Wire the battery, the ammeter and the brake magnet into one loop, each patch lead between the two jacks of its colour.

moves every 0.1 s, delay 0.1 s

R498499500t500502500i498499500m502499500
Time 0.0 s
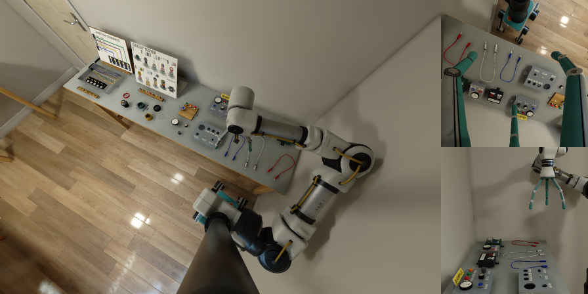C569 R516670324500600500418500557175t500404700i583548700m417548700e595611282

Rt500506500i493496501m507496501
Rt500524505i477487506m523487506
Rt500528506i476486506m524486506
Rt500528505i475486505m525486505
Rt500528502i475486502m525486502
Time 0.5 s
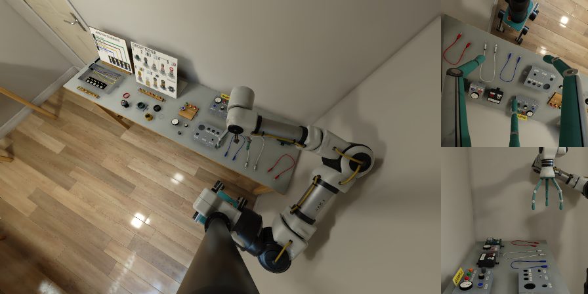C569 R515670324500600500418500557135t500426704i564537705m436537705e595611282

Rt500528501i475486501m525486501
Rt500524499i476486499m524486499
Rt500517497i479488497m521488497
Rt500511496i485491496m515491496
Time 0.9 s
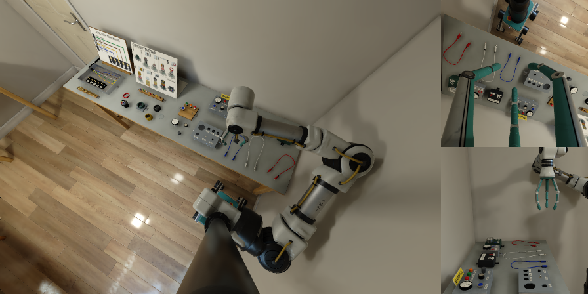C569 R515670324500600500418500557058t500464706i530518706m470518706e595611282

Rt500509496i489494496m511494496
Rt500508496i492495495m508495495
Ri495497497m505497497
hold
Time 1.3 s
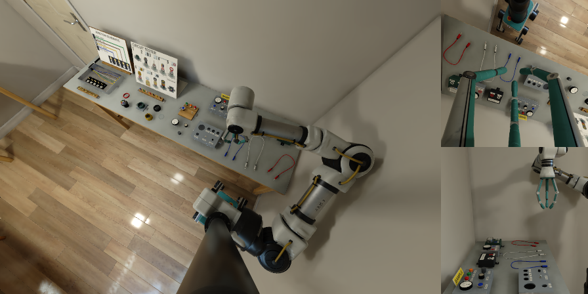C569 R515670324500600500418500557029t500475701i516510701m484510701e595611282

hold
hold
hold
R498499499
R497499499
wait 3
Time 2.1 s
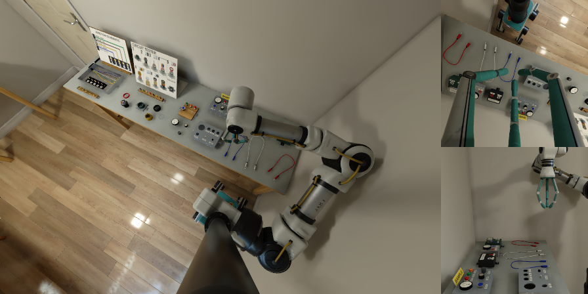C569 R515670324500600500418500557023t500478699i514508700m486508700e595611282

hold
B499503501
B498511503
B496523506
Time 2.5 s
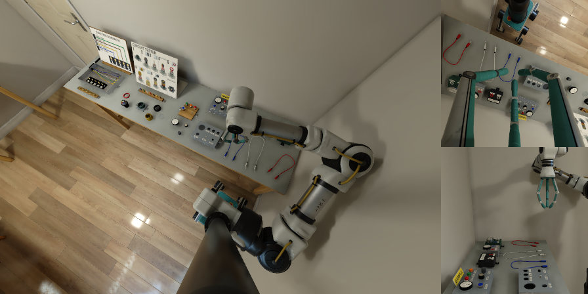C569 R515670324499600500418500557023t500478699i514508700m486508700e594611282

B495535508
B493545511
B491553513
B489560515
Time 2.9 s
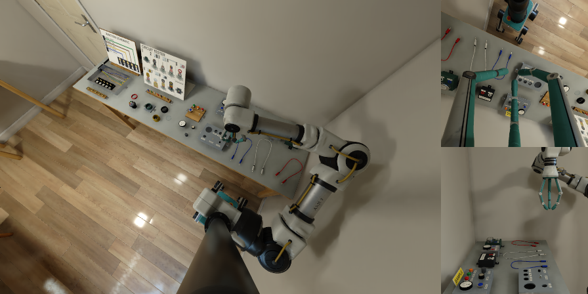C569 R512670326500600500418500557023t500478699i514508700m486508700e589611285

B488564517
B488566518
B488566518
B488565517
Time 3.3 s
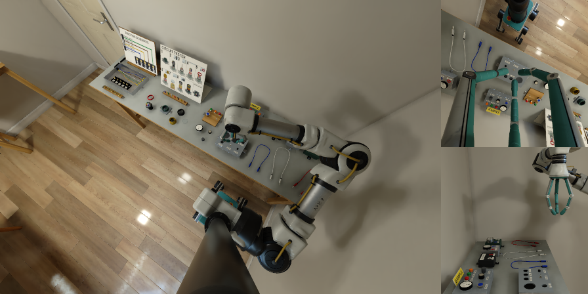C569 R514670325500600500418500557023t500478699i514508700m486508700e593611283

B489562516
B490556514
B491549513
B493541511
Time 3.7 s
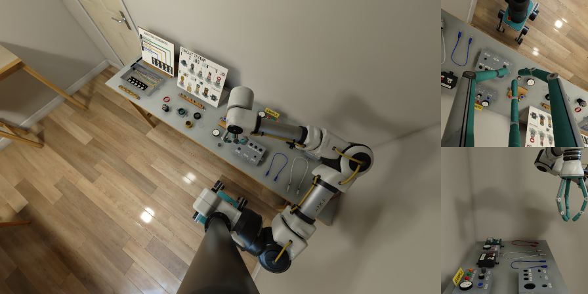C569 R516670323500600499418500557023t500478699i514508700m486508700e599611279

B495531508
B497519505
B498508502
hold
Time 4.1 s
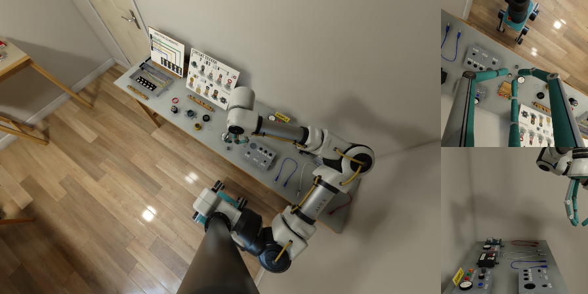C569 R517670322500600499418501557023t500478699i514508700m486508700e599611279

hold
hold
hold
hold
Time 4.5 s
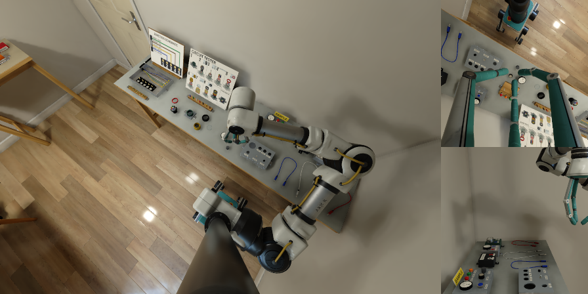C569 R515670324499600500418500557023t500478699i514508700m486508700e596611281

hold
hold
hold
hold
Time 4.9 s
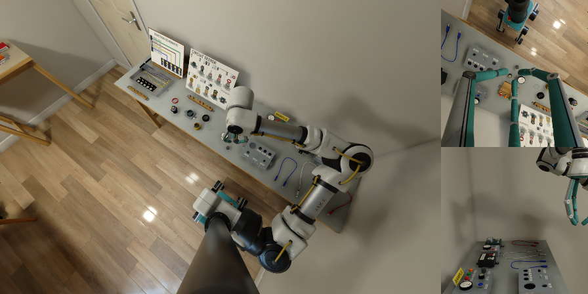C569 R515670324500600500418500557023t500478699i514508700m486508700e595611282

hold
R508503495
R518506491499501501500
R534512484498502502500
R545515479497503503500
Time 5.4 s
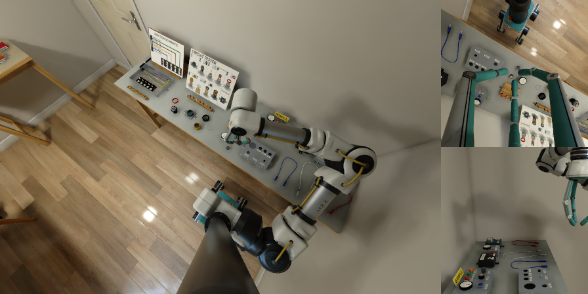C569 R521672321499600499418500558023t500478699i514508700m486508700e601613279

R553518475497504503500
R556520474496504503500
R557521474496505503500e547525455
R557521474495505503500e544526452
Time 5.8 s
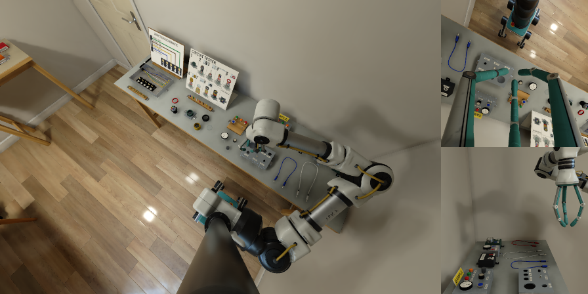C569 R536678314495600496421498561023t500478699i514508700m486508700e613619270

R557521474495505504500e541526448
R556521474495505504500
R556522474495504504500
R556522474495504503500
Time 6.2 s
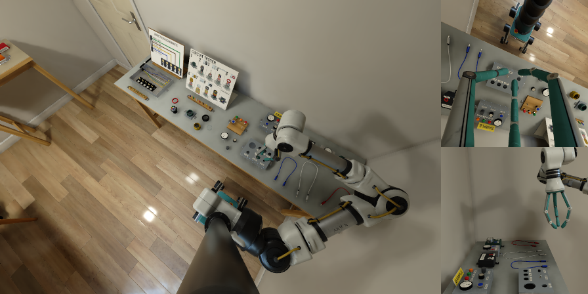C569 R555685306489599491424498565023t500478699i514508700m486508700e627628253

R557522474495504503500
R557522474495505503500
R557522474496505503500
R557522474496505503500e512520446
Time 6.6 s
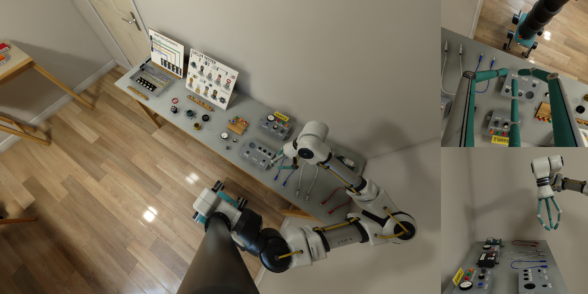C569 R574693297484598486428498569023t500478699i514508700m486508700e636638235

R557523474496505503500
R557523474495505503500
R556523474495505503500
R556523475495504503500
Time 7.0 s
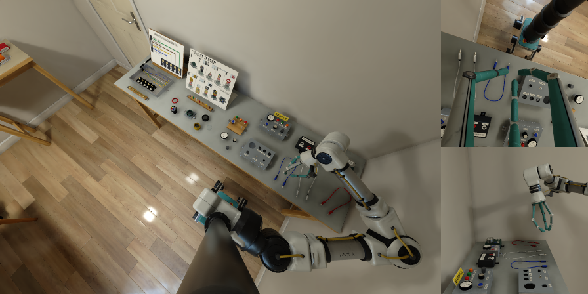C569 R593700288479596483432498574023t500478699i514508700m486508700e639644218

R556523475496504503500
R556524474496504503500
R557524474496505503500e498511468
R557525474495505503500e497508475
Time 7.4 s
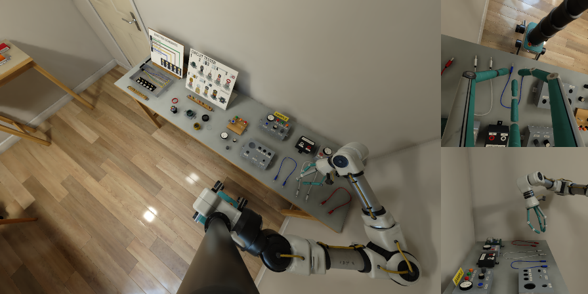C569 R612708280473594479436499577023t500478699i514508700m486508700e639650205

R557524474495505503500
R556524474496505503500
R556526474496505503500
R556525474496504503500
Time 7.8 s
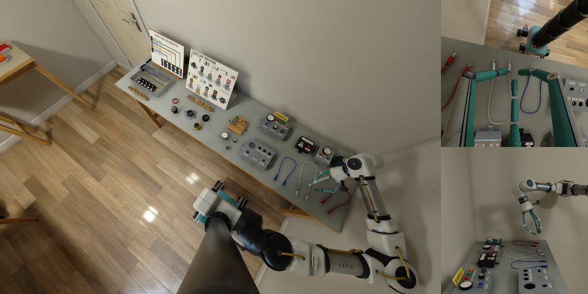C569 R631718272467591476441500581023t500478699i514508700m486508700e638654199

R556525474495504503500
R555525474496504503500
R555525474496504503500
R555525474496504503500e502508515
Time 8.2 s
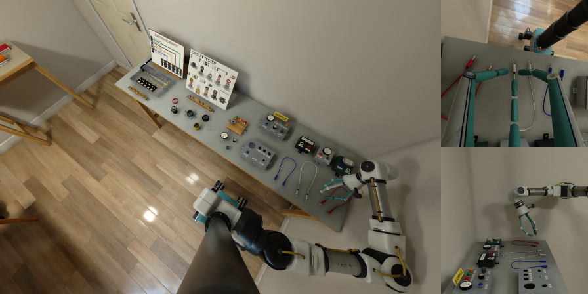C569 R652728262461588473446501584023t500478699i514508700m486508700e638658199

R549523477496503502500e503507520
R541519480497502501500e502506519
R526511487
hold
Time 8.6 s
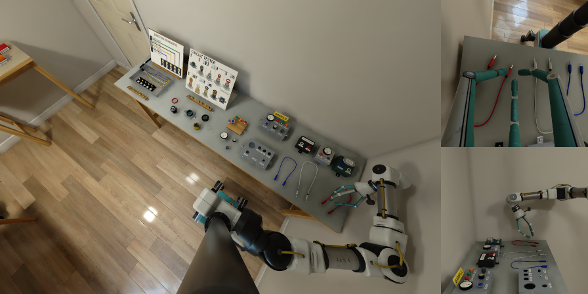C569 R665734255457586472448502586023t500478699i514508700m486508700e638659203

hold
R499499500500500499500
hold
R498498500
hold
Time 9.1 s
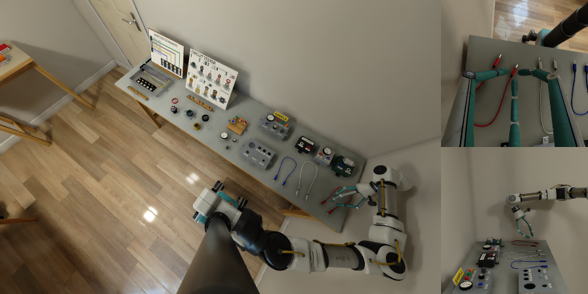C569 R668735254458586472448503586023t500478699i514508700m486508700e638659205

hold
R497497501
hold
hold
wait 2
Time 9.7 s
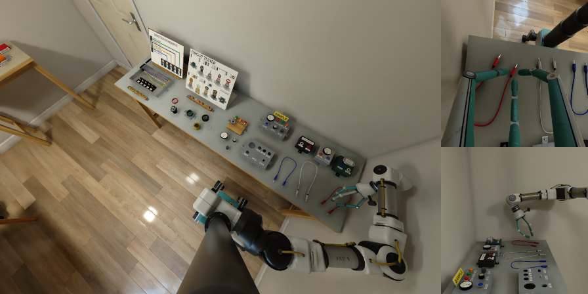C569 R667735254458586472448503586023t500478699i514508700m486508700e638659204

R492507498502499501500
R486517497504498502500
R483531496506496503500
R485538496507496504500
R490538498505496503500
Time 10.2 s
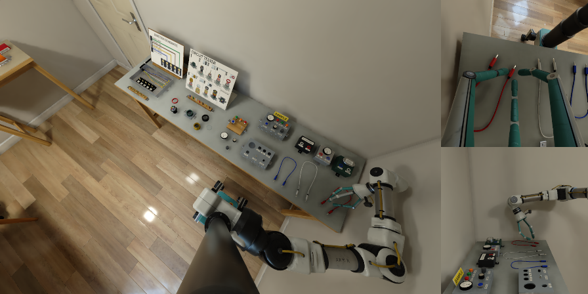C569 R664741254457586474446498584023t500478699i514508700m486508700e638662201

R494532499504498502500
R496524499
R497517499501500500500
hold
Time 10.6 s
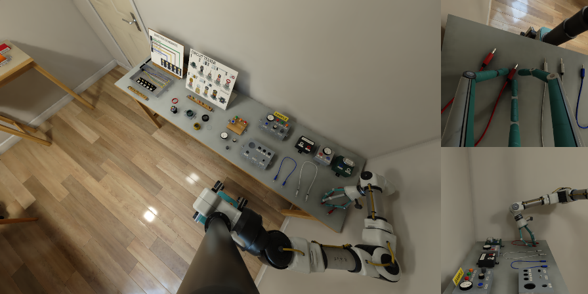C569 R662751253455586476444493582023t500478699i514508700m487508699e637665201

R498506499m493500503
Rt500499501m488501505
R498506499t500499502m484500505
Rm481500505
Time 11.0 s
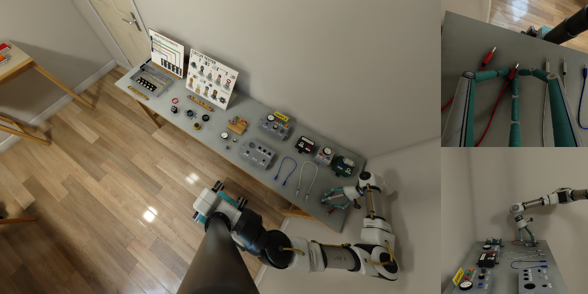C569 R663752254455586477444493583020t500478699i514508700m492507698e639665202

Rt500499502m477500505
Rt500517498i487492496m517484490
Rt500522495m519483490
Rt500520494m519485490
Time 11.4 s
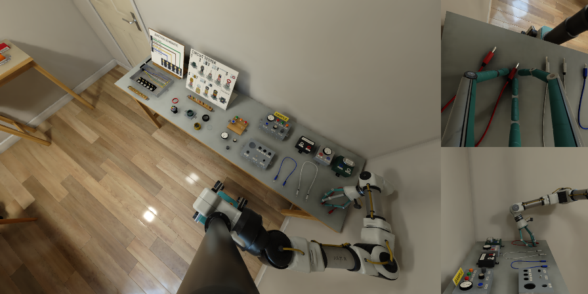C569 R664752253455586476444494582016t500480700i511507699m491505698e639665202

Ri494497498m514488492
hold
hold
hold
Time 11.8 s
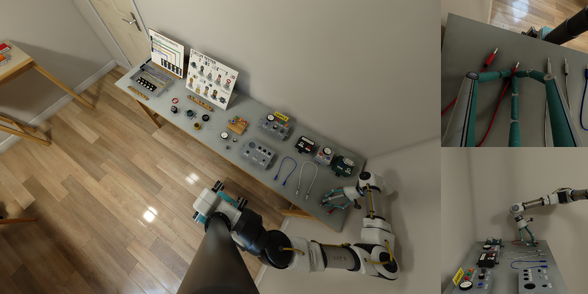C569 R664753253455586476444494583005t500485698i506504698m498503695e638666202

hold
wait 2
R496493503
R496481505502500499500
R494468511505499494500
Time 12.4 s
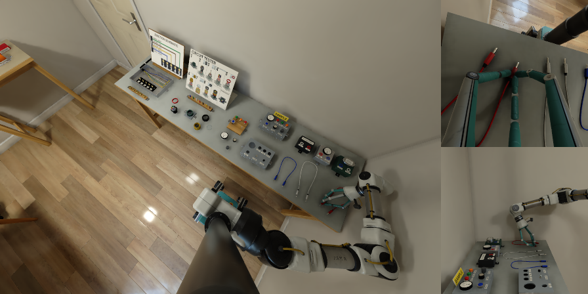C569 R663752254455586476444494583004t500485699i507504698m498503695e638665202

R491459518508499489500t500516495e497481475
R487459526511498485500t500517495m512486493
R484463533513498483500t500518495i494496498
R484468537513498482500
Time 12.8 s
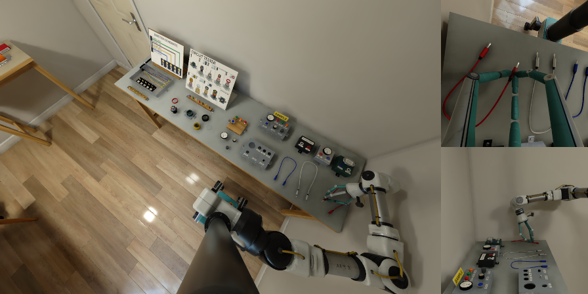C569 R660739262470594485441494581004t500486699i507504698m498503695e636659193

R483471540514498482500
R483475541514498482500
R483478542514498482500
R484481542514498481500
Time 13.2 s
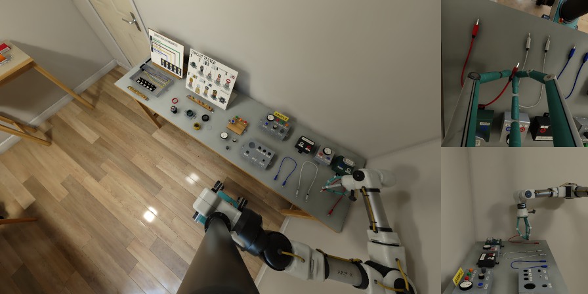C569 R657732274488599498438494579005t500486699i507505698m498504695e636657189

R484482543514498481500
R483485544514498481500
R483487544514497482500
R484489545514497482500
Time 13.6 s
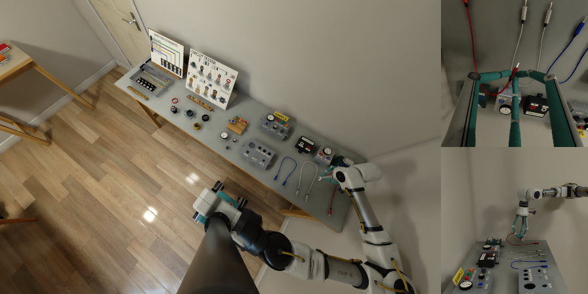C569 R653726292512598515435496576005t500486699i507505698m498504695e636657189

R485491545514497482500e502506510
R485493546515497481500e503505515
R485494546515498481500e503509517
R485497546514497481500
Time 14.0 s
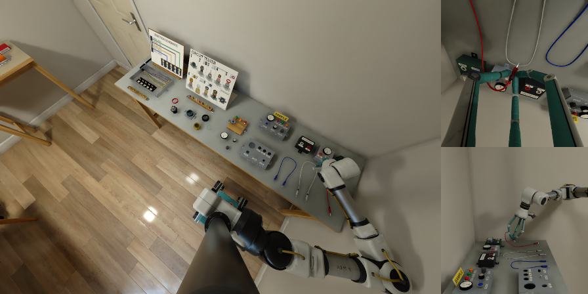C569 R651724306530591529432498574005t500486699i507505698m498504695e637659193

R487499547514497482500
R488504547514497482500
R491507547514498482500
R494512546514498482500
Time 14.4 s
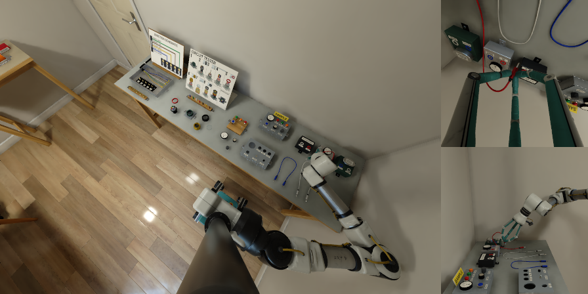C569 R648723325548575545430502572005t500486699i507505698m498504695e638666205

R496517544512498484500
R500519536509498489500
R502518525
R503512514
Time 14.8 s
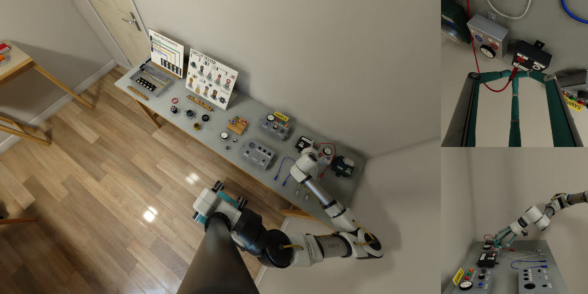C569 R649729338557563553429504571005t500486699i507505698m498504695e637675214

hold
hold
hold
R498499499500500499500
hold
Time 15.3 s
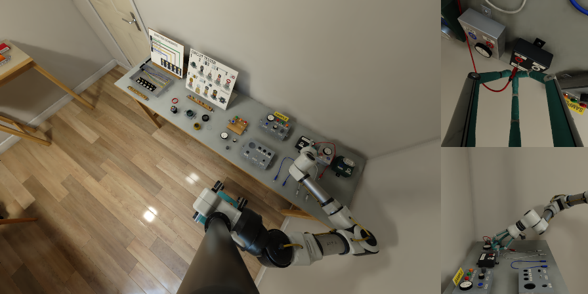C569 R650731340557562554429504570005t500486699i507505698m498504695e637676215

hold
R499498500
hold
hold
R500499500
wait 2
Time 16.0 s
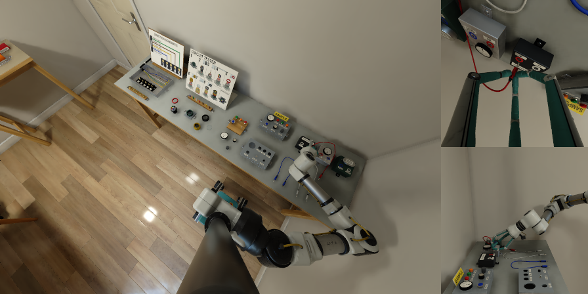C569 R650731340557561554429504570005t500486699i507505698m498504695e637676215

hold
R499501497501500499500
R499503496502500497500e500501493
R499506497e500502494
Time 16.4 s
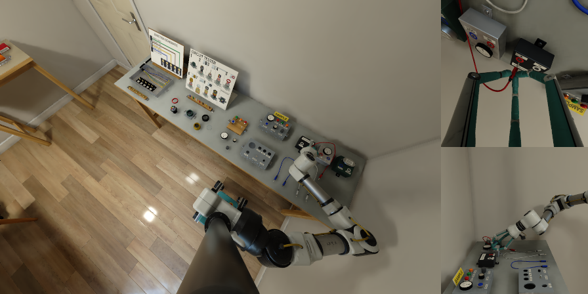C569 R650731339558561554429504571005t500486699i507505698m498504695e637676214

R500505501502500498500e500502498
R501505504
R502505505
R503504505
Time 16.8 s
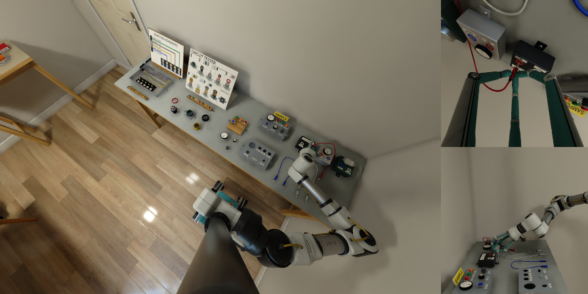C569 R651733340559559556429504571005t500486699i507505698m498504695e637677215

R503504505
R501503504
R500502502
R499501500
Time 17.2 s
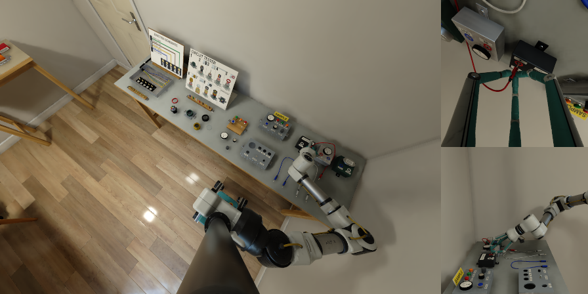C569 R652735341559559556429504571005t500486699i507505698m498504695e636678216

R498502499
R498502499
hold
hold
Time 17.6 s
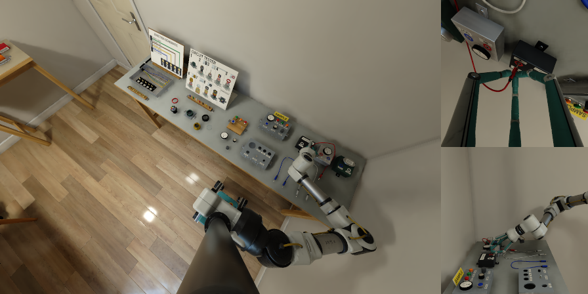C569 R652735341559558556429504571004t500486699i506505698m498504695e637678216

hold
R499503500
hold
hold
hold
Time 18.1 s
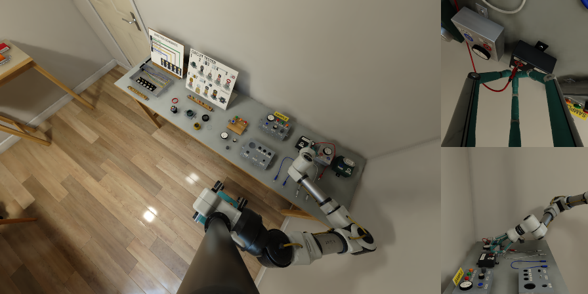C569 R652735341559558556429504571004t500486699i506505698m497503695e637678216

R498499499
R498494498
R494488493
R491484488
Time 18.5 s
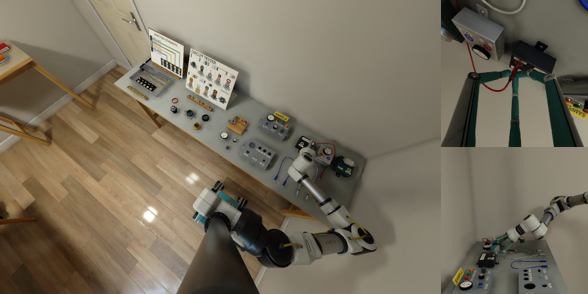C569 R652734341559559555429504571005t500486699i507505698m498504695e637678216

R491486489
R494492493
hold
hold
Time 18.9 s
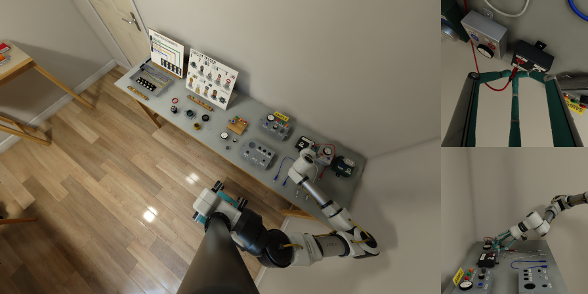C569 R650731338559559556429504571005t500486699i507505698m498504695e637676213

hold
R498498499
R499499500
R499501501501499499500
R500503503501499498500
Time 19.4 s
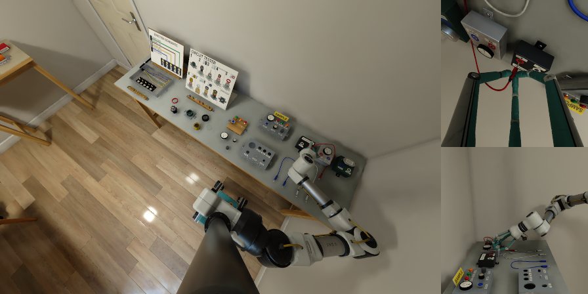C569 R650731338559559556429504571005t500486699i507505698m498504695e637676213

R501505503
R502504504501500499500
R502505505
R502504506
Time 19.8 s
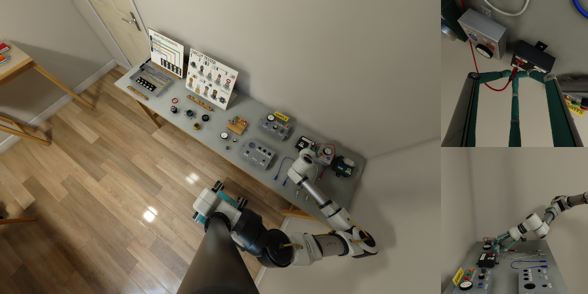C569 R650733339559557557429505570005t500486699i507505698m498504695e636677213

R502504506
R502503505
R500503503
R499502500
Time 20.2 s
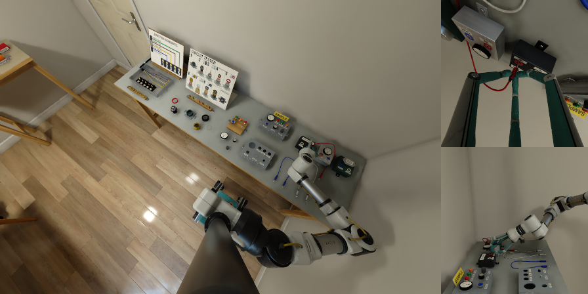C569 R651734341559557557429504570005t500486699i507505698m498504695e636678215

R498502499
hold
hold
hold
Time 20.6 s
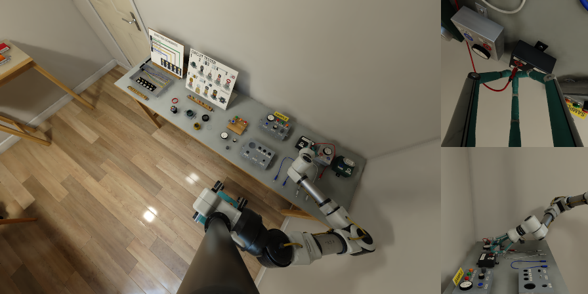C569 R652735341560557557429504570004t500486699i506505698m498504695e636679215

R499502499
R499503499
hold
hold
R499498500
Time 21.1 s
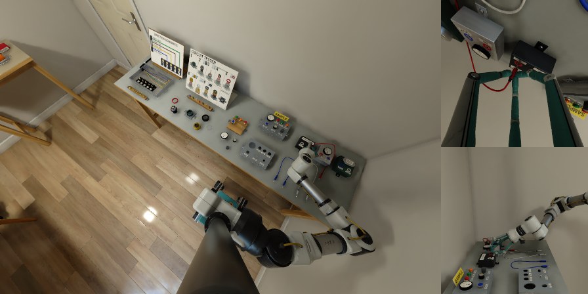C569 R652735341560556557429504570004t500486699i506505698m497503695e636679215

R498493499
R495487493
R491484488e502490489
R491486488
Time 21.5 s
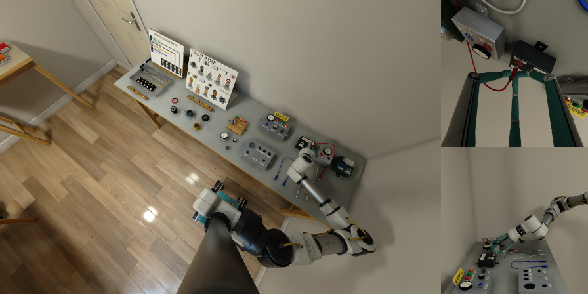C569 R651733340559557557429504570005t500486699i507505698m498504695e636678213

hold
hold
hold
hold
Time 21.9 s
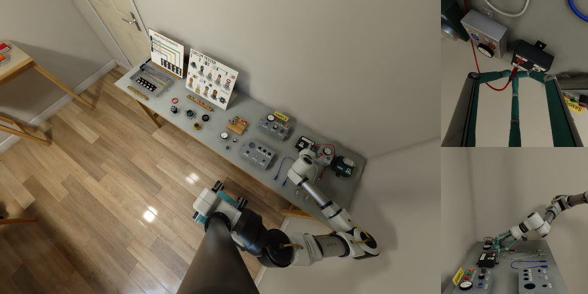C569 R649731338559557557429504570005t500486699i507505698m498504695e637677212

R500502503
R503506506499501500500
R504508508
R504506508
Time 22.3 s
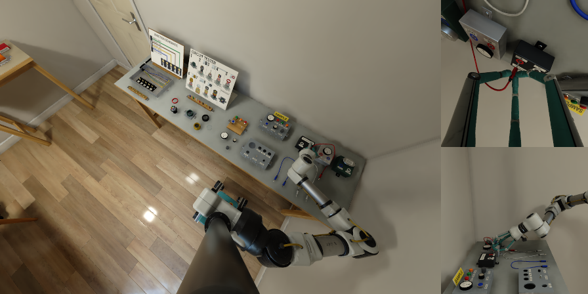C569 R651733339560557556429505571005t500486699i507505698m498504695e637677214

R503505507
R503504505
R501503504
R499502502
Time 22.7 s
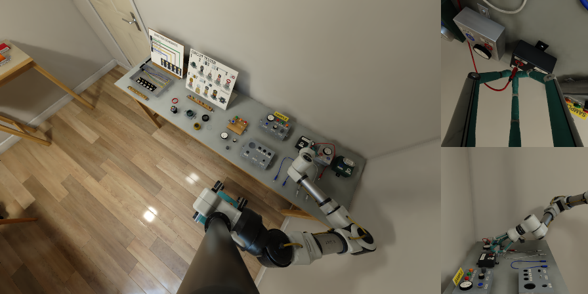C569 R652735341560558556430505571005t500486699i507505698m498504695e636678216

R498502500
hold
R498502498
hold
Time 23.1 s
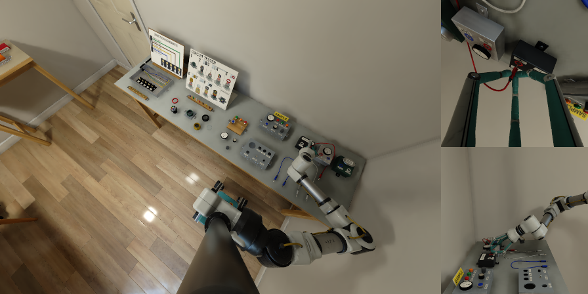C569 R652735341560557556430505571004t500486699i506504698m498504695e636679216

hold
hold
hold
R499502500
R499503500
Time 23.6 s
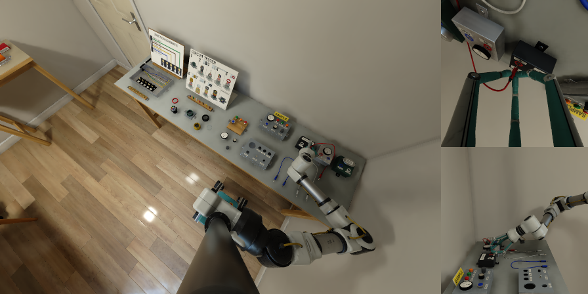C569 R652735341560557556429505571004t500486699i506505698m498504695e636679216

hold
hold
R498498499
R497493498
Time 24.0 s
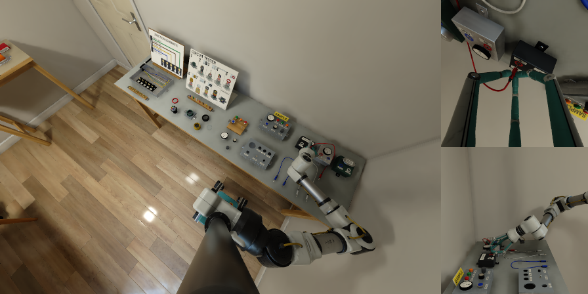C569 R652735341560557556430505571004t500486699i506505698m497503695e637679216

R494488493
R491484488
R491486489
hold
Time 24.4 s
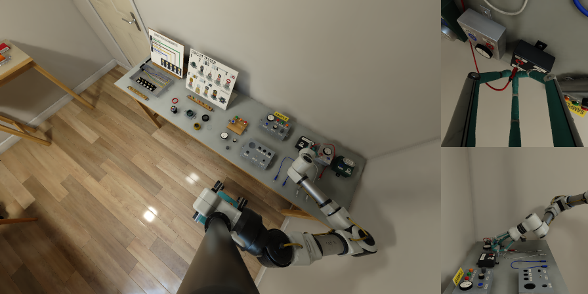C569 R650732339560558556429505571005t500486699i507505698m498504695e637678214

R497496498
hold
hold
hold
hold
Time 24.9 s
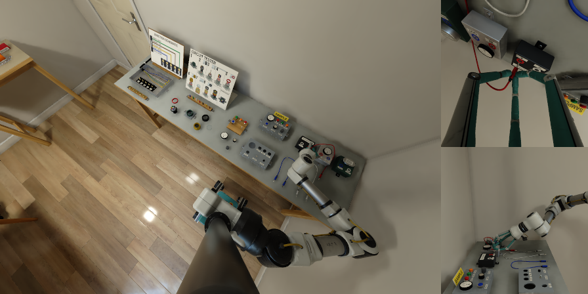C569 R649731338560558556429505571005t500486699i507505698m498504695e637677213

R498499500
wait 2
R500504503501499499500
R501508505
R502510506
R503507506
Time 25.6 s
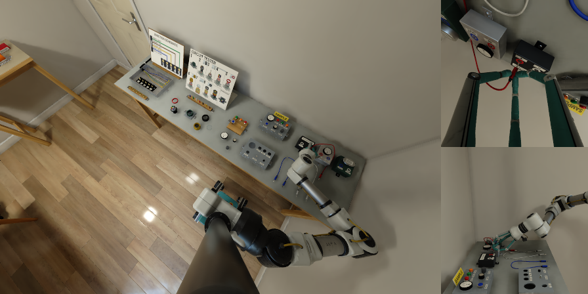C569 R650732338560557556429505570005t500486699i507505698m498504695e637678213

R503505506
R503504506
R501503504
R500502502
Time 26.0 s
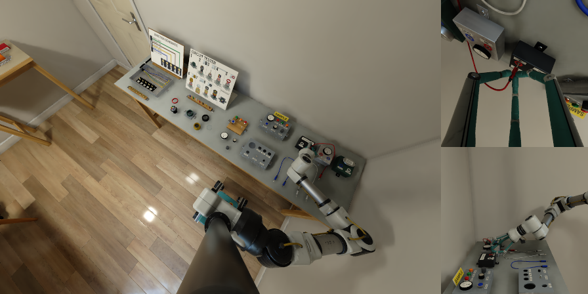C569 R651735341560557557429505570005t500486699i507505698m498504695e636679215

R499503500
R498503499
hold
R498503499
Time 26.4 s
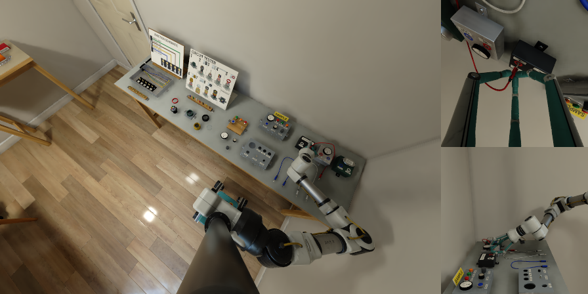C569 R652735341560556557429505570004t500486699i506505698m497504695e636680216

R499503499
hold
hold
R499504499
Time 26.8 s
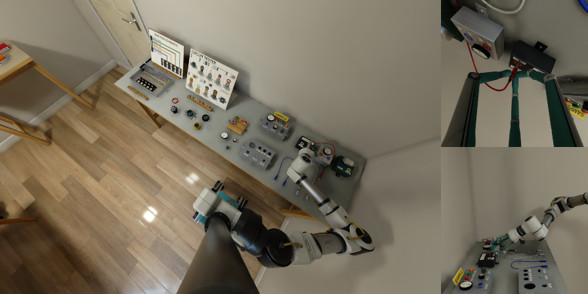C569 R652735341560556557429505570004t500486699i506504698m497504695e636680216

hold
R499505499
hold
hold
R499507499
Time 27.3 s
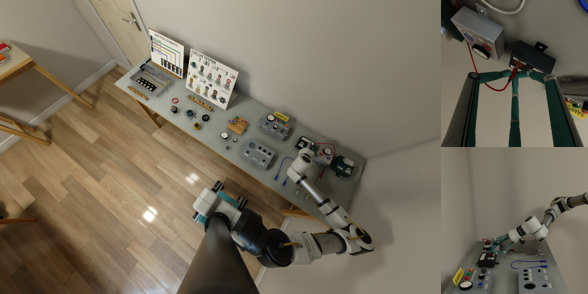C569 R652735341560556557429505570004t500486699i506505698m497503695e637680216

R499509499
R499512499e500501499
R499514499e500501500
R499514499
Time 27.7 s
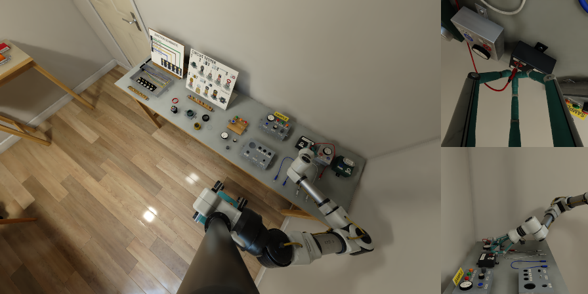C569 R652736341560555557429505570004t500486699i505505698m497503695e637680216

R499510500
hold
hold
hold
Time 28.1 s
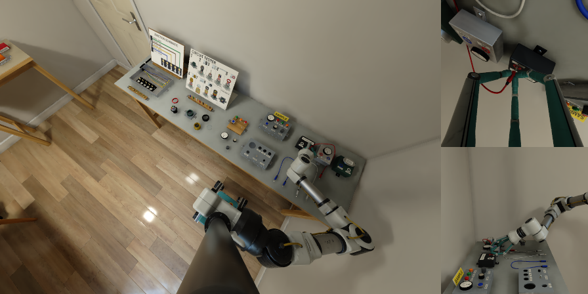C569 R652737341560556557429505570004t500486699i506505698m497503695e637680216

Rt500522493i488491492m509492498
Rt500523492m513489497
Rt500522492i487491492m512488497
Ri481485490m512484495
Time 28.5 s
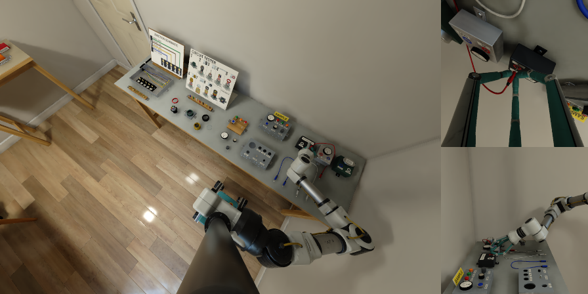C569 R652737341560556557429505570005t500488699i506506697m497505697e637680216

Rm514480492
Rm515477489
Rt500522492i483486490m515477488
hold
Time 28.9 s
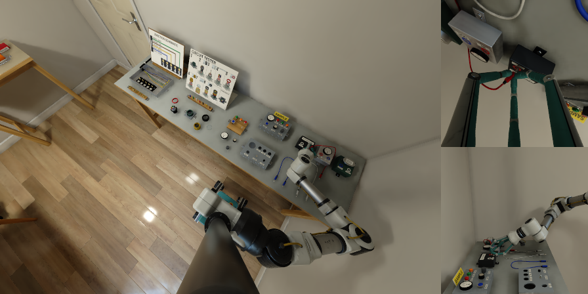C569 R652738341560556557429505570005t500486699i502504697m492501699e636680216

hold
hold
hold
hold
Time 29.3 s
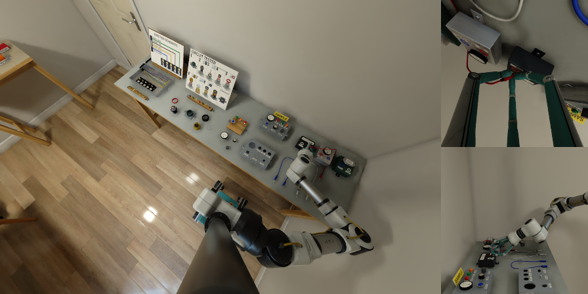C569 R651739341560557557429505570006t500486699i501504696m489499699e636680216

R498500500
R498501501
hold
R498502501
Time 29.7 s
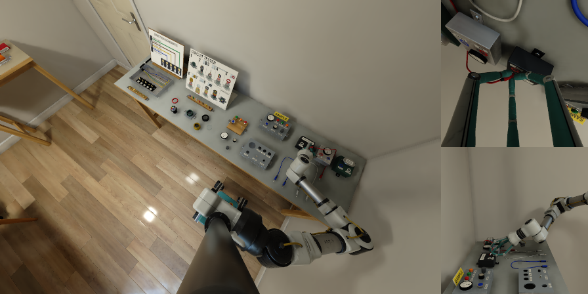C569 R651740341560557557429505570007t500486699i500504695m488499699e636680216

hold
hold
hold
hold
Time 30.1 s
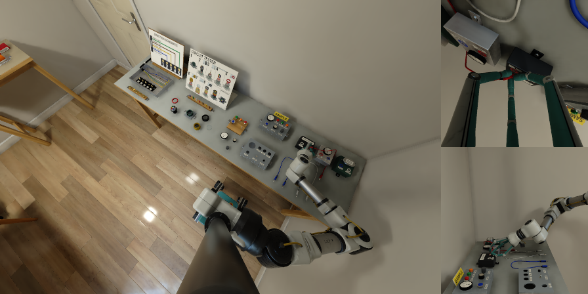C569 R651740341560557557429505570008t500486699i499504695m487497699e636681216

R495492493
R492485487498499501500
R492480481493497504500
R493479479487495508500
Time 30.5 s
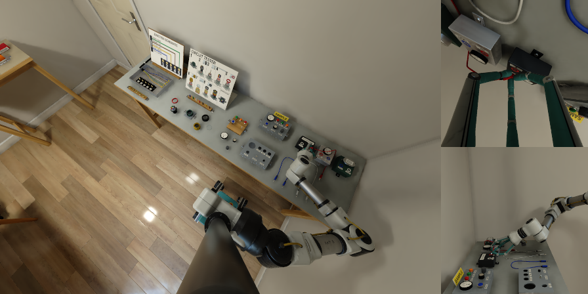C569 R650738338559558556428505570008t500486699i499504695m487497699e636680214

R495482479482494510500
R495486480480493511500
R495490480480493512500
R496491481480493512500
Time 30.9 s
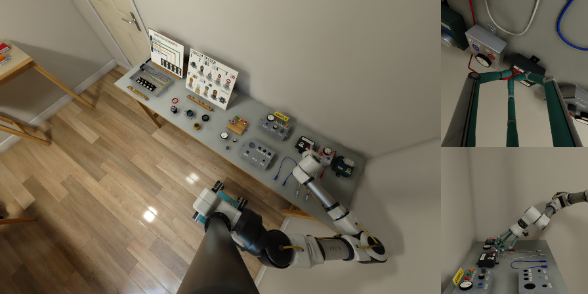C569 R648734331548574547423510563008t500486699i499504695m487497699e638671210

R497492480480493512500
R497494481479493512500
R497496480479493512500
R497497481479493512500e502481511
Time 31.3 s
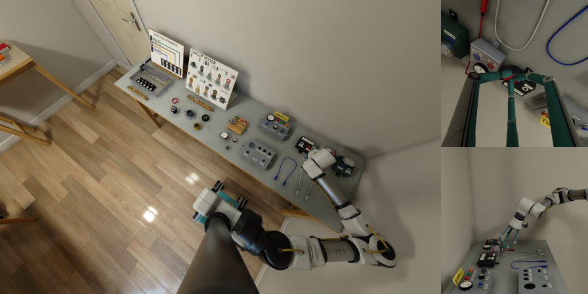C569 R646733323534589532417512554008t500486699i499504695m487497699e639664210

R497499481480493512500
R498500481480493512500
R498501482480493512500
R498501482480493512500
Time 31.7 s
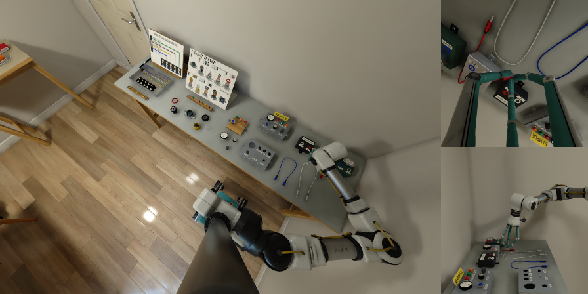C569 R645733316519597513411511544008t500486699i499504695m487497699e639658214

R498503482479494512500
R498504482479494512500
R498507483479493512500
R498508483480493512500
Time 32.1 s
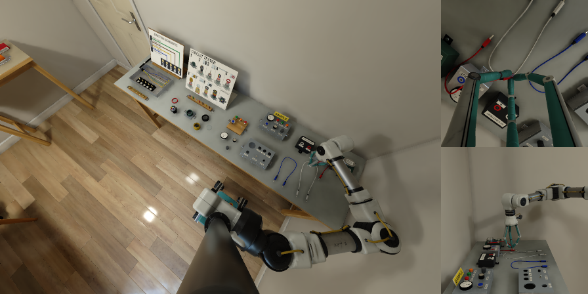C569 R644735308504599490407508535008t500486699i499504695m487497699e639656222

R499510484480493512500
R499511484480493512500
R499513485480493511500
R498515486480493511500e489504539
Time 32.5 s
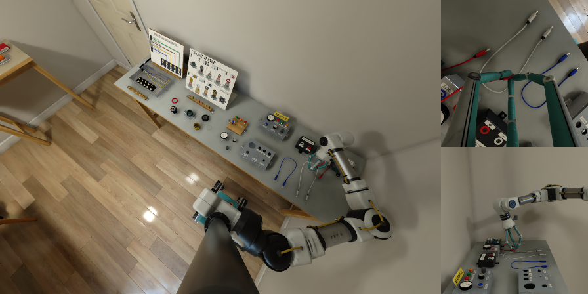C569 R643738301492594467403501526008t500486699i499504695m487497699e637658233

R497519485481494510500e488502539
R497523485483494509500e487501536
R498525487489496506500e491504526
R499524491e494505515
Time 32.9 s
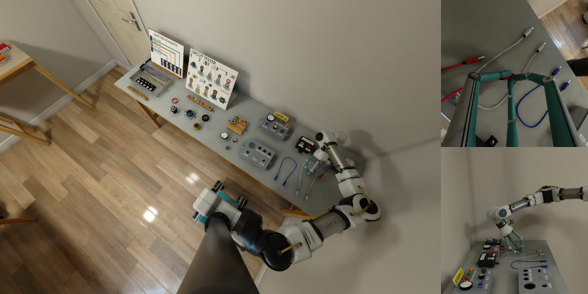C569 R642746295484584447402494519008t500486699i499504695m487497699e634659245

R499516494
R499508497
hold
hold
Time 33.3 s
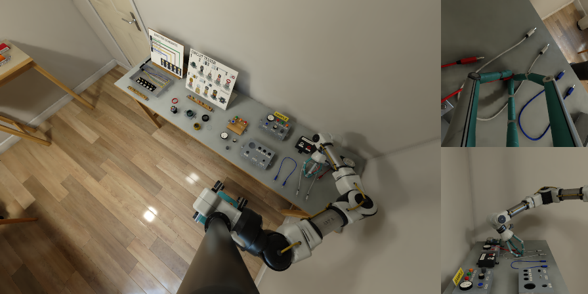C569 R642751293484582445402493518008t500486699i499504695m487497699e632660248

hold
Rt500493500i511507502m495503500
Rt500486500i515509502m491505500
Rt500487499i515509502m488506500
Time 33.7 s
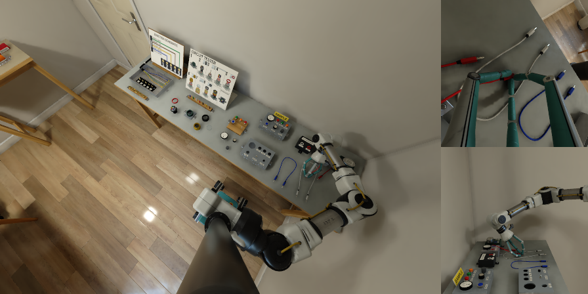C569 R642751293484582445402493518011t500484699i502505695m486499698e632660248

Rt500490500i509506502m486506501
Rt500502500i499500500m487505503
Rt500506501i496498500m489502505
Rt500507500i495497499m495498504
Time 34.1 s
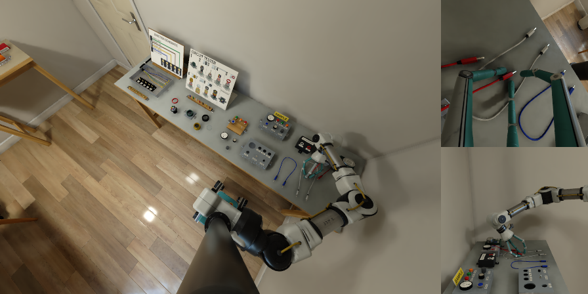C569 R642751293484582445402493518029t500474699i513513697m481502697e633660248

Rt500504500m499495504
Ri499499500m500494503
Rm499494503
Rm497497501
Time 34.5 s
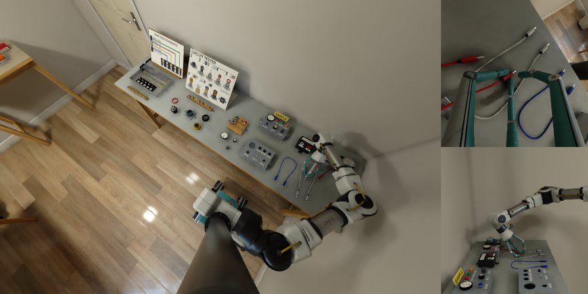C569 R642751293484582445402493518020t500479699i509510697m486496700e633660248

Rm493501500
Rt500501500m490504499
Rm490506498
R499498500500501500500t500501500m490507498
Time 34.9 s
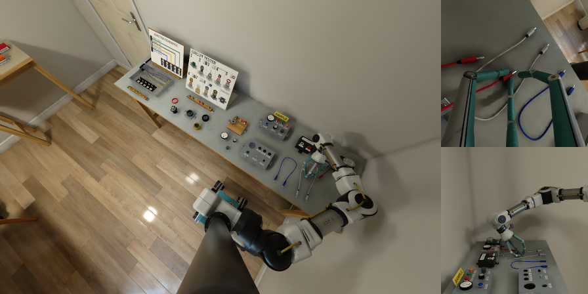C569 R643751293484582445402493518021t500480699i509510697m484498697e633660248

R500493500500505500500m489508500
R501487500500509500500m492507503
R504485499500515500500t500499500m499502504
R505485499500520500500i501499501m507499504
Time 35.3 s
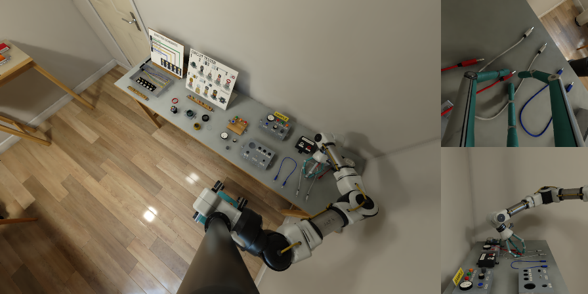C569 R643748293479582447404493527027t500480699i509510697m474506699e633660247

R507487499500523500500t500498500i502498501m510499501
R507488499500524501500i503498501m509501499
R508489498500524501500i502498501m506502499
R509490497499524500500i502499501
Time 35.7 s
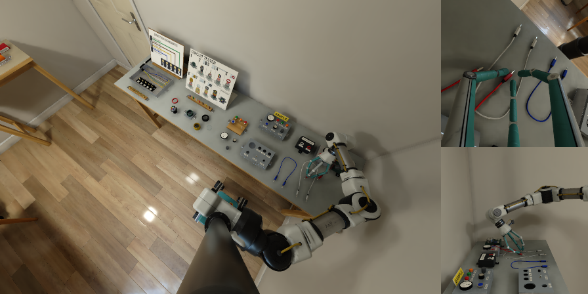C569 R645744293465582454415492551022t500478699i512508698m485506700e634659245

R510491497499524500500m501501500e501498495
R511491497500524500500
R512492498500524500500m500501500
R512493498500522500500
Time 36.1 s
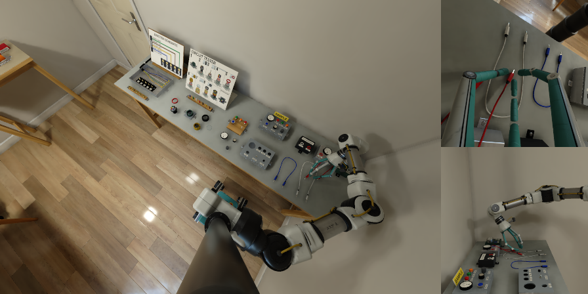C569 R647742293455581464430493571022t500478699i513508699m486507700e634658243

R508495498500516500500
hold
hold
hold
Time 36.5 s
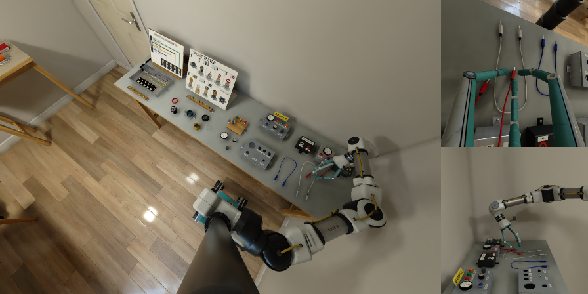C569 R650741294449581472443492582022t500478699i513508699m486507700e635658240

hold
hold
hold
R498499498
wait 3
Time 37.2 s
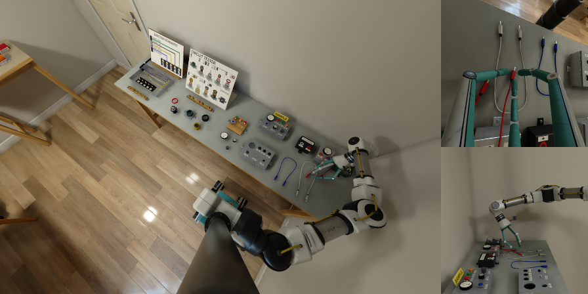C569 R650741294449581472443492582022t500478699i513508699m486508700e635658240

R497500500
R489507501500497499500
R482516502500494499500
R481524501500493499500
R486527501500494499500
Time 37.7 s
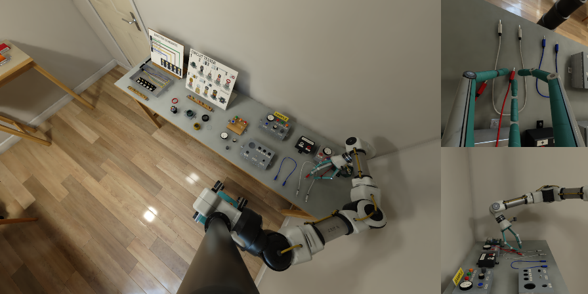C569 R647744294451582470440493579022t500478699i513508699m486508700e635660240

R492525500e497512512
R496519500500498500500
R497511500
Rm495501502
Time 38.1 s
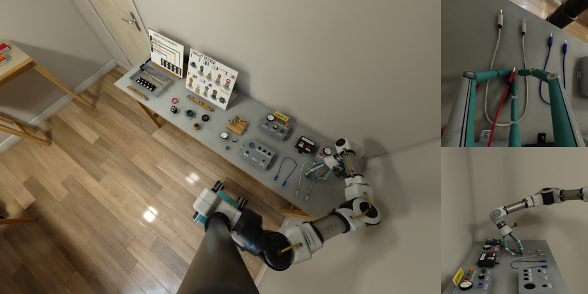C569 R645752294452582468436493577020t500478699i513508699m490507698e634662242

Rm488502504
Rt500499501m484503505
Rm481503505
Rt500499502m478503506
Rt500516498i487492497m518485490
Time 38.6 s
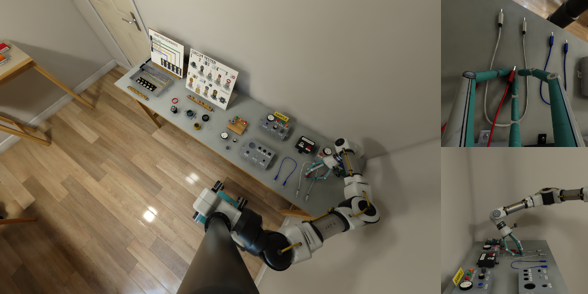C569 R645752294453582468436493577019t500478699i513508699m492506697e635662243

Rt500518497m519485490
Rt500514497
Rt500508499m508491496
Rt500507499m505491497
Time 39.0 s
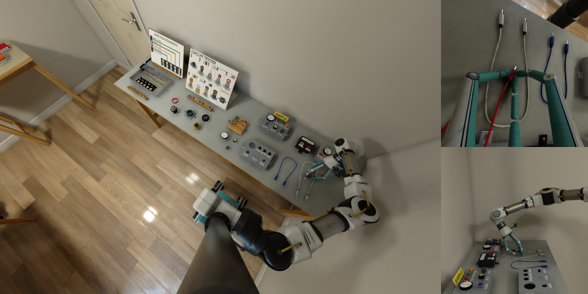C569 R646752294453582467436494577004t500484699i508503698m500501694e635663243

Rt500507499
Rt500507499m505492497
Rt500507499m505493497
Rt500506499
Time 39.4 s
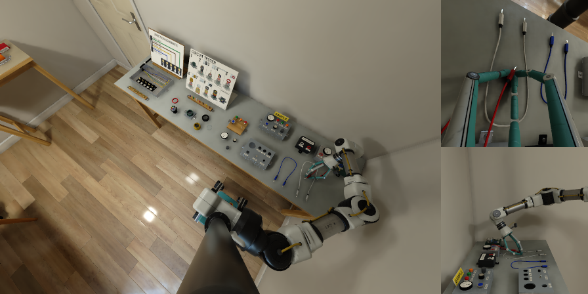C569 R646752294453582467436494577005t500483700i507502698m499501694e635663243

Ri493498498
Rm505494497
Rt500505500
hold
Rt500504500m505495498
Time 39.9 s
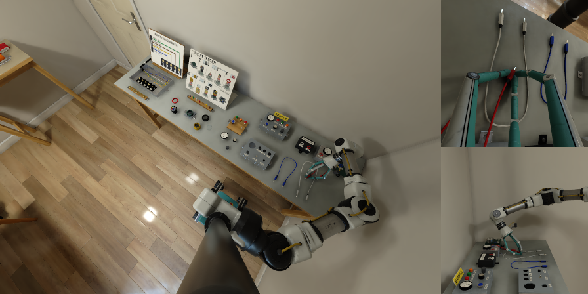C569 R645752294453582467436494577005t500483700i507503699m498501694e635663243

Rm506494497
R497503499501500500500m507494496
R497493500502500499500t500503500m508494496
R497480501503500496500
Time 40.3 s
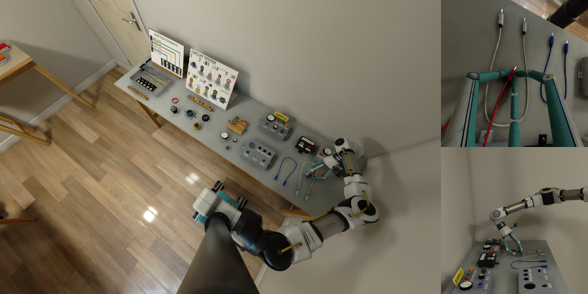C569 R645752294453582467436494577005t500482701i507503699m498501694e635662243

R496468504507499491500t500505499m510493495
R495460507510498486500t500507499m510493495
R493461510512497483500
R492464514513497482500e506476468
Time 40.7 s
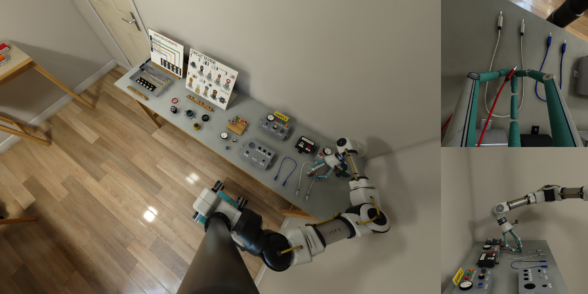C569 R645745295460587472435495575005t500482701i507502699m499500694e636657234

R492468518514497482500t500507499e504479473
R492470520514497482500e502481476
R492473522514497481500t500508500
R493475524514497481500
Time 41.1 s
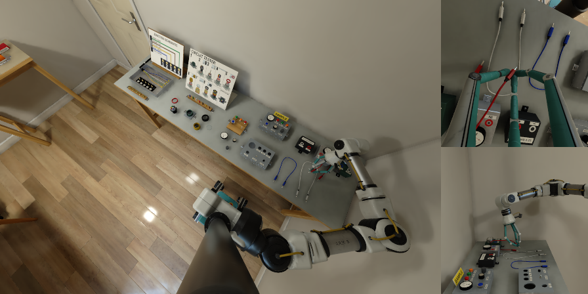C569 R644734302481597485431498572004t500482702i507502699m499500694e638649224

R492480527514497481500
R494482528514497482500
R494485529514497482500
R495487530514497482500
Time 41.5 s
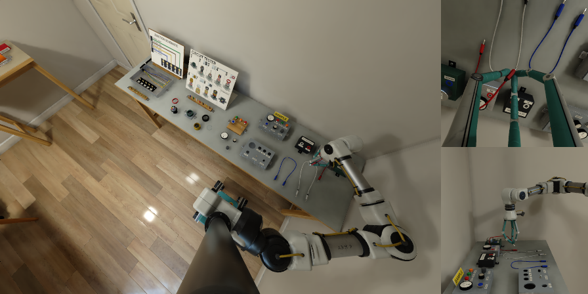C569 R644729312503600500429502570004t500483704i507502699m499500694e639647220

R495492531514497481500
R497496532514497481500
R498501531514497481500e500506508
R500505531514497481500e500510508
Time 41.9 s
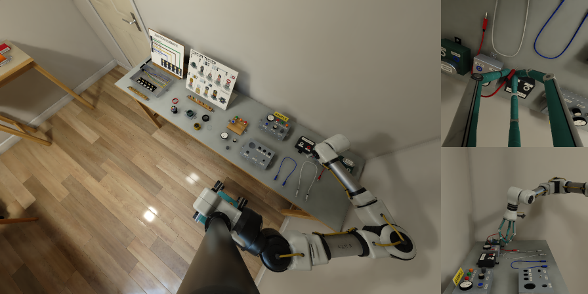C569 R645726323524596516427507568004t500483704i507502699m499500694e639648221

R501512529514497481500
R503517527513497482500
R504521522510497487500
R505520517507498492500
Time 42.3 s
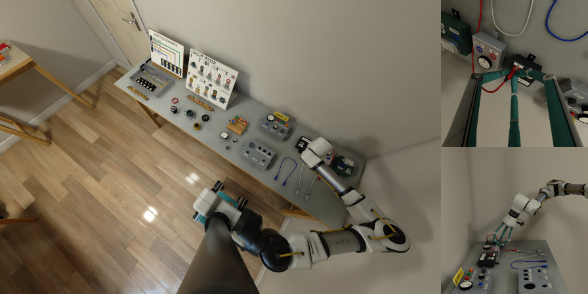C569 R647728335545583532427513567004t500483704i507502699m499500694e638653225

R504514510504499496500
hold
hold
hold
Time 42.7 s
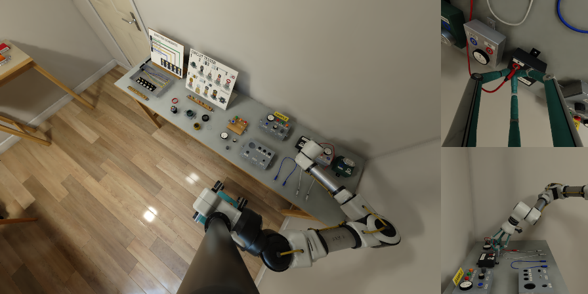C569 R649733339548580537427513567004t500483704i507502699m499500694e638655226

hold
hold
R499499500500500499500
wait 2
R499498500
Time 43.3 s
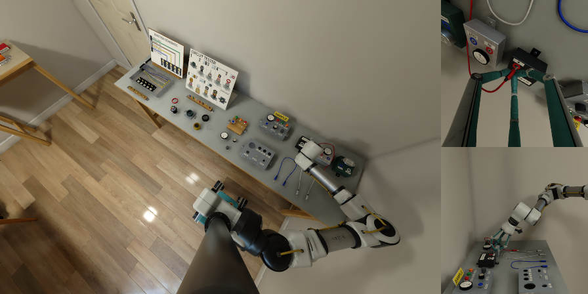C569 R649733339549579537427514567004t500483704i507502699m499500694e638656227

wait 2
R498500501498498496500
R498501503496497491500
R497503504494496488500
R498503504494496487500
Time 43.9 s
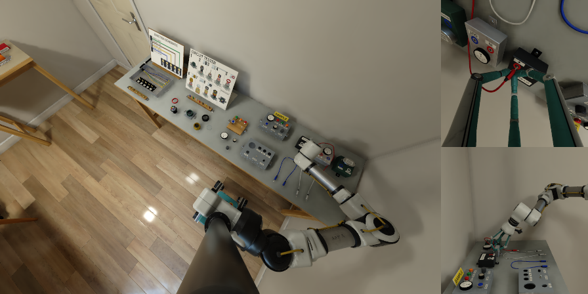C569 R649733339551578536427518566004t500483704i507502699m499500694e638656228

R499503504495497490500
R501504503
R502505504
R503506504
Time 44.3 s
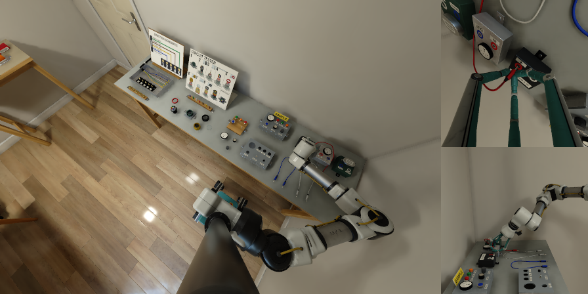C569 R650734341559573534427530561004t500483704i507502699m499500694e637657233

R503506505e499501504
R503506506
R501505504
R499503502
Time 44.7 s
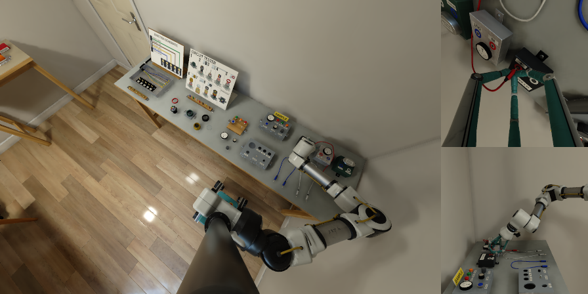C569 R652737342559573534427531561004t500483704i507502699m499500694e637657235

R499502499
R498500499
hold
R498499499
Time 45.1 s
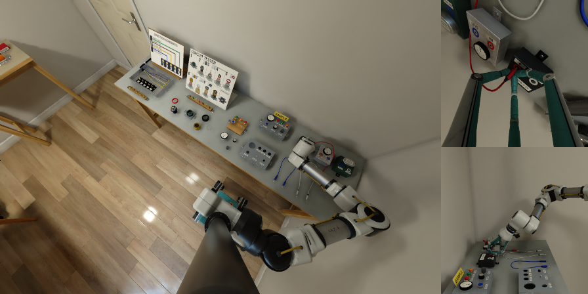C569 R652738343559573534427531561004t500483704i507502699m499500694e637658236

hold
hold
R499501499
R499503499
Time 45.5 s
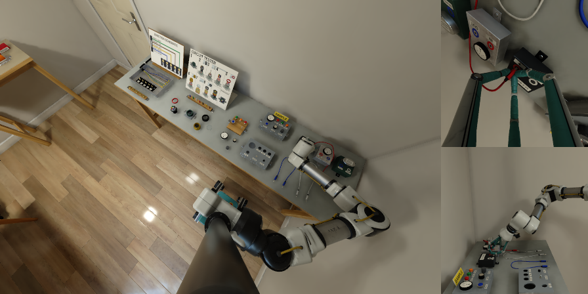C569 R652738343559573534427531561004t500483704i507502699m499500694e637658236

R499506499
R498507500
R498506500
hold
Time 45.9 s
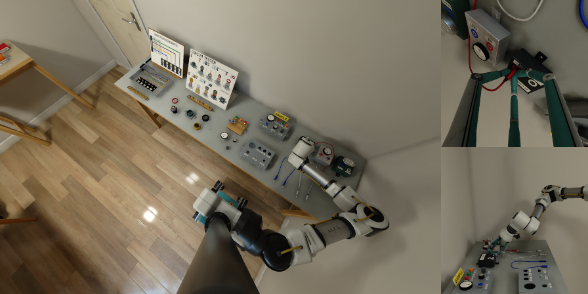C569 R652740343559573534427531561004t500483704i507502699m499500694e637659236

hold
hold
Rt500488499i505504501m483510504
Rt500491497
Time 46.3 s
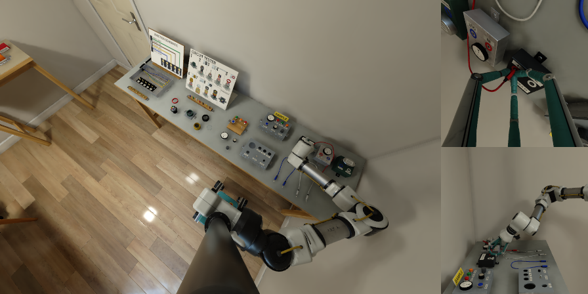C569 R652740343560573534427531561004t500483704i507502699m499499694e637659236

Rt500492497m482511505
Rt500493499i508506502m489506501
Rt500496502i511508503m498501500
Rt500499502i515511504m501499499
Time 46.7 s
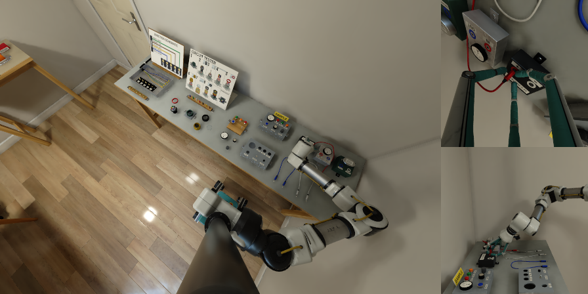C569 R652740343559573534427531561026t500472701i507504698m480510698e637659236

Ri518513505m503498500
Ri519514505
Ri519513505
hold
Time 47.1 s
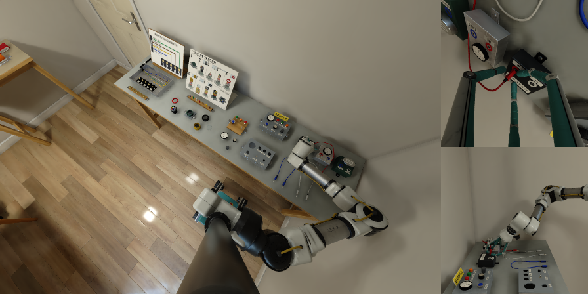C569 R652740343559573534427531561028t500471703i511506699m481509698e637659236

Ri517511505
Ri515510505
Ri514508505
hold
R499501498500497500500i514507505
R500495496500491498500
R501491494500486497500
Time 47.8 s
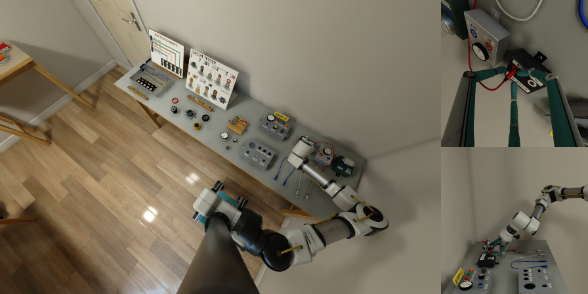C569 R652739343559573535426531560029t500471703i512507700m482509698e637659234

R502490493500483496500i512506503
R502490492500482496500i507502500
R502490493500482496500i499496497
R501490494500485497500t500501500i494493495
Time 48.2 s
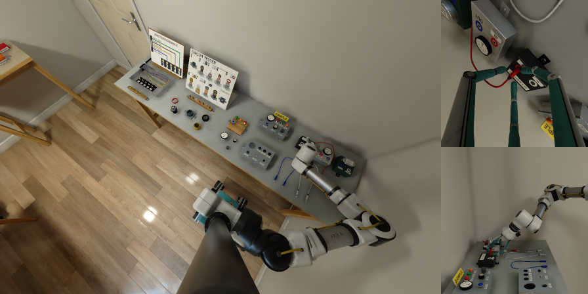C569 R653737341555571544419533548036t500471703i521512703m482509698e639658227

Rt500504499i494495497m501500501
R498496498500496499500t500506498m501501501
R498498500t500506498
Rt500504498
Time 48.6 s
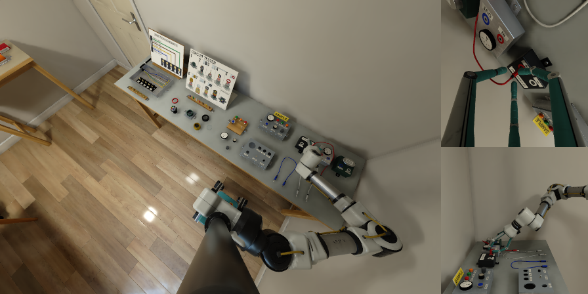C569 R653735341551570551414536537028t500475702i515506699m482509699e639657220

Rt500503499
Rt500515499i498500500m512493501
Rt500520495i497500500m522487491
Rt500521495m522487491
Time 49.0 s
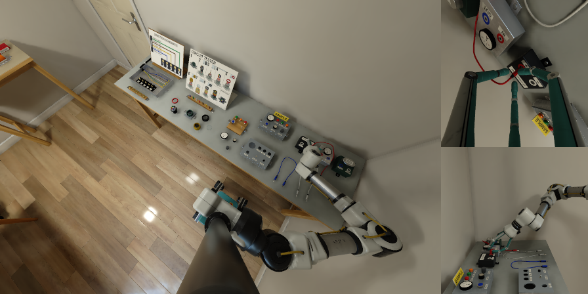C569 R652735341551570551414536537021t500482700i515506699m485509699e639657220

Rt500522492i498500501m521487490
Rt500523490m519485489
Rt500523489m518482489
Rt500521490
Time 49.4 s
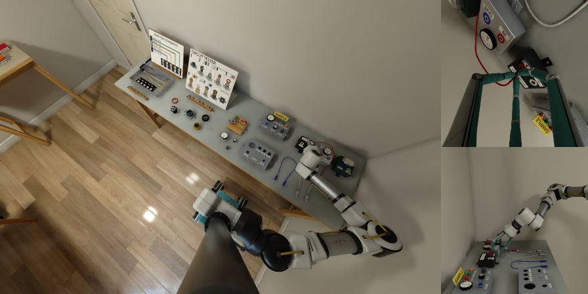C569 R653734341551570551414536537005t500496697i512506700m495508697e639657220

Rt500519492m518480488
Rt500515494m519479487
Rt500514494m520479487
hold
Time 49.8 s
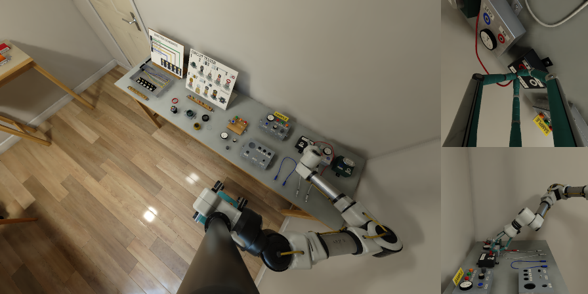C569 R653734341551570551414536537003t500498696i512506700m495508697e639657220

hold
R498503500
R497507499
R497511499e500503500
R496514498e500503500
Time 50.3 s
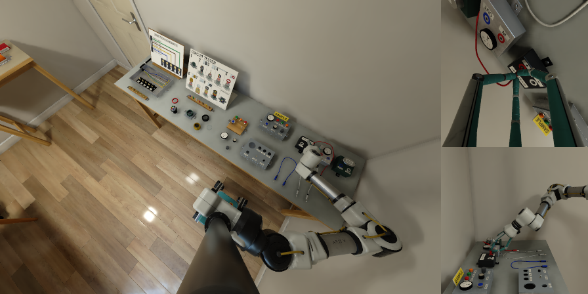C569 R653735341551569551414536537003t500498696i512506700m495507697e639657221

R497517498
R497517498
R496518498
R496520498
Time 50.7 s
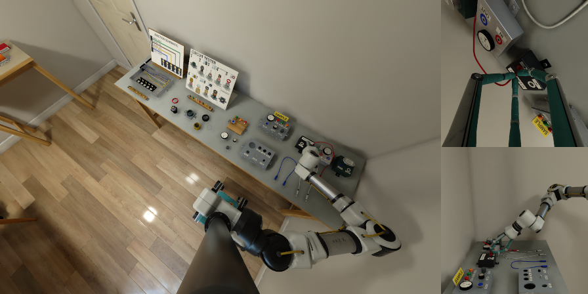C569 R653736341552568552415536537004t500496696i512506700m494505697e640658221

R496520498
R497520498
hold
hold
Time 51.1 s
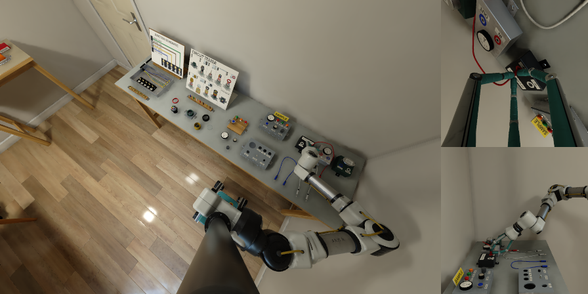C569 R654737342553567552415537538006t500493696i512506700m492502697e641659222

R499510500
R500502501
R501496502
R501491502
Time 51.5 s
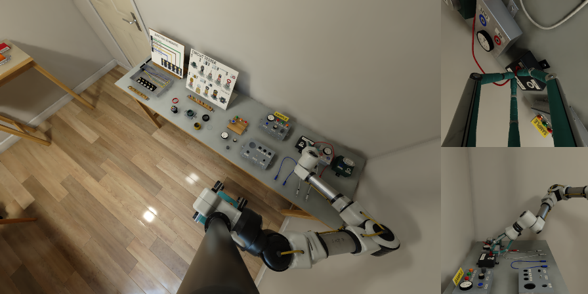C569 R653737341552569551415537537005t500495696i512506700m492504697e640658221

R500491502
hold
hold
hold
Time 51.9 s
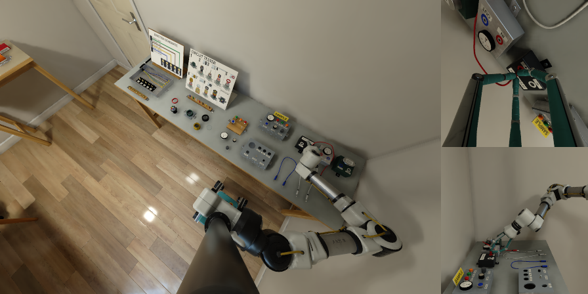C569 R652736340551570550414536537003t500498696i512506700m495507697e638657221

Rt500485504i502501500m493504500
Rt500482504m488507500
Rt500481504m489507499
Rt500483501m493504501
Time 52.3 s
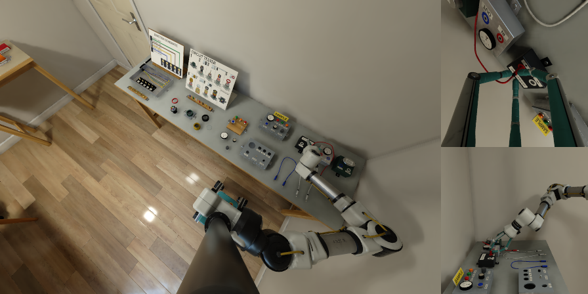C569 R652735341551570551414536537019t500483699i513507700m488511697e639657221

Rm500498502
Rt500498500m502496503
Rt500504500m503496502
Rt500506500m502497501
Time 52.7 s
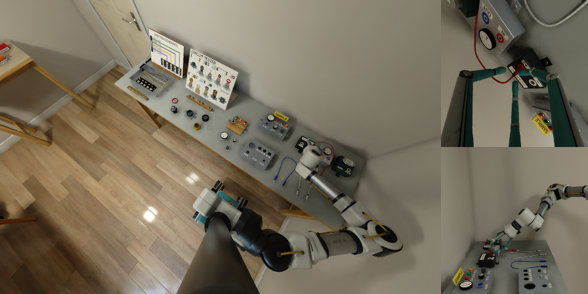C569 R652735341551570551414536537027t500473700i513507700m485510699e639657220

hold
hold
hold
R492497490
R487494481499500501500
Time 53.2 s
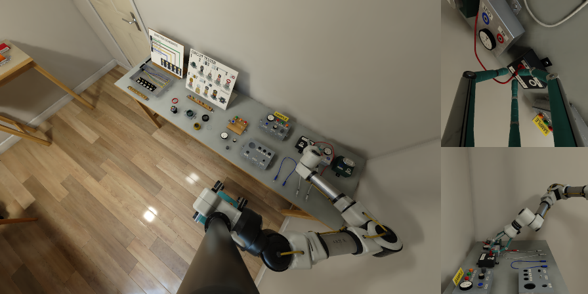C569 R652735340551570551414536537023t500477700i513507700m487508699e639657220

R485490472495502506500
R489487469490505511500e500480486
R495486470486506515500
R500486471484507516500
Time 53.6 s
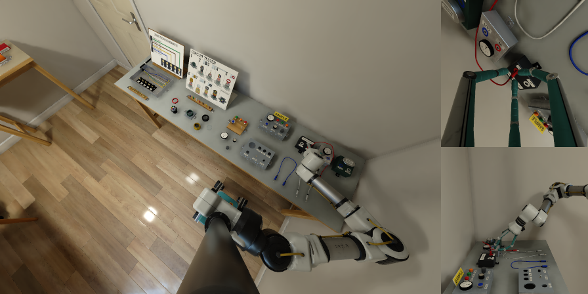C569 R649733332547576545413532537023t500477700i513507700m487508699e639655216

R505487471483507517500
R509486472483507517500
R512486474484507517500
R514487475484507517500
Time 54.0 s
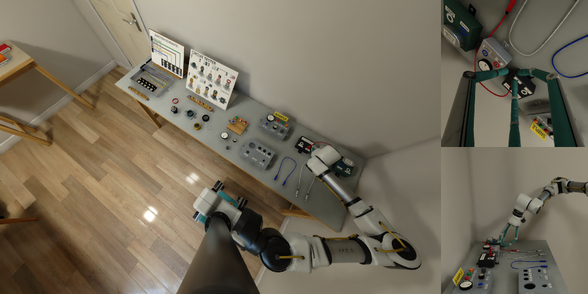C569 R650731321533591526411522539023t500477700i514507700m487508699e639647214

R516488475484507517500
R518489476484507517500
R520490476484507517500e498489518
R522492476484507517500
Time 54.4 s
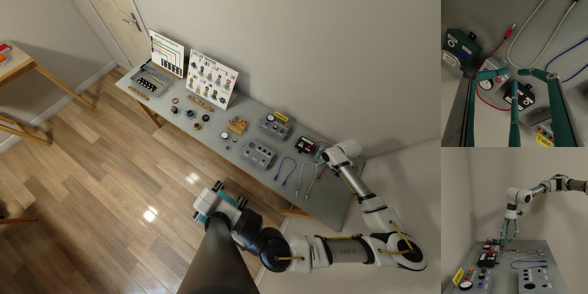C569 R655728312516598507411512543023t500477700i514507700m487508699e639643215

R523493477483507517500
R524495478484508517500
R524497479484507517500
R525501478484507516500
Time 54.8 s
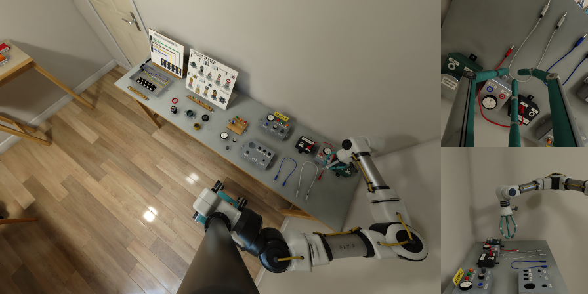C569 R662725302496599488413502549023t500477700i514507700m487508699e637639222

R526505479484507516500
R525510481484507516500
R519514486487506514500
R514517491489505511500
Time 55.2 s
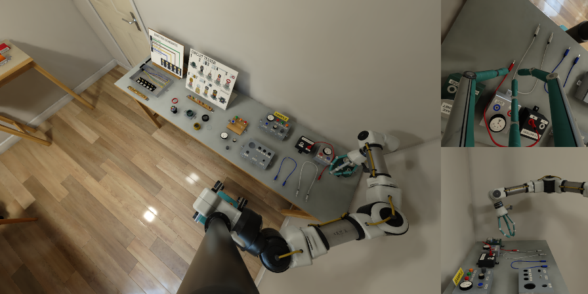C569 R669727295475593472418495556023t500477700i514507700m487508699e635643237

R509518494491504508500
R504514495494502505500
R499508496
hold
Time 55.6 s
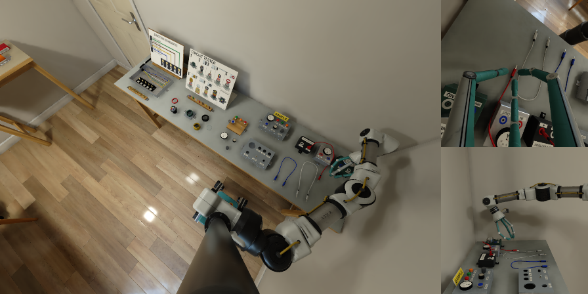C569 R672732292464586464421492560023t500477700i514507700m487508699e628654257

hold
hold
hold
hold
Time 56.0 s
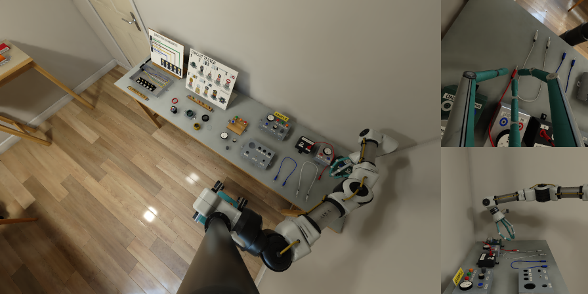C569 R673733292464586464421492560023t500477700i514507700m487508699e627655259

R488507499500497500500
R479518499499493500500
R474532499499488500500
R475540499499485500500
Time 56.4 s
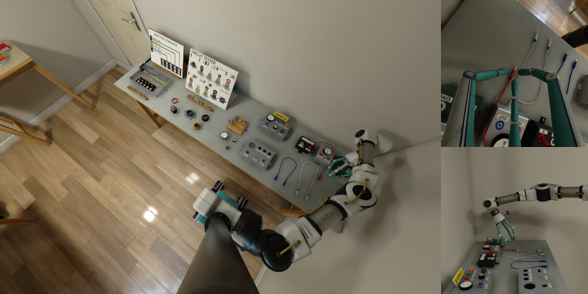C569 R669738292467586461417493555023t500477700i514507700m487508699e630655254

R482541500500488500500e499516499
R489536500500492500500
R494527499
R496519499
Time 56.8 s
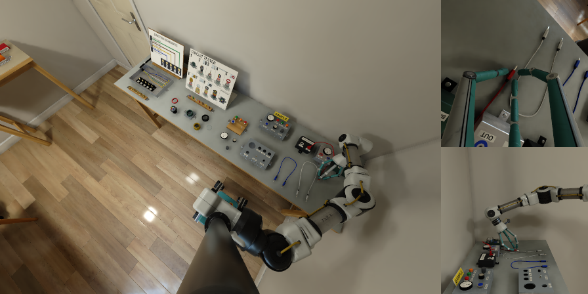C569 R665751292472586457411493545023t500477700i514507700m487508699e630660253

R497511499
Rt500501500m494500503
Rm489500504
Rm484500505
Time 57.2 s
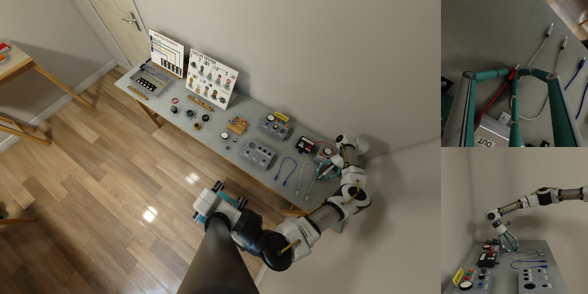C569 R666752292472586457411494545020t500478699i514507700m492507698e630661254

Rm481500505
Rm478499505
Rm475499505
Rt500502500m473499505
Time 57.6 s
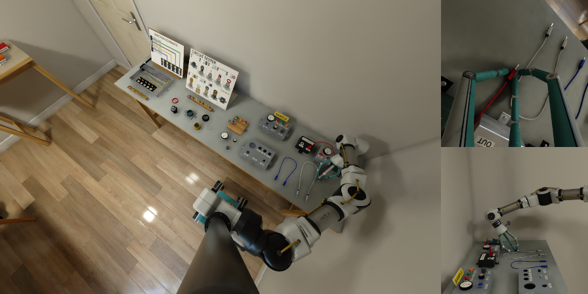C569 R666752292472586457411494545020t500477700i514507700m491507698e631661255

Rt500518497i484491494m516483490
Rm518483490
Rt500512498m517486491
Rt500506500i488491495m510490495
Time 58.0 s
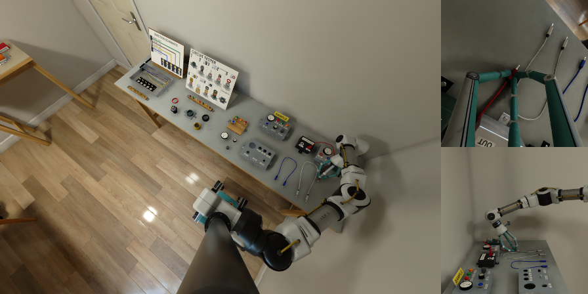C569 R666752292472586457411494545004t500485699i504504697m495502695e630661255

Rt500505500i482487491
Rt500504500i482486490
Rt500512497i490492495m514488491
Ri494495497
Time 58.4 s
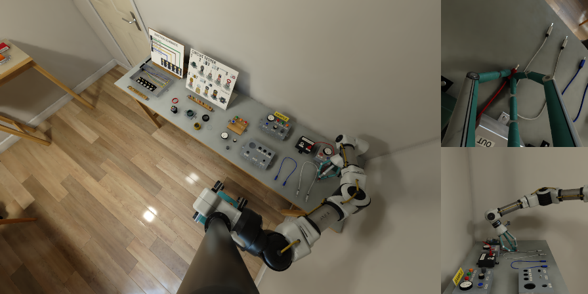C569 R666752292472586457411494545004t500483700i502502696m494500695e631661255

Ri495496498
R498505498i495496498m515488492
hold
Ri495495497m514487492
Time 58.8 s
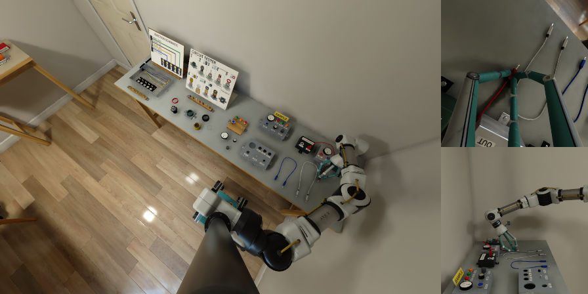C569 R666752292472586457411494545004t500485699i503503697m495501695e630661255

Rt500511498
hold
Ri494495497
hold
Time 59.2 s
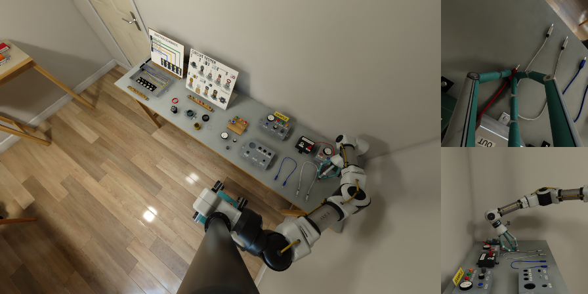C569 R666752292472586457411494545004t500485699i504504697m495501695e630661255

R497504499501500500500
R496494499503500498500
R495482498505501496500
R495472498510502492500t500512497m513486492
R494467498513503488500e519466444
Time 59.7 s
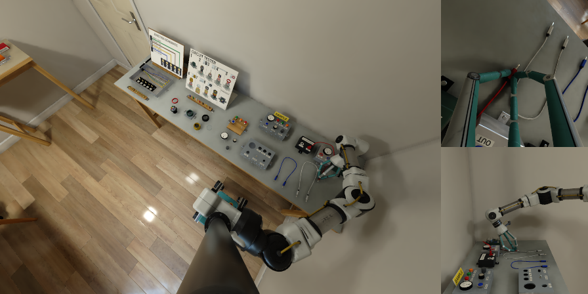C569 R665751291474587458411495545004t500484700i504503697m495501695e632658250

R493468501516503486500m512487492
R492471503517503485500t500513496
R492474505517503485500
R491475506517503485500
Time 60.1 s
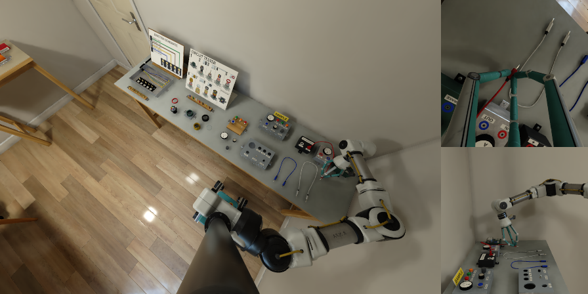C569 R664742293487596474412501547004t500484700i504503697m495501695e637648230

R491476507517503484500
R491477509517502485500
R492479511517502485500e499496461
R492480512517502485500
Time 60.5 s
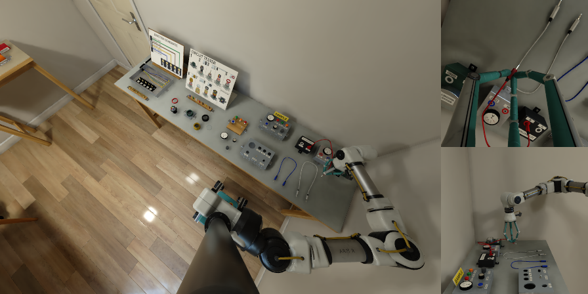C569 R663734297505600493414508551004t500484700i504503697m495501695e638644214

R492482513518503485500
R492483514518503485500
R493486515518503484500
R493488517517502484500
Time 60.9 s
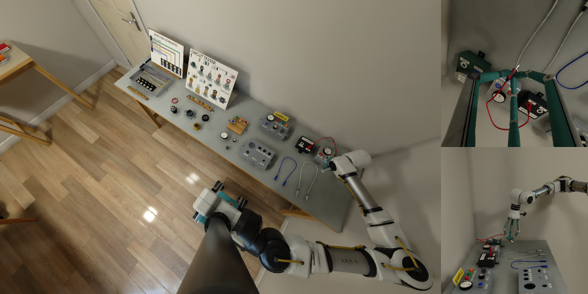C569 R662728303522597513418512555004t500484700i504503697m495501695e638644203

R494490519517502484500
R494492520517502485500
R495496521518502485500
R496499521518502484500
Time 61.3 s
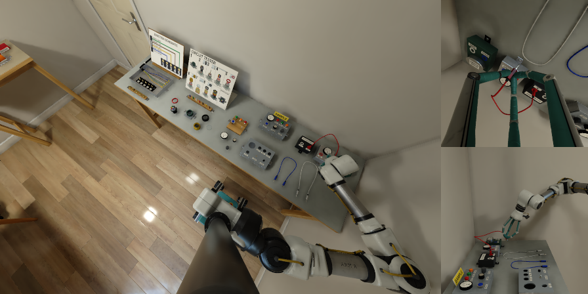C569 R662724310540587530422515560004t500484700i504503697m495501695e638648198

R498504521518502484500
R499508520517503484500e501518506
R501513519517503484500e501521510
R502516518517502484500e501522511
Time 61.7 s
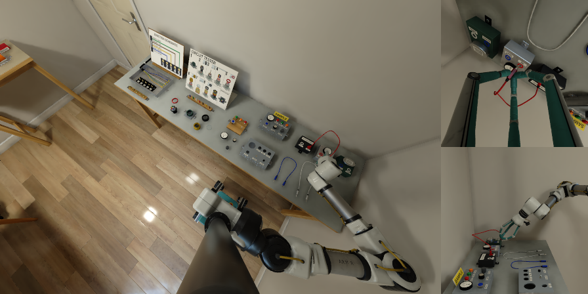C569 R663724318555571544427517566004t500484700i504503697m495501695e638654199

R503520516514501487500
R504520514511500491500
R503514510506500495500
R501507505
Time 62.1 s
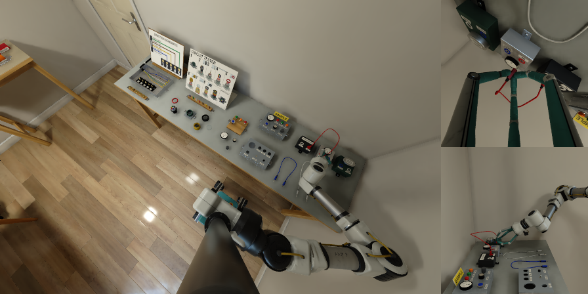C569 R665730324566553553431516570004t500484700i504503697m495501695e638662204

hold
R499499500501500499500
hold
hold
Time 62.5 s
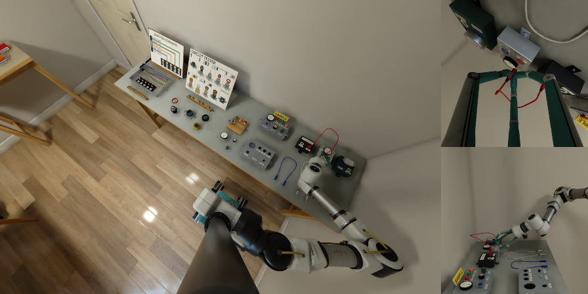C569 R666732325567551554431516571004t500484700i504503697m495501695e638662205

hold
R501501503497500498500
R503504505494500497500
R503507507494500497500
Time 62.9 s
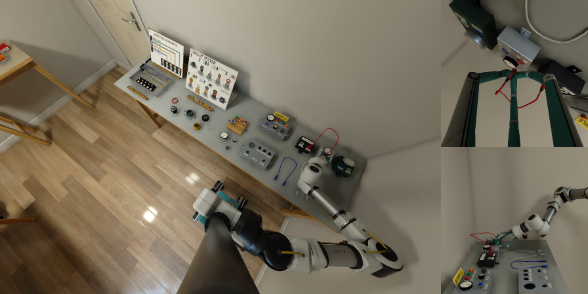C569 R666732326568550554431516571004t500484700i504503697m495501695e638662205

R503507506
R502506505
R503504504
R503503505
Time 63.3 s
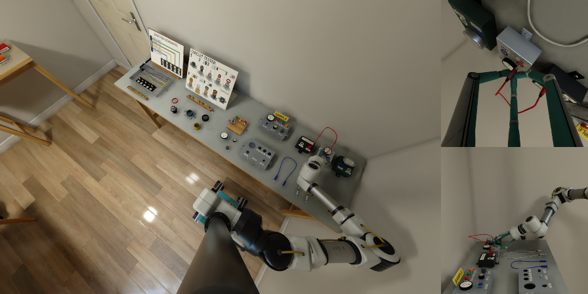C569 R668735327569552551432522570004t500484700i504503697m495501695e639663209

R503503506
R502503504
R500502502
R499501500
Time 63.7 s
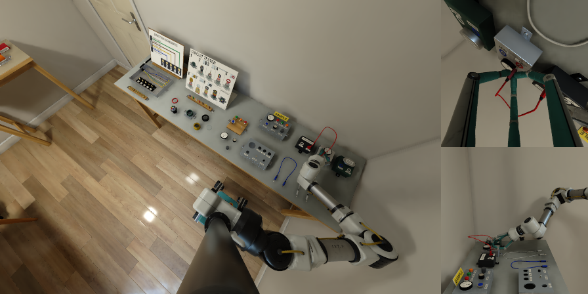C569 R669736329569552551432522570004t500484700i504503697m495501695e639664211

R498501499
hold
hold
hold
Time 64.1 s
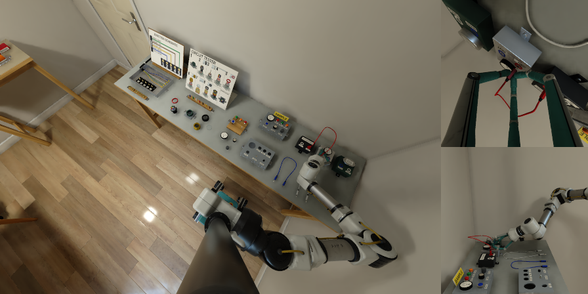C569 R669737329569551551432522570004t500484700i504503697m495501695e639664211

hold
R498500499
R498502499
R497504499
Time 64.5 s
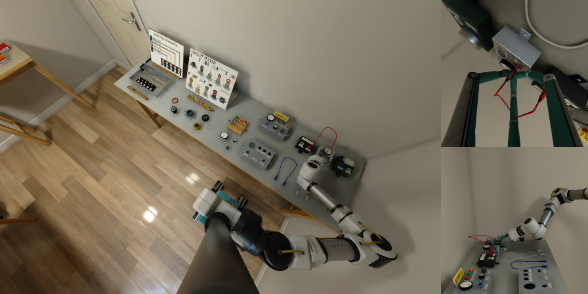C569 R669737329569551551432522570004t500484700i504502697m495501695e639664211

R498506499
R498508500
hold
R498505500
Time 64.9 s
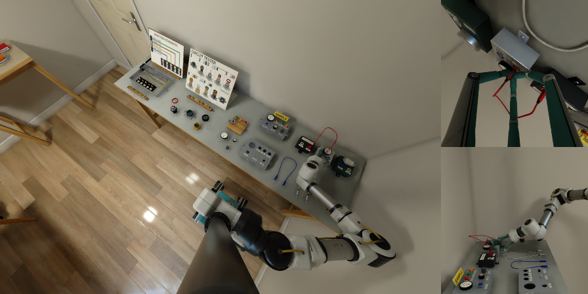C569 R669739329569551551432522570004t500484700i503502696m494500695e639665212

hold
hold
hold
hold
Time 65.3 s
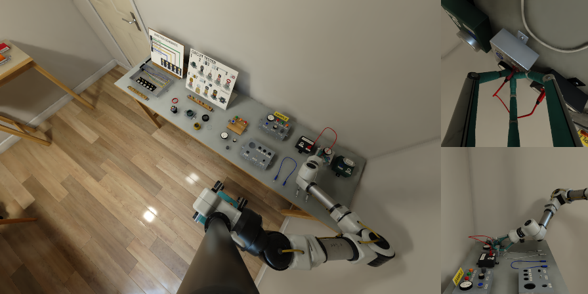C569 R669739329569551551432522570004t500484700i503502696m493500695e639665212

hold
hold
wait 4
Rt500494500i509505503m493504500
Rt500490500m490506498
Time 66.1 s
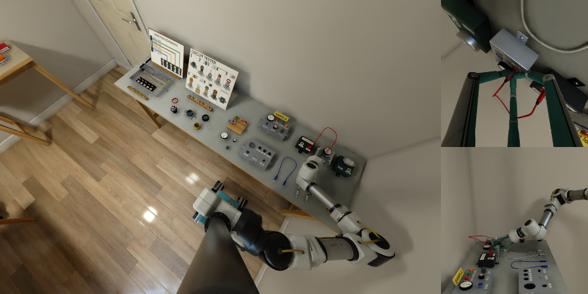C569 R669739329569551551432522570004t500484700i502502696m493500695e639665212

Rt500487500i511506504m491505497
Rt500495500i520507506m490507500
Rt500503500i526508506m495503502
Rt500507500i528506506m498501502
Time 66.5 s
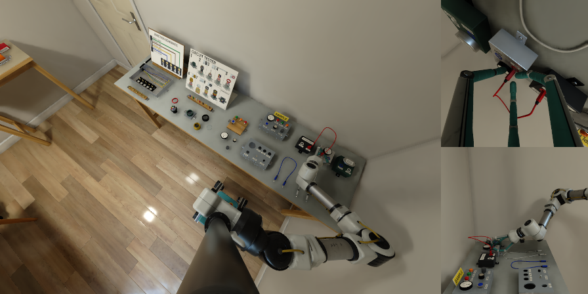C569 R669739329569551551432522570025t500474700i507507699m481508694e639665212

Ri529504505m501499501
Ri529502504
Ri529500504
hold
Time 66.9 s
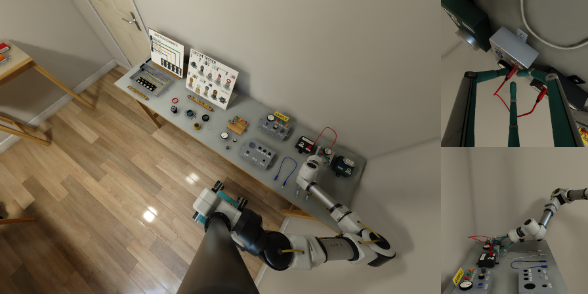C569 R669738330569551552432521570023t500479700i511507700m482507695e639665212

Ri528500503
Rt500501500
Ri527500503
R500506496t500502500i526501503
R501503497497498499500i525502504
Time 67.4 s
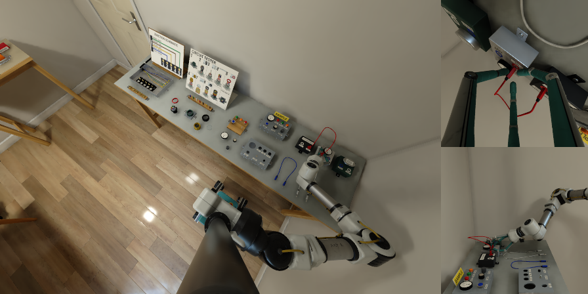C569 R669738330569551552432521570023t500479700i512506700m482507695e640665212

R502497497493493500500t500502500i524503504e501488492
R503493497489490500500i522503504
R504492496487487501500i519502503
R504494496486487501500t500500499i512501502
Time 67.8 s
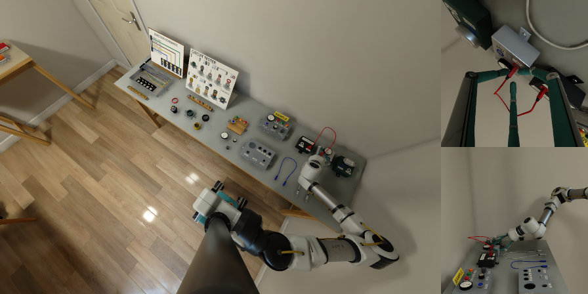C569 R670737329566554552428525565026t500480700i517508701m482507695e640662210

R504494496486486501500t500499499i502501501
R504493497486486501500i492501499e499490488
R503492497486486501500t500499500e499492489
R502492498489489501500i493500499m501501502
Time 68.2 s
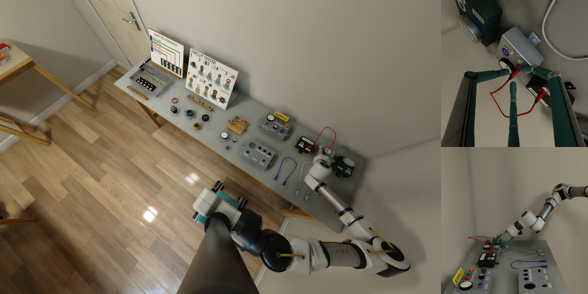C569 R670736328557564552419533548029t500480699i521508702m482507695e639657206

R500494499493493501500m501502503
R499496500m501502503
hold
Rm501501501
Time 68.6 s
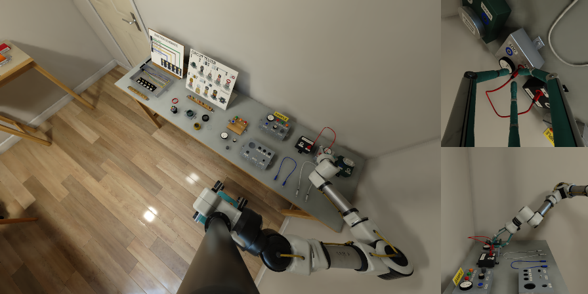C569 R671736328550570551414536536025t500480700i515508701m482509698e639655205

hold
Rt500513500i498499499m512494501
Rt500519496i497499499m522488491
Rt500520495m522488491
Rt500521492m521487489
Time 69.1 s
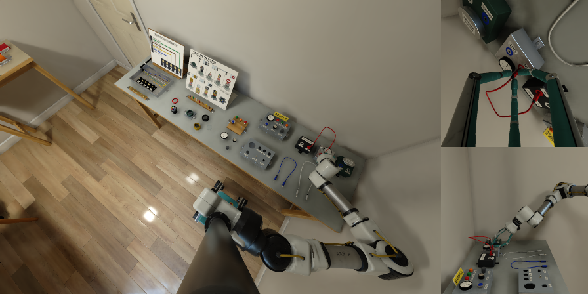C569 R671735328550570551414536536010t500490699i513507700m492505698e639655205

Rt500523491m519485489
Rt500523489m518483489
Rt500520490m519481488
Rt500516493
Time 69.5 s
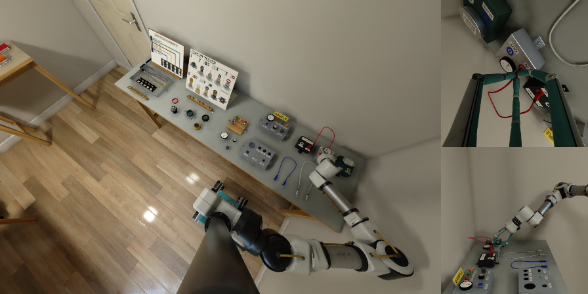C569 R671735328551569551414536536004t500498696i512507700m495508697e639655205

Rm520480487
hold
hold
R497504500
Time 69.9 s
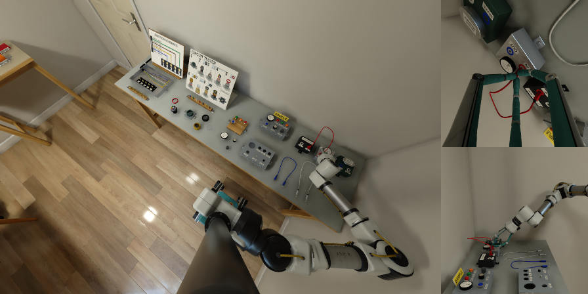C569 R671735328551569551414536537004t500498696i512507700m495508697e639655205

R497508499
R497511499499500500500
R497514498
R497517498
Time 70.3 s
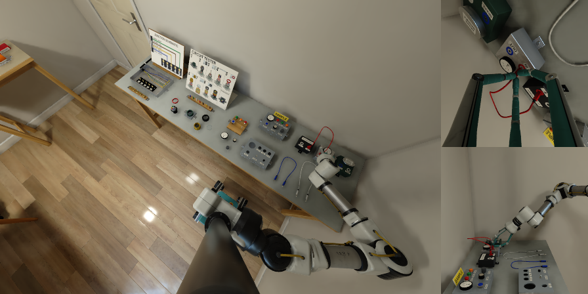C569 R671735329551569552414536537004t500497696i512507700m495507697e639656206

R497520497
R497522497
R497521498
hold
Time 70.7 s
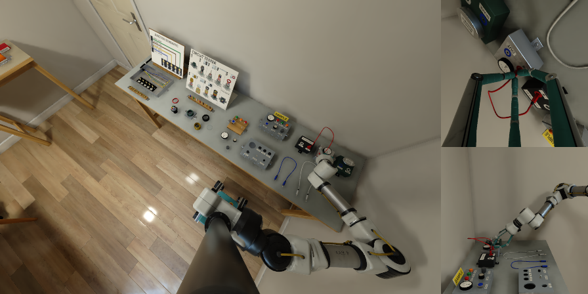C569 R672737329552568552415537537005t500495697i512507700m494504696e640658207

hold
hold
R499512499
R500505500
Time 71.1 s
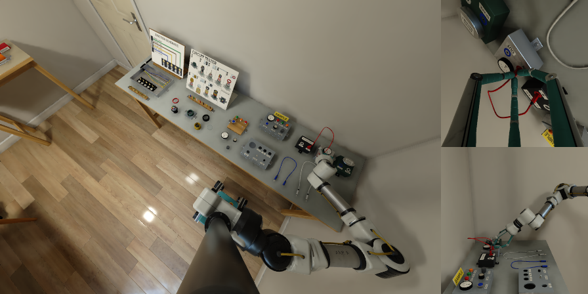C569 R672737329552567552415537537005t500494697i512507700m493504696e641658207

R500499500
R500495501
R500494501
Rm521482487
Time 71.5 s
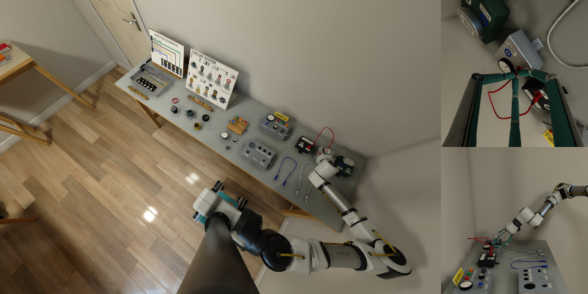C569 R671737328551569551414536537004t500497696i512507700m494506696e639657205

Rt500516493m520480487
Rm520479487
hold
hold
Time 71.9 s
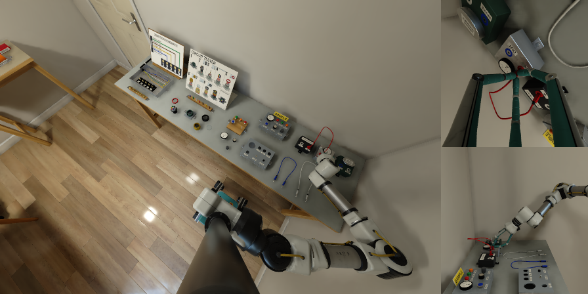C569 R670736328550570551414536536004t500497696i512507700m495507696e638656205

Rt500482503i501501499m488507499
Rt500481504m490506498
Rt500479504m491506497
Rt500481502i501500500m494503501
Rt500492500m499498504
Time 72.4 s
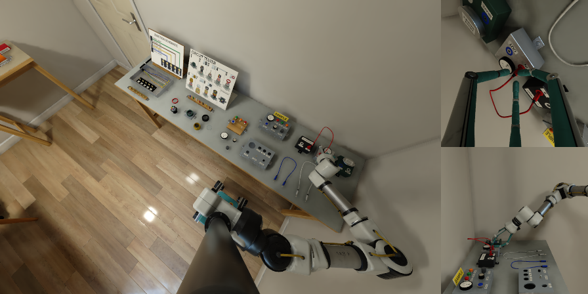C569 R670736328551570551414536536025t500477700i513508699m486512694e639656205

Rt500501500m502496504
Rt500507499m503496503
Rt500506500m502497502
hold
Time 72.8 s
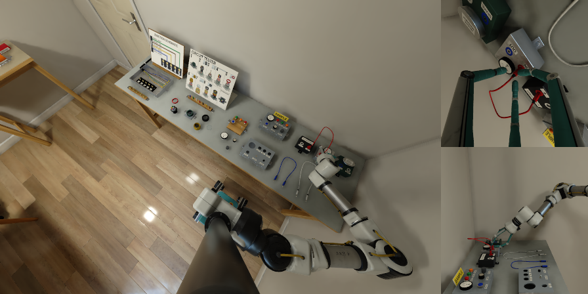C569 R671736328551570551414536536025t500474700i513507699m487509698e639656205

Rt500502500
hold
hold
R490497492
R482496484
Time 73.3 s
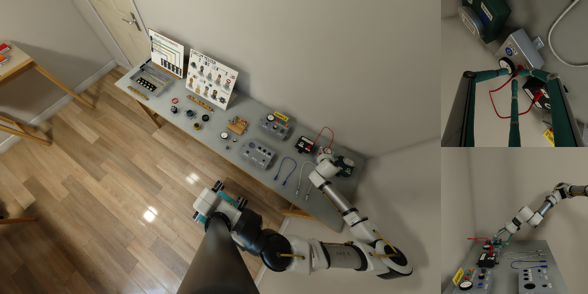C569 R670736328551570551414536536022t500478700i513507699m487508700e639656205

R473493477496502504500e499492486
R469490474491504509500
R467489476487505513500
R467489478484506515500
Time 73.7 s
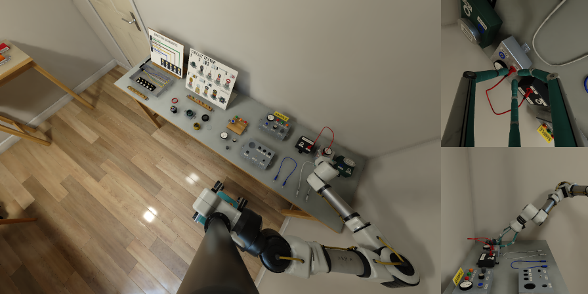C569 R662733320548575546413533537022t500478700i513507699m487508700e638653201

R468490479484506516500
R469490480483506516500
R469491481483506516500
R469491481483506516500
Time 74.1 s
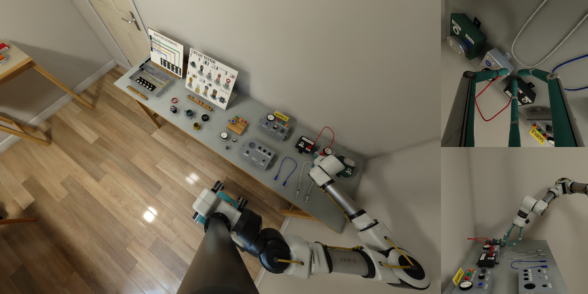C569 R651731312535589528410524538022t500478700i513507699m487508700e638646203

R468492481483507516500
R469492482483507517500
R469493482483507517500
R469493483484506517500e499488518
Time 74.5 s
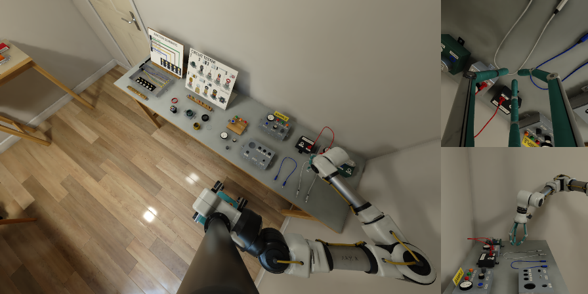C569 R639729303517598506410513541022t500478700i513507699m487508700e638639210

R468495482484506516500e499490519
R468497482484506516500e499492519
R469500482483507516500e499496520
R470501483483507516500e499499519
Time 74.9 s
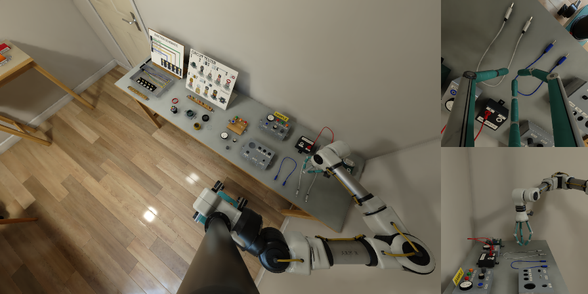C569 R629730298501599489411505545022t500478700i513507699m487508700e638638215

R470502483483507516500e499502519
R469504483484506516500e499504520
R470509483484506516500
R472514484484506516500
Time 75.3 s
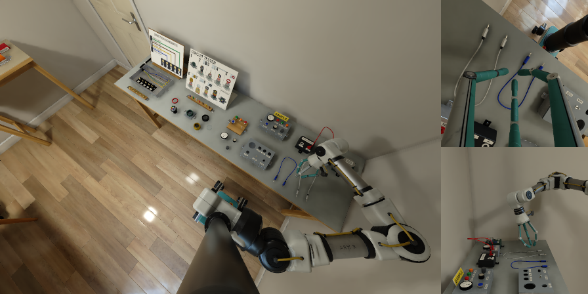C569 R617730290479593470415498552022t500478700i513507699m487508700e637638223

R477522487485506515500
R482527491487505513500
R489521495
R494512497496502504500
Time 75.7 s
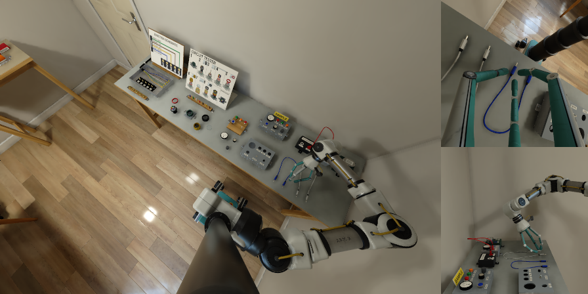C569 R609738285463583458419493558022t500478700i513507699m487508700e637644230

hold
hold
R499499500
hold
R495504498
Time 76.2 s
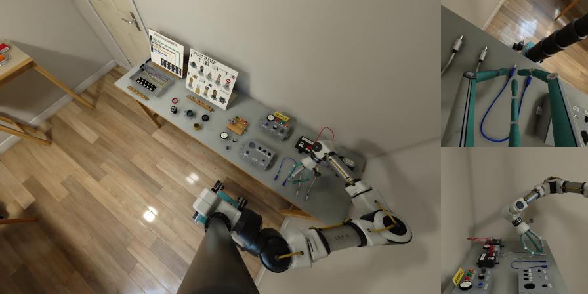C569 R609739285462582457420493559022t500478700i513507699m487508700e637645230

R487515494e500505501
R483527492
R485534493
R490534496
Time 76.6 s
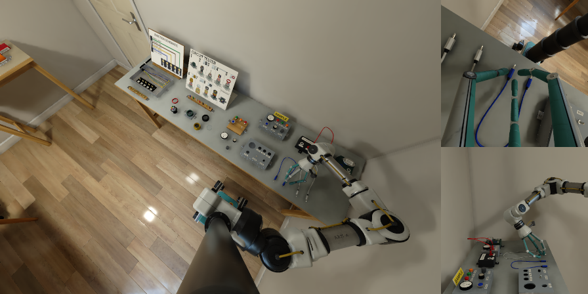C569 R605747283462582457419493559022t500478700i513507699m487508700e638648231

R495528498
R497518499
R498509499m497500501
Rm489501503
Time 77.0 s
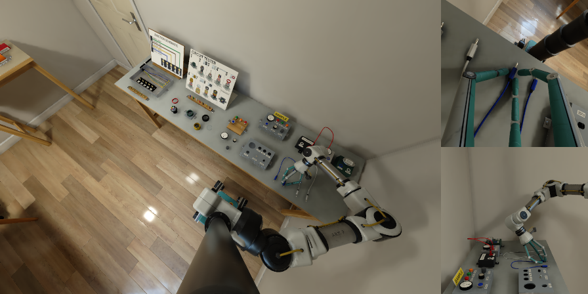C569 R605753283462582457419494559019t500478699i513507699m492507697e638651233

Rm484501505
Rm480501505
Rt500499501m476500505
Rt500511502i487493497m501490500
Rt500516499m517483490
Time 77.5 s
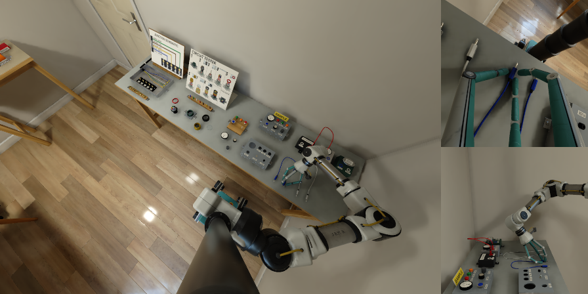C569 R605753284462582457419494559019t500478699i513507699m492507697e638651233

hold
Rm516489491
Rt500512497m513488492
hold
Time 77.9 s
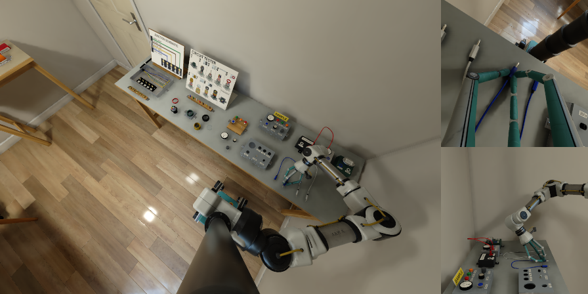C569 R606753284463582456419495559005t500482700i505502698m497499694e638651234

hold
hold
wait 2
R500494500
R505481501503501500500e502490488
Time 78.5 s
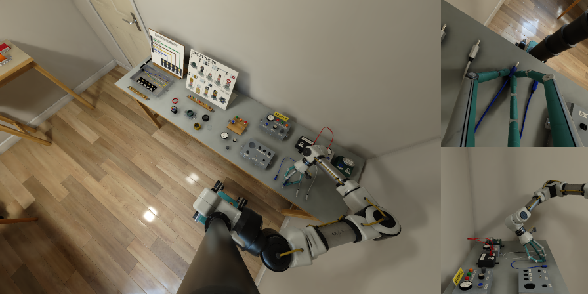C569 R605753284463582456419495559005t500481700i505502698m497499694e638651234

R513467502506501495500e503480478
R522458503509502489500t500512498e502474469
R528458504512502485500e502475465
R534463505514503482500t500513498
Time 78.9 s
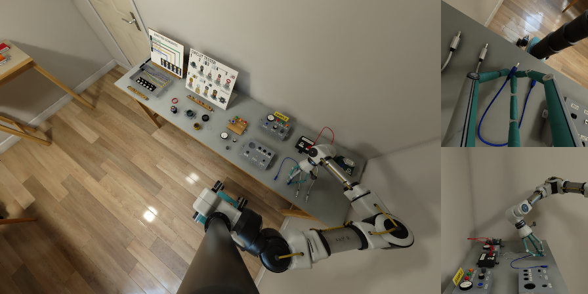C569 R610743284468587462420497560005t500482701i505502698m497499694e638645228

R537468506514503481500t500513498
R539472506515503481500
R540476507515503481500t500513499
R541479508515503481500
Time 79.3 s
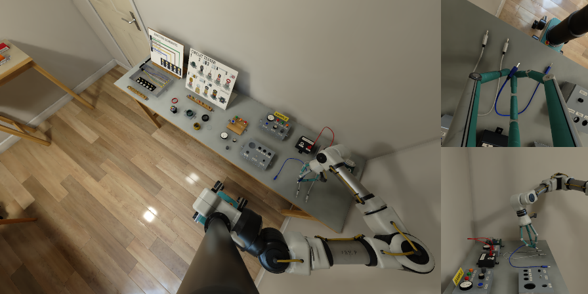C569 R624732287487597479422503562005t500482703i506503698m498500694e638638215

R542481508515503481500
R542483508515503481500
R543485508515503481500e498504471
R543487508515503481500
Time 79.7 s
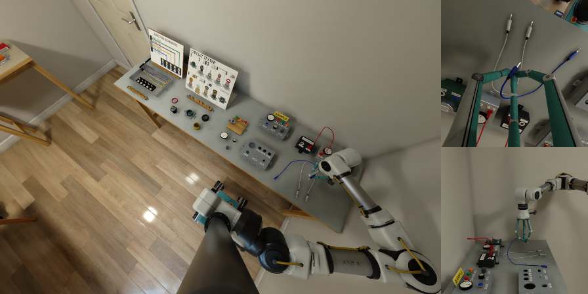C569 R640727291508600496425508566004t500483704i506503698m498500694e638639204

R544489509515503481500
R544491509515503481500
R544494510515503481500
R544495510516503481500
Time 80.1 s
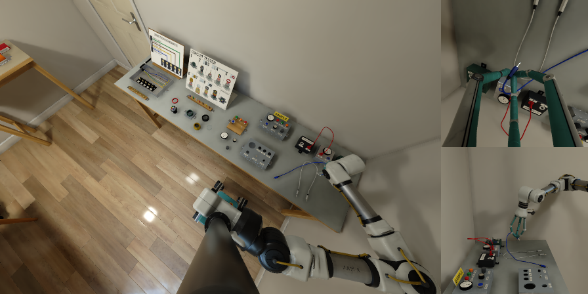C569 R659724296531594514431513571004t500483704i506503698m498499694e637643195

R544498510516503481500
R545500511516503480500
R545503511515504480500
R544507513515503481500
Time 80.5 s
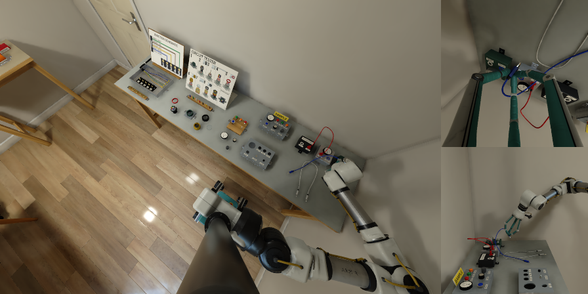C569 R676723301552581528437514576004t500483704i506503698m498499694e636649191

R544512514515503482500
R542517514513502484500
R534519513509501489500
R524519511505500494500
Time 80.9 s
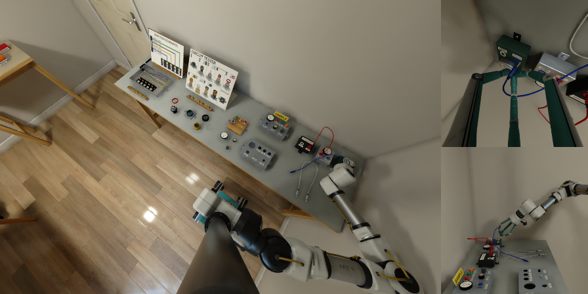C569 R690727306565567536442514580004t500483704i506503698m498499694e637653191

R513512507
hold
R501500500501500499500
hold
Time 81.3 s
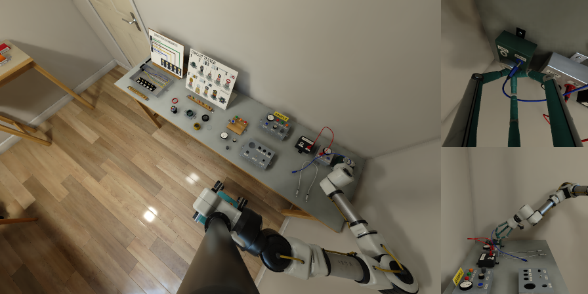C569 R695731308567564538442513580004t500483704i506503698m498499694e637655194

hold
hold
hold
R498503501501500492500
R498506503502500485500
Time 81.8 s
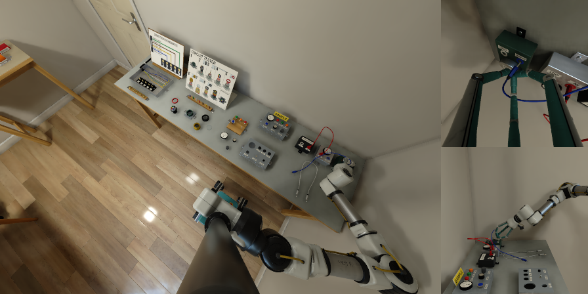C569 R695731308567563538442513580004t500483704i506503698m498499694e637655194

R498509504502500486500
R500507505501500491500
R502505504
R503504504
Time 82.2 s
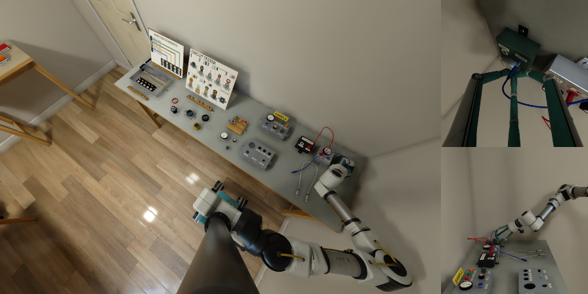C569 R696733309575553539444520581004t500483704i506503698m498499694e638659198

R504503504
R504503505
R502503503
R500502502
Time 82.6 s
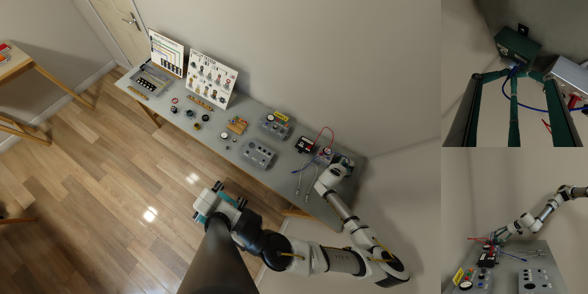C569 R698735310576552539445520581004t500483704i506503698m498499694e638660199

R498502499
hold
hold
R498500499
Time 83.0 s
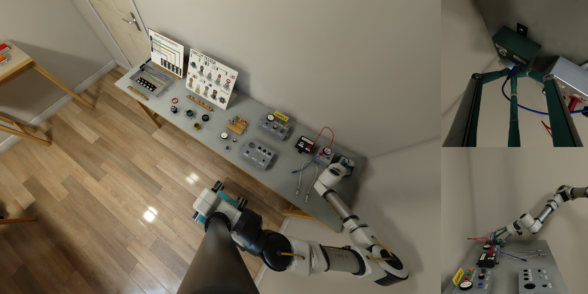C569 R698736311576552539445520581004t500483704i506502698m498499694e638660200

hold
hold
hold
R500502500
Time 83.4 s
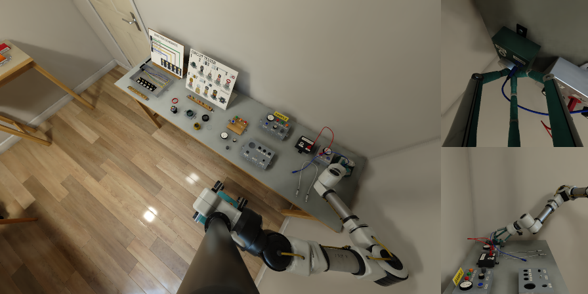C569 R698736311576552539445520581004t500483704i506502698m498499694e638660200

R500504500
R500507501
R499508500
R499507500
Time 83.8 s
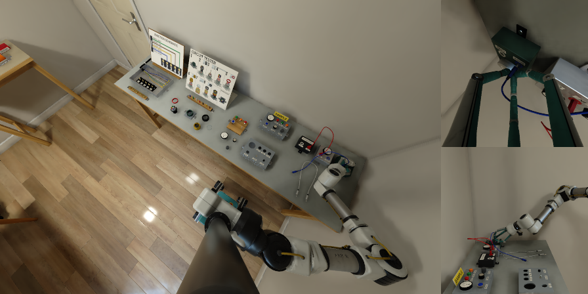C569 R699737311576552539445520581004t500483704i506502698m498499694e638661200

hold
hold
R499503500
hold
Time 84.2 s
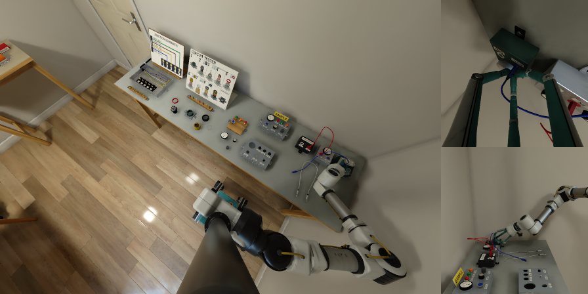C569 R699738311576552539445520581005t500483704i506502698m498498694e639661201

hold
Rt500488499i506504502m483510504
Rt500491497i506504501
Rt500492497m481511505
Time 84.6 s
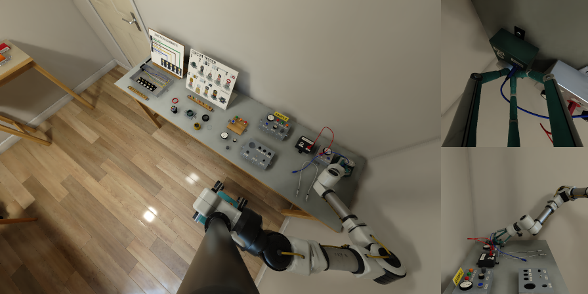C569 R699739311576552539445520581012t500478704i507504699m492501695e639661201

Rt500494499i504503501m486509503
Rt500498501i506504502m497502501
Ri508504502m502499499
Rt500502501i509504502m505497499
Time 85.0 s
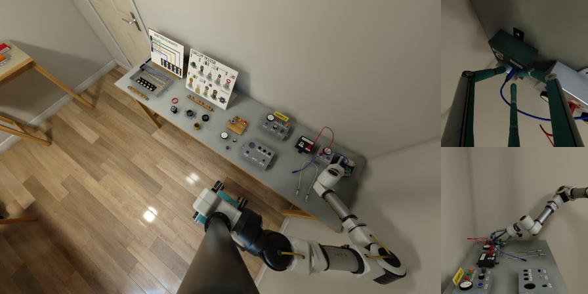C569 R698739311576552539445520581031t500471703i510507699m478510699e638661201

Ri510504502
Ri510503503
Rm501500500
Ri509502503
Ri508502503
Ri507501502
Ri506501502
R499500499498498501500i506501501
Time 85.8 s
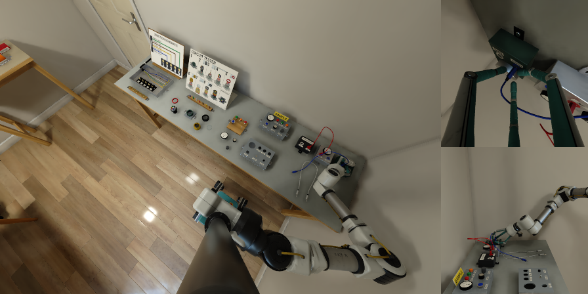C569 R699738311576552539445520581028t500473703i512507700m481509698e638661201

R500497497494493501500i505501501
R501495496490490502500i505502500e498496486
R501493495487487502500e498495485
R501492496487487503500
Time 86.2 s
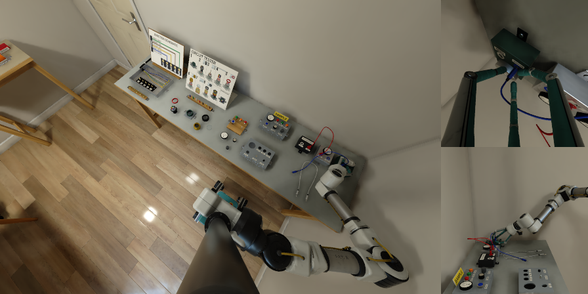C569 R699738310572556541438525575029t500473703i513507700m481509698e638660199

R501492497487486503500i501499500
R502491497487486503500t500502499i497499499
R502491496487486503500t500504498i496499500m501501501
R501492497489489502500t500505498
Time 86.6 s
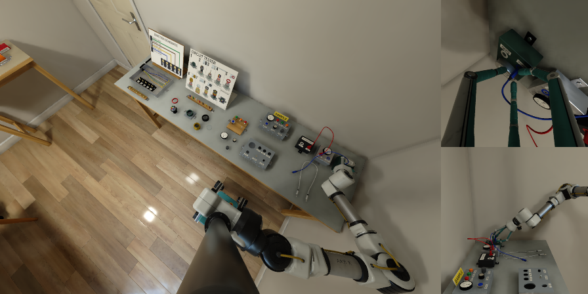C569 R699737309563565542426533559029t500474702i514507699m481509698e637657195

Rt500504498
Rt500503499
Rt500502499
hold
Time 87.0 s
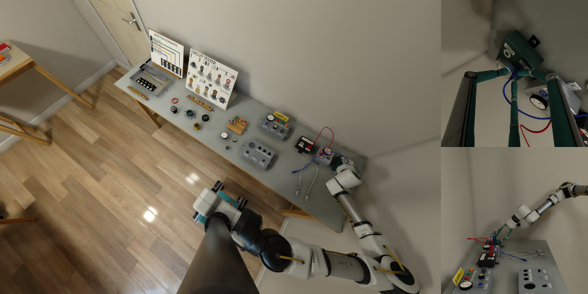C569 R699736308559569542422536551023t500480700i512507700m482510699e637655194

Rm501500501
hold
R498496500
R498495499499500500500
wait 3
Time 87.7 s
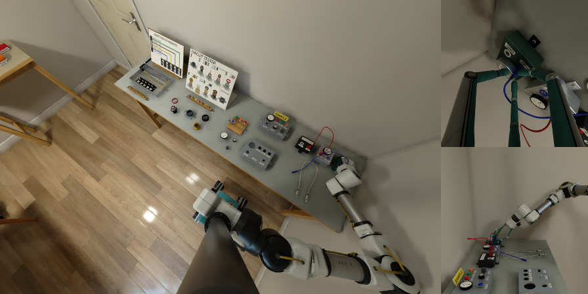C569 R699735308559570541422536551023t500480700i512507700m483510700e637654194

hold
Rt500520496m522488492
hold
Rt500519496m522488491
Rt500520493m520486489
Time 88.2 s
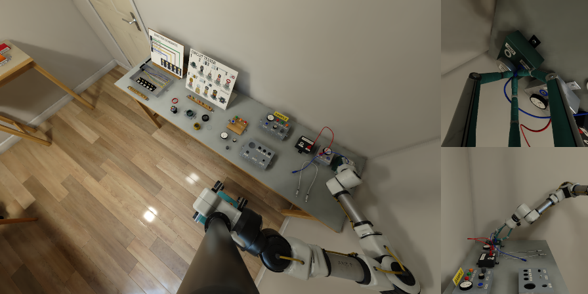C569 R699735308559570541422536551007t500492698i512507700m494505697e637654194

Rt500521492m519485489
Rm519483489
Rt500518493
hold
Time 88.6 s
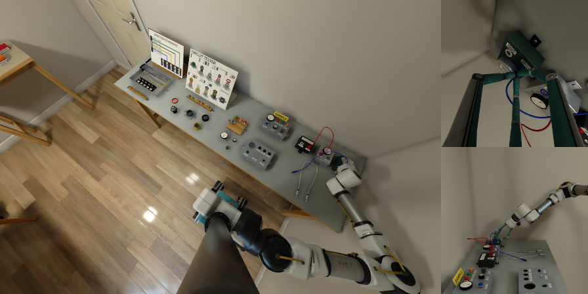C569 R699735308559570541422536551006t500495698i512507700m495508697e637654194

hold
R497504500
R497507499
R496511499
R497513499
R497516498
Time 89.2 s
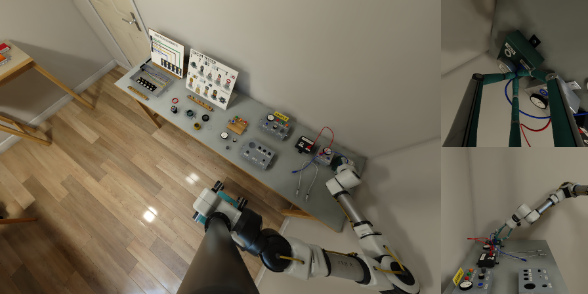C569 R699735309559569542422536551005t500495698i512507700m494506697e638655195

R497519498
R497522498
R497524498
hold
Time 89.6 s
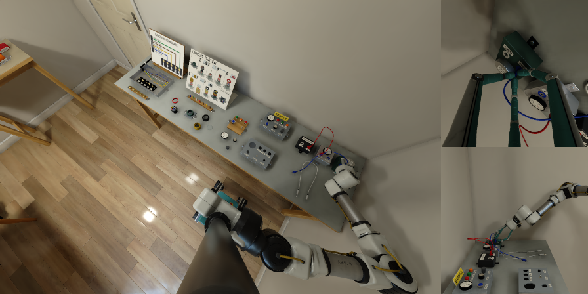C569 R700737309560568542423537551006t500494698i512507700m492504697e639656195

hold
hold
hold
R499507500
R500501501e499503497
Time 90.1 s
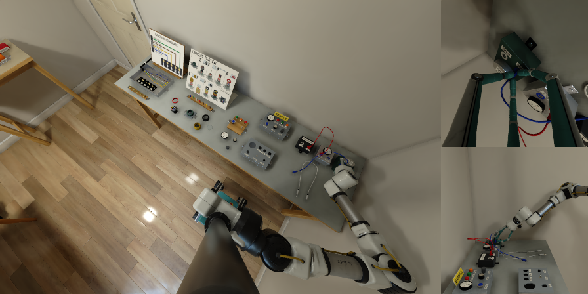C569 R700738309560568542422537551009t500493698i512507700m489502697e639656195

R501496502
R501492502
R500493502
hold
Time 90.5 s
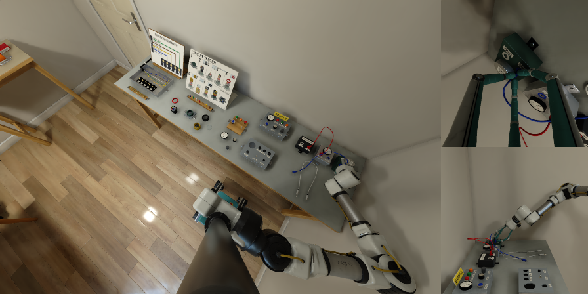C569 R699737308559570541422536551006t500497698i512507700m491506697e637657194

hold
hold
Rt500487502i501501500m495503500
Rt500487501m491505500
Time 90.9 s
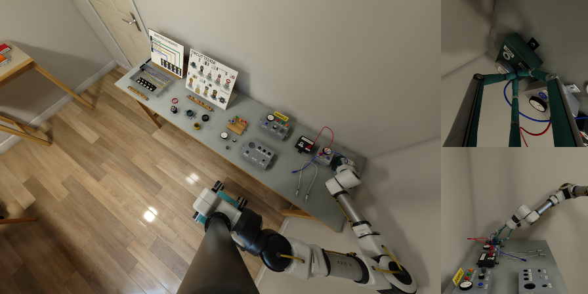C569 R699737308559570541422536551006t500497697i512507700m491507698e637657194

Rt500488500m488507500
Rt500486500m493504501
Rt500490501m501498501
Rt500494502m505496502
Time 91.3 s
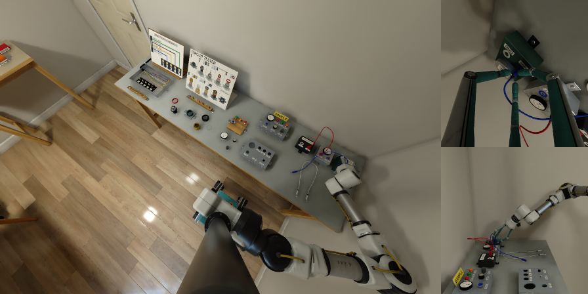C569 R699736309559570541422536551027t500477699i513508700m482512698e637656194

Rt500500501m505496501
hold
Rt500501500
Rt500501500m500499500
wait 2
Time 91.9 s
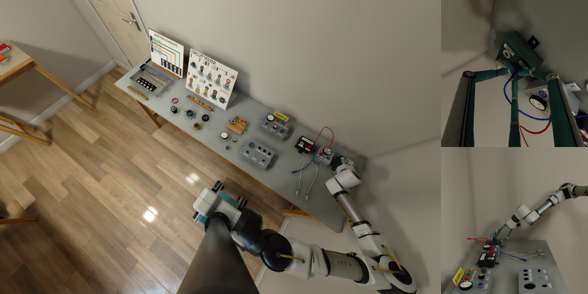C569 R699737308559570541422536551023t500478700i513508700m486508699e637657194

R489497494
R479495489500501501500
R470492486498504506500
R466489487496507512500
R466489490494509516500
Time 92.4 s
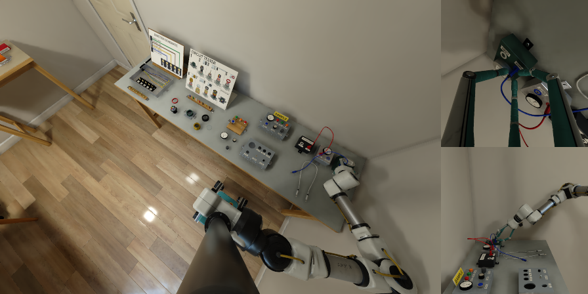C569 R694736306558571540422535552023t500478700i513508700m486508699e636656191

R467489492492510518500
R468490494492511519500
R469490495492511520500
R469491497492512520500
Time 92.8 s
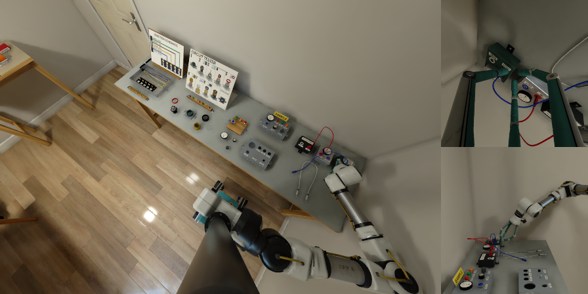C569 R683733302547584529422524558023t500478700i513508700m486508699e637653192

R470490497491511520500
R470491498491511520500
R470492498492511520500
R470492499492512520500e501486522
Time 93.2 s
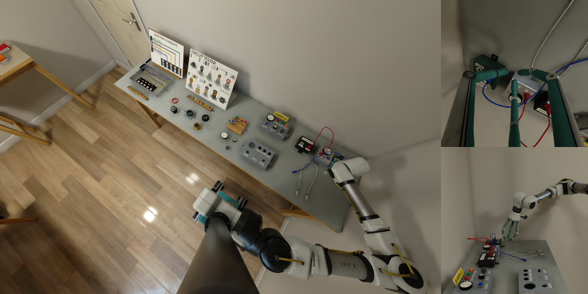C569 R672732300529594515426512567023t500478700i513508700m486508699e638649199

R470493499492512520500
R470493500492512520500
R471495500492511520500
R471496501492511519500
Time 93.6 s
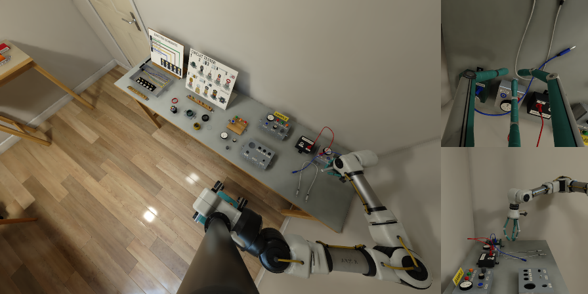C569 R661729298508600504434502576023t500478700i513508700m486508699e638644206

R471497501492511519500
R470499501492511519500
R470500501492511520500
R471503501492512520500
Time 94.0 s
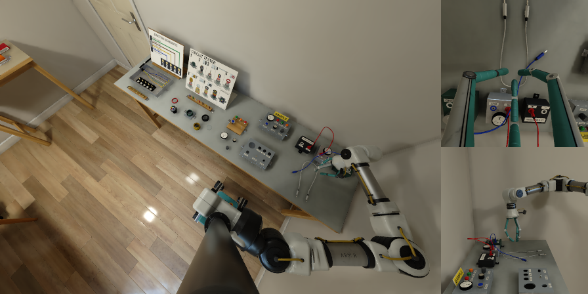C569 R650729298486599495445496583023t500478700i513508700m486508699e638643213

R471505501492512520500
R472509502493512519500e500507519
R474513502493511519500
R479520502493510518500
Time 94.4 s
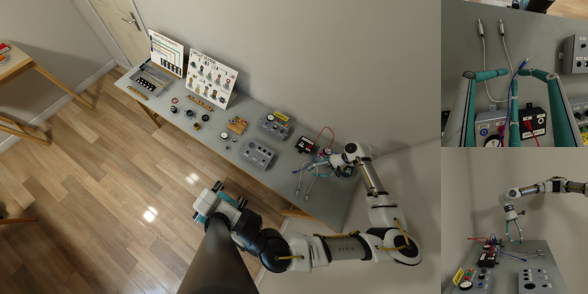C569 R638731298460591490460493591023t500478700i513508700m486508699e638645220

R484526501494509516500
R491521500496506511500
R495511500
hold
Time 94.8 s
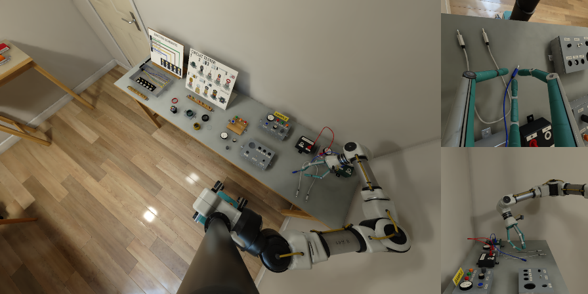C569 R632738298444582489470493595023t500478700i513508700m486508699e638650225

hold
hold
hold
R490510504500502500500
R482521508499504500500
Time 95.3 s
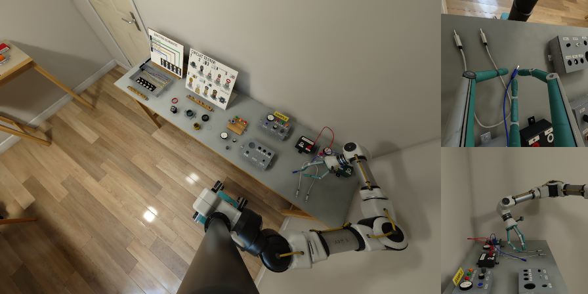C569 R632738299444582489470493595023t500478700i513508700m486508699e638651225

R480533509499505500500
R485536507500505500500e499515509
R491532503500504500500
R496524501
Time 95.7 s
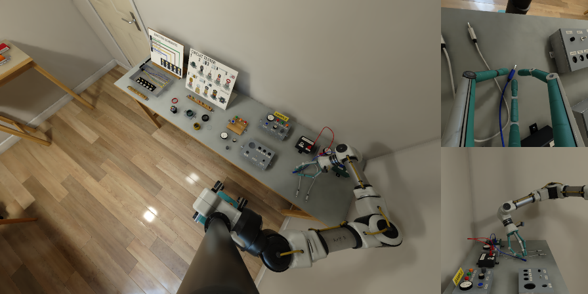C569 R626749302443582491475494597023t500478700i513508700m486508699e638655228

R498514500
Rm494501503
R498507499m489502505
Rt500500501m486501505
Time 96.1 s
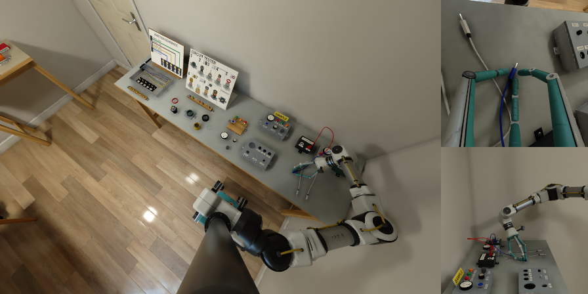C569 R627752303443582492477494597019t500478699i513508700m492507697e639657229

Rm483501505
Rt500501502m480501506
Rt500515499i485491494m518485490
Rt500518497m519484489
hold
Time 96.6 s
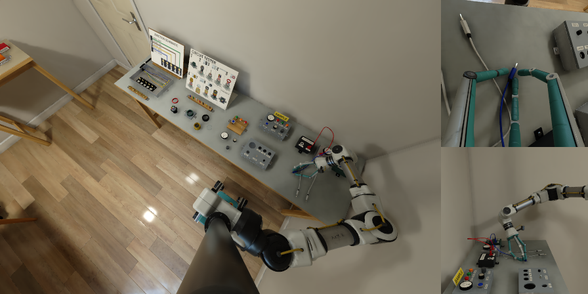C569 R627752303443582492477494597016t500479700i510506699m492505698e639657230

Rm514490492
Rt500513497
hold
hold
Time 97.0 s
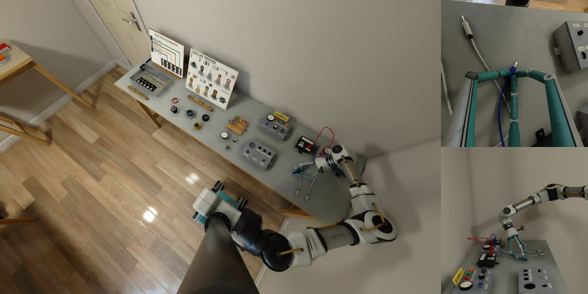C569 R627752302443581491477495597005t500482700i506502697m498500694e638657230

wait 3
R498494500503500498500
R500481500504499495500
R503469500506497490500
R506461499508495484500t500513497e503475471
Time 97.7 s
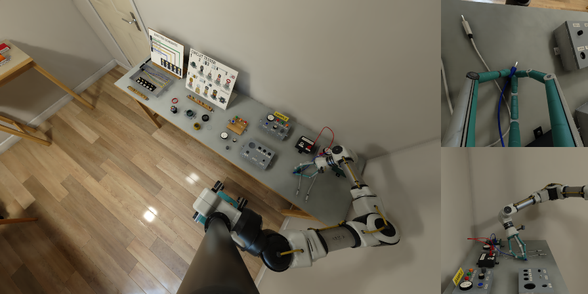C569 R627750302445583492476494597004t500483700i506503697m499501694e638655227

R508462499510494481500e501474470
R509467501510495480500t500514498m512488493
R507477502507496486500t500514497
Rt500515497
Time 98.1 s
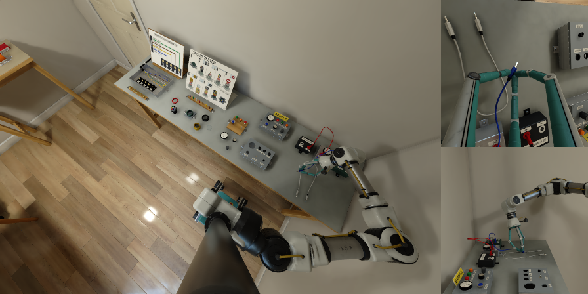C569 R632739303464593499469489594004t500484701i507503697m499501694e639648218

hold
R500498501
hold
hold
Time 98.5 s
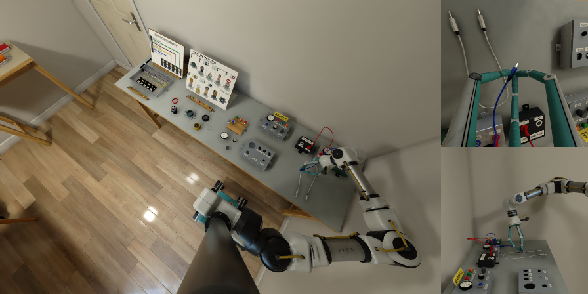C569 R633738303468595500467489594004t500484702i507503698m499502695e639647216

R506492501503498494500
R513485503506496487500
R518479503509495482500
R519479503509494480500
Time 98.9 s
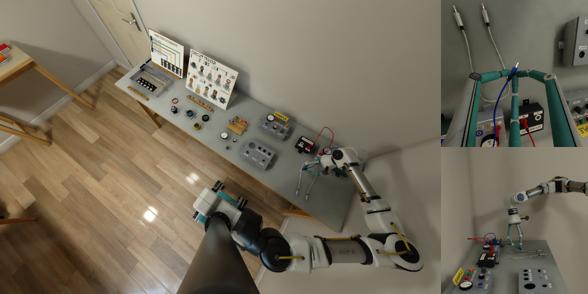C569 R636736304476597503463488592004t500484702i507503698m499502695e639646214

R520480504510494479500
R521483504510493478500
R521484504510493478500
R521485504510493478500
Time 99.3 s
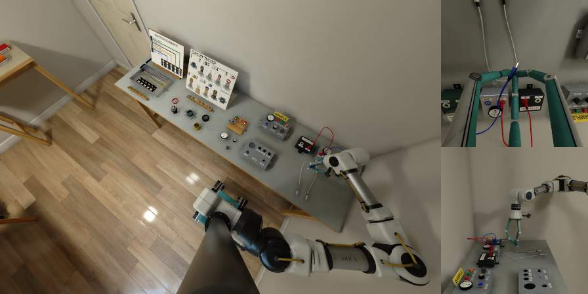C569 R646729306502599514452488587004t500484702i507503698m499502695e638644205

R522487505510494479500
R523489505510494479500
R524492505510493478500
R524494506510493478500
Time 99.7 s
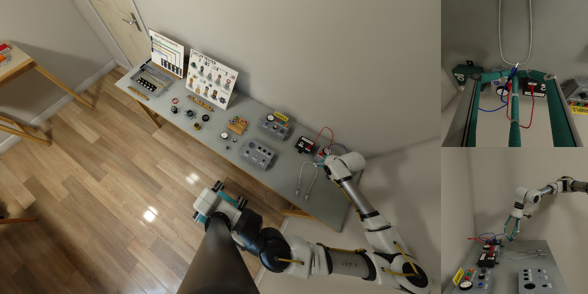C569 R656726309524593526444491582004t500484702i507503698m499502695e638647199

R524496507511493478500
R524498508511493478500
R524502508511493478500
R524506508510493478500
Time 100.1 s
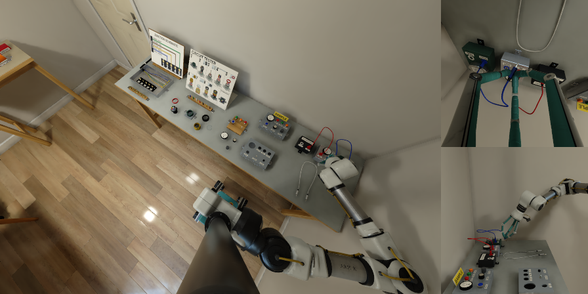C569 R665724312541583538437496577004t500485702i507503698m499502695e637650195

R523511510511493478500e498516490
R522515511510493479500
R518519511508494483500
R514520510506496489500
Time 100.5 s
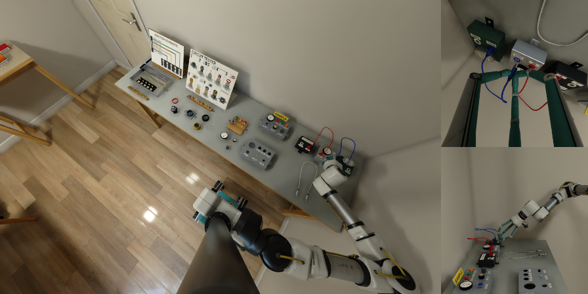C569 R674727316556566550431504572004t500485702i507503698m499502695e637655192

R508514507
R503507504502499497500
hold
hold
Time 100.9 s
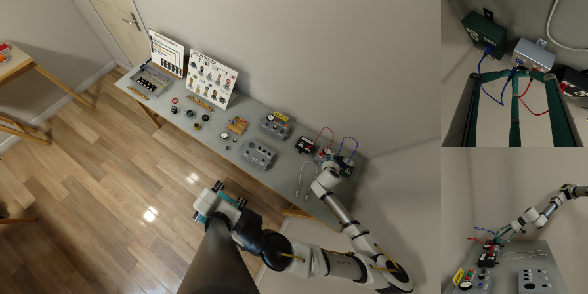C569 R678732319559560554429506571004t500485702i507503698m499502694e637658194

R499498500
hold
R500500501502500499500
R501503503506500497500
R502506504507500496500
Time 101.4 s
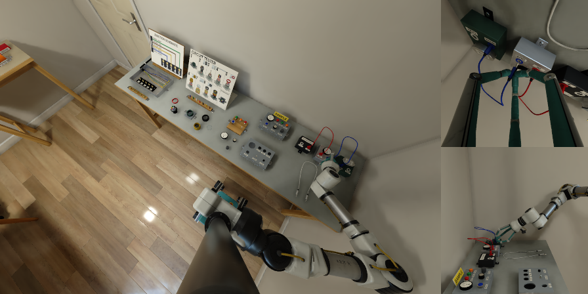C569 R678732319560559555429506571004t500485702i507503698m499502694e637659194

R502507504
R502506505
R502504505
R503504505
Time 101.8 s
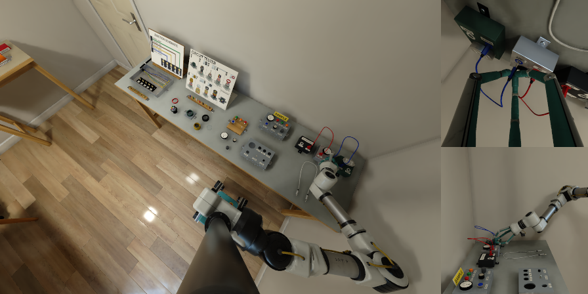C569 R679734321561554558430504571004t500485702i507503698m499502694e637661195

R503504506
R502503505
R501502503
R499501501
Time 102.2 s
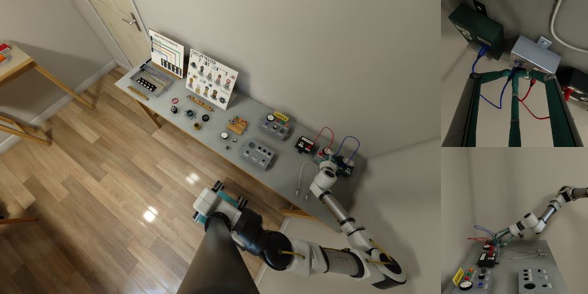C569 R681736323561554558430504571004t500485702i507503698m499502695e637662197

R498501499
hold
R498501499
hold
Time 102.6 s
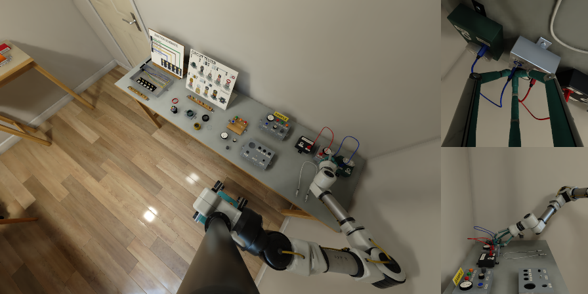C569 R681737323562553558430504571004t500485702i507503698m499502695e638663197

hold
hold
R498502499
R498505498
R498507498
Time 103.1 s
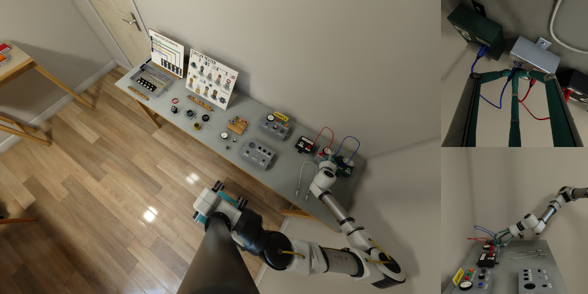C569 R681737323562553558430504571004t500484702i507503698m499502695e638663197

R498509499
hold
hold
hold
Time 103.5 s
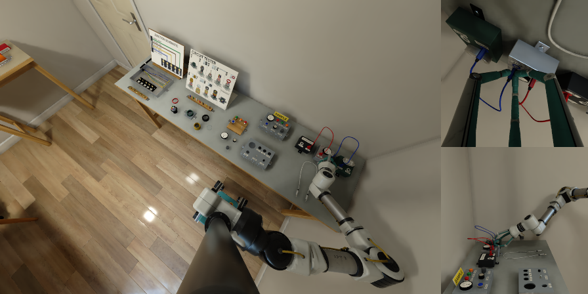C569 R681739322562553558430504571004t500485702i507502698m499502694e638664198

hold
Rt500487499i504504502m486508502
Rt500489498m487508501
Ri504504502m487508501
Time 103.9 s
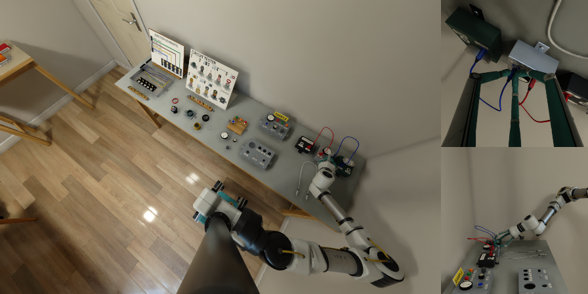C569 R680740322562554558430504571010t500480701i508503698m495504695e638664198

Rt500495500i506505502m490507501
Rt500500501i509507503m496502501
Rt500502501i512509503m500500501
R498500500t500503501i514510503
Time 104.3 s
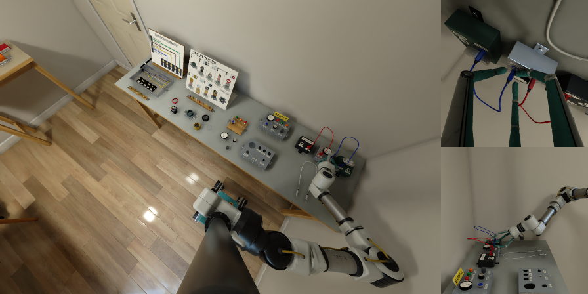C569 R680739322561554558429504571027t500472700i509505699m483512696e638664198

Ri514508502
Ri513505502
Ri511502502
Ri510499502
Ri509497502
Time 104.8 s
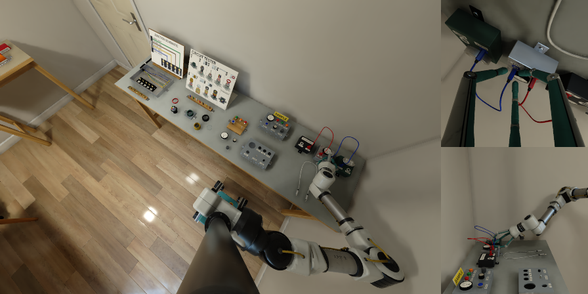C569 R680739322561554558429504571026t500475701i513509700m485511697e638664198

Ri507496502
Ri506495502
R500499499497497498500i505496501
R502495499492493497500i504496501e501489498
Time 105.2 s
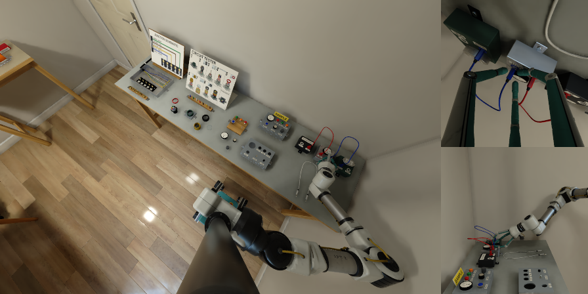C569 R680739322561554558429504571025t500475701i512506701m485511697e638664198

R503492499487489495500i504499500
R503491499484487494500i502502499
R502491499482486494500t500501499i498505498e500491497
R501491499482486494500t500503499i497503499m499499502
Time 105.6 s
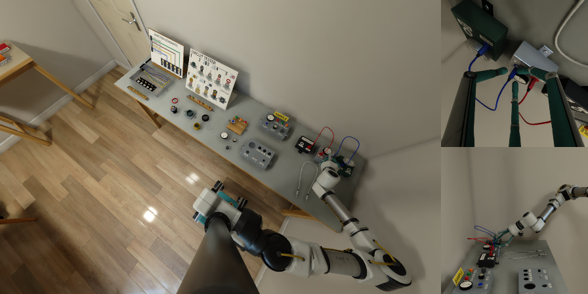C569 R681737322556560557421519558026t500476701i514505700m485511697e638658197

R501492498482486495500t500503499i497501500
R501491499483487495500t500503499m498499502e501491504
R501492499485489496500i499500500e501494504
R500495500491493497500m499500501
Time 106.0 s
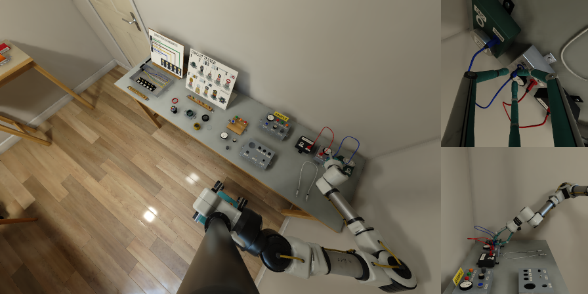C569 R681735321552567553415532542023t500479700i512506700m483510699e638656197

Rt500501500
hold
hold
hold
Rt500520496m522488492
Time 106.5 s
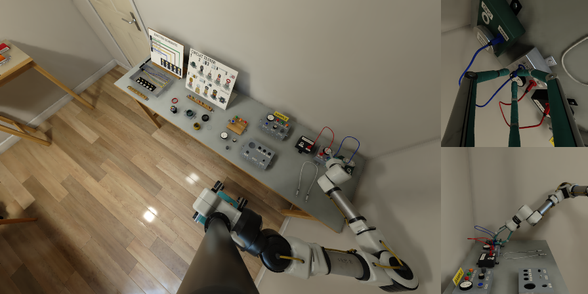C569 R681734321551569551414536536023t500480700i511507699m482510699e638655197

hold
R498498499t500519495m521488490
Rt500520493m520486489
Rt500521492i499499500m518485489
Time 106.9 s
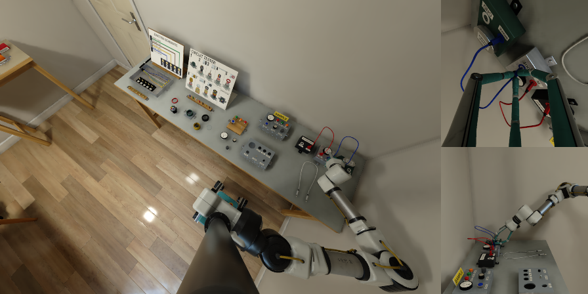C569 R681734321551569551414536537006t500493698i512507699m496506695e638655197

Rm516484491
Rt500518493i498499500
R498500500i497498500m516482490
Rm517482490
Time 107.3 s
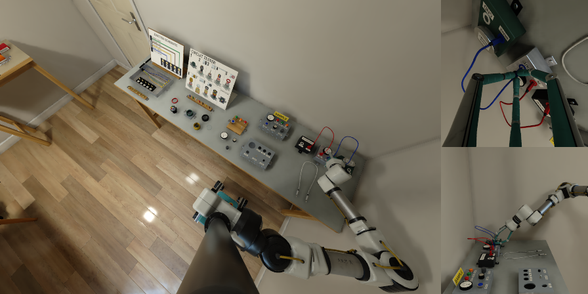C569 R681734321551569551414536537005t500495698i512507700m496508696e638655197

hold
Ri500500499
hold
Ri500500498
Ri500500499
R498502500
R497505499i500500501
R497509499
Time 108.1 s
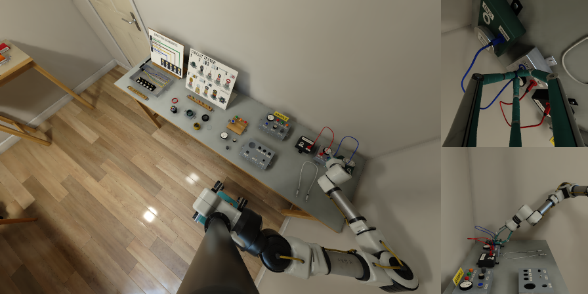C569 R681734321551569551414536537005t500495698i511507698m496507696e638655197

R497512499
R497515498
R497518498
R498521498
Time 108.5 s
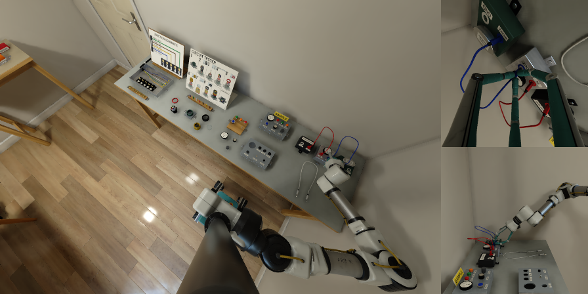C569 R682735321552568552415537537005t500494698i511507699m494505696e639655198

R498523497
R498523498
R497519498498500502500
hold
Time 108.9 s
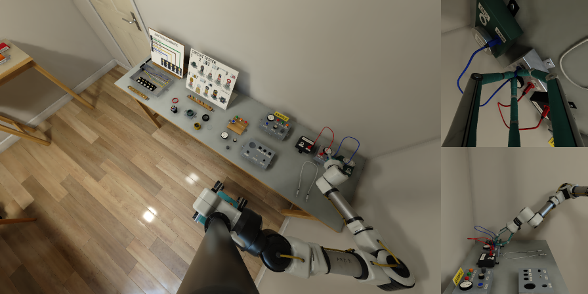C569 R683737321552567552415537537006t500492698i511507699m492503696e640657198

hold
R499511499
R500503500
R500498501
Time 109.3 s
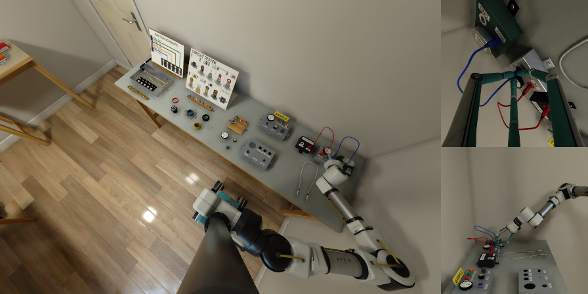C569 R682736321552568552415537537006t500493698i511507699m493503696e639656198

R500494501
R499495502
hold
Rt500514494
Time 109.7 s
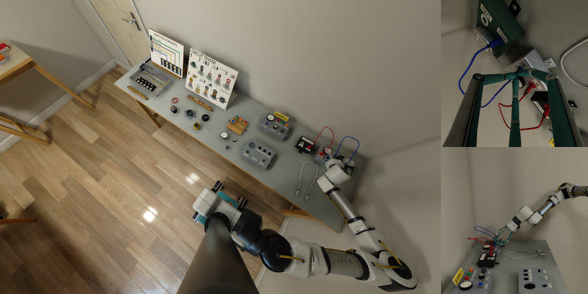C569 R682735321551569551414536537003t500498697i511507699m494507696e638656198

R497497501t500513495m519482489
hold
hold
Rt500483502i502501500m490506499
Rt500484502m489507499
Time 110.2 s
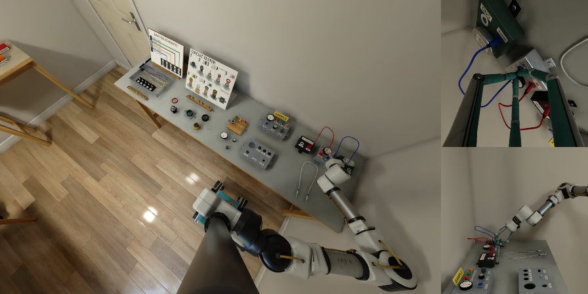C569 R681735320551570551414536537003t500498697i511507699m494507697e637655198

Rt500483502m489507498
R499498500t500482502m494503502
Rt500491501m501497503
Rt500498501m503496504
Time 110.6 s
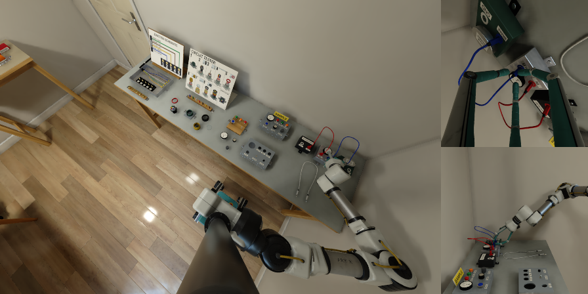C569 R681735321551570551414536536026t500478699i513508699m483513695e638655198

Rt500505499m504496502
Rt500505500
Rm501498501
hold
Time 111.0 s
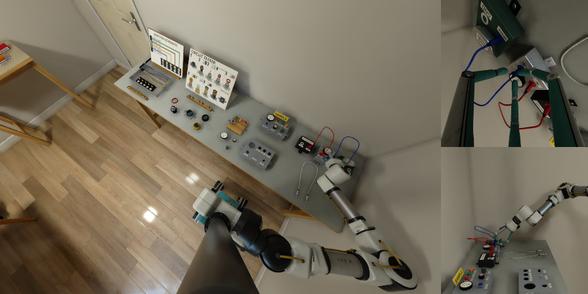C569 R681735321551570551414536536023t500477700i513508699m487508699e638655197

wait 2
R490497491
R481495483499500501500
R473492475494502505500
R469489472489503510500
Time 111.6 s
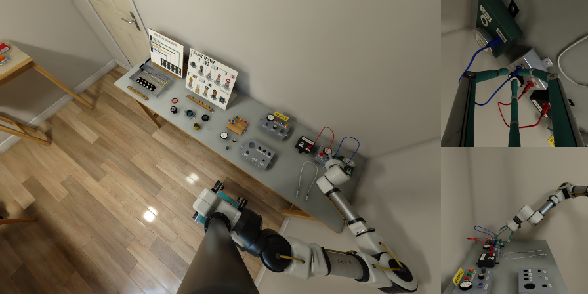C569 R679735318551570551414536536022t500478700i513508699m487507700e637655195

R469488473484504513500e499481496
R469489474482504515500e501479504
R470490475481505516500
R470490476480505517500
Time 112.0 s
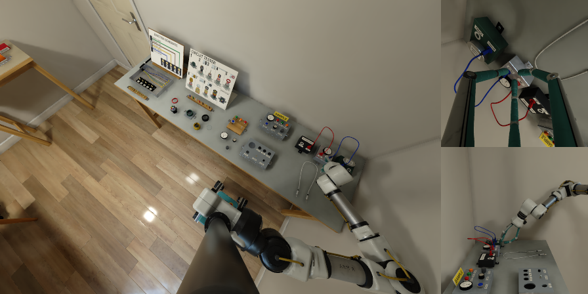C569 R669733309543582538411530535022t500478700i513508699m487507700e637651192

R470491476480505517500
R471490476480505517500
R471491476481505516500
R471492476481504516500
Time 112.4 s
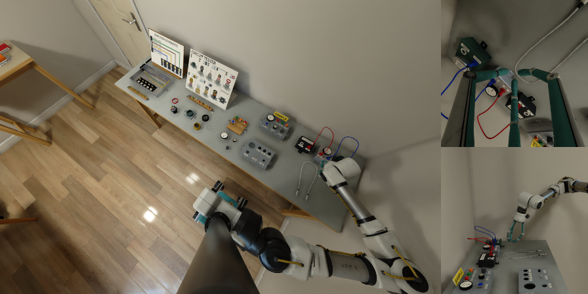C569 R659732299527595517408520535022t500478700i513508699m487507700e637646197

R472493477481504516500e501486522
R472495477480505517500e501487524
R472496477480505517500e501490525
R472498476480505517500e501494524
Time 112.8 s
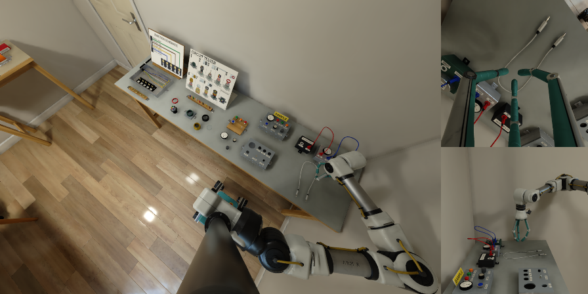C569 R649730290510599495407511536022t500478700i513508699m487507700e638641204

R472501476481505516500e500495521
R472504476481505516500
R473509477481505516500
R475513478481505516500
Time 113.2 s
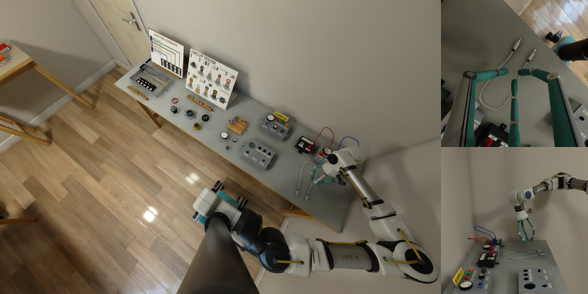C569 R638729280490596473408502540022t500478700i513508699m487507700e638638211

R479522482483504515500
R484528486485504513500
R490522492490502509500
R494512496
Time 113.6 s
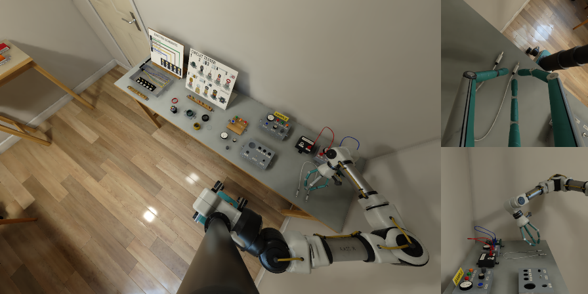C569 R629736272470584454411494546022t500478700i513508699m487507700e638643221

hold
hold
hold
hold
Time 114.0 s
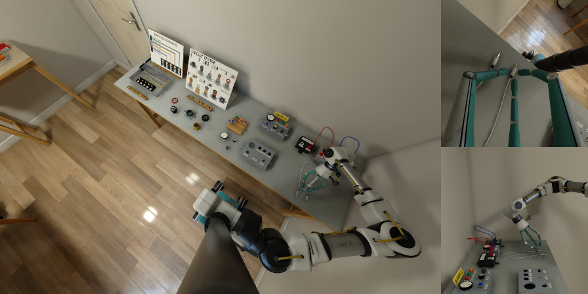C569 R629738271468582452411493546022t500478700i513508699m487507700e638644222

R490510495
R482521491500500499500
R480532489e501511499
R485535492
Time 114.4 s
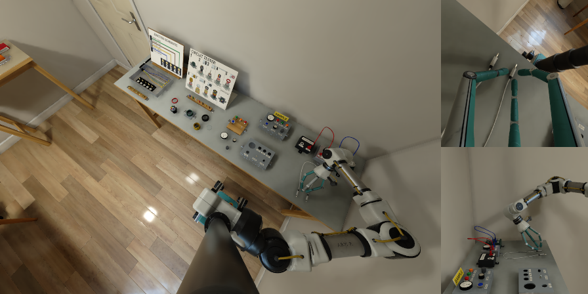C569 R626741270468582452411493546022t500478700i513508699m487507700e638645221

R491531496
R495525498
R498514499
Rm493501502
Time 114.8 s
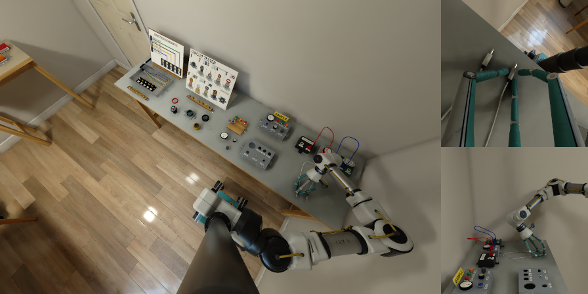C569 R623752268469582451411493546019t500478700i513508699m492507698e639649223

Rm486502504
Rt500498501m480503505
Rm476503505
Rm472503505
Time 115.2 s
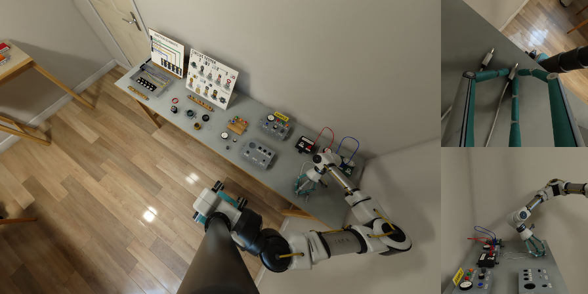C569 R624752269470582451411494546018t500478699i513508699m493507697e640649224

Rt500516499i487493497m515485491
Rt500517498m517484491
R498507499m517485491
Rt500513497i495497498m512489492
Rm512489492
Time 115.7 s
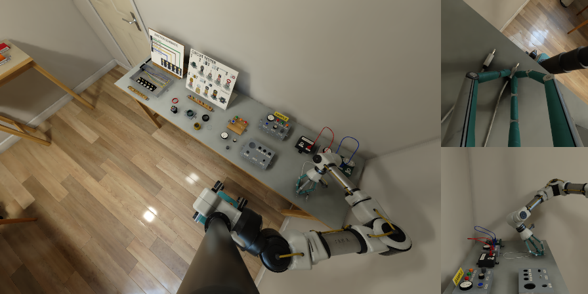C569 R625752269470582451411495546005t500483700i506503698m497501694e639649224

hold
hold
hold
Rm511489493
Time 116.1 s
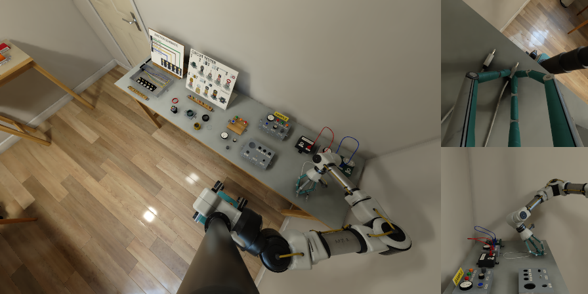C569 R625752269470582451411495546005t500483699i506503698m498501694e639649224

hold
hold
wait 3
R498494502502501501500
R499481505504501499500
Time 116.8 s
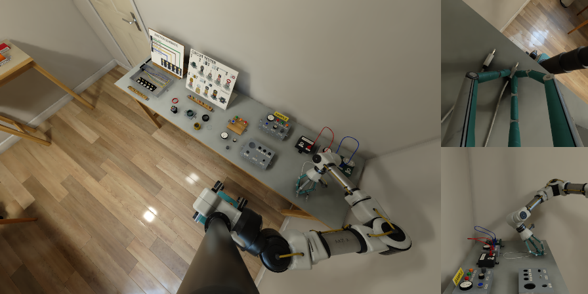C569 R624752269470582450411496546005t500483699i506503698m498501694e639649224

R500467511508502495500e501484480
R500458516512503490500t500513497
R499459523516503487500m511488493
R499465527518504485500t500514497
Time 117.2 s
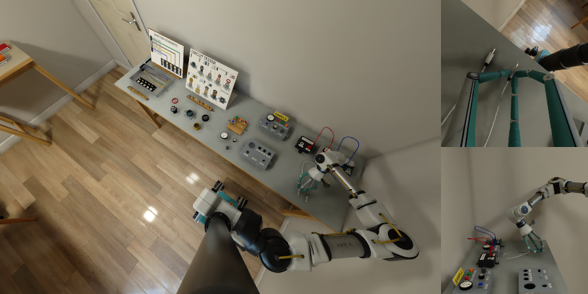C569 R624745272473586457412496547004t500483700i506503698m498501694e638645219

R499470531518504485500t500514497
R499472533518504484500e498488484
R499475535518504485500t500514497e498489487
R500478536519504485500
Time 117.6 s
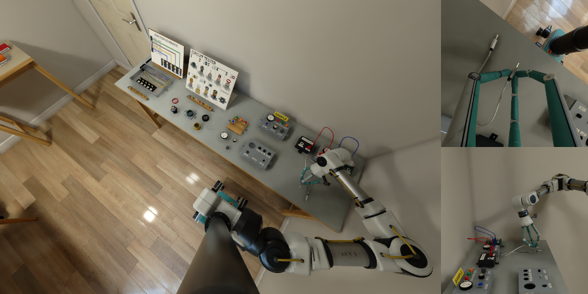C569 R626735283488597477414502551004t500484701i507503698m498502694e638641212

R500481536519504485500
R500483537519503485500
R501485538519503484500
R501487539519504484500
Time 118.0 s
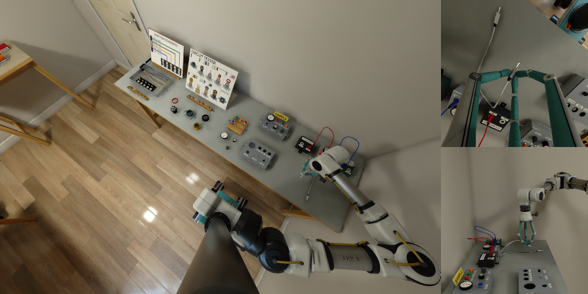C569 R628728298507600501417506556004t500484702i507504698m498502694e638638209

R501490539519504485500
R501492539520504485500
R501494539520503485500e501508509
R502495540520503485500e501510513
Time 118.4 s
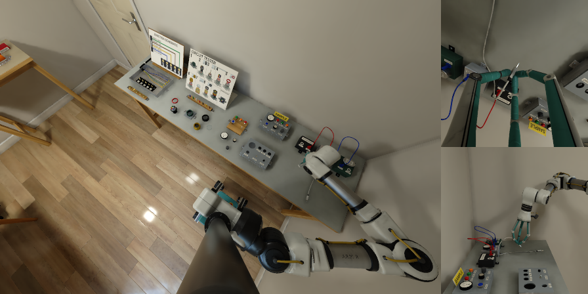C569 R630725311523596518421508560004t500484702i507504698m498502694e638639211

R502497540519503485500e501512518
R503500541519504485500e502516521
R504504541519504485500
R506507541520503485500
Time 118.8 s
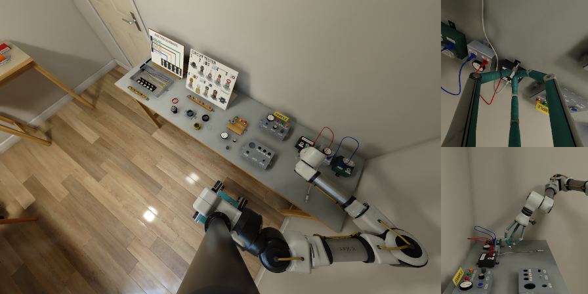C569 R632724326540584537425508565004t500484702i507504698m498502694e639643218

R507512540519503485500
R508517538518503486500
R508520532513502490500
R508519524508501494500e497518518
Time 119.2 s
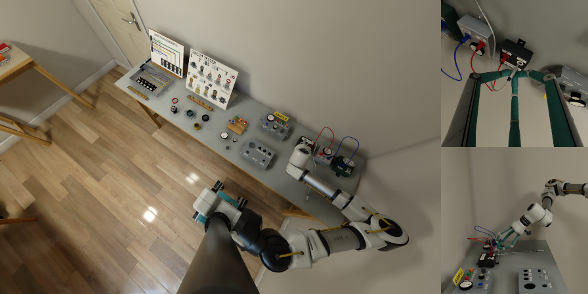C569 R636726340555567551429506570004t500484702i507504698m498502694e638651228

R506513514
hold
hold
hold
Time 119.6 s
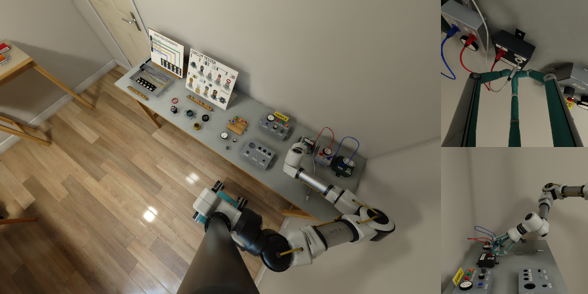C569 R639732347559560554430504571004t500484702i507504698m498502694e637655233

hold
R500501501499499495500
R501503503498499492500
R501506504498499492500
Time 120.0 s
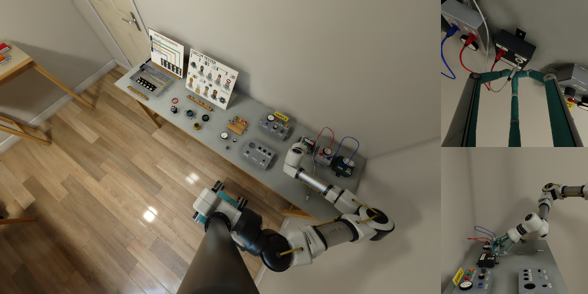C569 R639732347560559554429506571004t500484702i507504698m498502694e637656233

R501506504
R502506504
R503504505
R503504506
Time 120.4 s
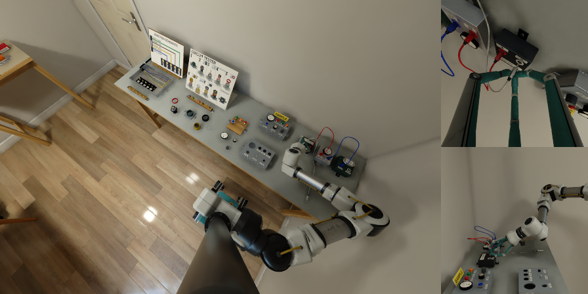C569 R641734348563556554430511570004t500484702i507504698m498502694e637657237

R502504506
R501504504
hold
R499502499
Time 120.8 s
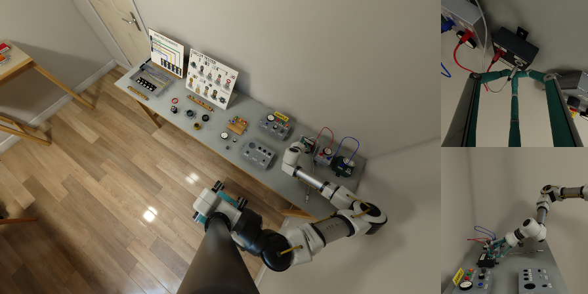C569 R642736350562556554429511570004t500484702i507504698m498502694e636658238

hold
R498501498
hold
hold
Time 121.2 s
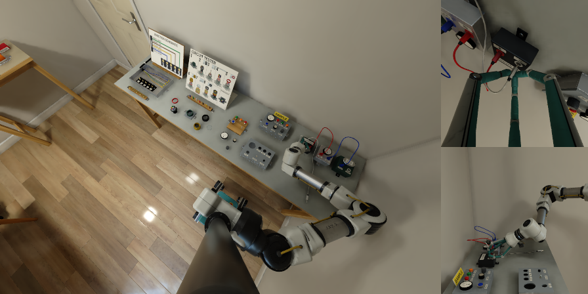C569 R642736350563556554429511570004t500484702i507504698m498502694e636659238

hold
R499500500
hold
R499502500
R499504500e500507498
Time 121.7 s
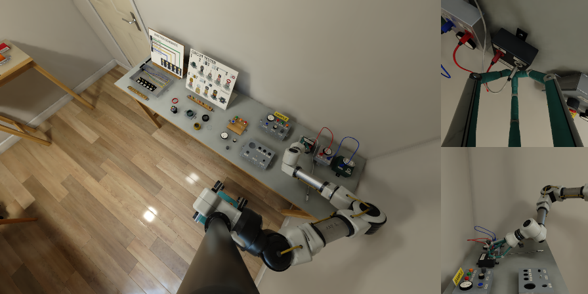C569 R642736350563556554429511570004t500485702i507504698m498502694e636659238

R499507500e500511497
R499509500499500500500e500513497
Re500512497
R499505500
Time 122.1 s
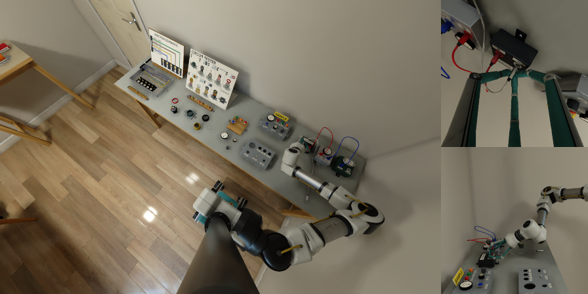C569 R642738350563556554429511570004t500484702i506503698m498501694e636661238

R499504499
hold
hold
Rt500486500i505503502m486508502
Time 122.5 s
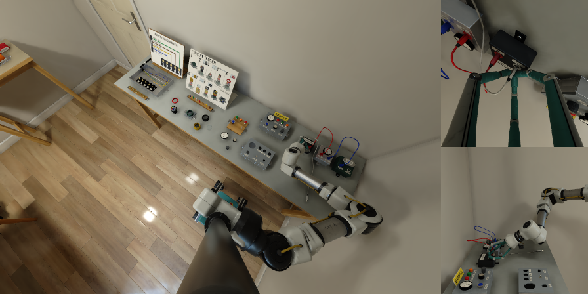C569 R642738350563556554430512570004t500484702i506503698m498501694e636663238

Rt500488498m487508501
Rm487508501
Rt500496499i504502500m488508501
Rt500501501i507503501m496502501
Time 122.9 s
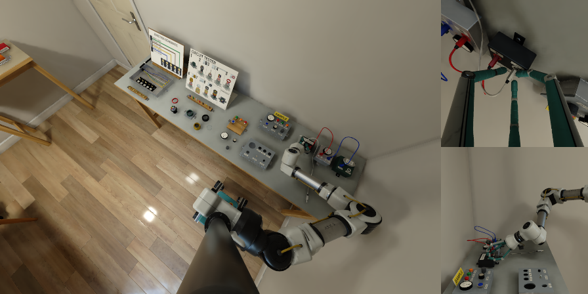C569 R642739350563557554429512570024t500473700i508505699m485508695e636663237

Rt500503501i509504501m500500501
Ri510504502
Ri510504502
Ri510503502m501499500
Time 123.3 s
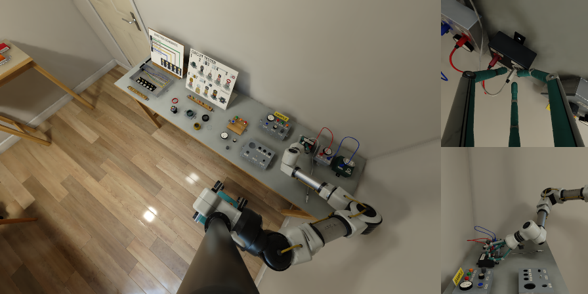C569 R642739350563557554429512570026t500475701i512507699m483509696e636663237

Ri510502503
Ri509501504
Ri508500504
Ri508500504
Ri507500503
R500499499497498499500i506500502
R500496498493493498500i506501500
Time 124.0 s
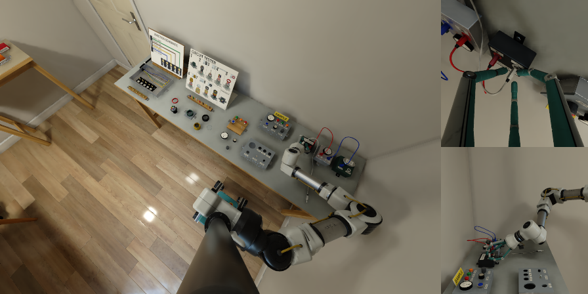C569 R642739350562557554429512570025t500475701i512506701m484509696e636663237

R501493497489489497500i506502498
R501492497487487496500i505502497
R501491497486486496500i501502497
R501491498486486496500t500502500i496500500m500500502e503489488
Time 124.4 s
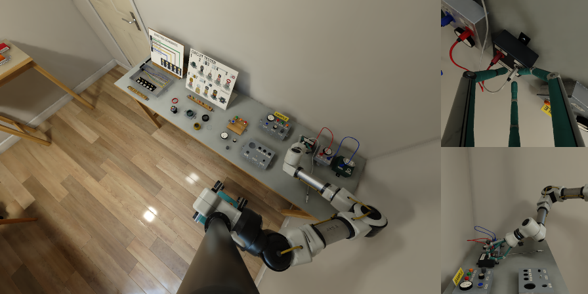C569 R642738349559561554423520561028t500475701i516507699m484509696e637659235

R500491498486486496500t500504499m500501503e503490488
R500492497486486496500i496499502m499501503e502490491
R500493498488489497500t500503499
R500494498492493498500i499499500
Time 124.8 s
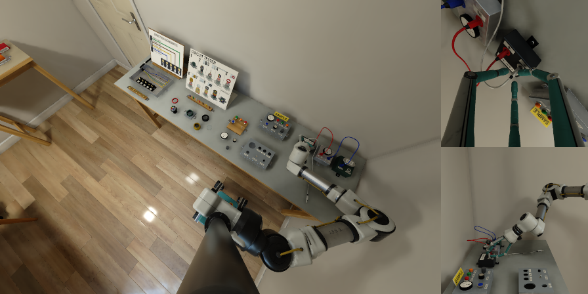C569 R642736348553567553416532543024t500479700i513508699m483510698e637655232

R499497499
hold
hold
hold
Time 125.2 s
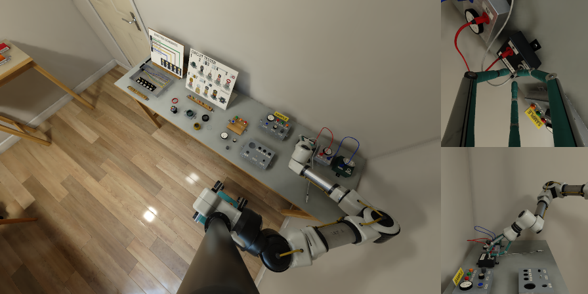C569 R642735348551570551414536536023t500480700i512507699m482510699e637652232

Rt500513500m510494501
Rt500520495m522487491
Rt500520495m522487491
Rt500522492m521488490
Rt500523490m519485489
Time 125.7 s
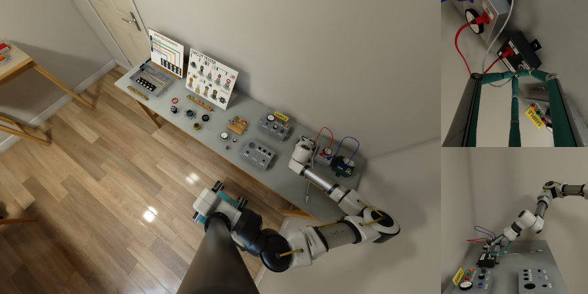C569 R642735348551569551414536536007t500492698i512507699m494506697e637652232

Rt500523489i499500500m518483489
Rt500521490i498499500m518481489
Rt500520491i498498500
Ri498497500
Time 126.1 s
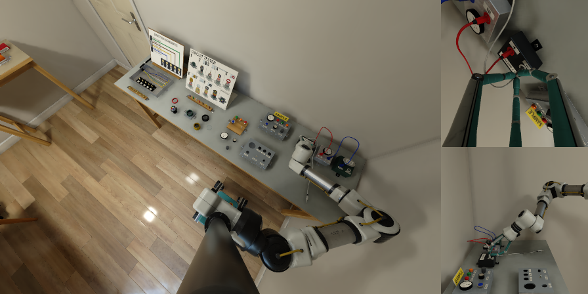C569 R642735348551569551414536536006t500496697i512508700m495508697e637652232

Ri497496499
hold
hold
R497503500i501501499
R497507499
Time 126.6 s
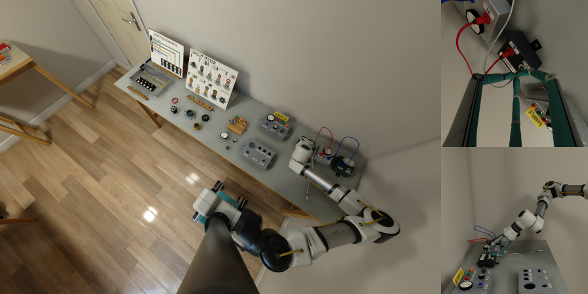C569 R642735348551569551414536536004t500496697i511506700m495508697e637652232

R496511499
R496514498
R497516499t500518492m520482488
R497519498m521483488
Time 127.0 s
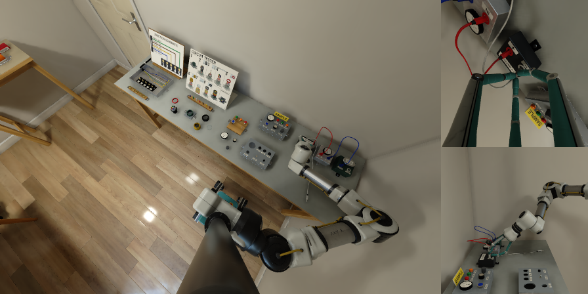C569 R642735348551568552414537536005t500497696i512507699m493507697e638653233

R497522498
R497524498
R497523498
Ri499500501
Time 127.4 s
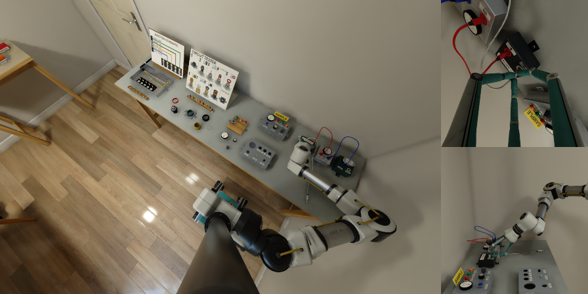C569 R643737349552568552415537537008t500494697i512507699m489503696e639655234

hold
Ri502501502
Ri507503503
Ri510504504
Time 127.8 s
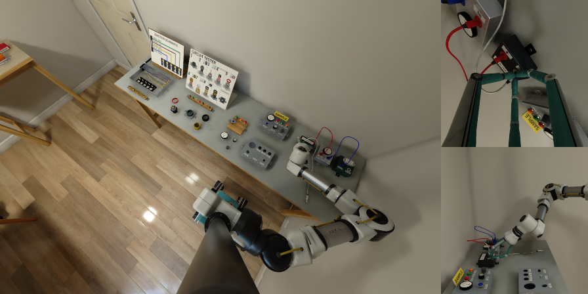C569 R642740348552568552415537536004t500494697i508505698m491506696e638656234

R497505500i513506505
R498501501
R499498502
R500495502i506502501
R499494502i508502500m522482488
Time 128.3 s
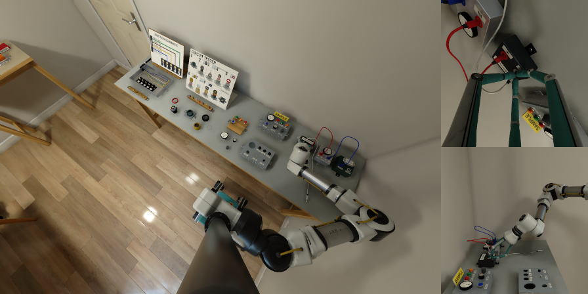C569 R642739348551569551414536536005t500496697i509506700m492508697e637655233

R498495502t500518492i509502499m521480488
Ri508502500
hold
R497496502i505502503m520478488
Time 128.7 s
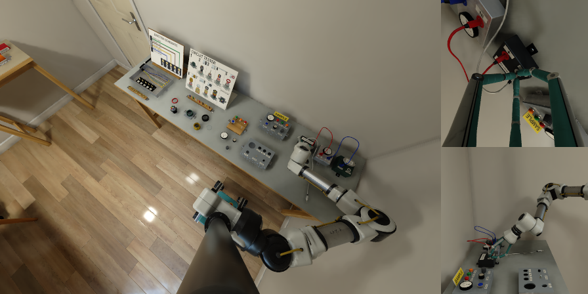C569 R642739348551570550414536536007t500497696i513506698m493509697e637655233

hold
Rt500490500i500502502m495503500
Rt500490498i501504502m491505499
Rt500492497i501506503m488508499
Rt500489498i501503501m493505500
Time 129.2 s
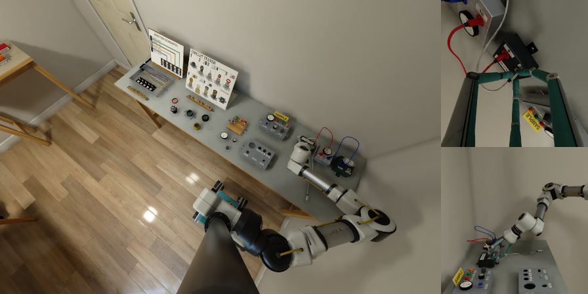C569 R642738348551570551414536536017t500489695i513509700m488512696e637655233

Rt500488501i500499500m502499501
Rt500495503i501497498m506497501
Rt500502503i500497498m505497501
Rt500503503i500499499m502497501
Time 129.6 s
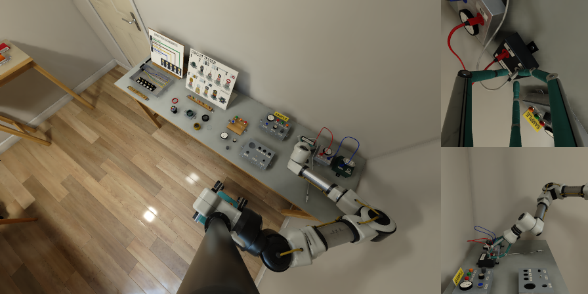C569 R642738348551570551414536536023t500479696i514508700m487513697e637655233

Rt500499502m499496501
Rt500497502m499497501
Rm499498501
hold
Rt500499501m500499501
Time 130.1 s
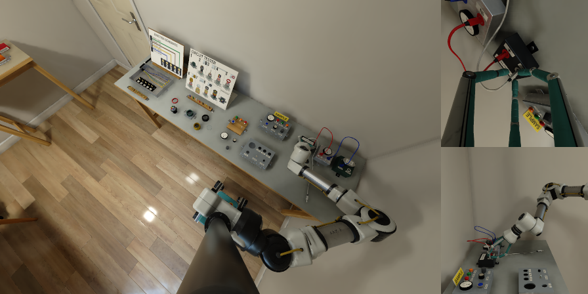C569 R642738348551569551414536536022t500479699i514507699m487509699e637655232

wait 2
R498493500
R498488500501501500500
R498488500
hold
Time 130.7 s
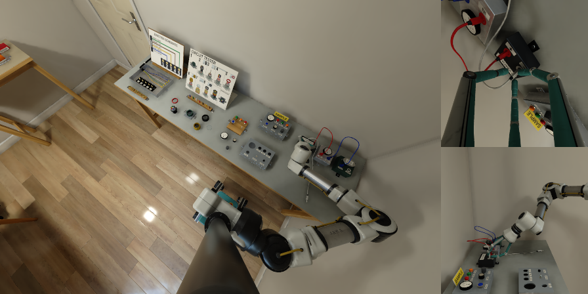C569 R642736348551569551414536536022t500478700i514507699m487508699e637654232

R499497499500500500500
hold
hold
R498499500
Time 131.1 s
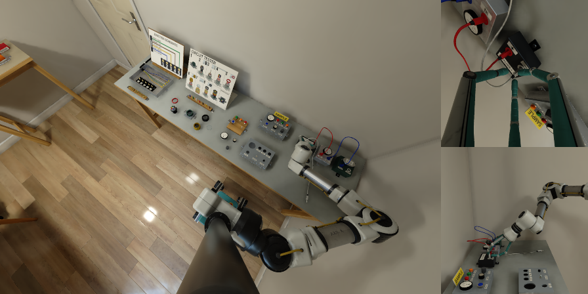C569 R642735348551569551414536537022t500478700i514507699m487508699e638654232

hold
hold
R498499501
hold
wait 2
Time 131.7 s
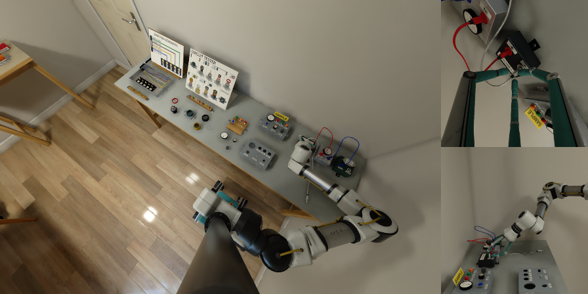C569 R642736348551569551414536537022t500478700i514507699m487508699e637654232

hold
Rt500518497i498499500m521487490
Rt500519496
Rt500519496m521488490
Rt500520494m520487488
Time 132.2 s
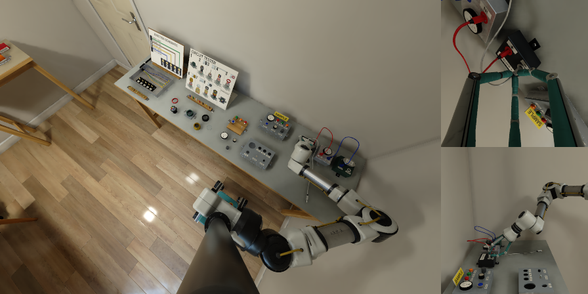C569 R642735348551569551414536537007t500489698i512507699m497504695e637654232

Rt500520493m519485488
hold
Rt500517494m519482488
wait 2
R497505499
R497509498e500502500
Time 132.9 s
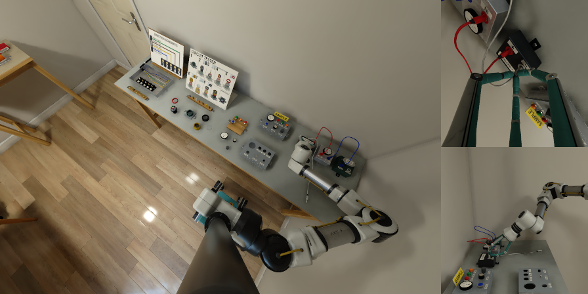C569 R642735348551569551414536537006t500492698i512506699m498506695e638654232

R497513498
R497516497
R497515498
hold
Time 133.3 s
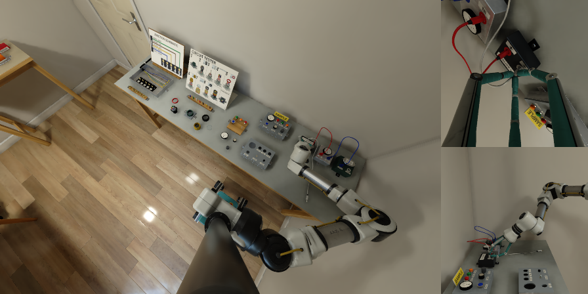C569 R642737349552568552415536537006t500490699i512506699m496503695e638655233

R498512498
hold
hold
R499507498
R499502499
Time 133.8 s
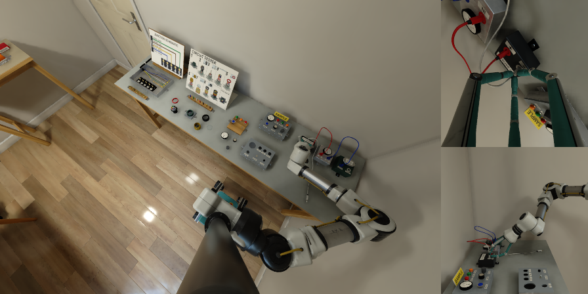C569 R643737349552568552415537537006t500490699i512506699m495503695e638655234

R500498499
R499495500
hold
hold
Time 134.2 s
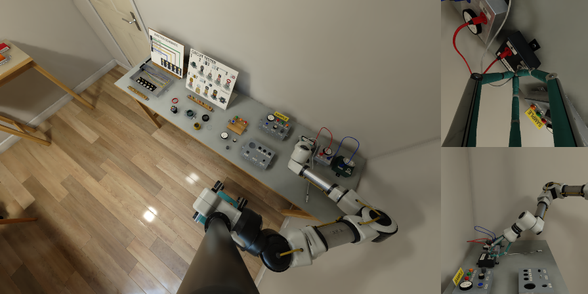C569 R642736348551569551414536537006t500492699i512506699m497506696e638654233

R497497499
hold
hold
Rt500488499i502501500m488507499
Rt500491497m490505498
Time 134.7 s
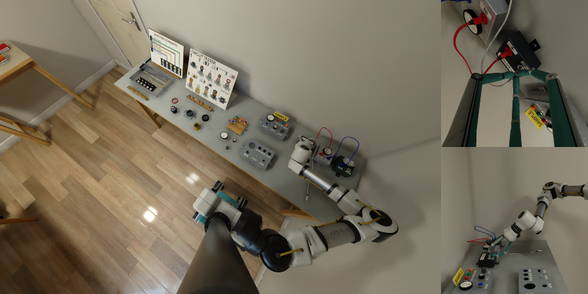C569 R642736348551569551414536537006t500493698i512506699m497506696e637653232

Rt500492496m491505497
Rt500490500m493503502
Rt500493503m498499504
Rt500496504m501497504
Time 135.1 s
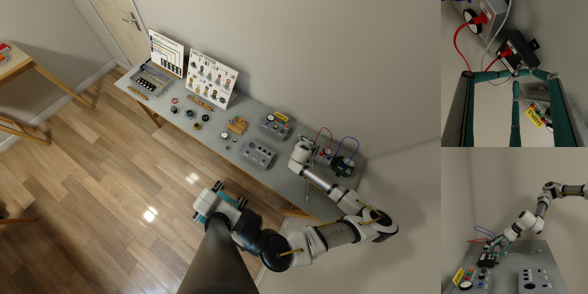C569 R642736348551569551414536537021t500482695i514507699m487511693e637653232

Rm502497503
Rt500501501m501498502
hold
hold
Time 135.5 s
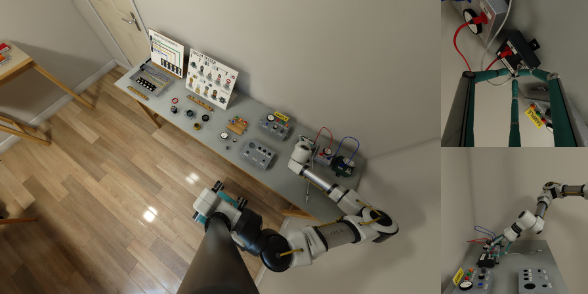C569 R642736348551569551414536537023t500478699i514507699m487508699e637653232

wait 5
R499498499
hold
hold
R499499500
hold
R498499499
R492497491
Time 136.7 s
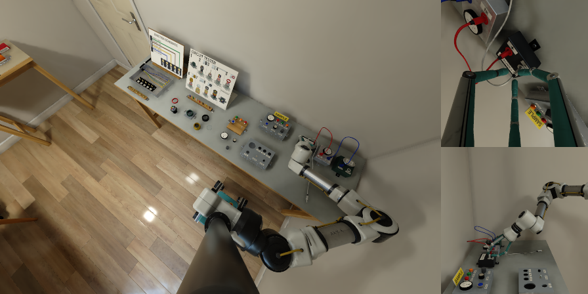C569 R642736348551569551414536537023t500478699i514507699m487508699e637653232

R486496481499500500500
R482493469495500503500e503491481
R482490461491500506500e503483476
R486488457486501509500
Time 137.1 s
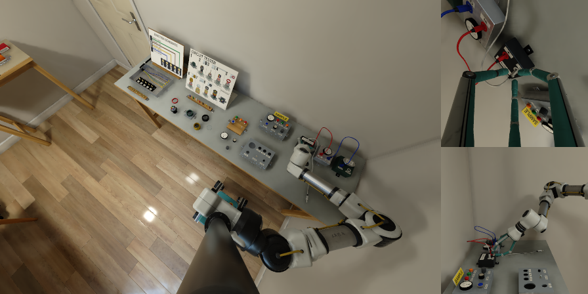C569 R638734341550571549414536536023t500478699i514507699m487508699e638653229

R490489457483501511500
R494490458481501512500
R496490459480501513500
R499490459480501513500
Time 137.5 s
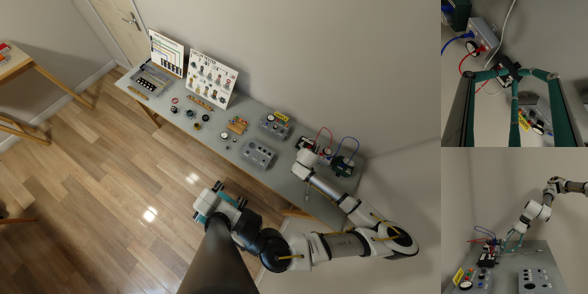C569 R635732324539586532409530530023t500478699i514507699m487508699e639643220

R500491459480501513500
R502492459480501513500
R503493459480501513500
R504494459480501513500
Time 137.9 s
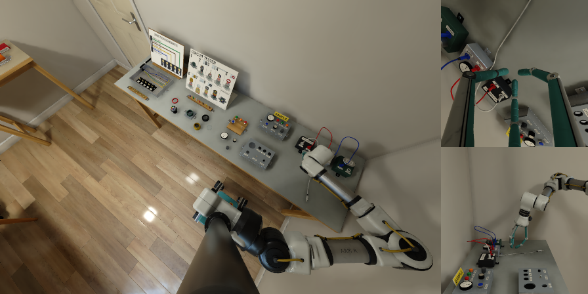C569 R635731311527595514406523525023t500478699i514507699m487508699e638639216

R505495459480501513500e498490496
R506495460480501513500
R507496460480501513500
R508498460480501512500
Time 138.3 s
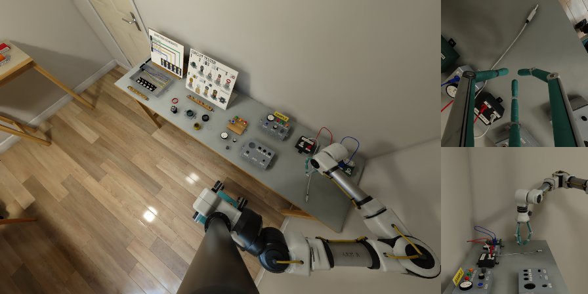C569 R636729296512599492403514522023t500478699i514507699m487508699e638636213

R509500459480501512500
R509503459480501512500
R510505460480501513500
R510509461480501513500e501507512
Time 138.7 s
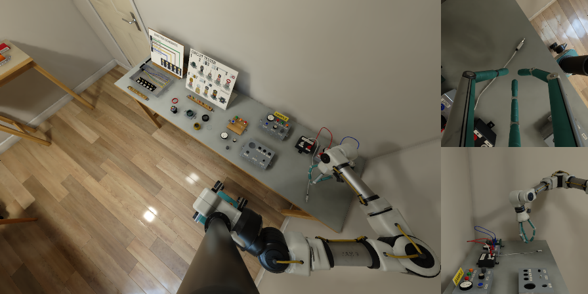C569 R638730281498595470402504521023t500478699i514507699m487508699e638636214

R510514463481501512500e501508515
R509522468483501510500
R507526476486500509500
R504520486491500506500
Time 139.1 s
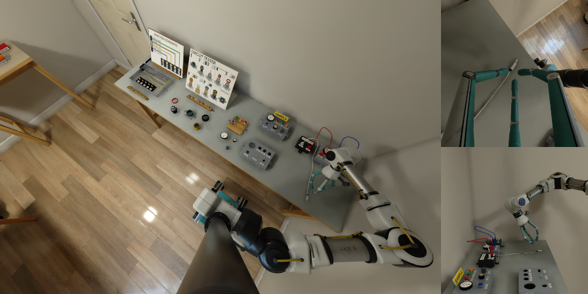C569 R641736267483584449403494522023t500478699i514507699m487508699e638639220

R501511493
R499502498498500500500
hold
hold
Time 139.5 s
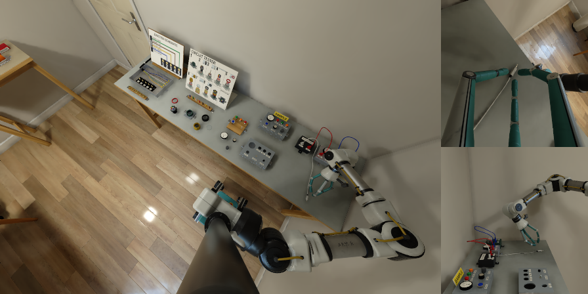C569 R641738265481582445403492522023t500478699i514507699m487508699e638641222

hold
R493510492500502499500
R487521486501505499500
R486532484501507500500
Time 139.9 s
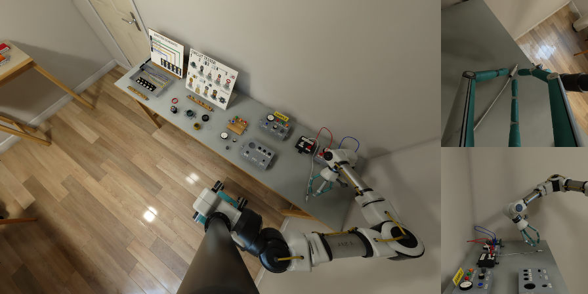C569 R641740264481581445403493523023t500478699i514507699m487508699e638641222

R489535488501507500500e502514495
R493531494
R496523498
R498513499
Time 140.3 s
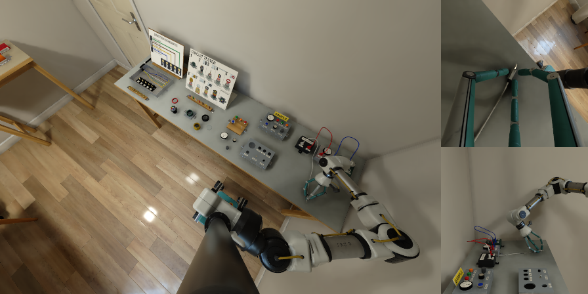C569 R637751260477582447405493530021t500478699i514507699m489508698e638646219

Rm493500503
R499506498500500500500t500499501m487500505
Rt500499502m485499505
Rt500498503m481498505
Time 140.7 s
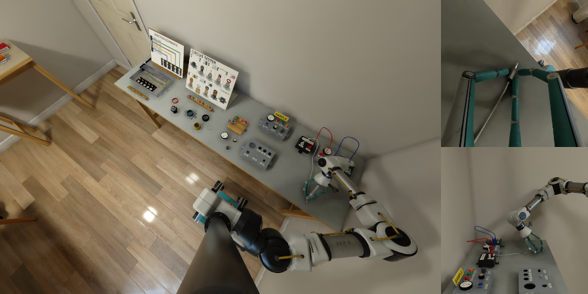C569 R638752261478582447405494530019t500478699i514507699m493507697e640647220

Rt500498503m478498505
Rt500516498i484491495m517483490
Rt500522494m518483490
hold
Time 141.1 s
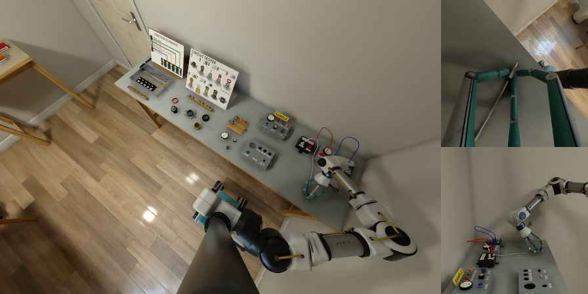C569 R639752261479582447405495530005t500482700i505502697m497500695e640647221

Rm513489492
hold
Rt500517495m513487492
hold
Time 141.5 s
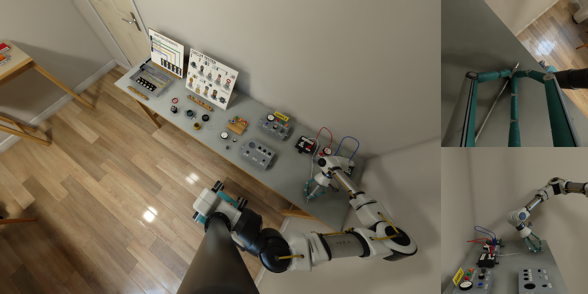C569 R639752261479582446405495530004t500484699i506502697m497501695e639647221

hold
hold
hold
hold
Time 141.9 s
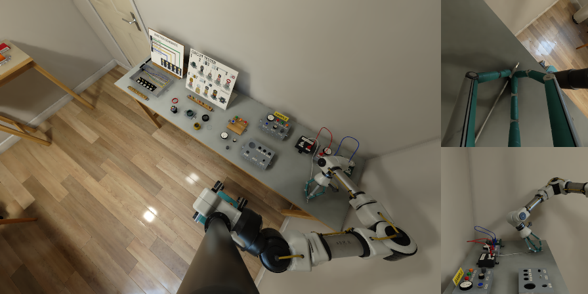C569 R639752261479582446405495530004t500484699i506502697m497501695e639647221

hold
R498493500502501501500
R502481501503501499500
R509468503507503494500
R514461505512504490500t500516495
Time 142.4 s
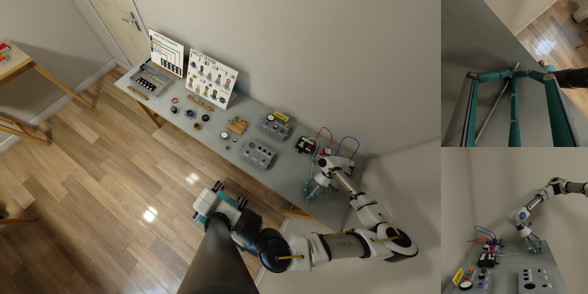C569 R638751260479582448405495530004t500485699i506503698m497502695e638646219

R517462507515505486500t500517495e498486459
R520466509517506485500t500518495e496488458
R523470511517506484500t500518494
R524474512517507484500t500518494m513484491
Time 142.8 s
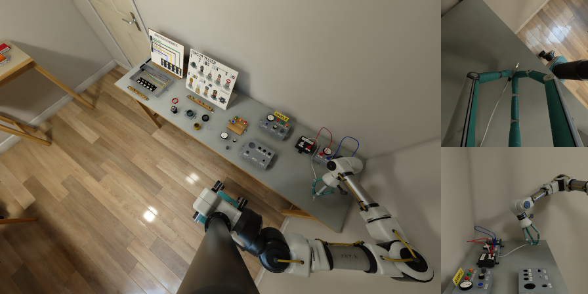C569 R645740264488592462406503535004t500486699i506503698m497503695e638642207

R525476513517506484500e496510465
R526479513517507485500e495512465
R527481513517506485500
R528483514518507485500
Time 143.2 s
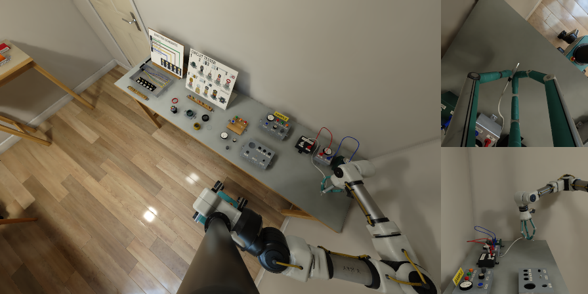C569 R656731270505598483411512545004t500486699i506504698m497503695e636643192

R528484515518506484500
R528486515518506484500
R528489515517506484500
R528490516518506484500
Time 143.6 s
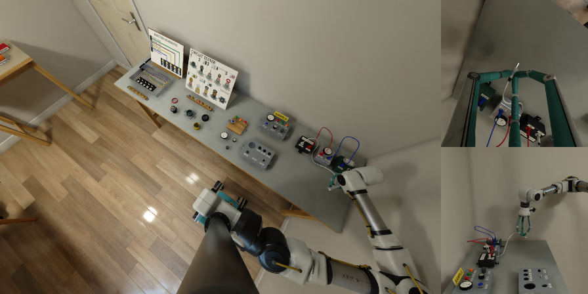C569 R667726276522597502418517554004t500486699i506504698m497503695e634646184

R528492516518506484500
R529493516518506485500
R529495516518506485500
R530497517518507485500
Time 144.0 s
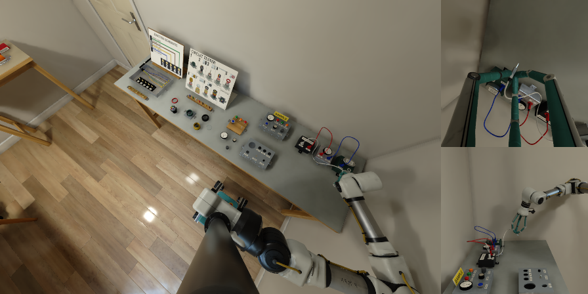C569 R678724283540590519425519564004t500486699i506504698m497503695e633650179

R530500517518507484500
R530501518518507484500
R530504518518506484500
R530507519518506484500
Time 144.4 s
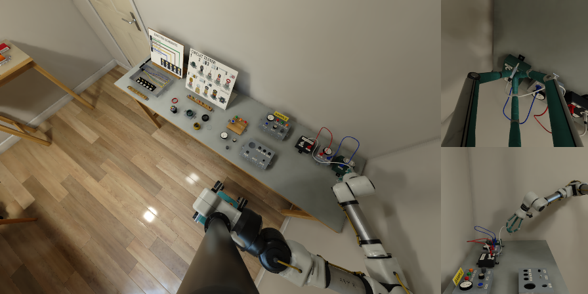C569 R690723290557576532435518573004t500487699i506504698m497503695e632653178

R529512519517505485500
R528517519516505486500
R524520517512503490500
R519519514
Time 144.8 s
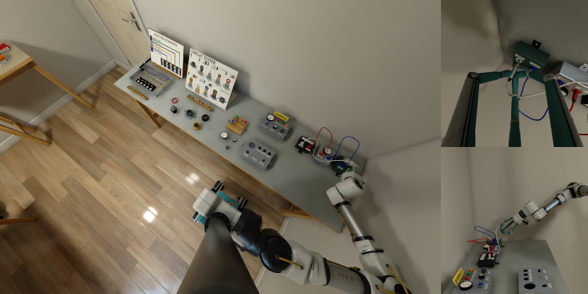C569 R700726296569561539442514580003t500486699i506504698m497503695e633656181

R511513508503500497500
hold
R500500501501500499500
hold
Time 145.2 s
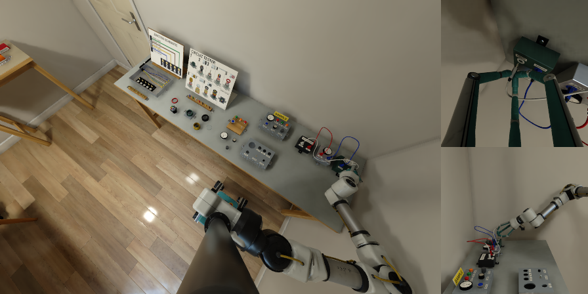C569 R705731300573554542443513581003t500486699i506504698m497503695e635658186

R499498500
hold
R500499500501500503500
R503500500503500509500
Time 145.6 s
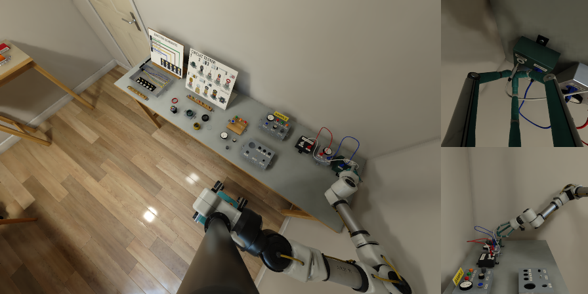C569 R706731300573554542443512582003t500486699i506504698m497503695e635658186

R505500501504500511500
R504502502
R503504503501500504500
R502504505
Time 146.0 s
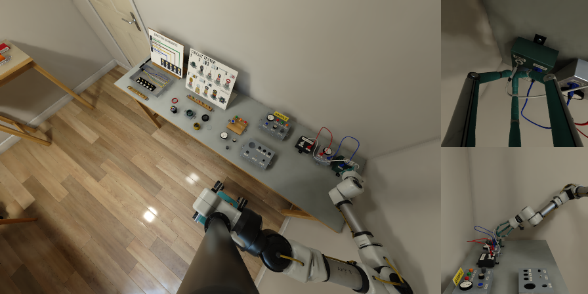C569 R707732300567559544443504582003t500486699i506504698m497503695e635657186

R503504505
R503504505
R503504504
hold
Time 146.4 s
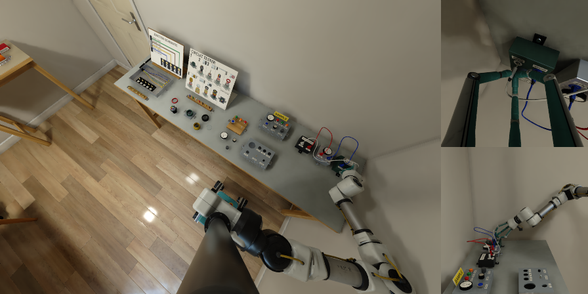C569 R709734302567560544443503582004t500487699i506504698m497503695e636658189

R500503500
R498503499
R498504499t500518494i490493495
Rt500519494i491494496
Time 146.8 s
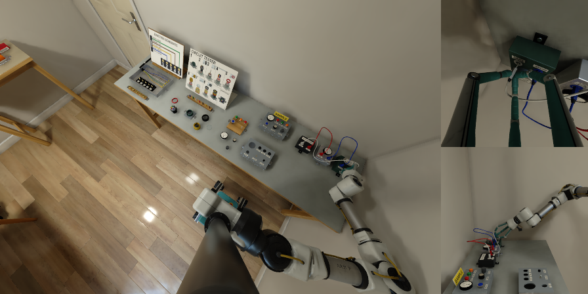C569 R709734303567560544443503582004t500487699i505504698m497503695e636658189

Ri492494497
Rt500519494
hold
Ri493494496
hold
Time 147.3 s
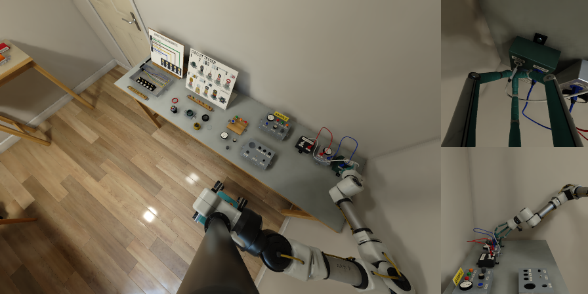C569 R710735303567559544443503582004t500487699i505504698m496504696e636658189

R499500499
R499498500
R500498500
hold
R500498501
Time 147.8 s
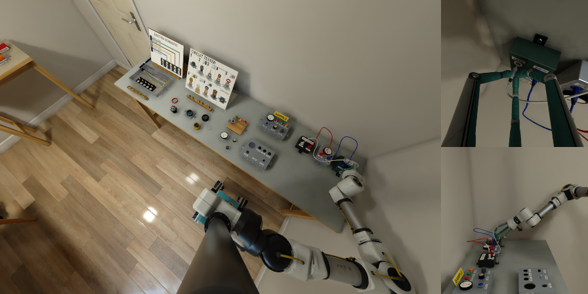C569 R709735302567560544443503582004t500488699i506504698m497505695e636658189

R499500500
R499501500
R498502500t500519494i485490493
Ri480486490
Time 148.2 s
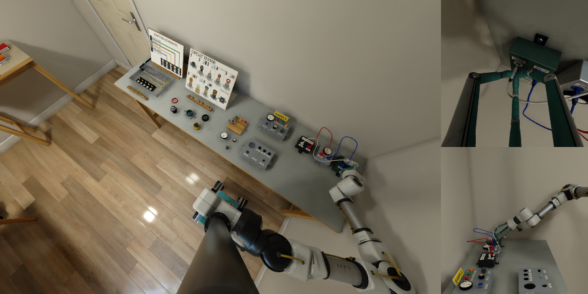C569 R709735302567560544443503582004t500488699i506504698m497505696e636658189

Ri480486489
Rt500519493i481485489
Rt500520493i481485489m515483490
Ri481484489m516484490
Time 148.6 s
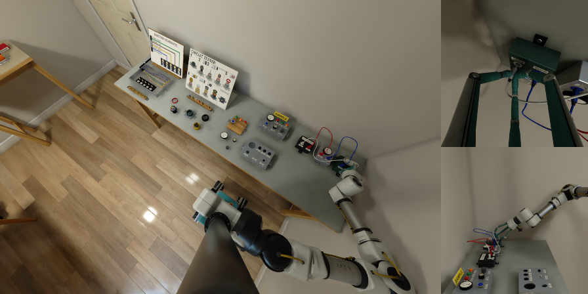C569 R709735303567560544443503582002t500488699i504503697m496504696e636658189

hold
hold
hold
R498502499
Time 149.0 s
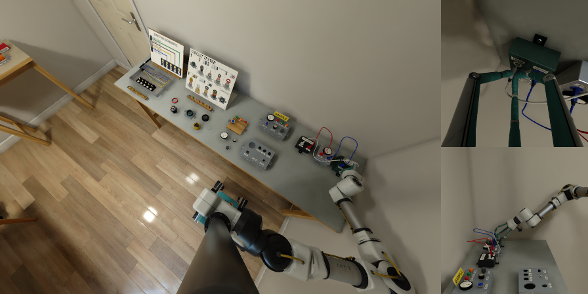C569 R709735303567560544443503582002t500488699i504503696m496504696e636658189

R497505498
R497507498
R498509498
R499508499i494496498
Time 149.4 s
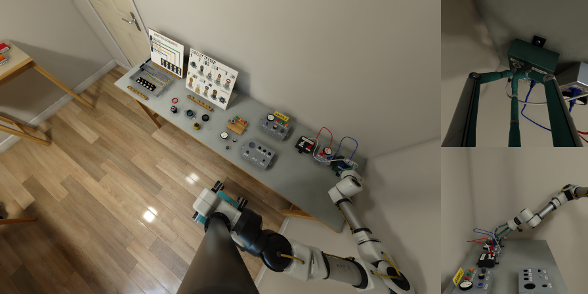C569 R709737302567560544443503582002t500488699i503502696m495503696e636659189

Ri490493496
Ri489492495
Ri492494496
Ri493495497
R499503500i494495497
Rt500488500i507503502m489506499
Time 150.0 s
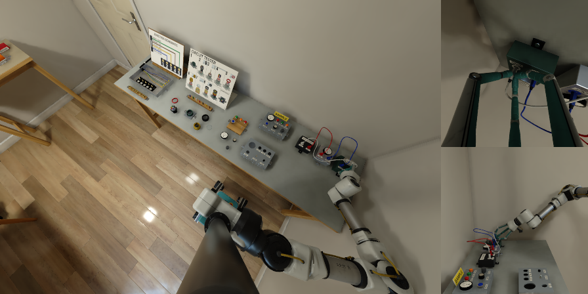C569 R709737302567560544443503582003t500489699i504504697m495505696e636659189

Rt500487499m490504497
Rt500487499m490504497
Rt500494500m489506501
Rt500502501i504502502m495503503
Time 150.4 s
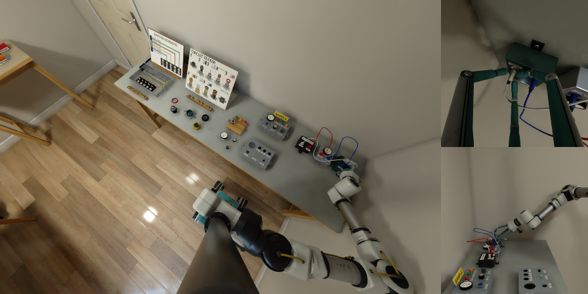C569 R709738302567560544443503582023t500476698i509506699m485509693e636659189

Rt500505502i506502503m498502504
Rt500505501i507502503m502500502
Rt500503500i507502502
Ri507502501
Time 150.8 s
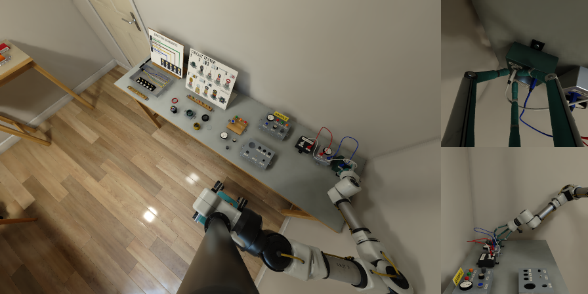C569 R709738302567560544443503582022t500481699i512507700m483511697e636659189

Ri507502500
Ri506502499
Ri506501499
Ri505501500
Ri504500502
R498499499499499499500i503500503
R499497499495495498500i502499504
R500495498490491497500
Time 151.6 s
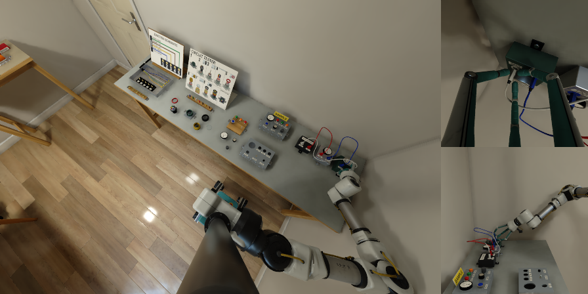C569 R708738302566560544441505581022t500481699i512507700m484511697e636659189

R501493498486487496500i502499502
R501492498484486495500i501500500
R500492499484485495500i499500498m500500501
R500491499484485495500t500499500i498500497
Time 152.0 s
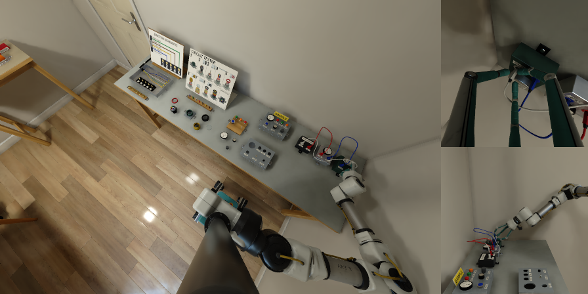C569 R709737301563564544432518571023t500481699i513506702m484511697e636657189

R500492499484485495500m500499502e500497501
R500491499485486495500i499501499e500499501
R499493499489490497500e500500501
R499496499494495498500e500502501
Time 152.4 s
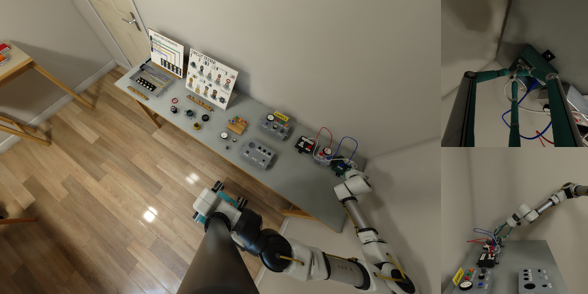C569 R709736301559569542422534552022t500480699i511507699m483510699e636656189

Rm499500500e500502500
hold
hold
hold
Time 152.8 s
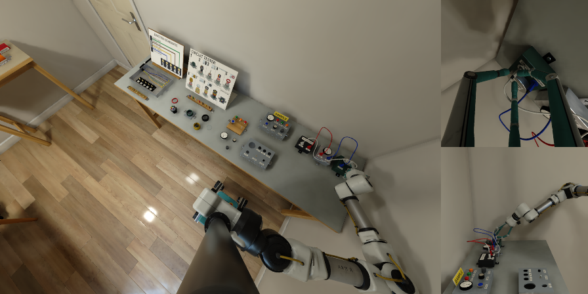C569 R709735301559569542421536550022t500480699i511507699m483510699e636656189

R498498499
hold
Rt500512500m510494500
Rt500518496m522487491
Rt500519496m522487491
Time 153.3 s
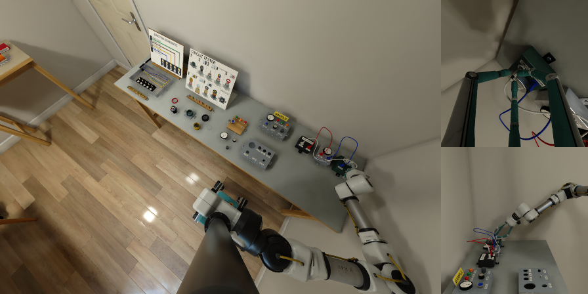C569 R709735301559569542422536551014t500487699i511507699m487507699e636656189

Rt500520493m521488489
Rt500521492m519486489
Rt500521492m518483489
Rt500519492
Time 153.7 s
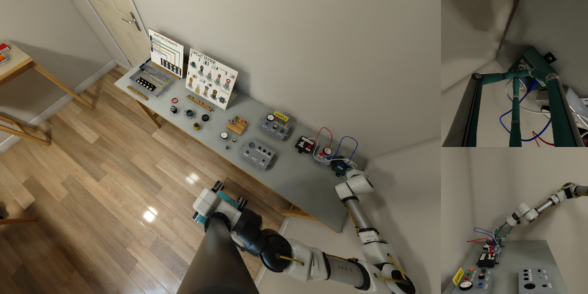C569 R709734301559569542422536551005t500495698i511507699m495507696e636656189

hold
Rm519481488
Rt500517493
hold
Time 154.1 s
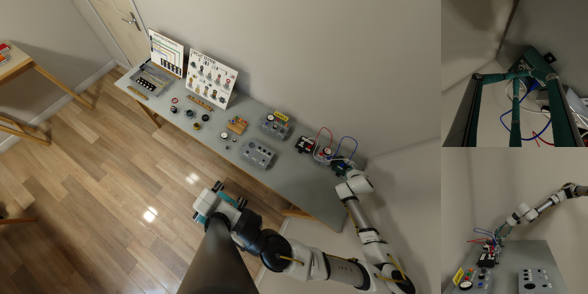C569 R709734301559569542422536551005t500496697i511507699m495508696e636656189

hold
R497503500
R497506500
R497509500
R497512500
R497514499
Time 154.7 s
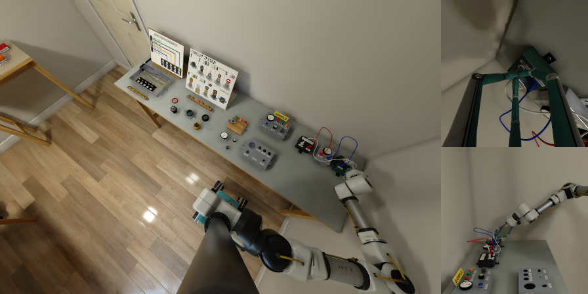C569 R710735301559569542422536551004t500496697i511507699m494506696e636656189

R497516499
R498516499
hold
hold
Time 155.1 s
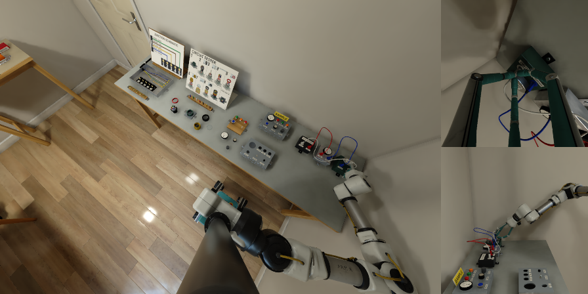C569 R711735302560568543422537551005t500494697i511507699m493504696e638657190

hold
hold
hold
hold
hold
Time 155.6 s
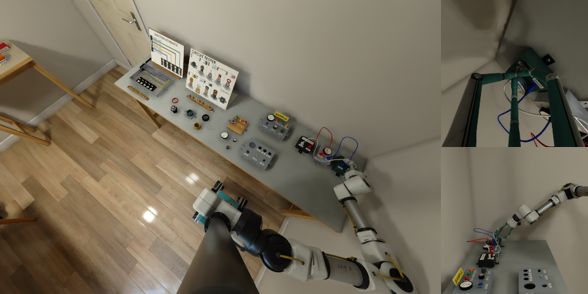C569 R711736301560568542422537551005t500494697i511507699m493504696e637657190

R498506500
R498501500
R499498500
R499495501
hold
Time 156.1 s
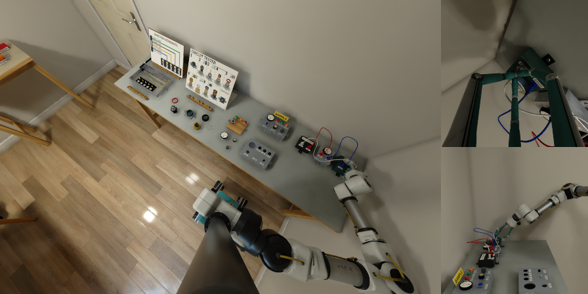C569 R710736301559569542422536551005t500496697i511507699m493506697e636656189

hold
hold
Rt500509497i502501501m515487492
Rt500483502i502501500m490506499
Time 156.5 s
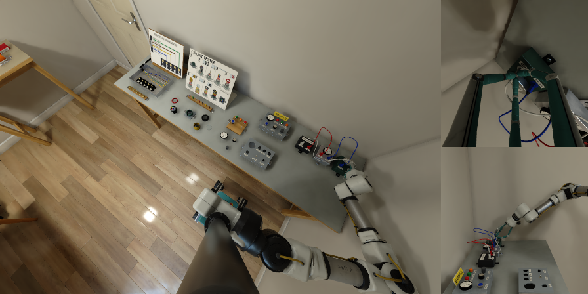C569 R709736301559569542422536551004t500496697i511507699m494507697e635656189

Rm489507499
Rt500483502m489507499
Rt500483501m495502502
Rt500493501m501497503
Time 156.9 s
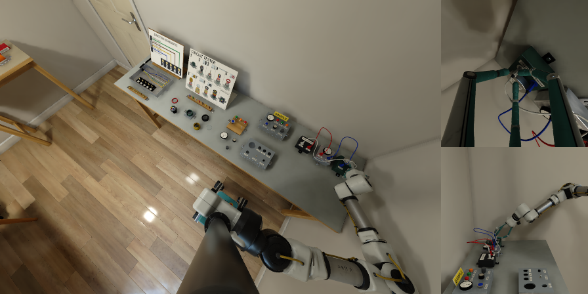C569 R709735301559569542422536551025t500478699i513508699m484513695e636656189

Rt500500501m503496503
Rt500506500m503496502
Rt500505500
R498498499m501499501
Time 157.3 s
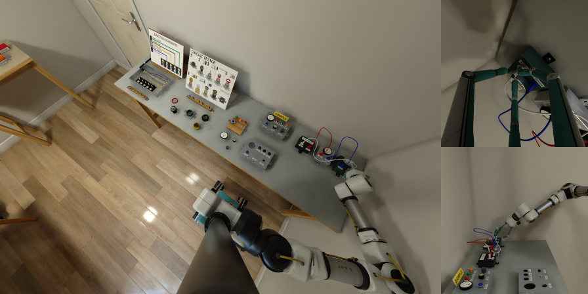C569 R709735301559569542422536551024t500476700i513508699m486508699e636656189

hold
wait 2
R492498495
R485496490
R474493482
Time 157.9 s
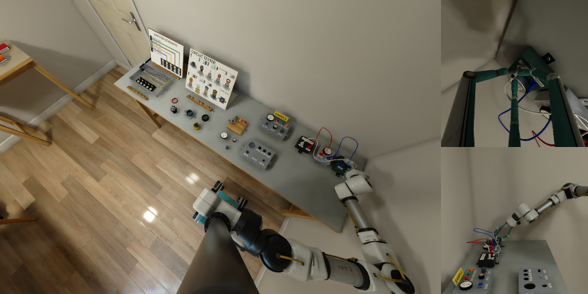C569 R708735300559569542422536550022t500478700i513508699m487508699e635656187

R466489476
R461482473
R459476472
R461467473
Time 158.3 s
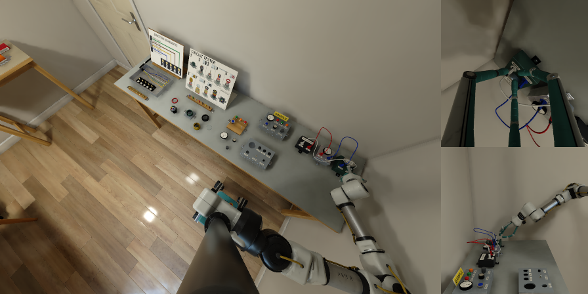C569 R699733294559569542422536551022t500478700i513508699m487508699e632656179

R464462476
R471460482
R478464487
R487474492
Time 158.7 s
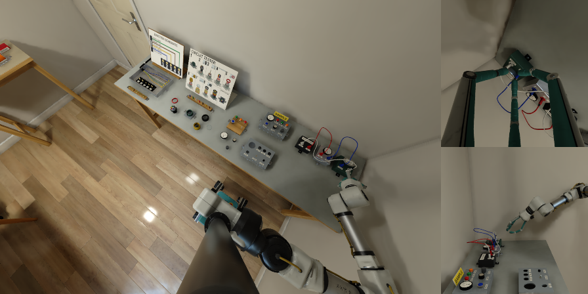C569 R688721286559569542422536551022t500478700i513508699m487508699e627657167

hold
hold
hold
hold
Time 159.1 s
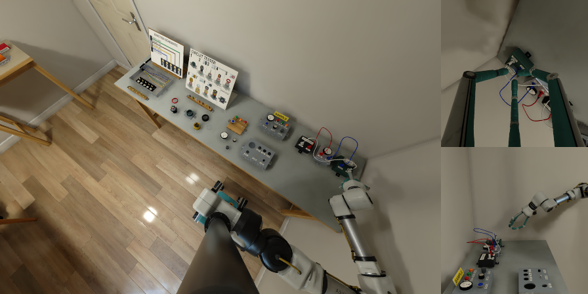C569 R685715284559569542421536550022t500478700i513508699m487508699e625657164

Rt500481501i515509501m485509501
Rt500477502i521512503m480511503
Rt500477502i521512503m480511503
Rt500479499i520511500m480511500
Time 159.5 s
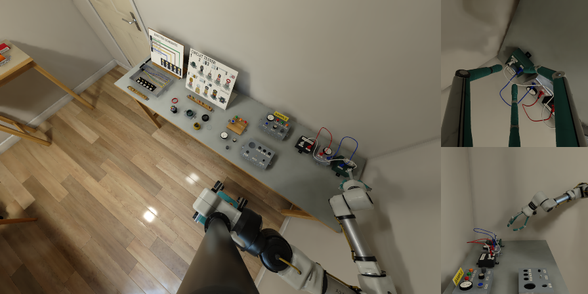C569 R685715284559569542421536550060t500458701i529517701m471517702e625657164

Rt500482498i517510499m483510499
Ri516509498m484509498
Ri511506498m488507498
hold
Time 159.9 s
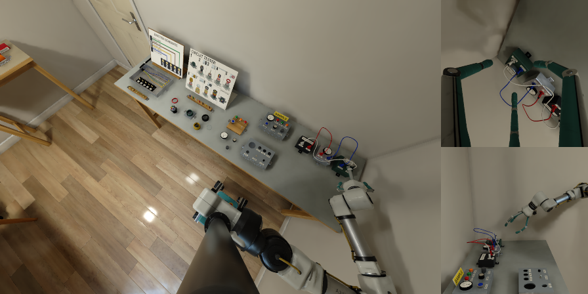C569 R685715284559569542422536551108t500438700i551530700m449529701e625657164

Rm497502499
Ri501501500
hold
hold
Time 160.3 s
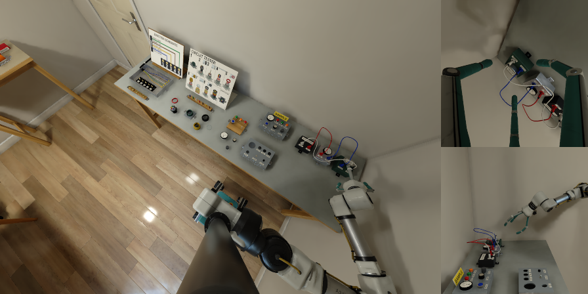C569 R685715284559569542422536550112t500437700i554531700m446531700e625657164

hold
hold
hold
hold
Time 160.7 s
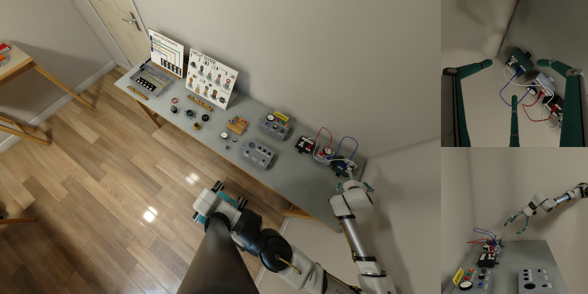C569 R685715284559569542421536550112t500437700i554531700m446531700e625657164

done
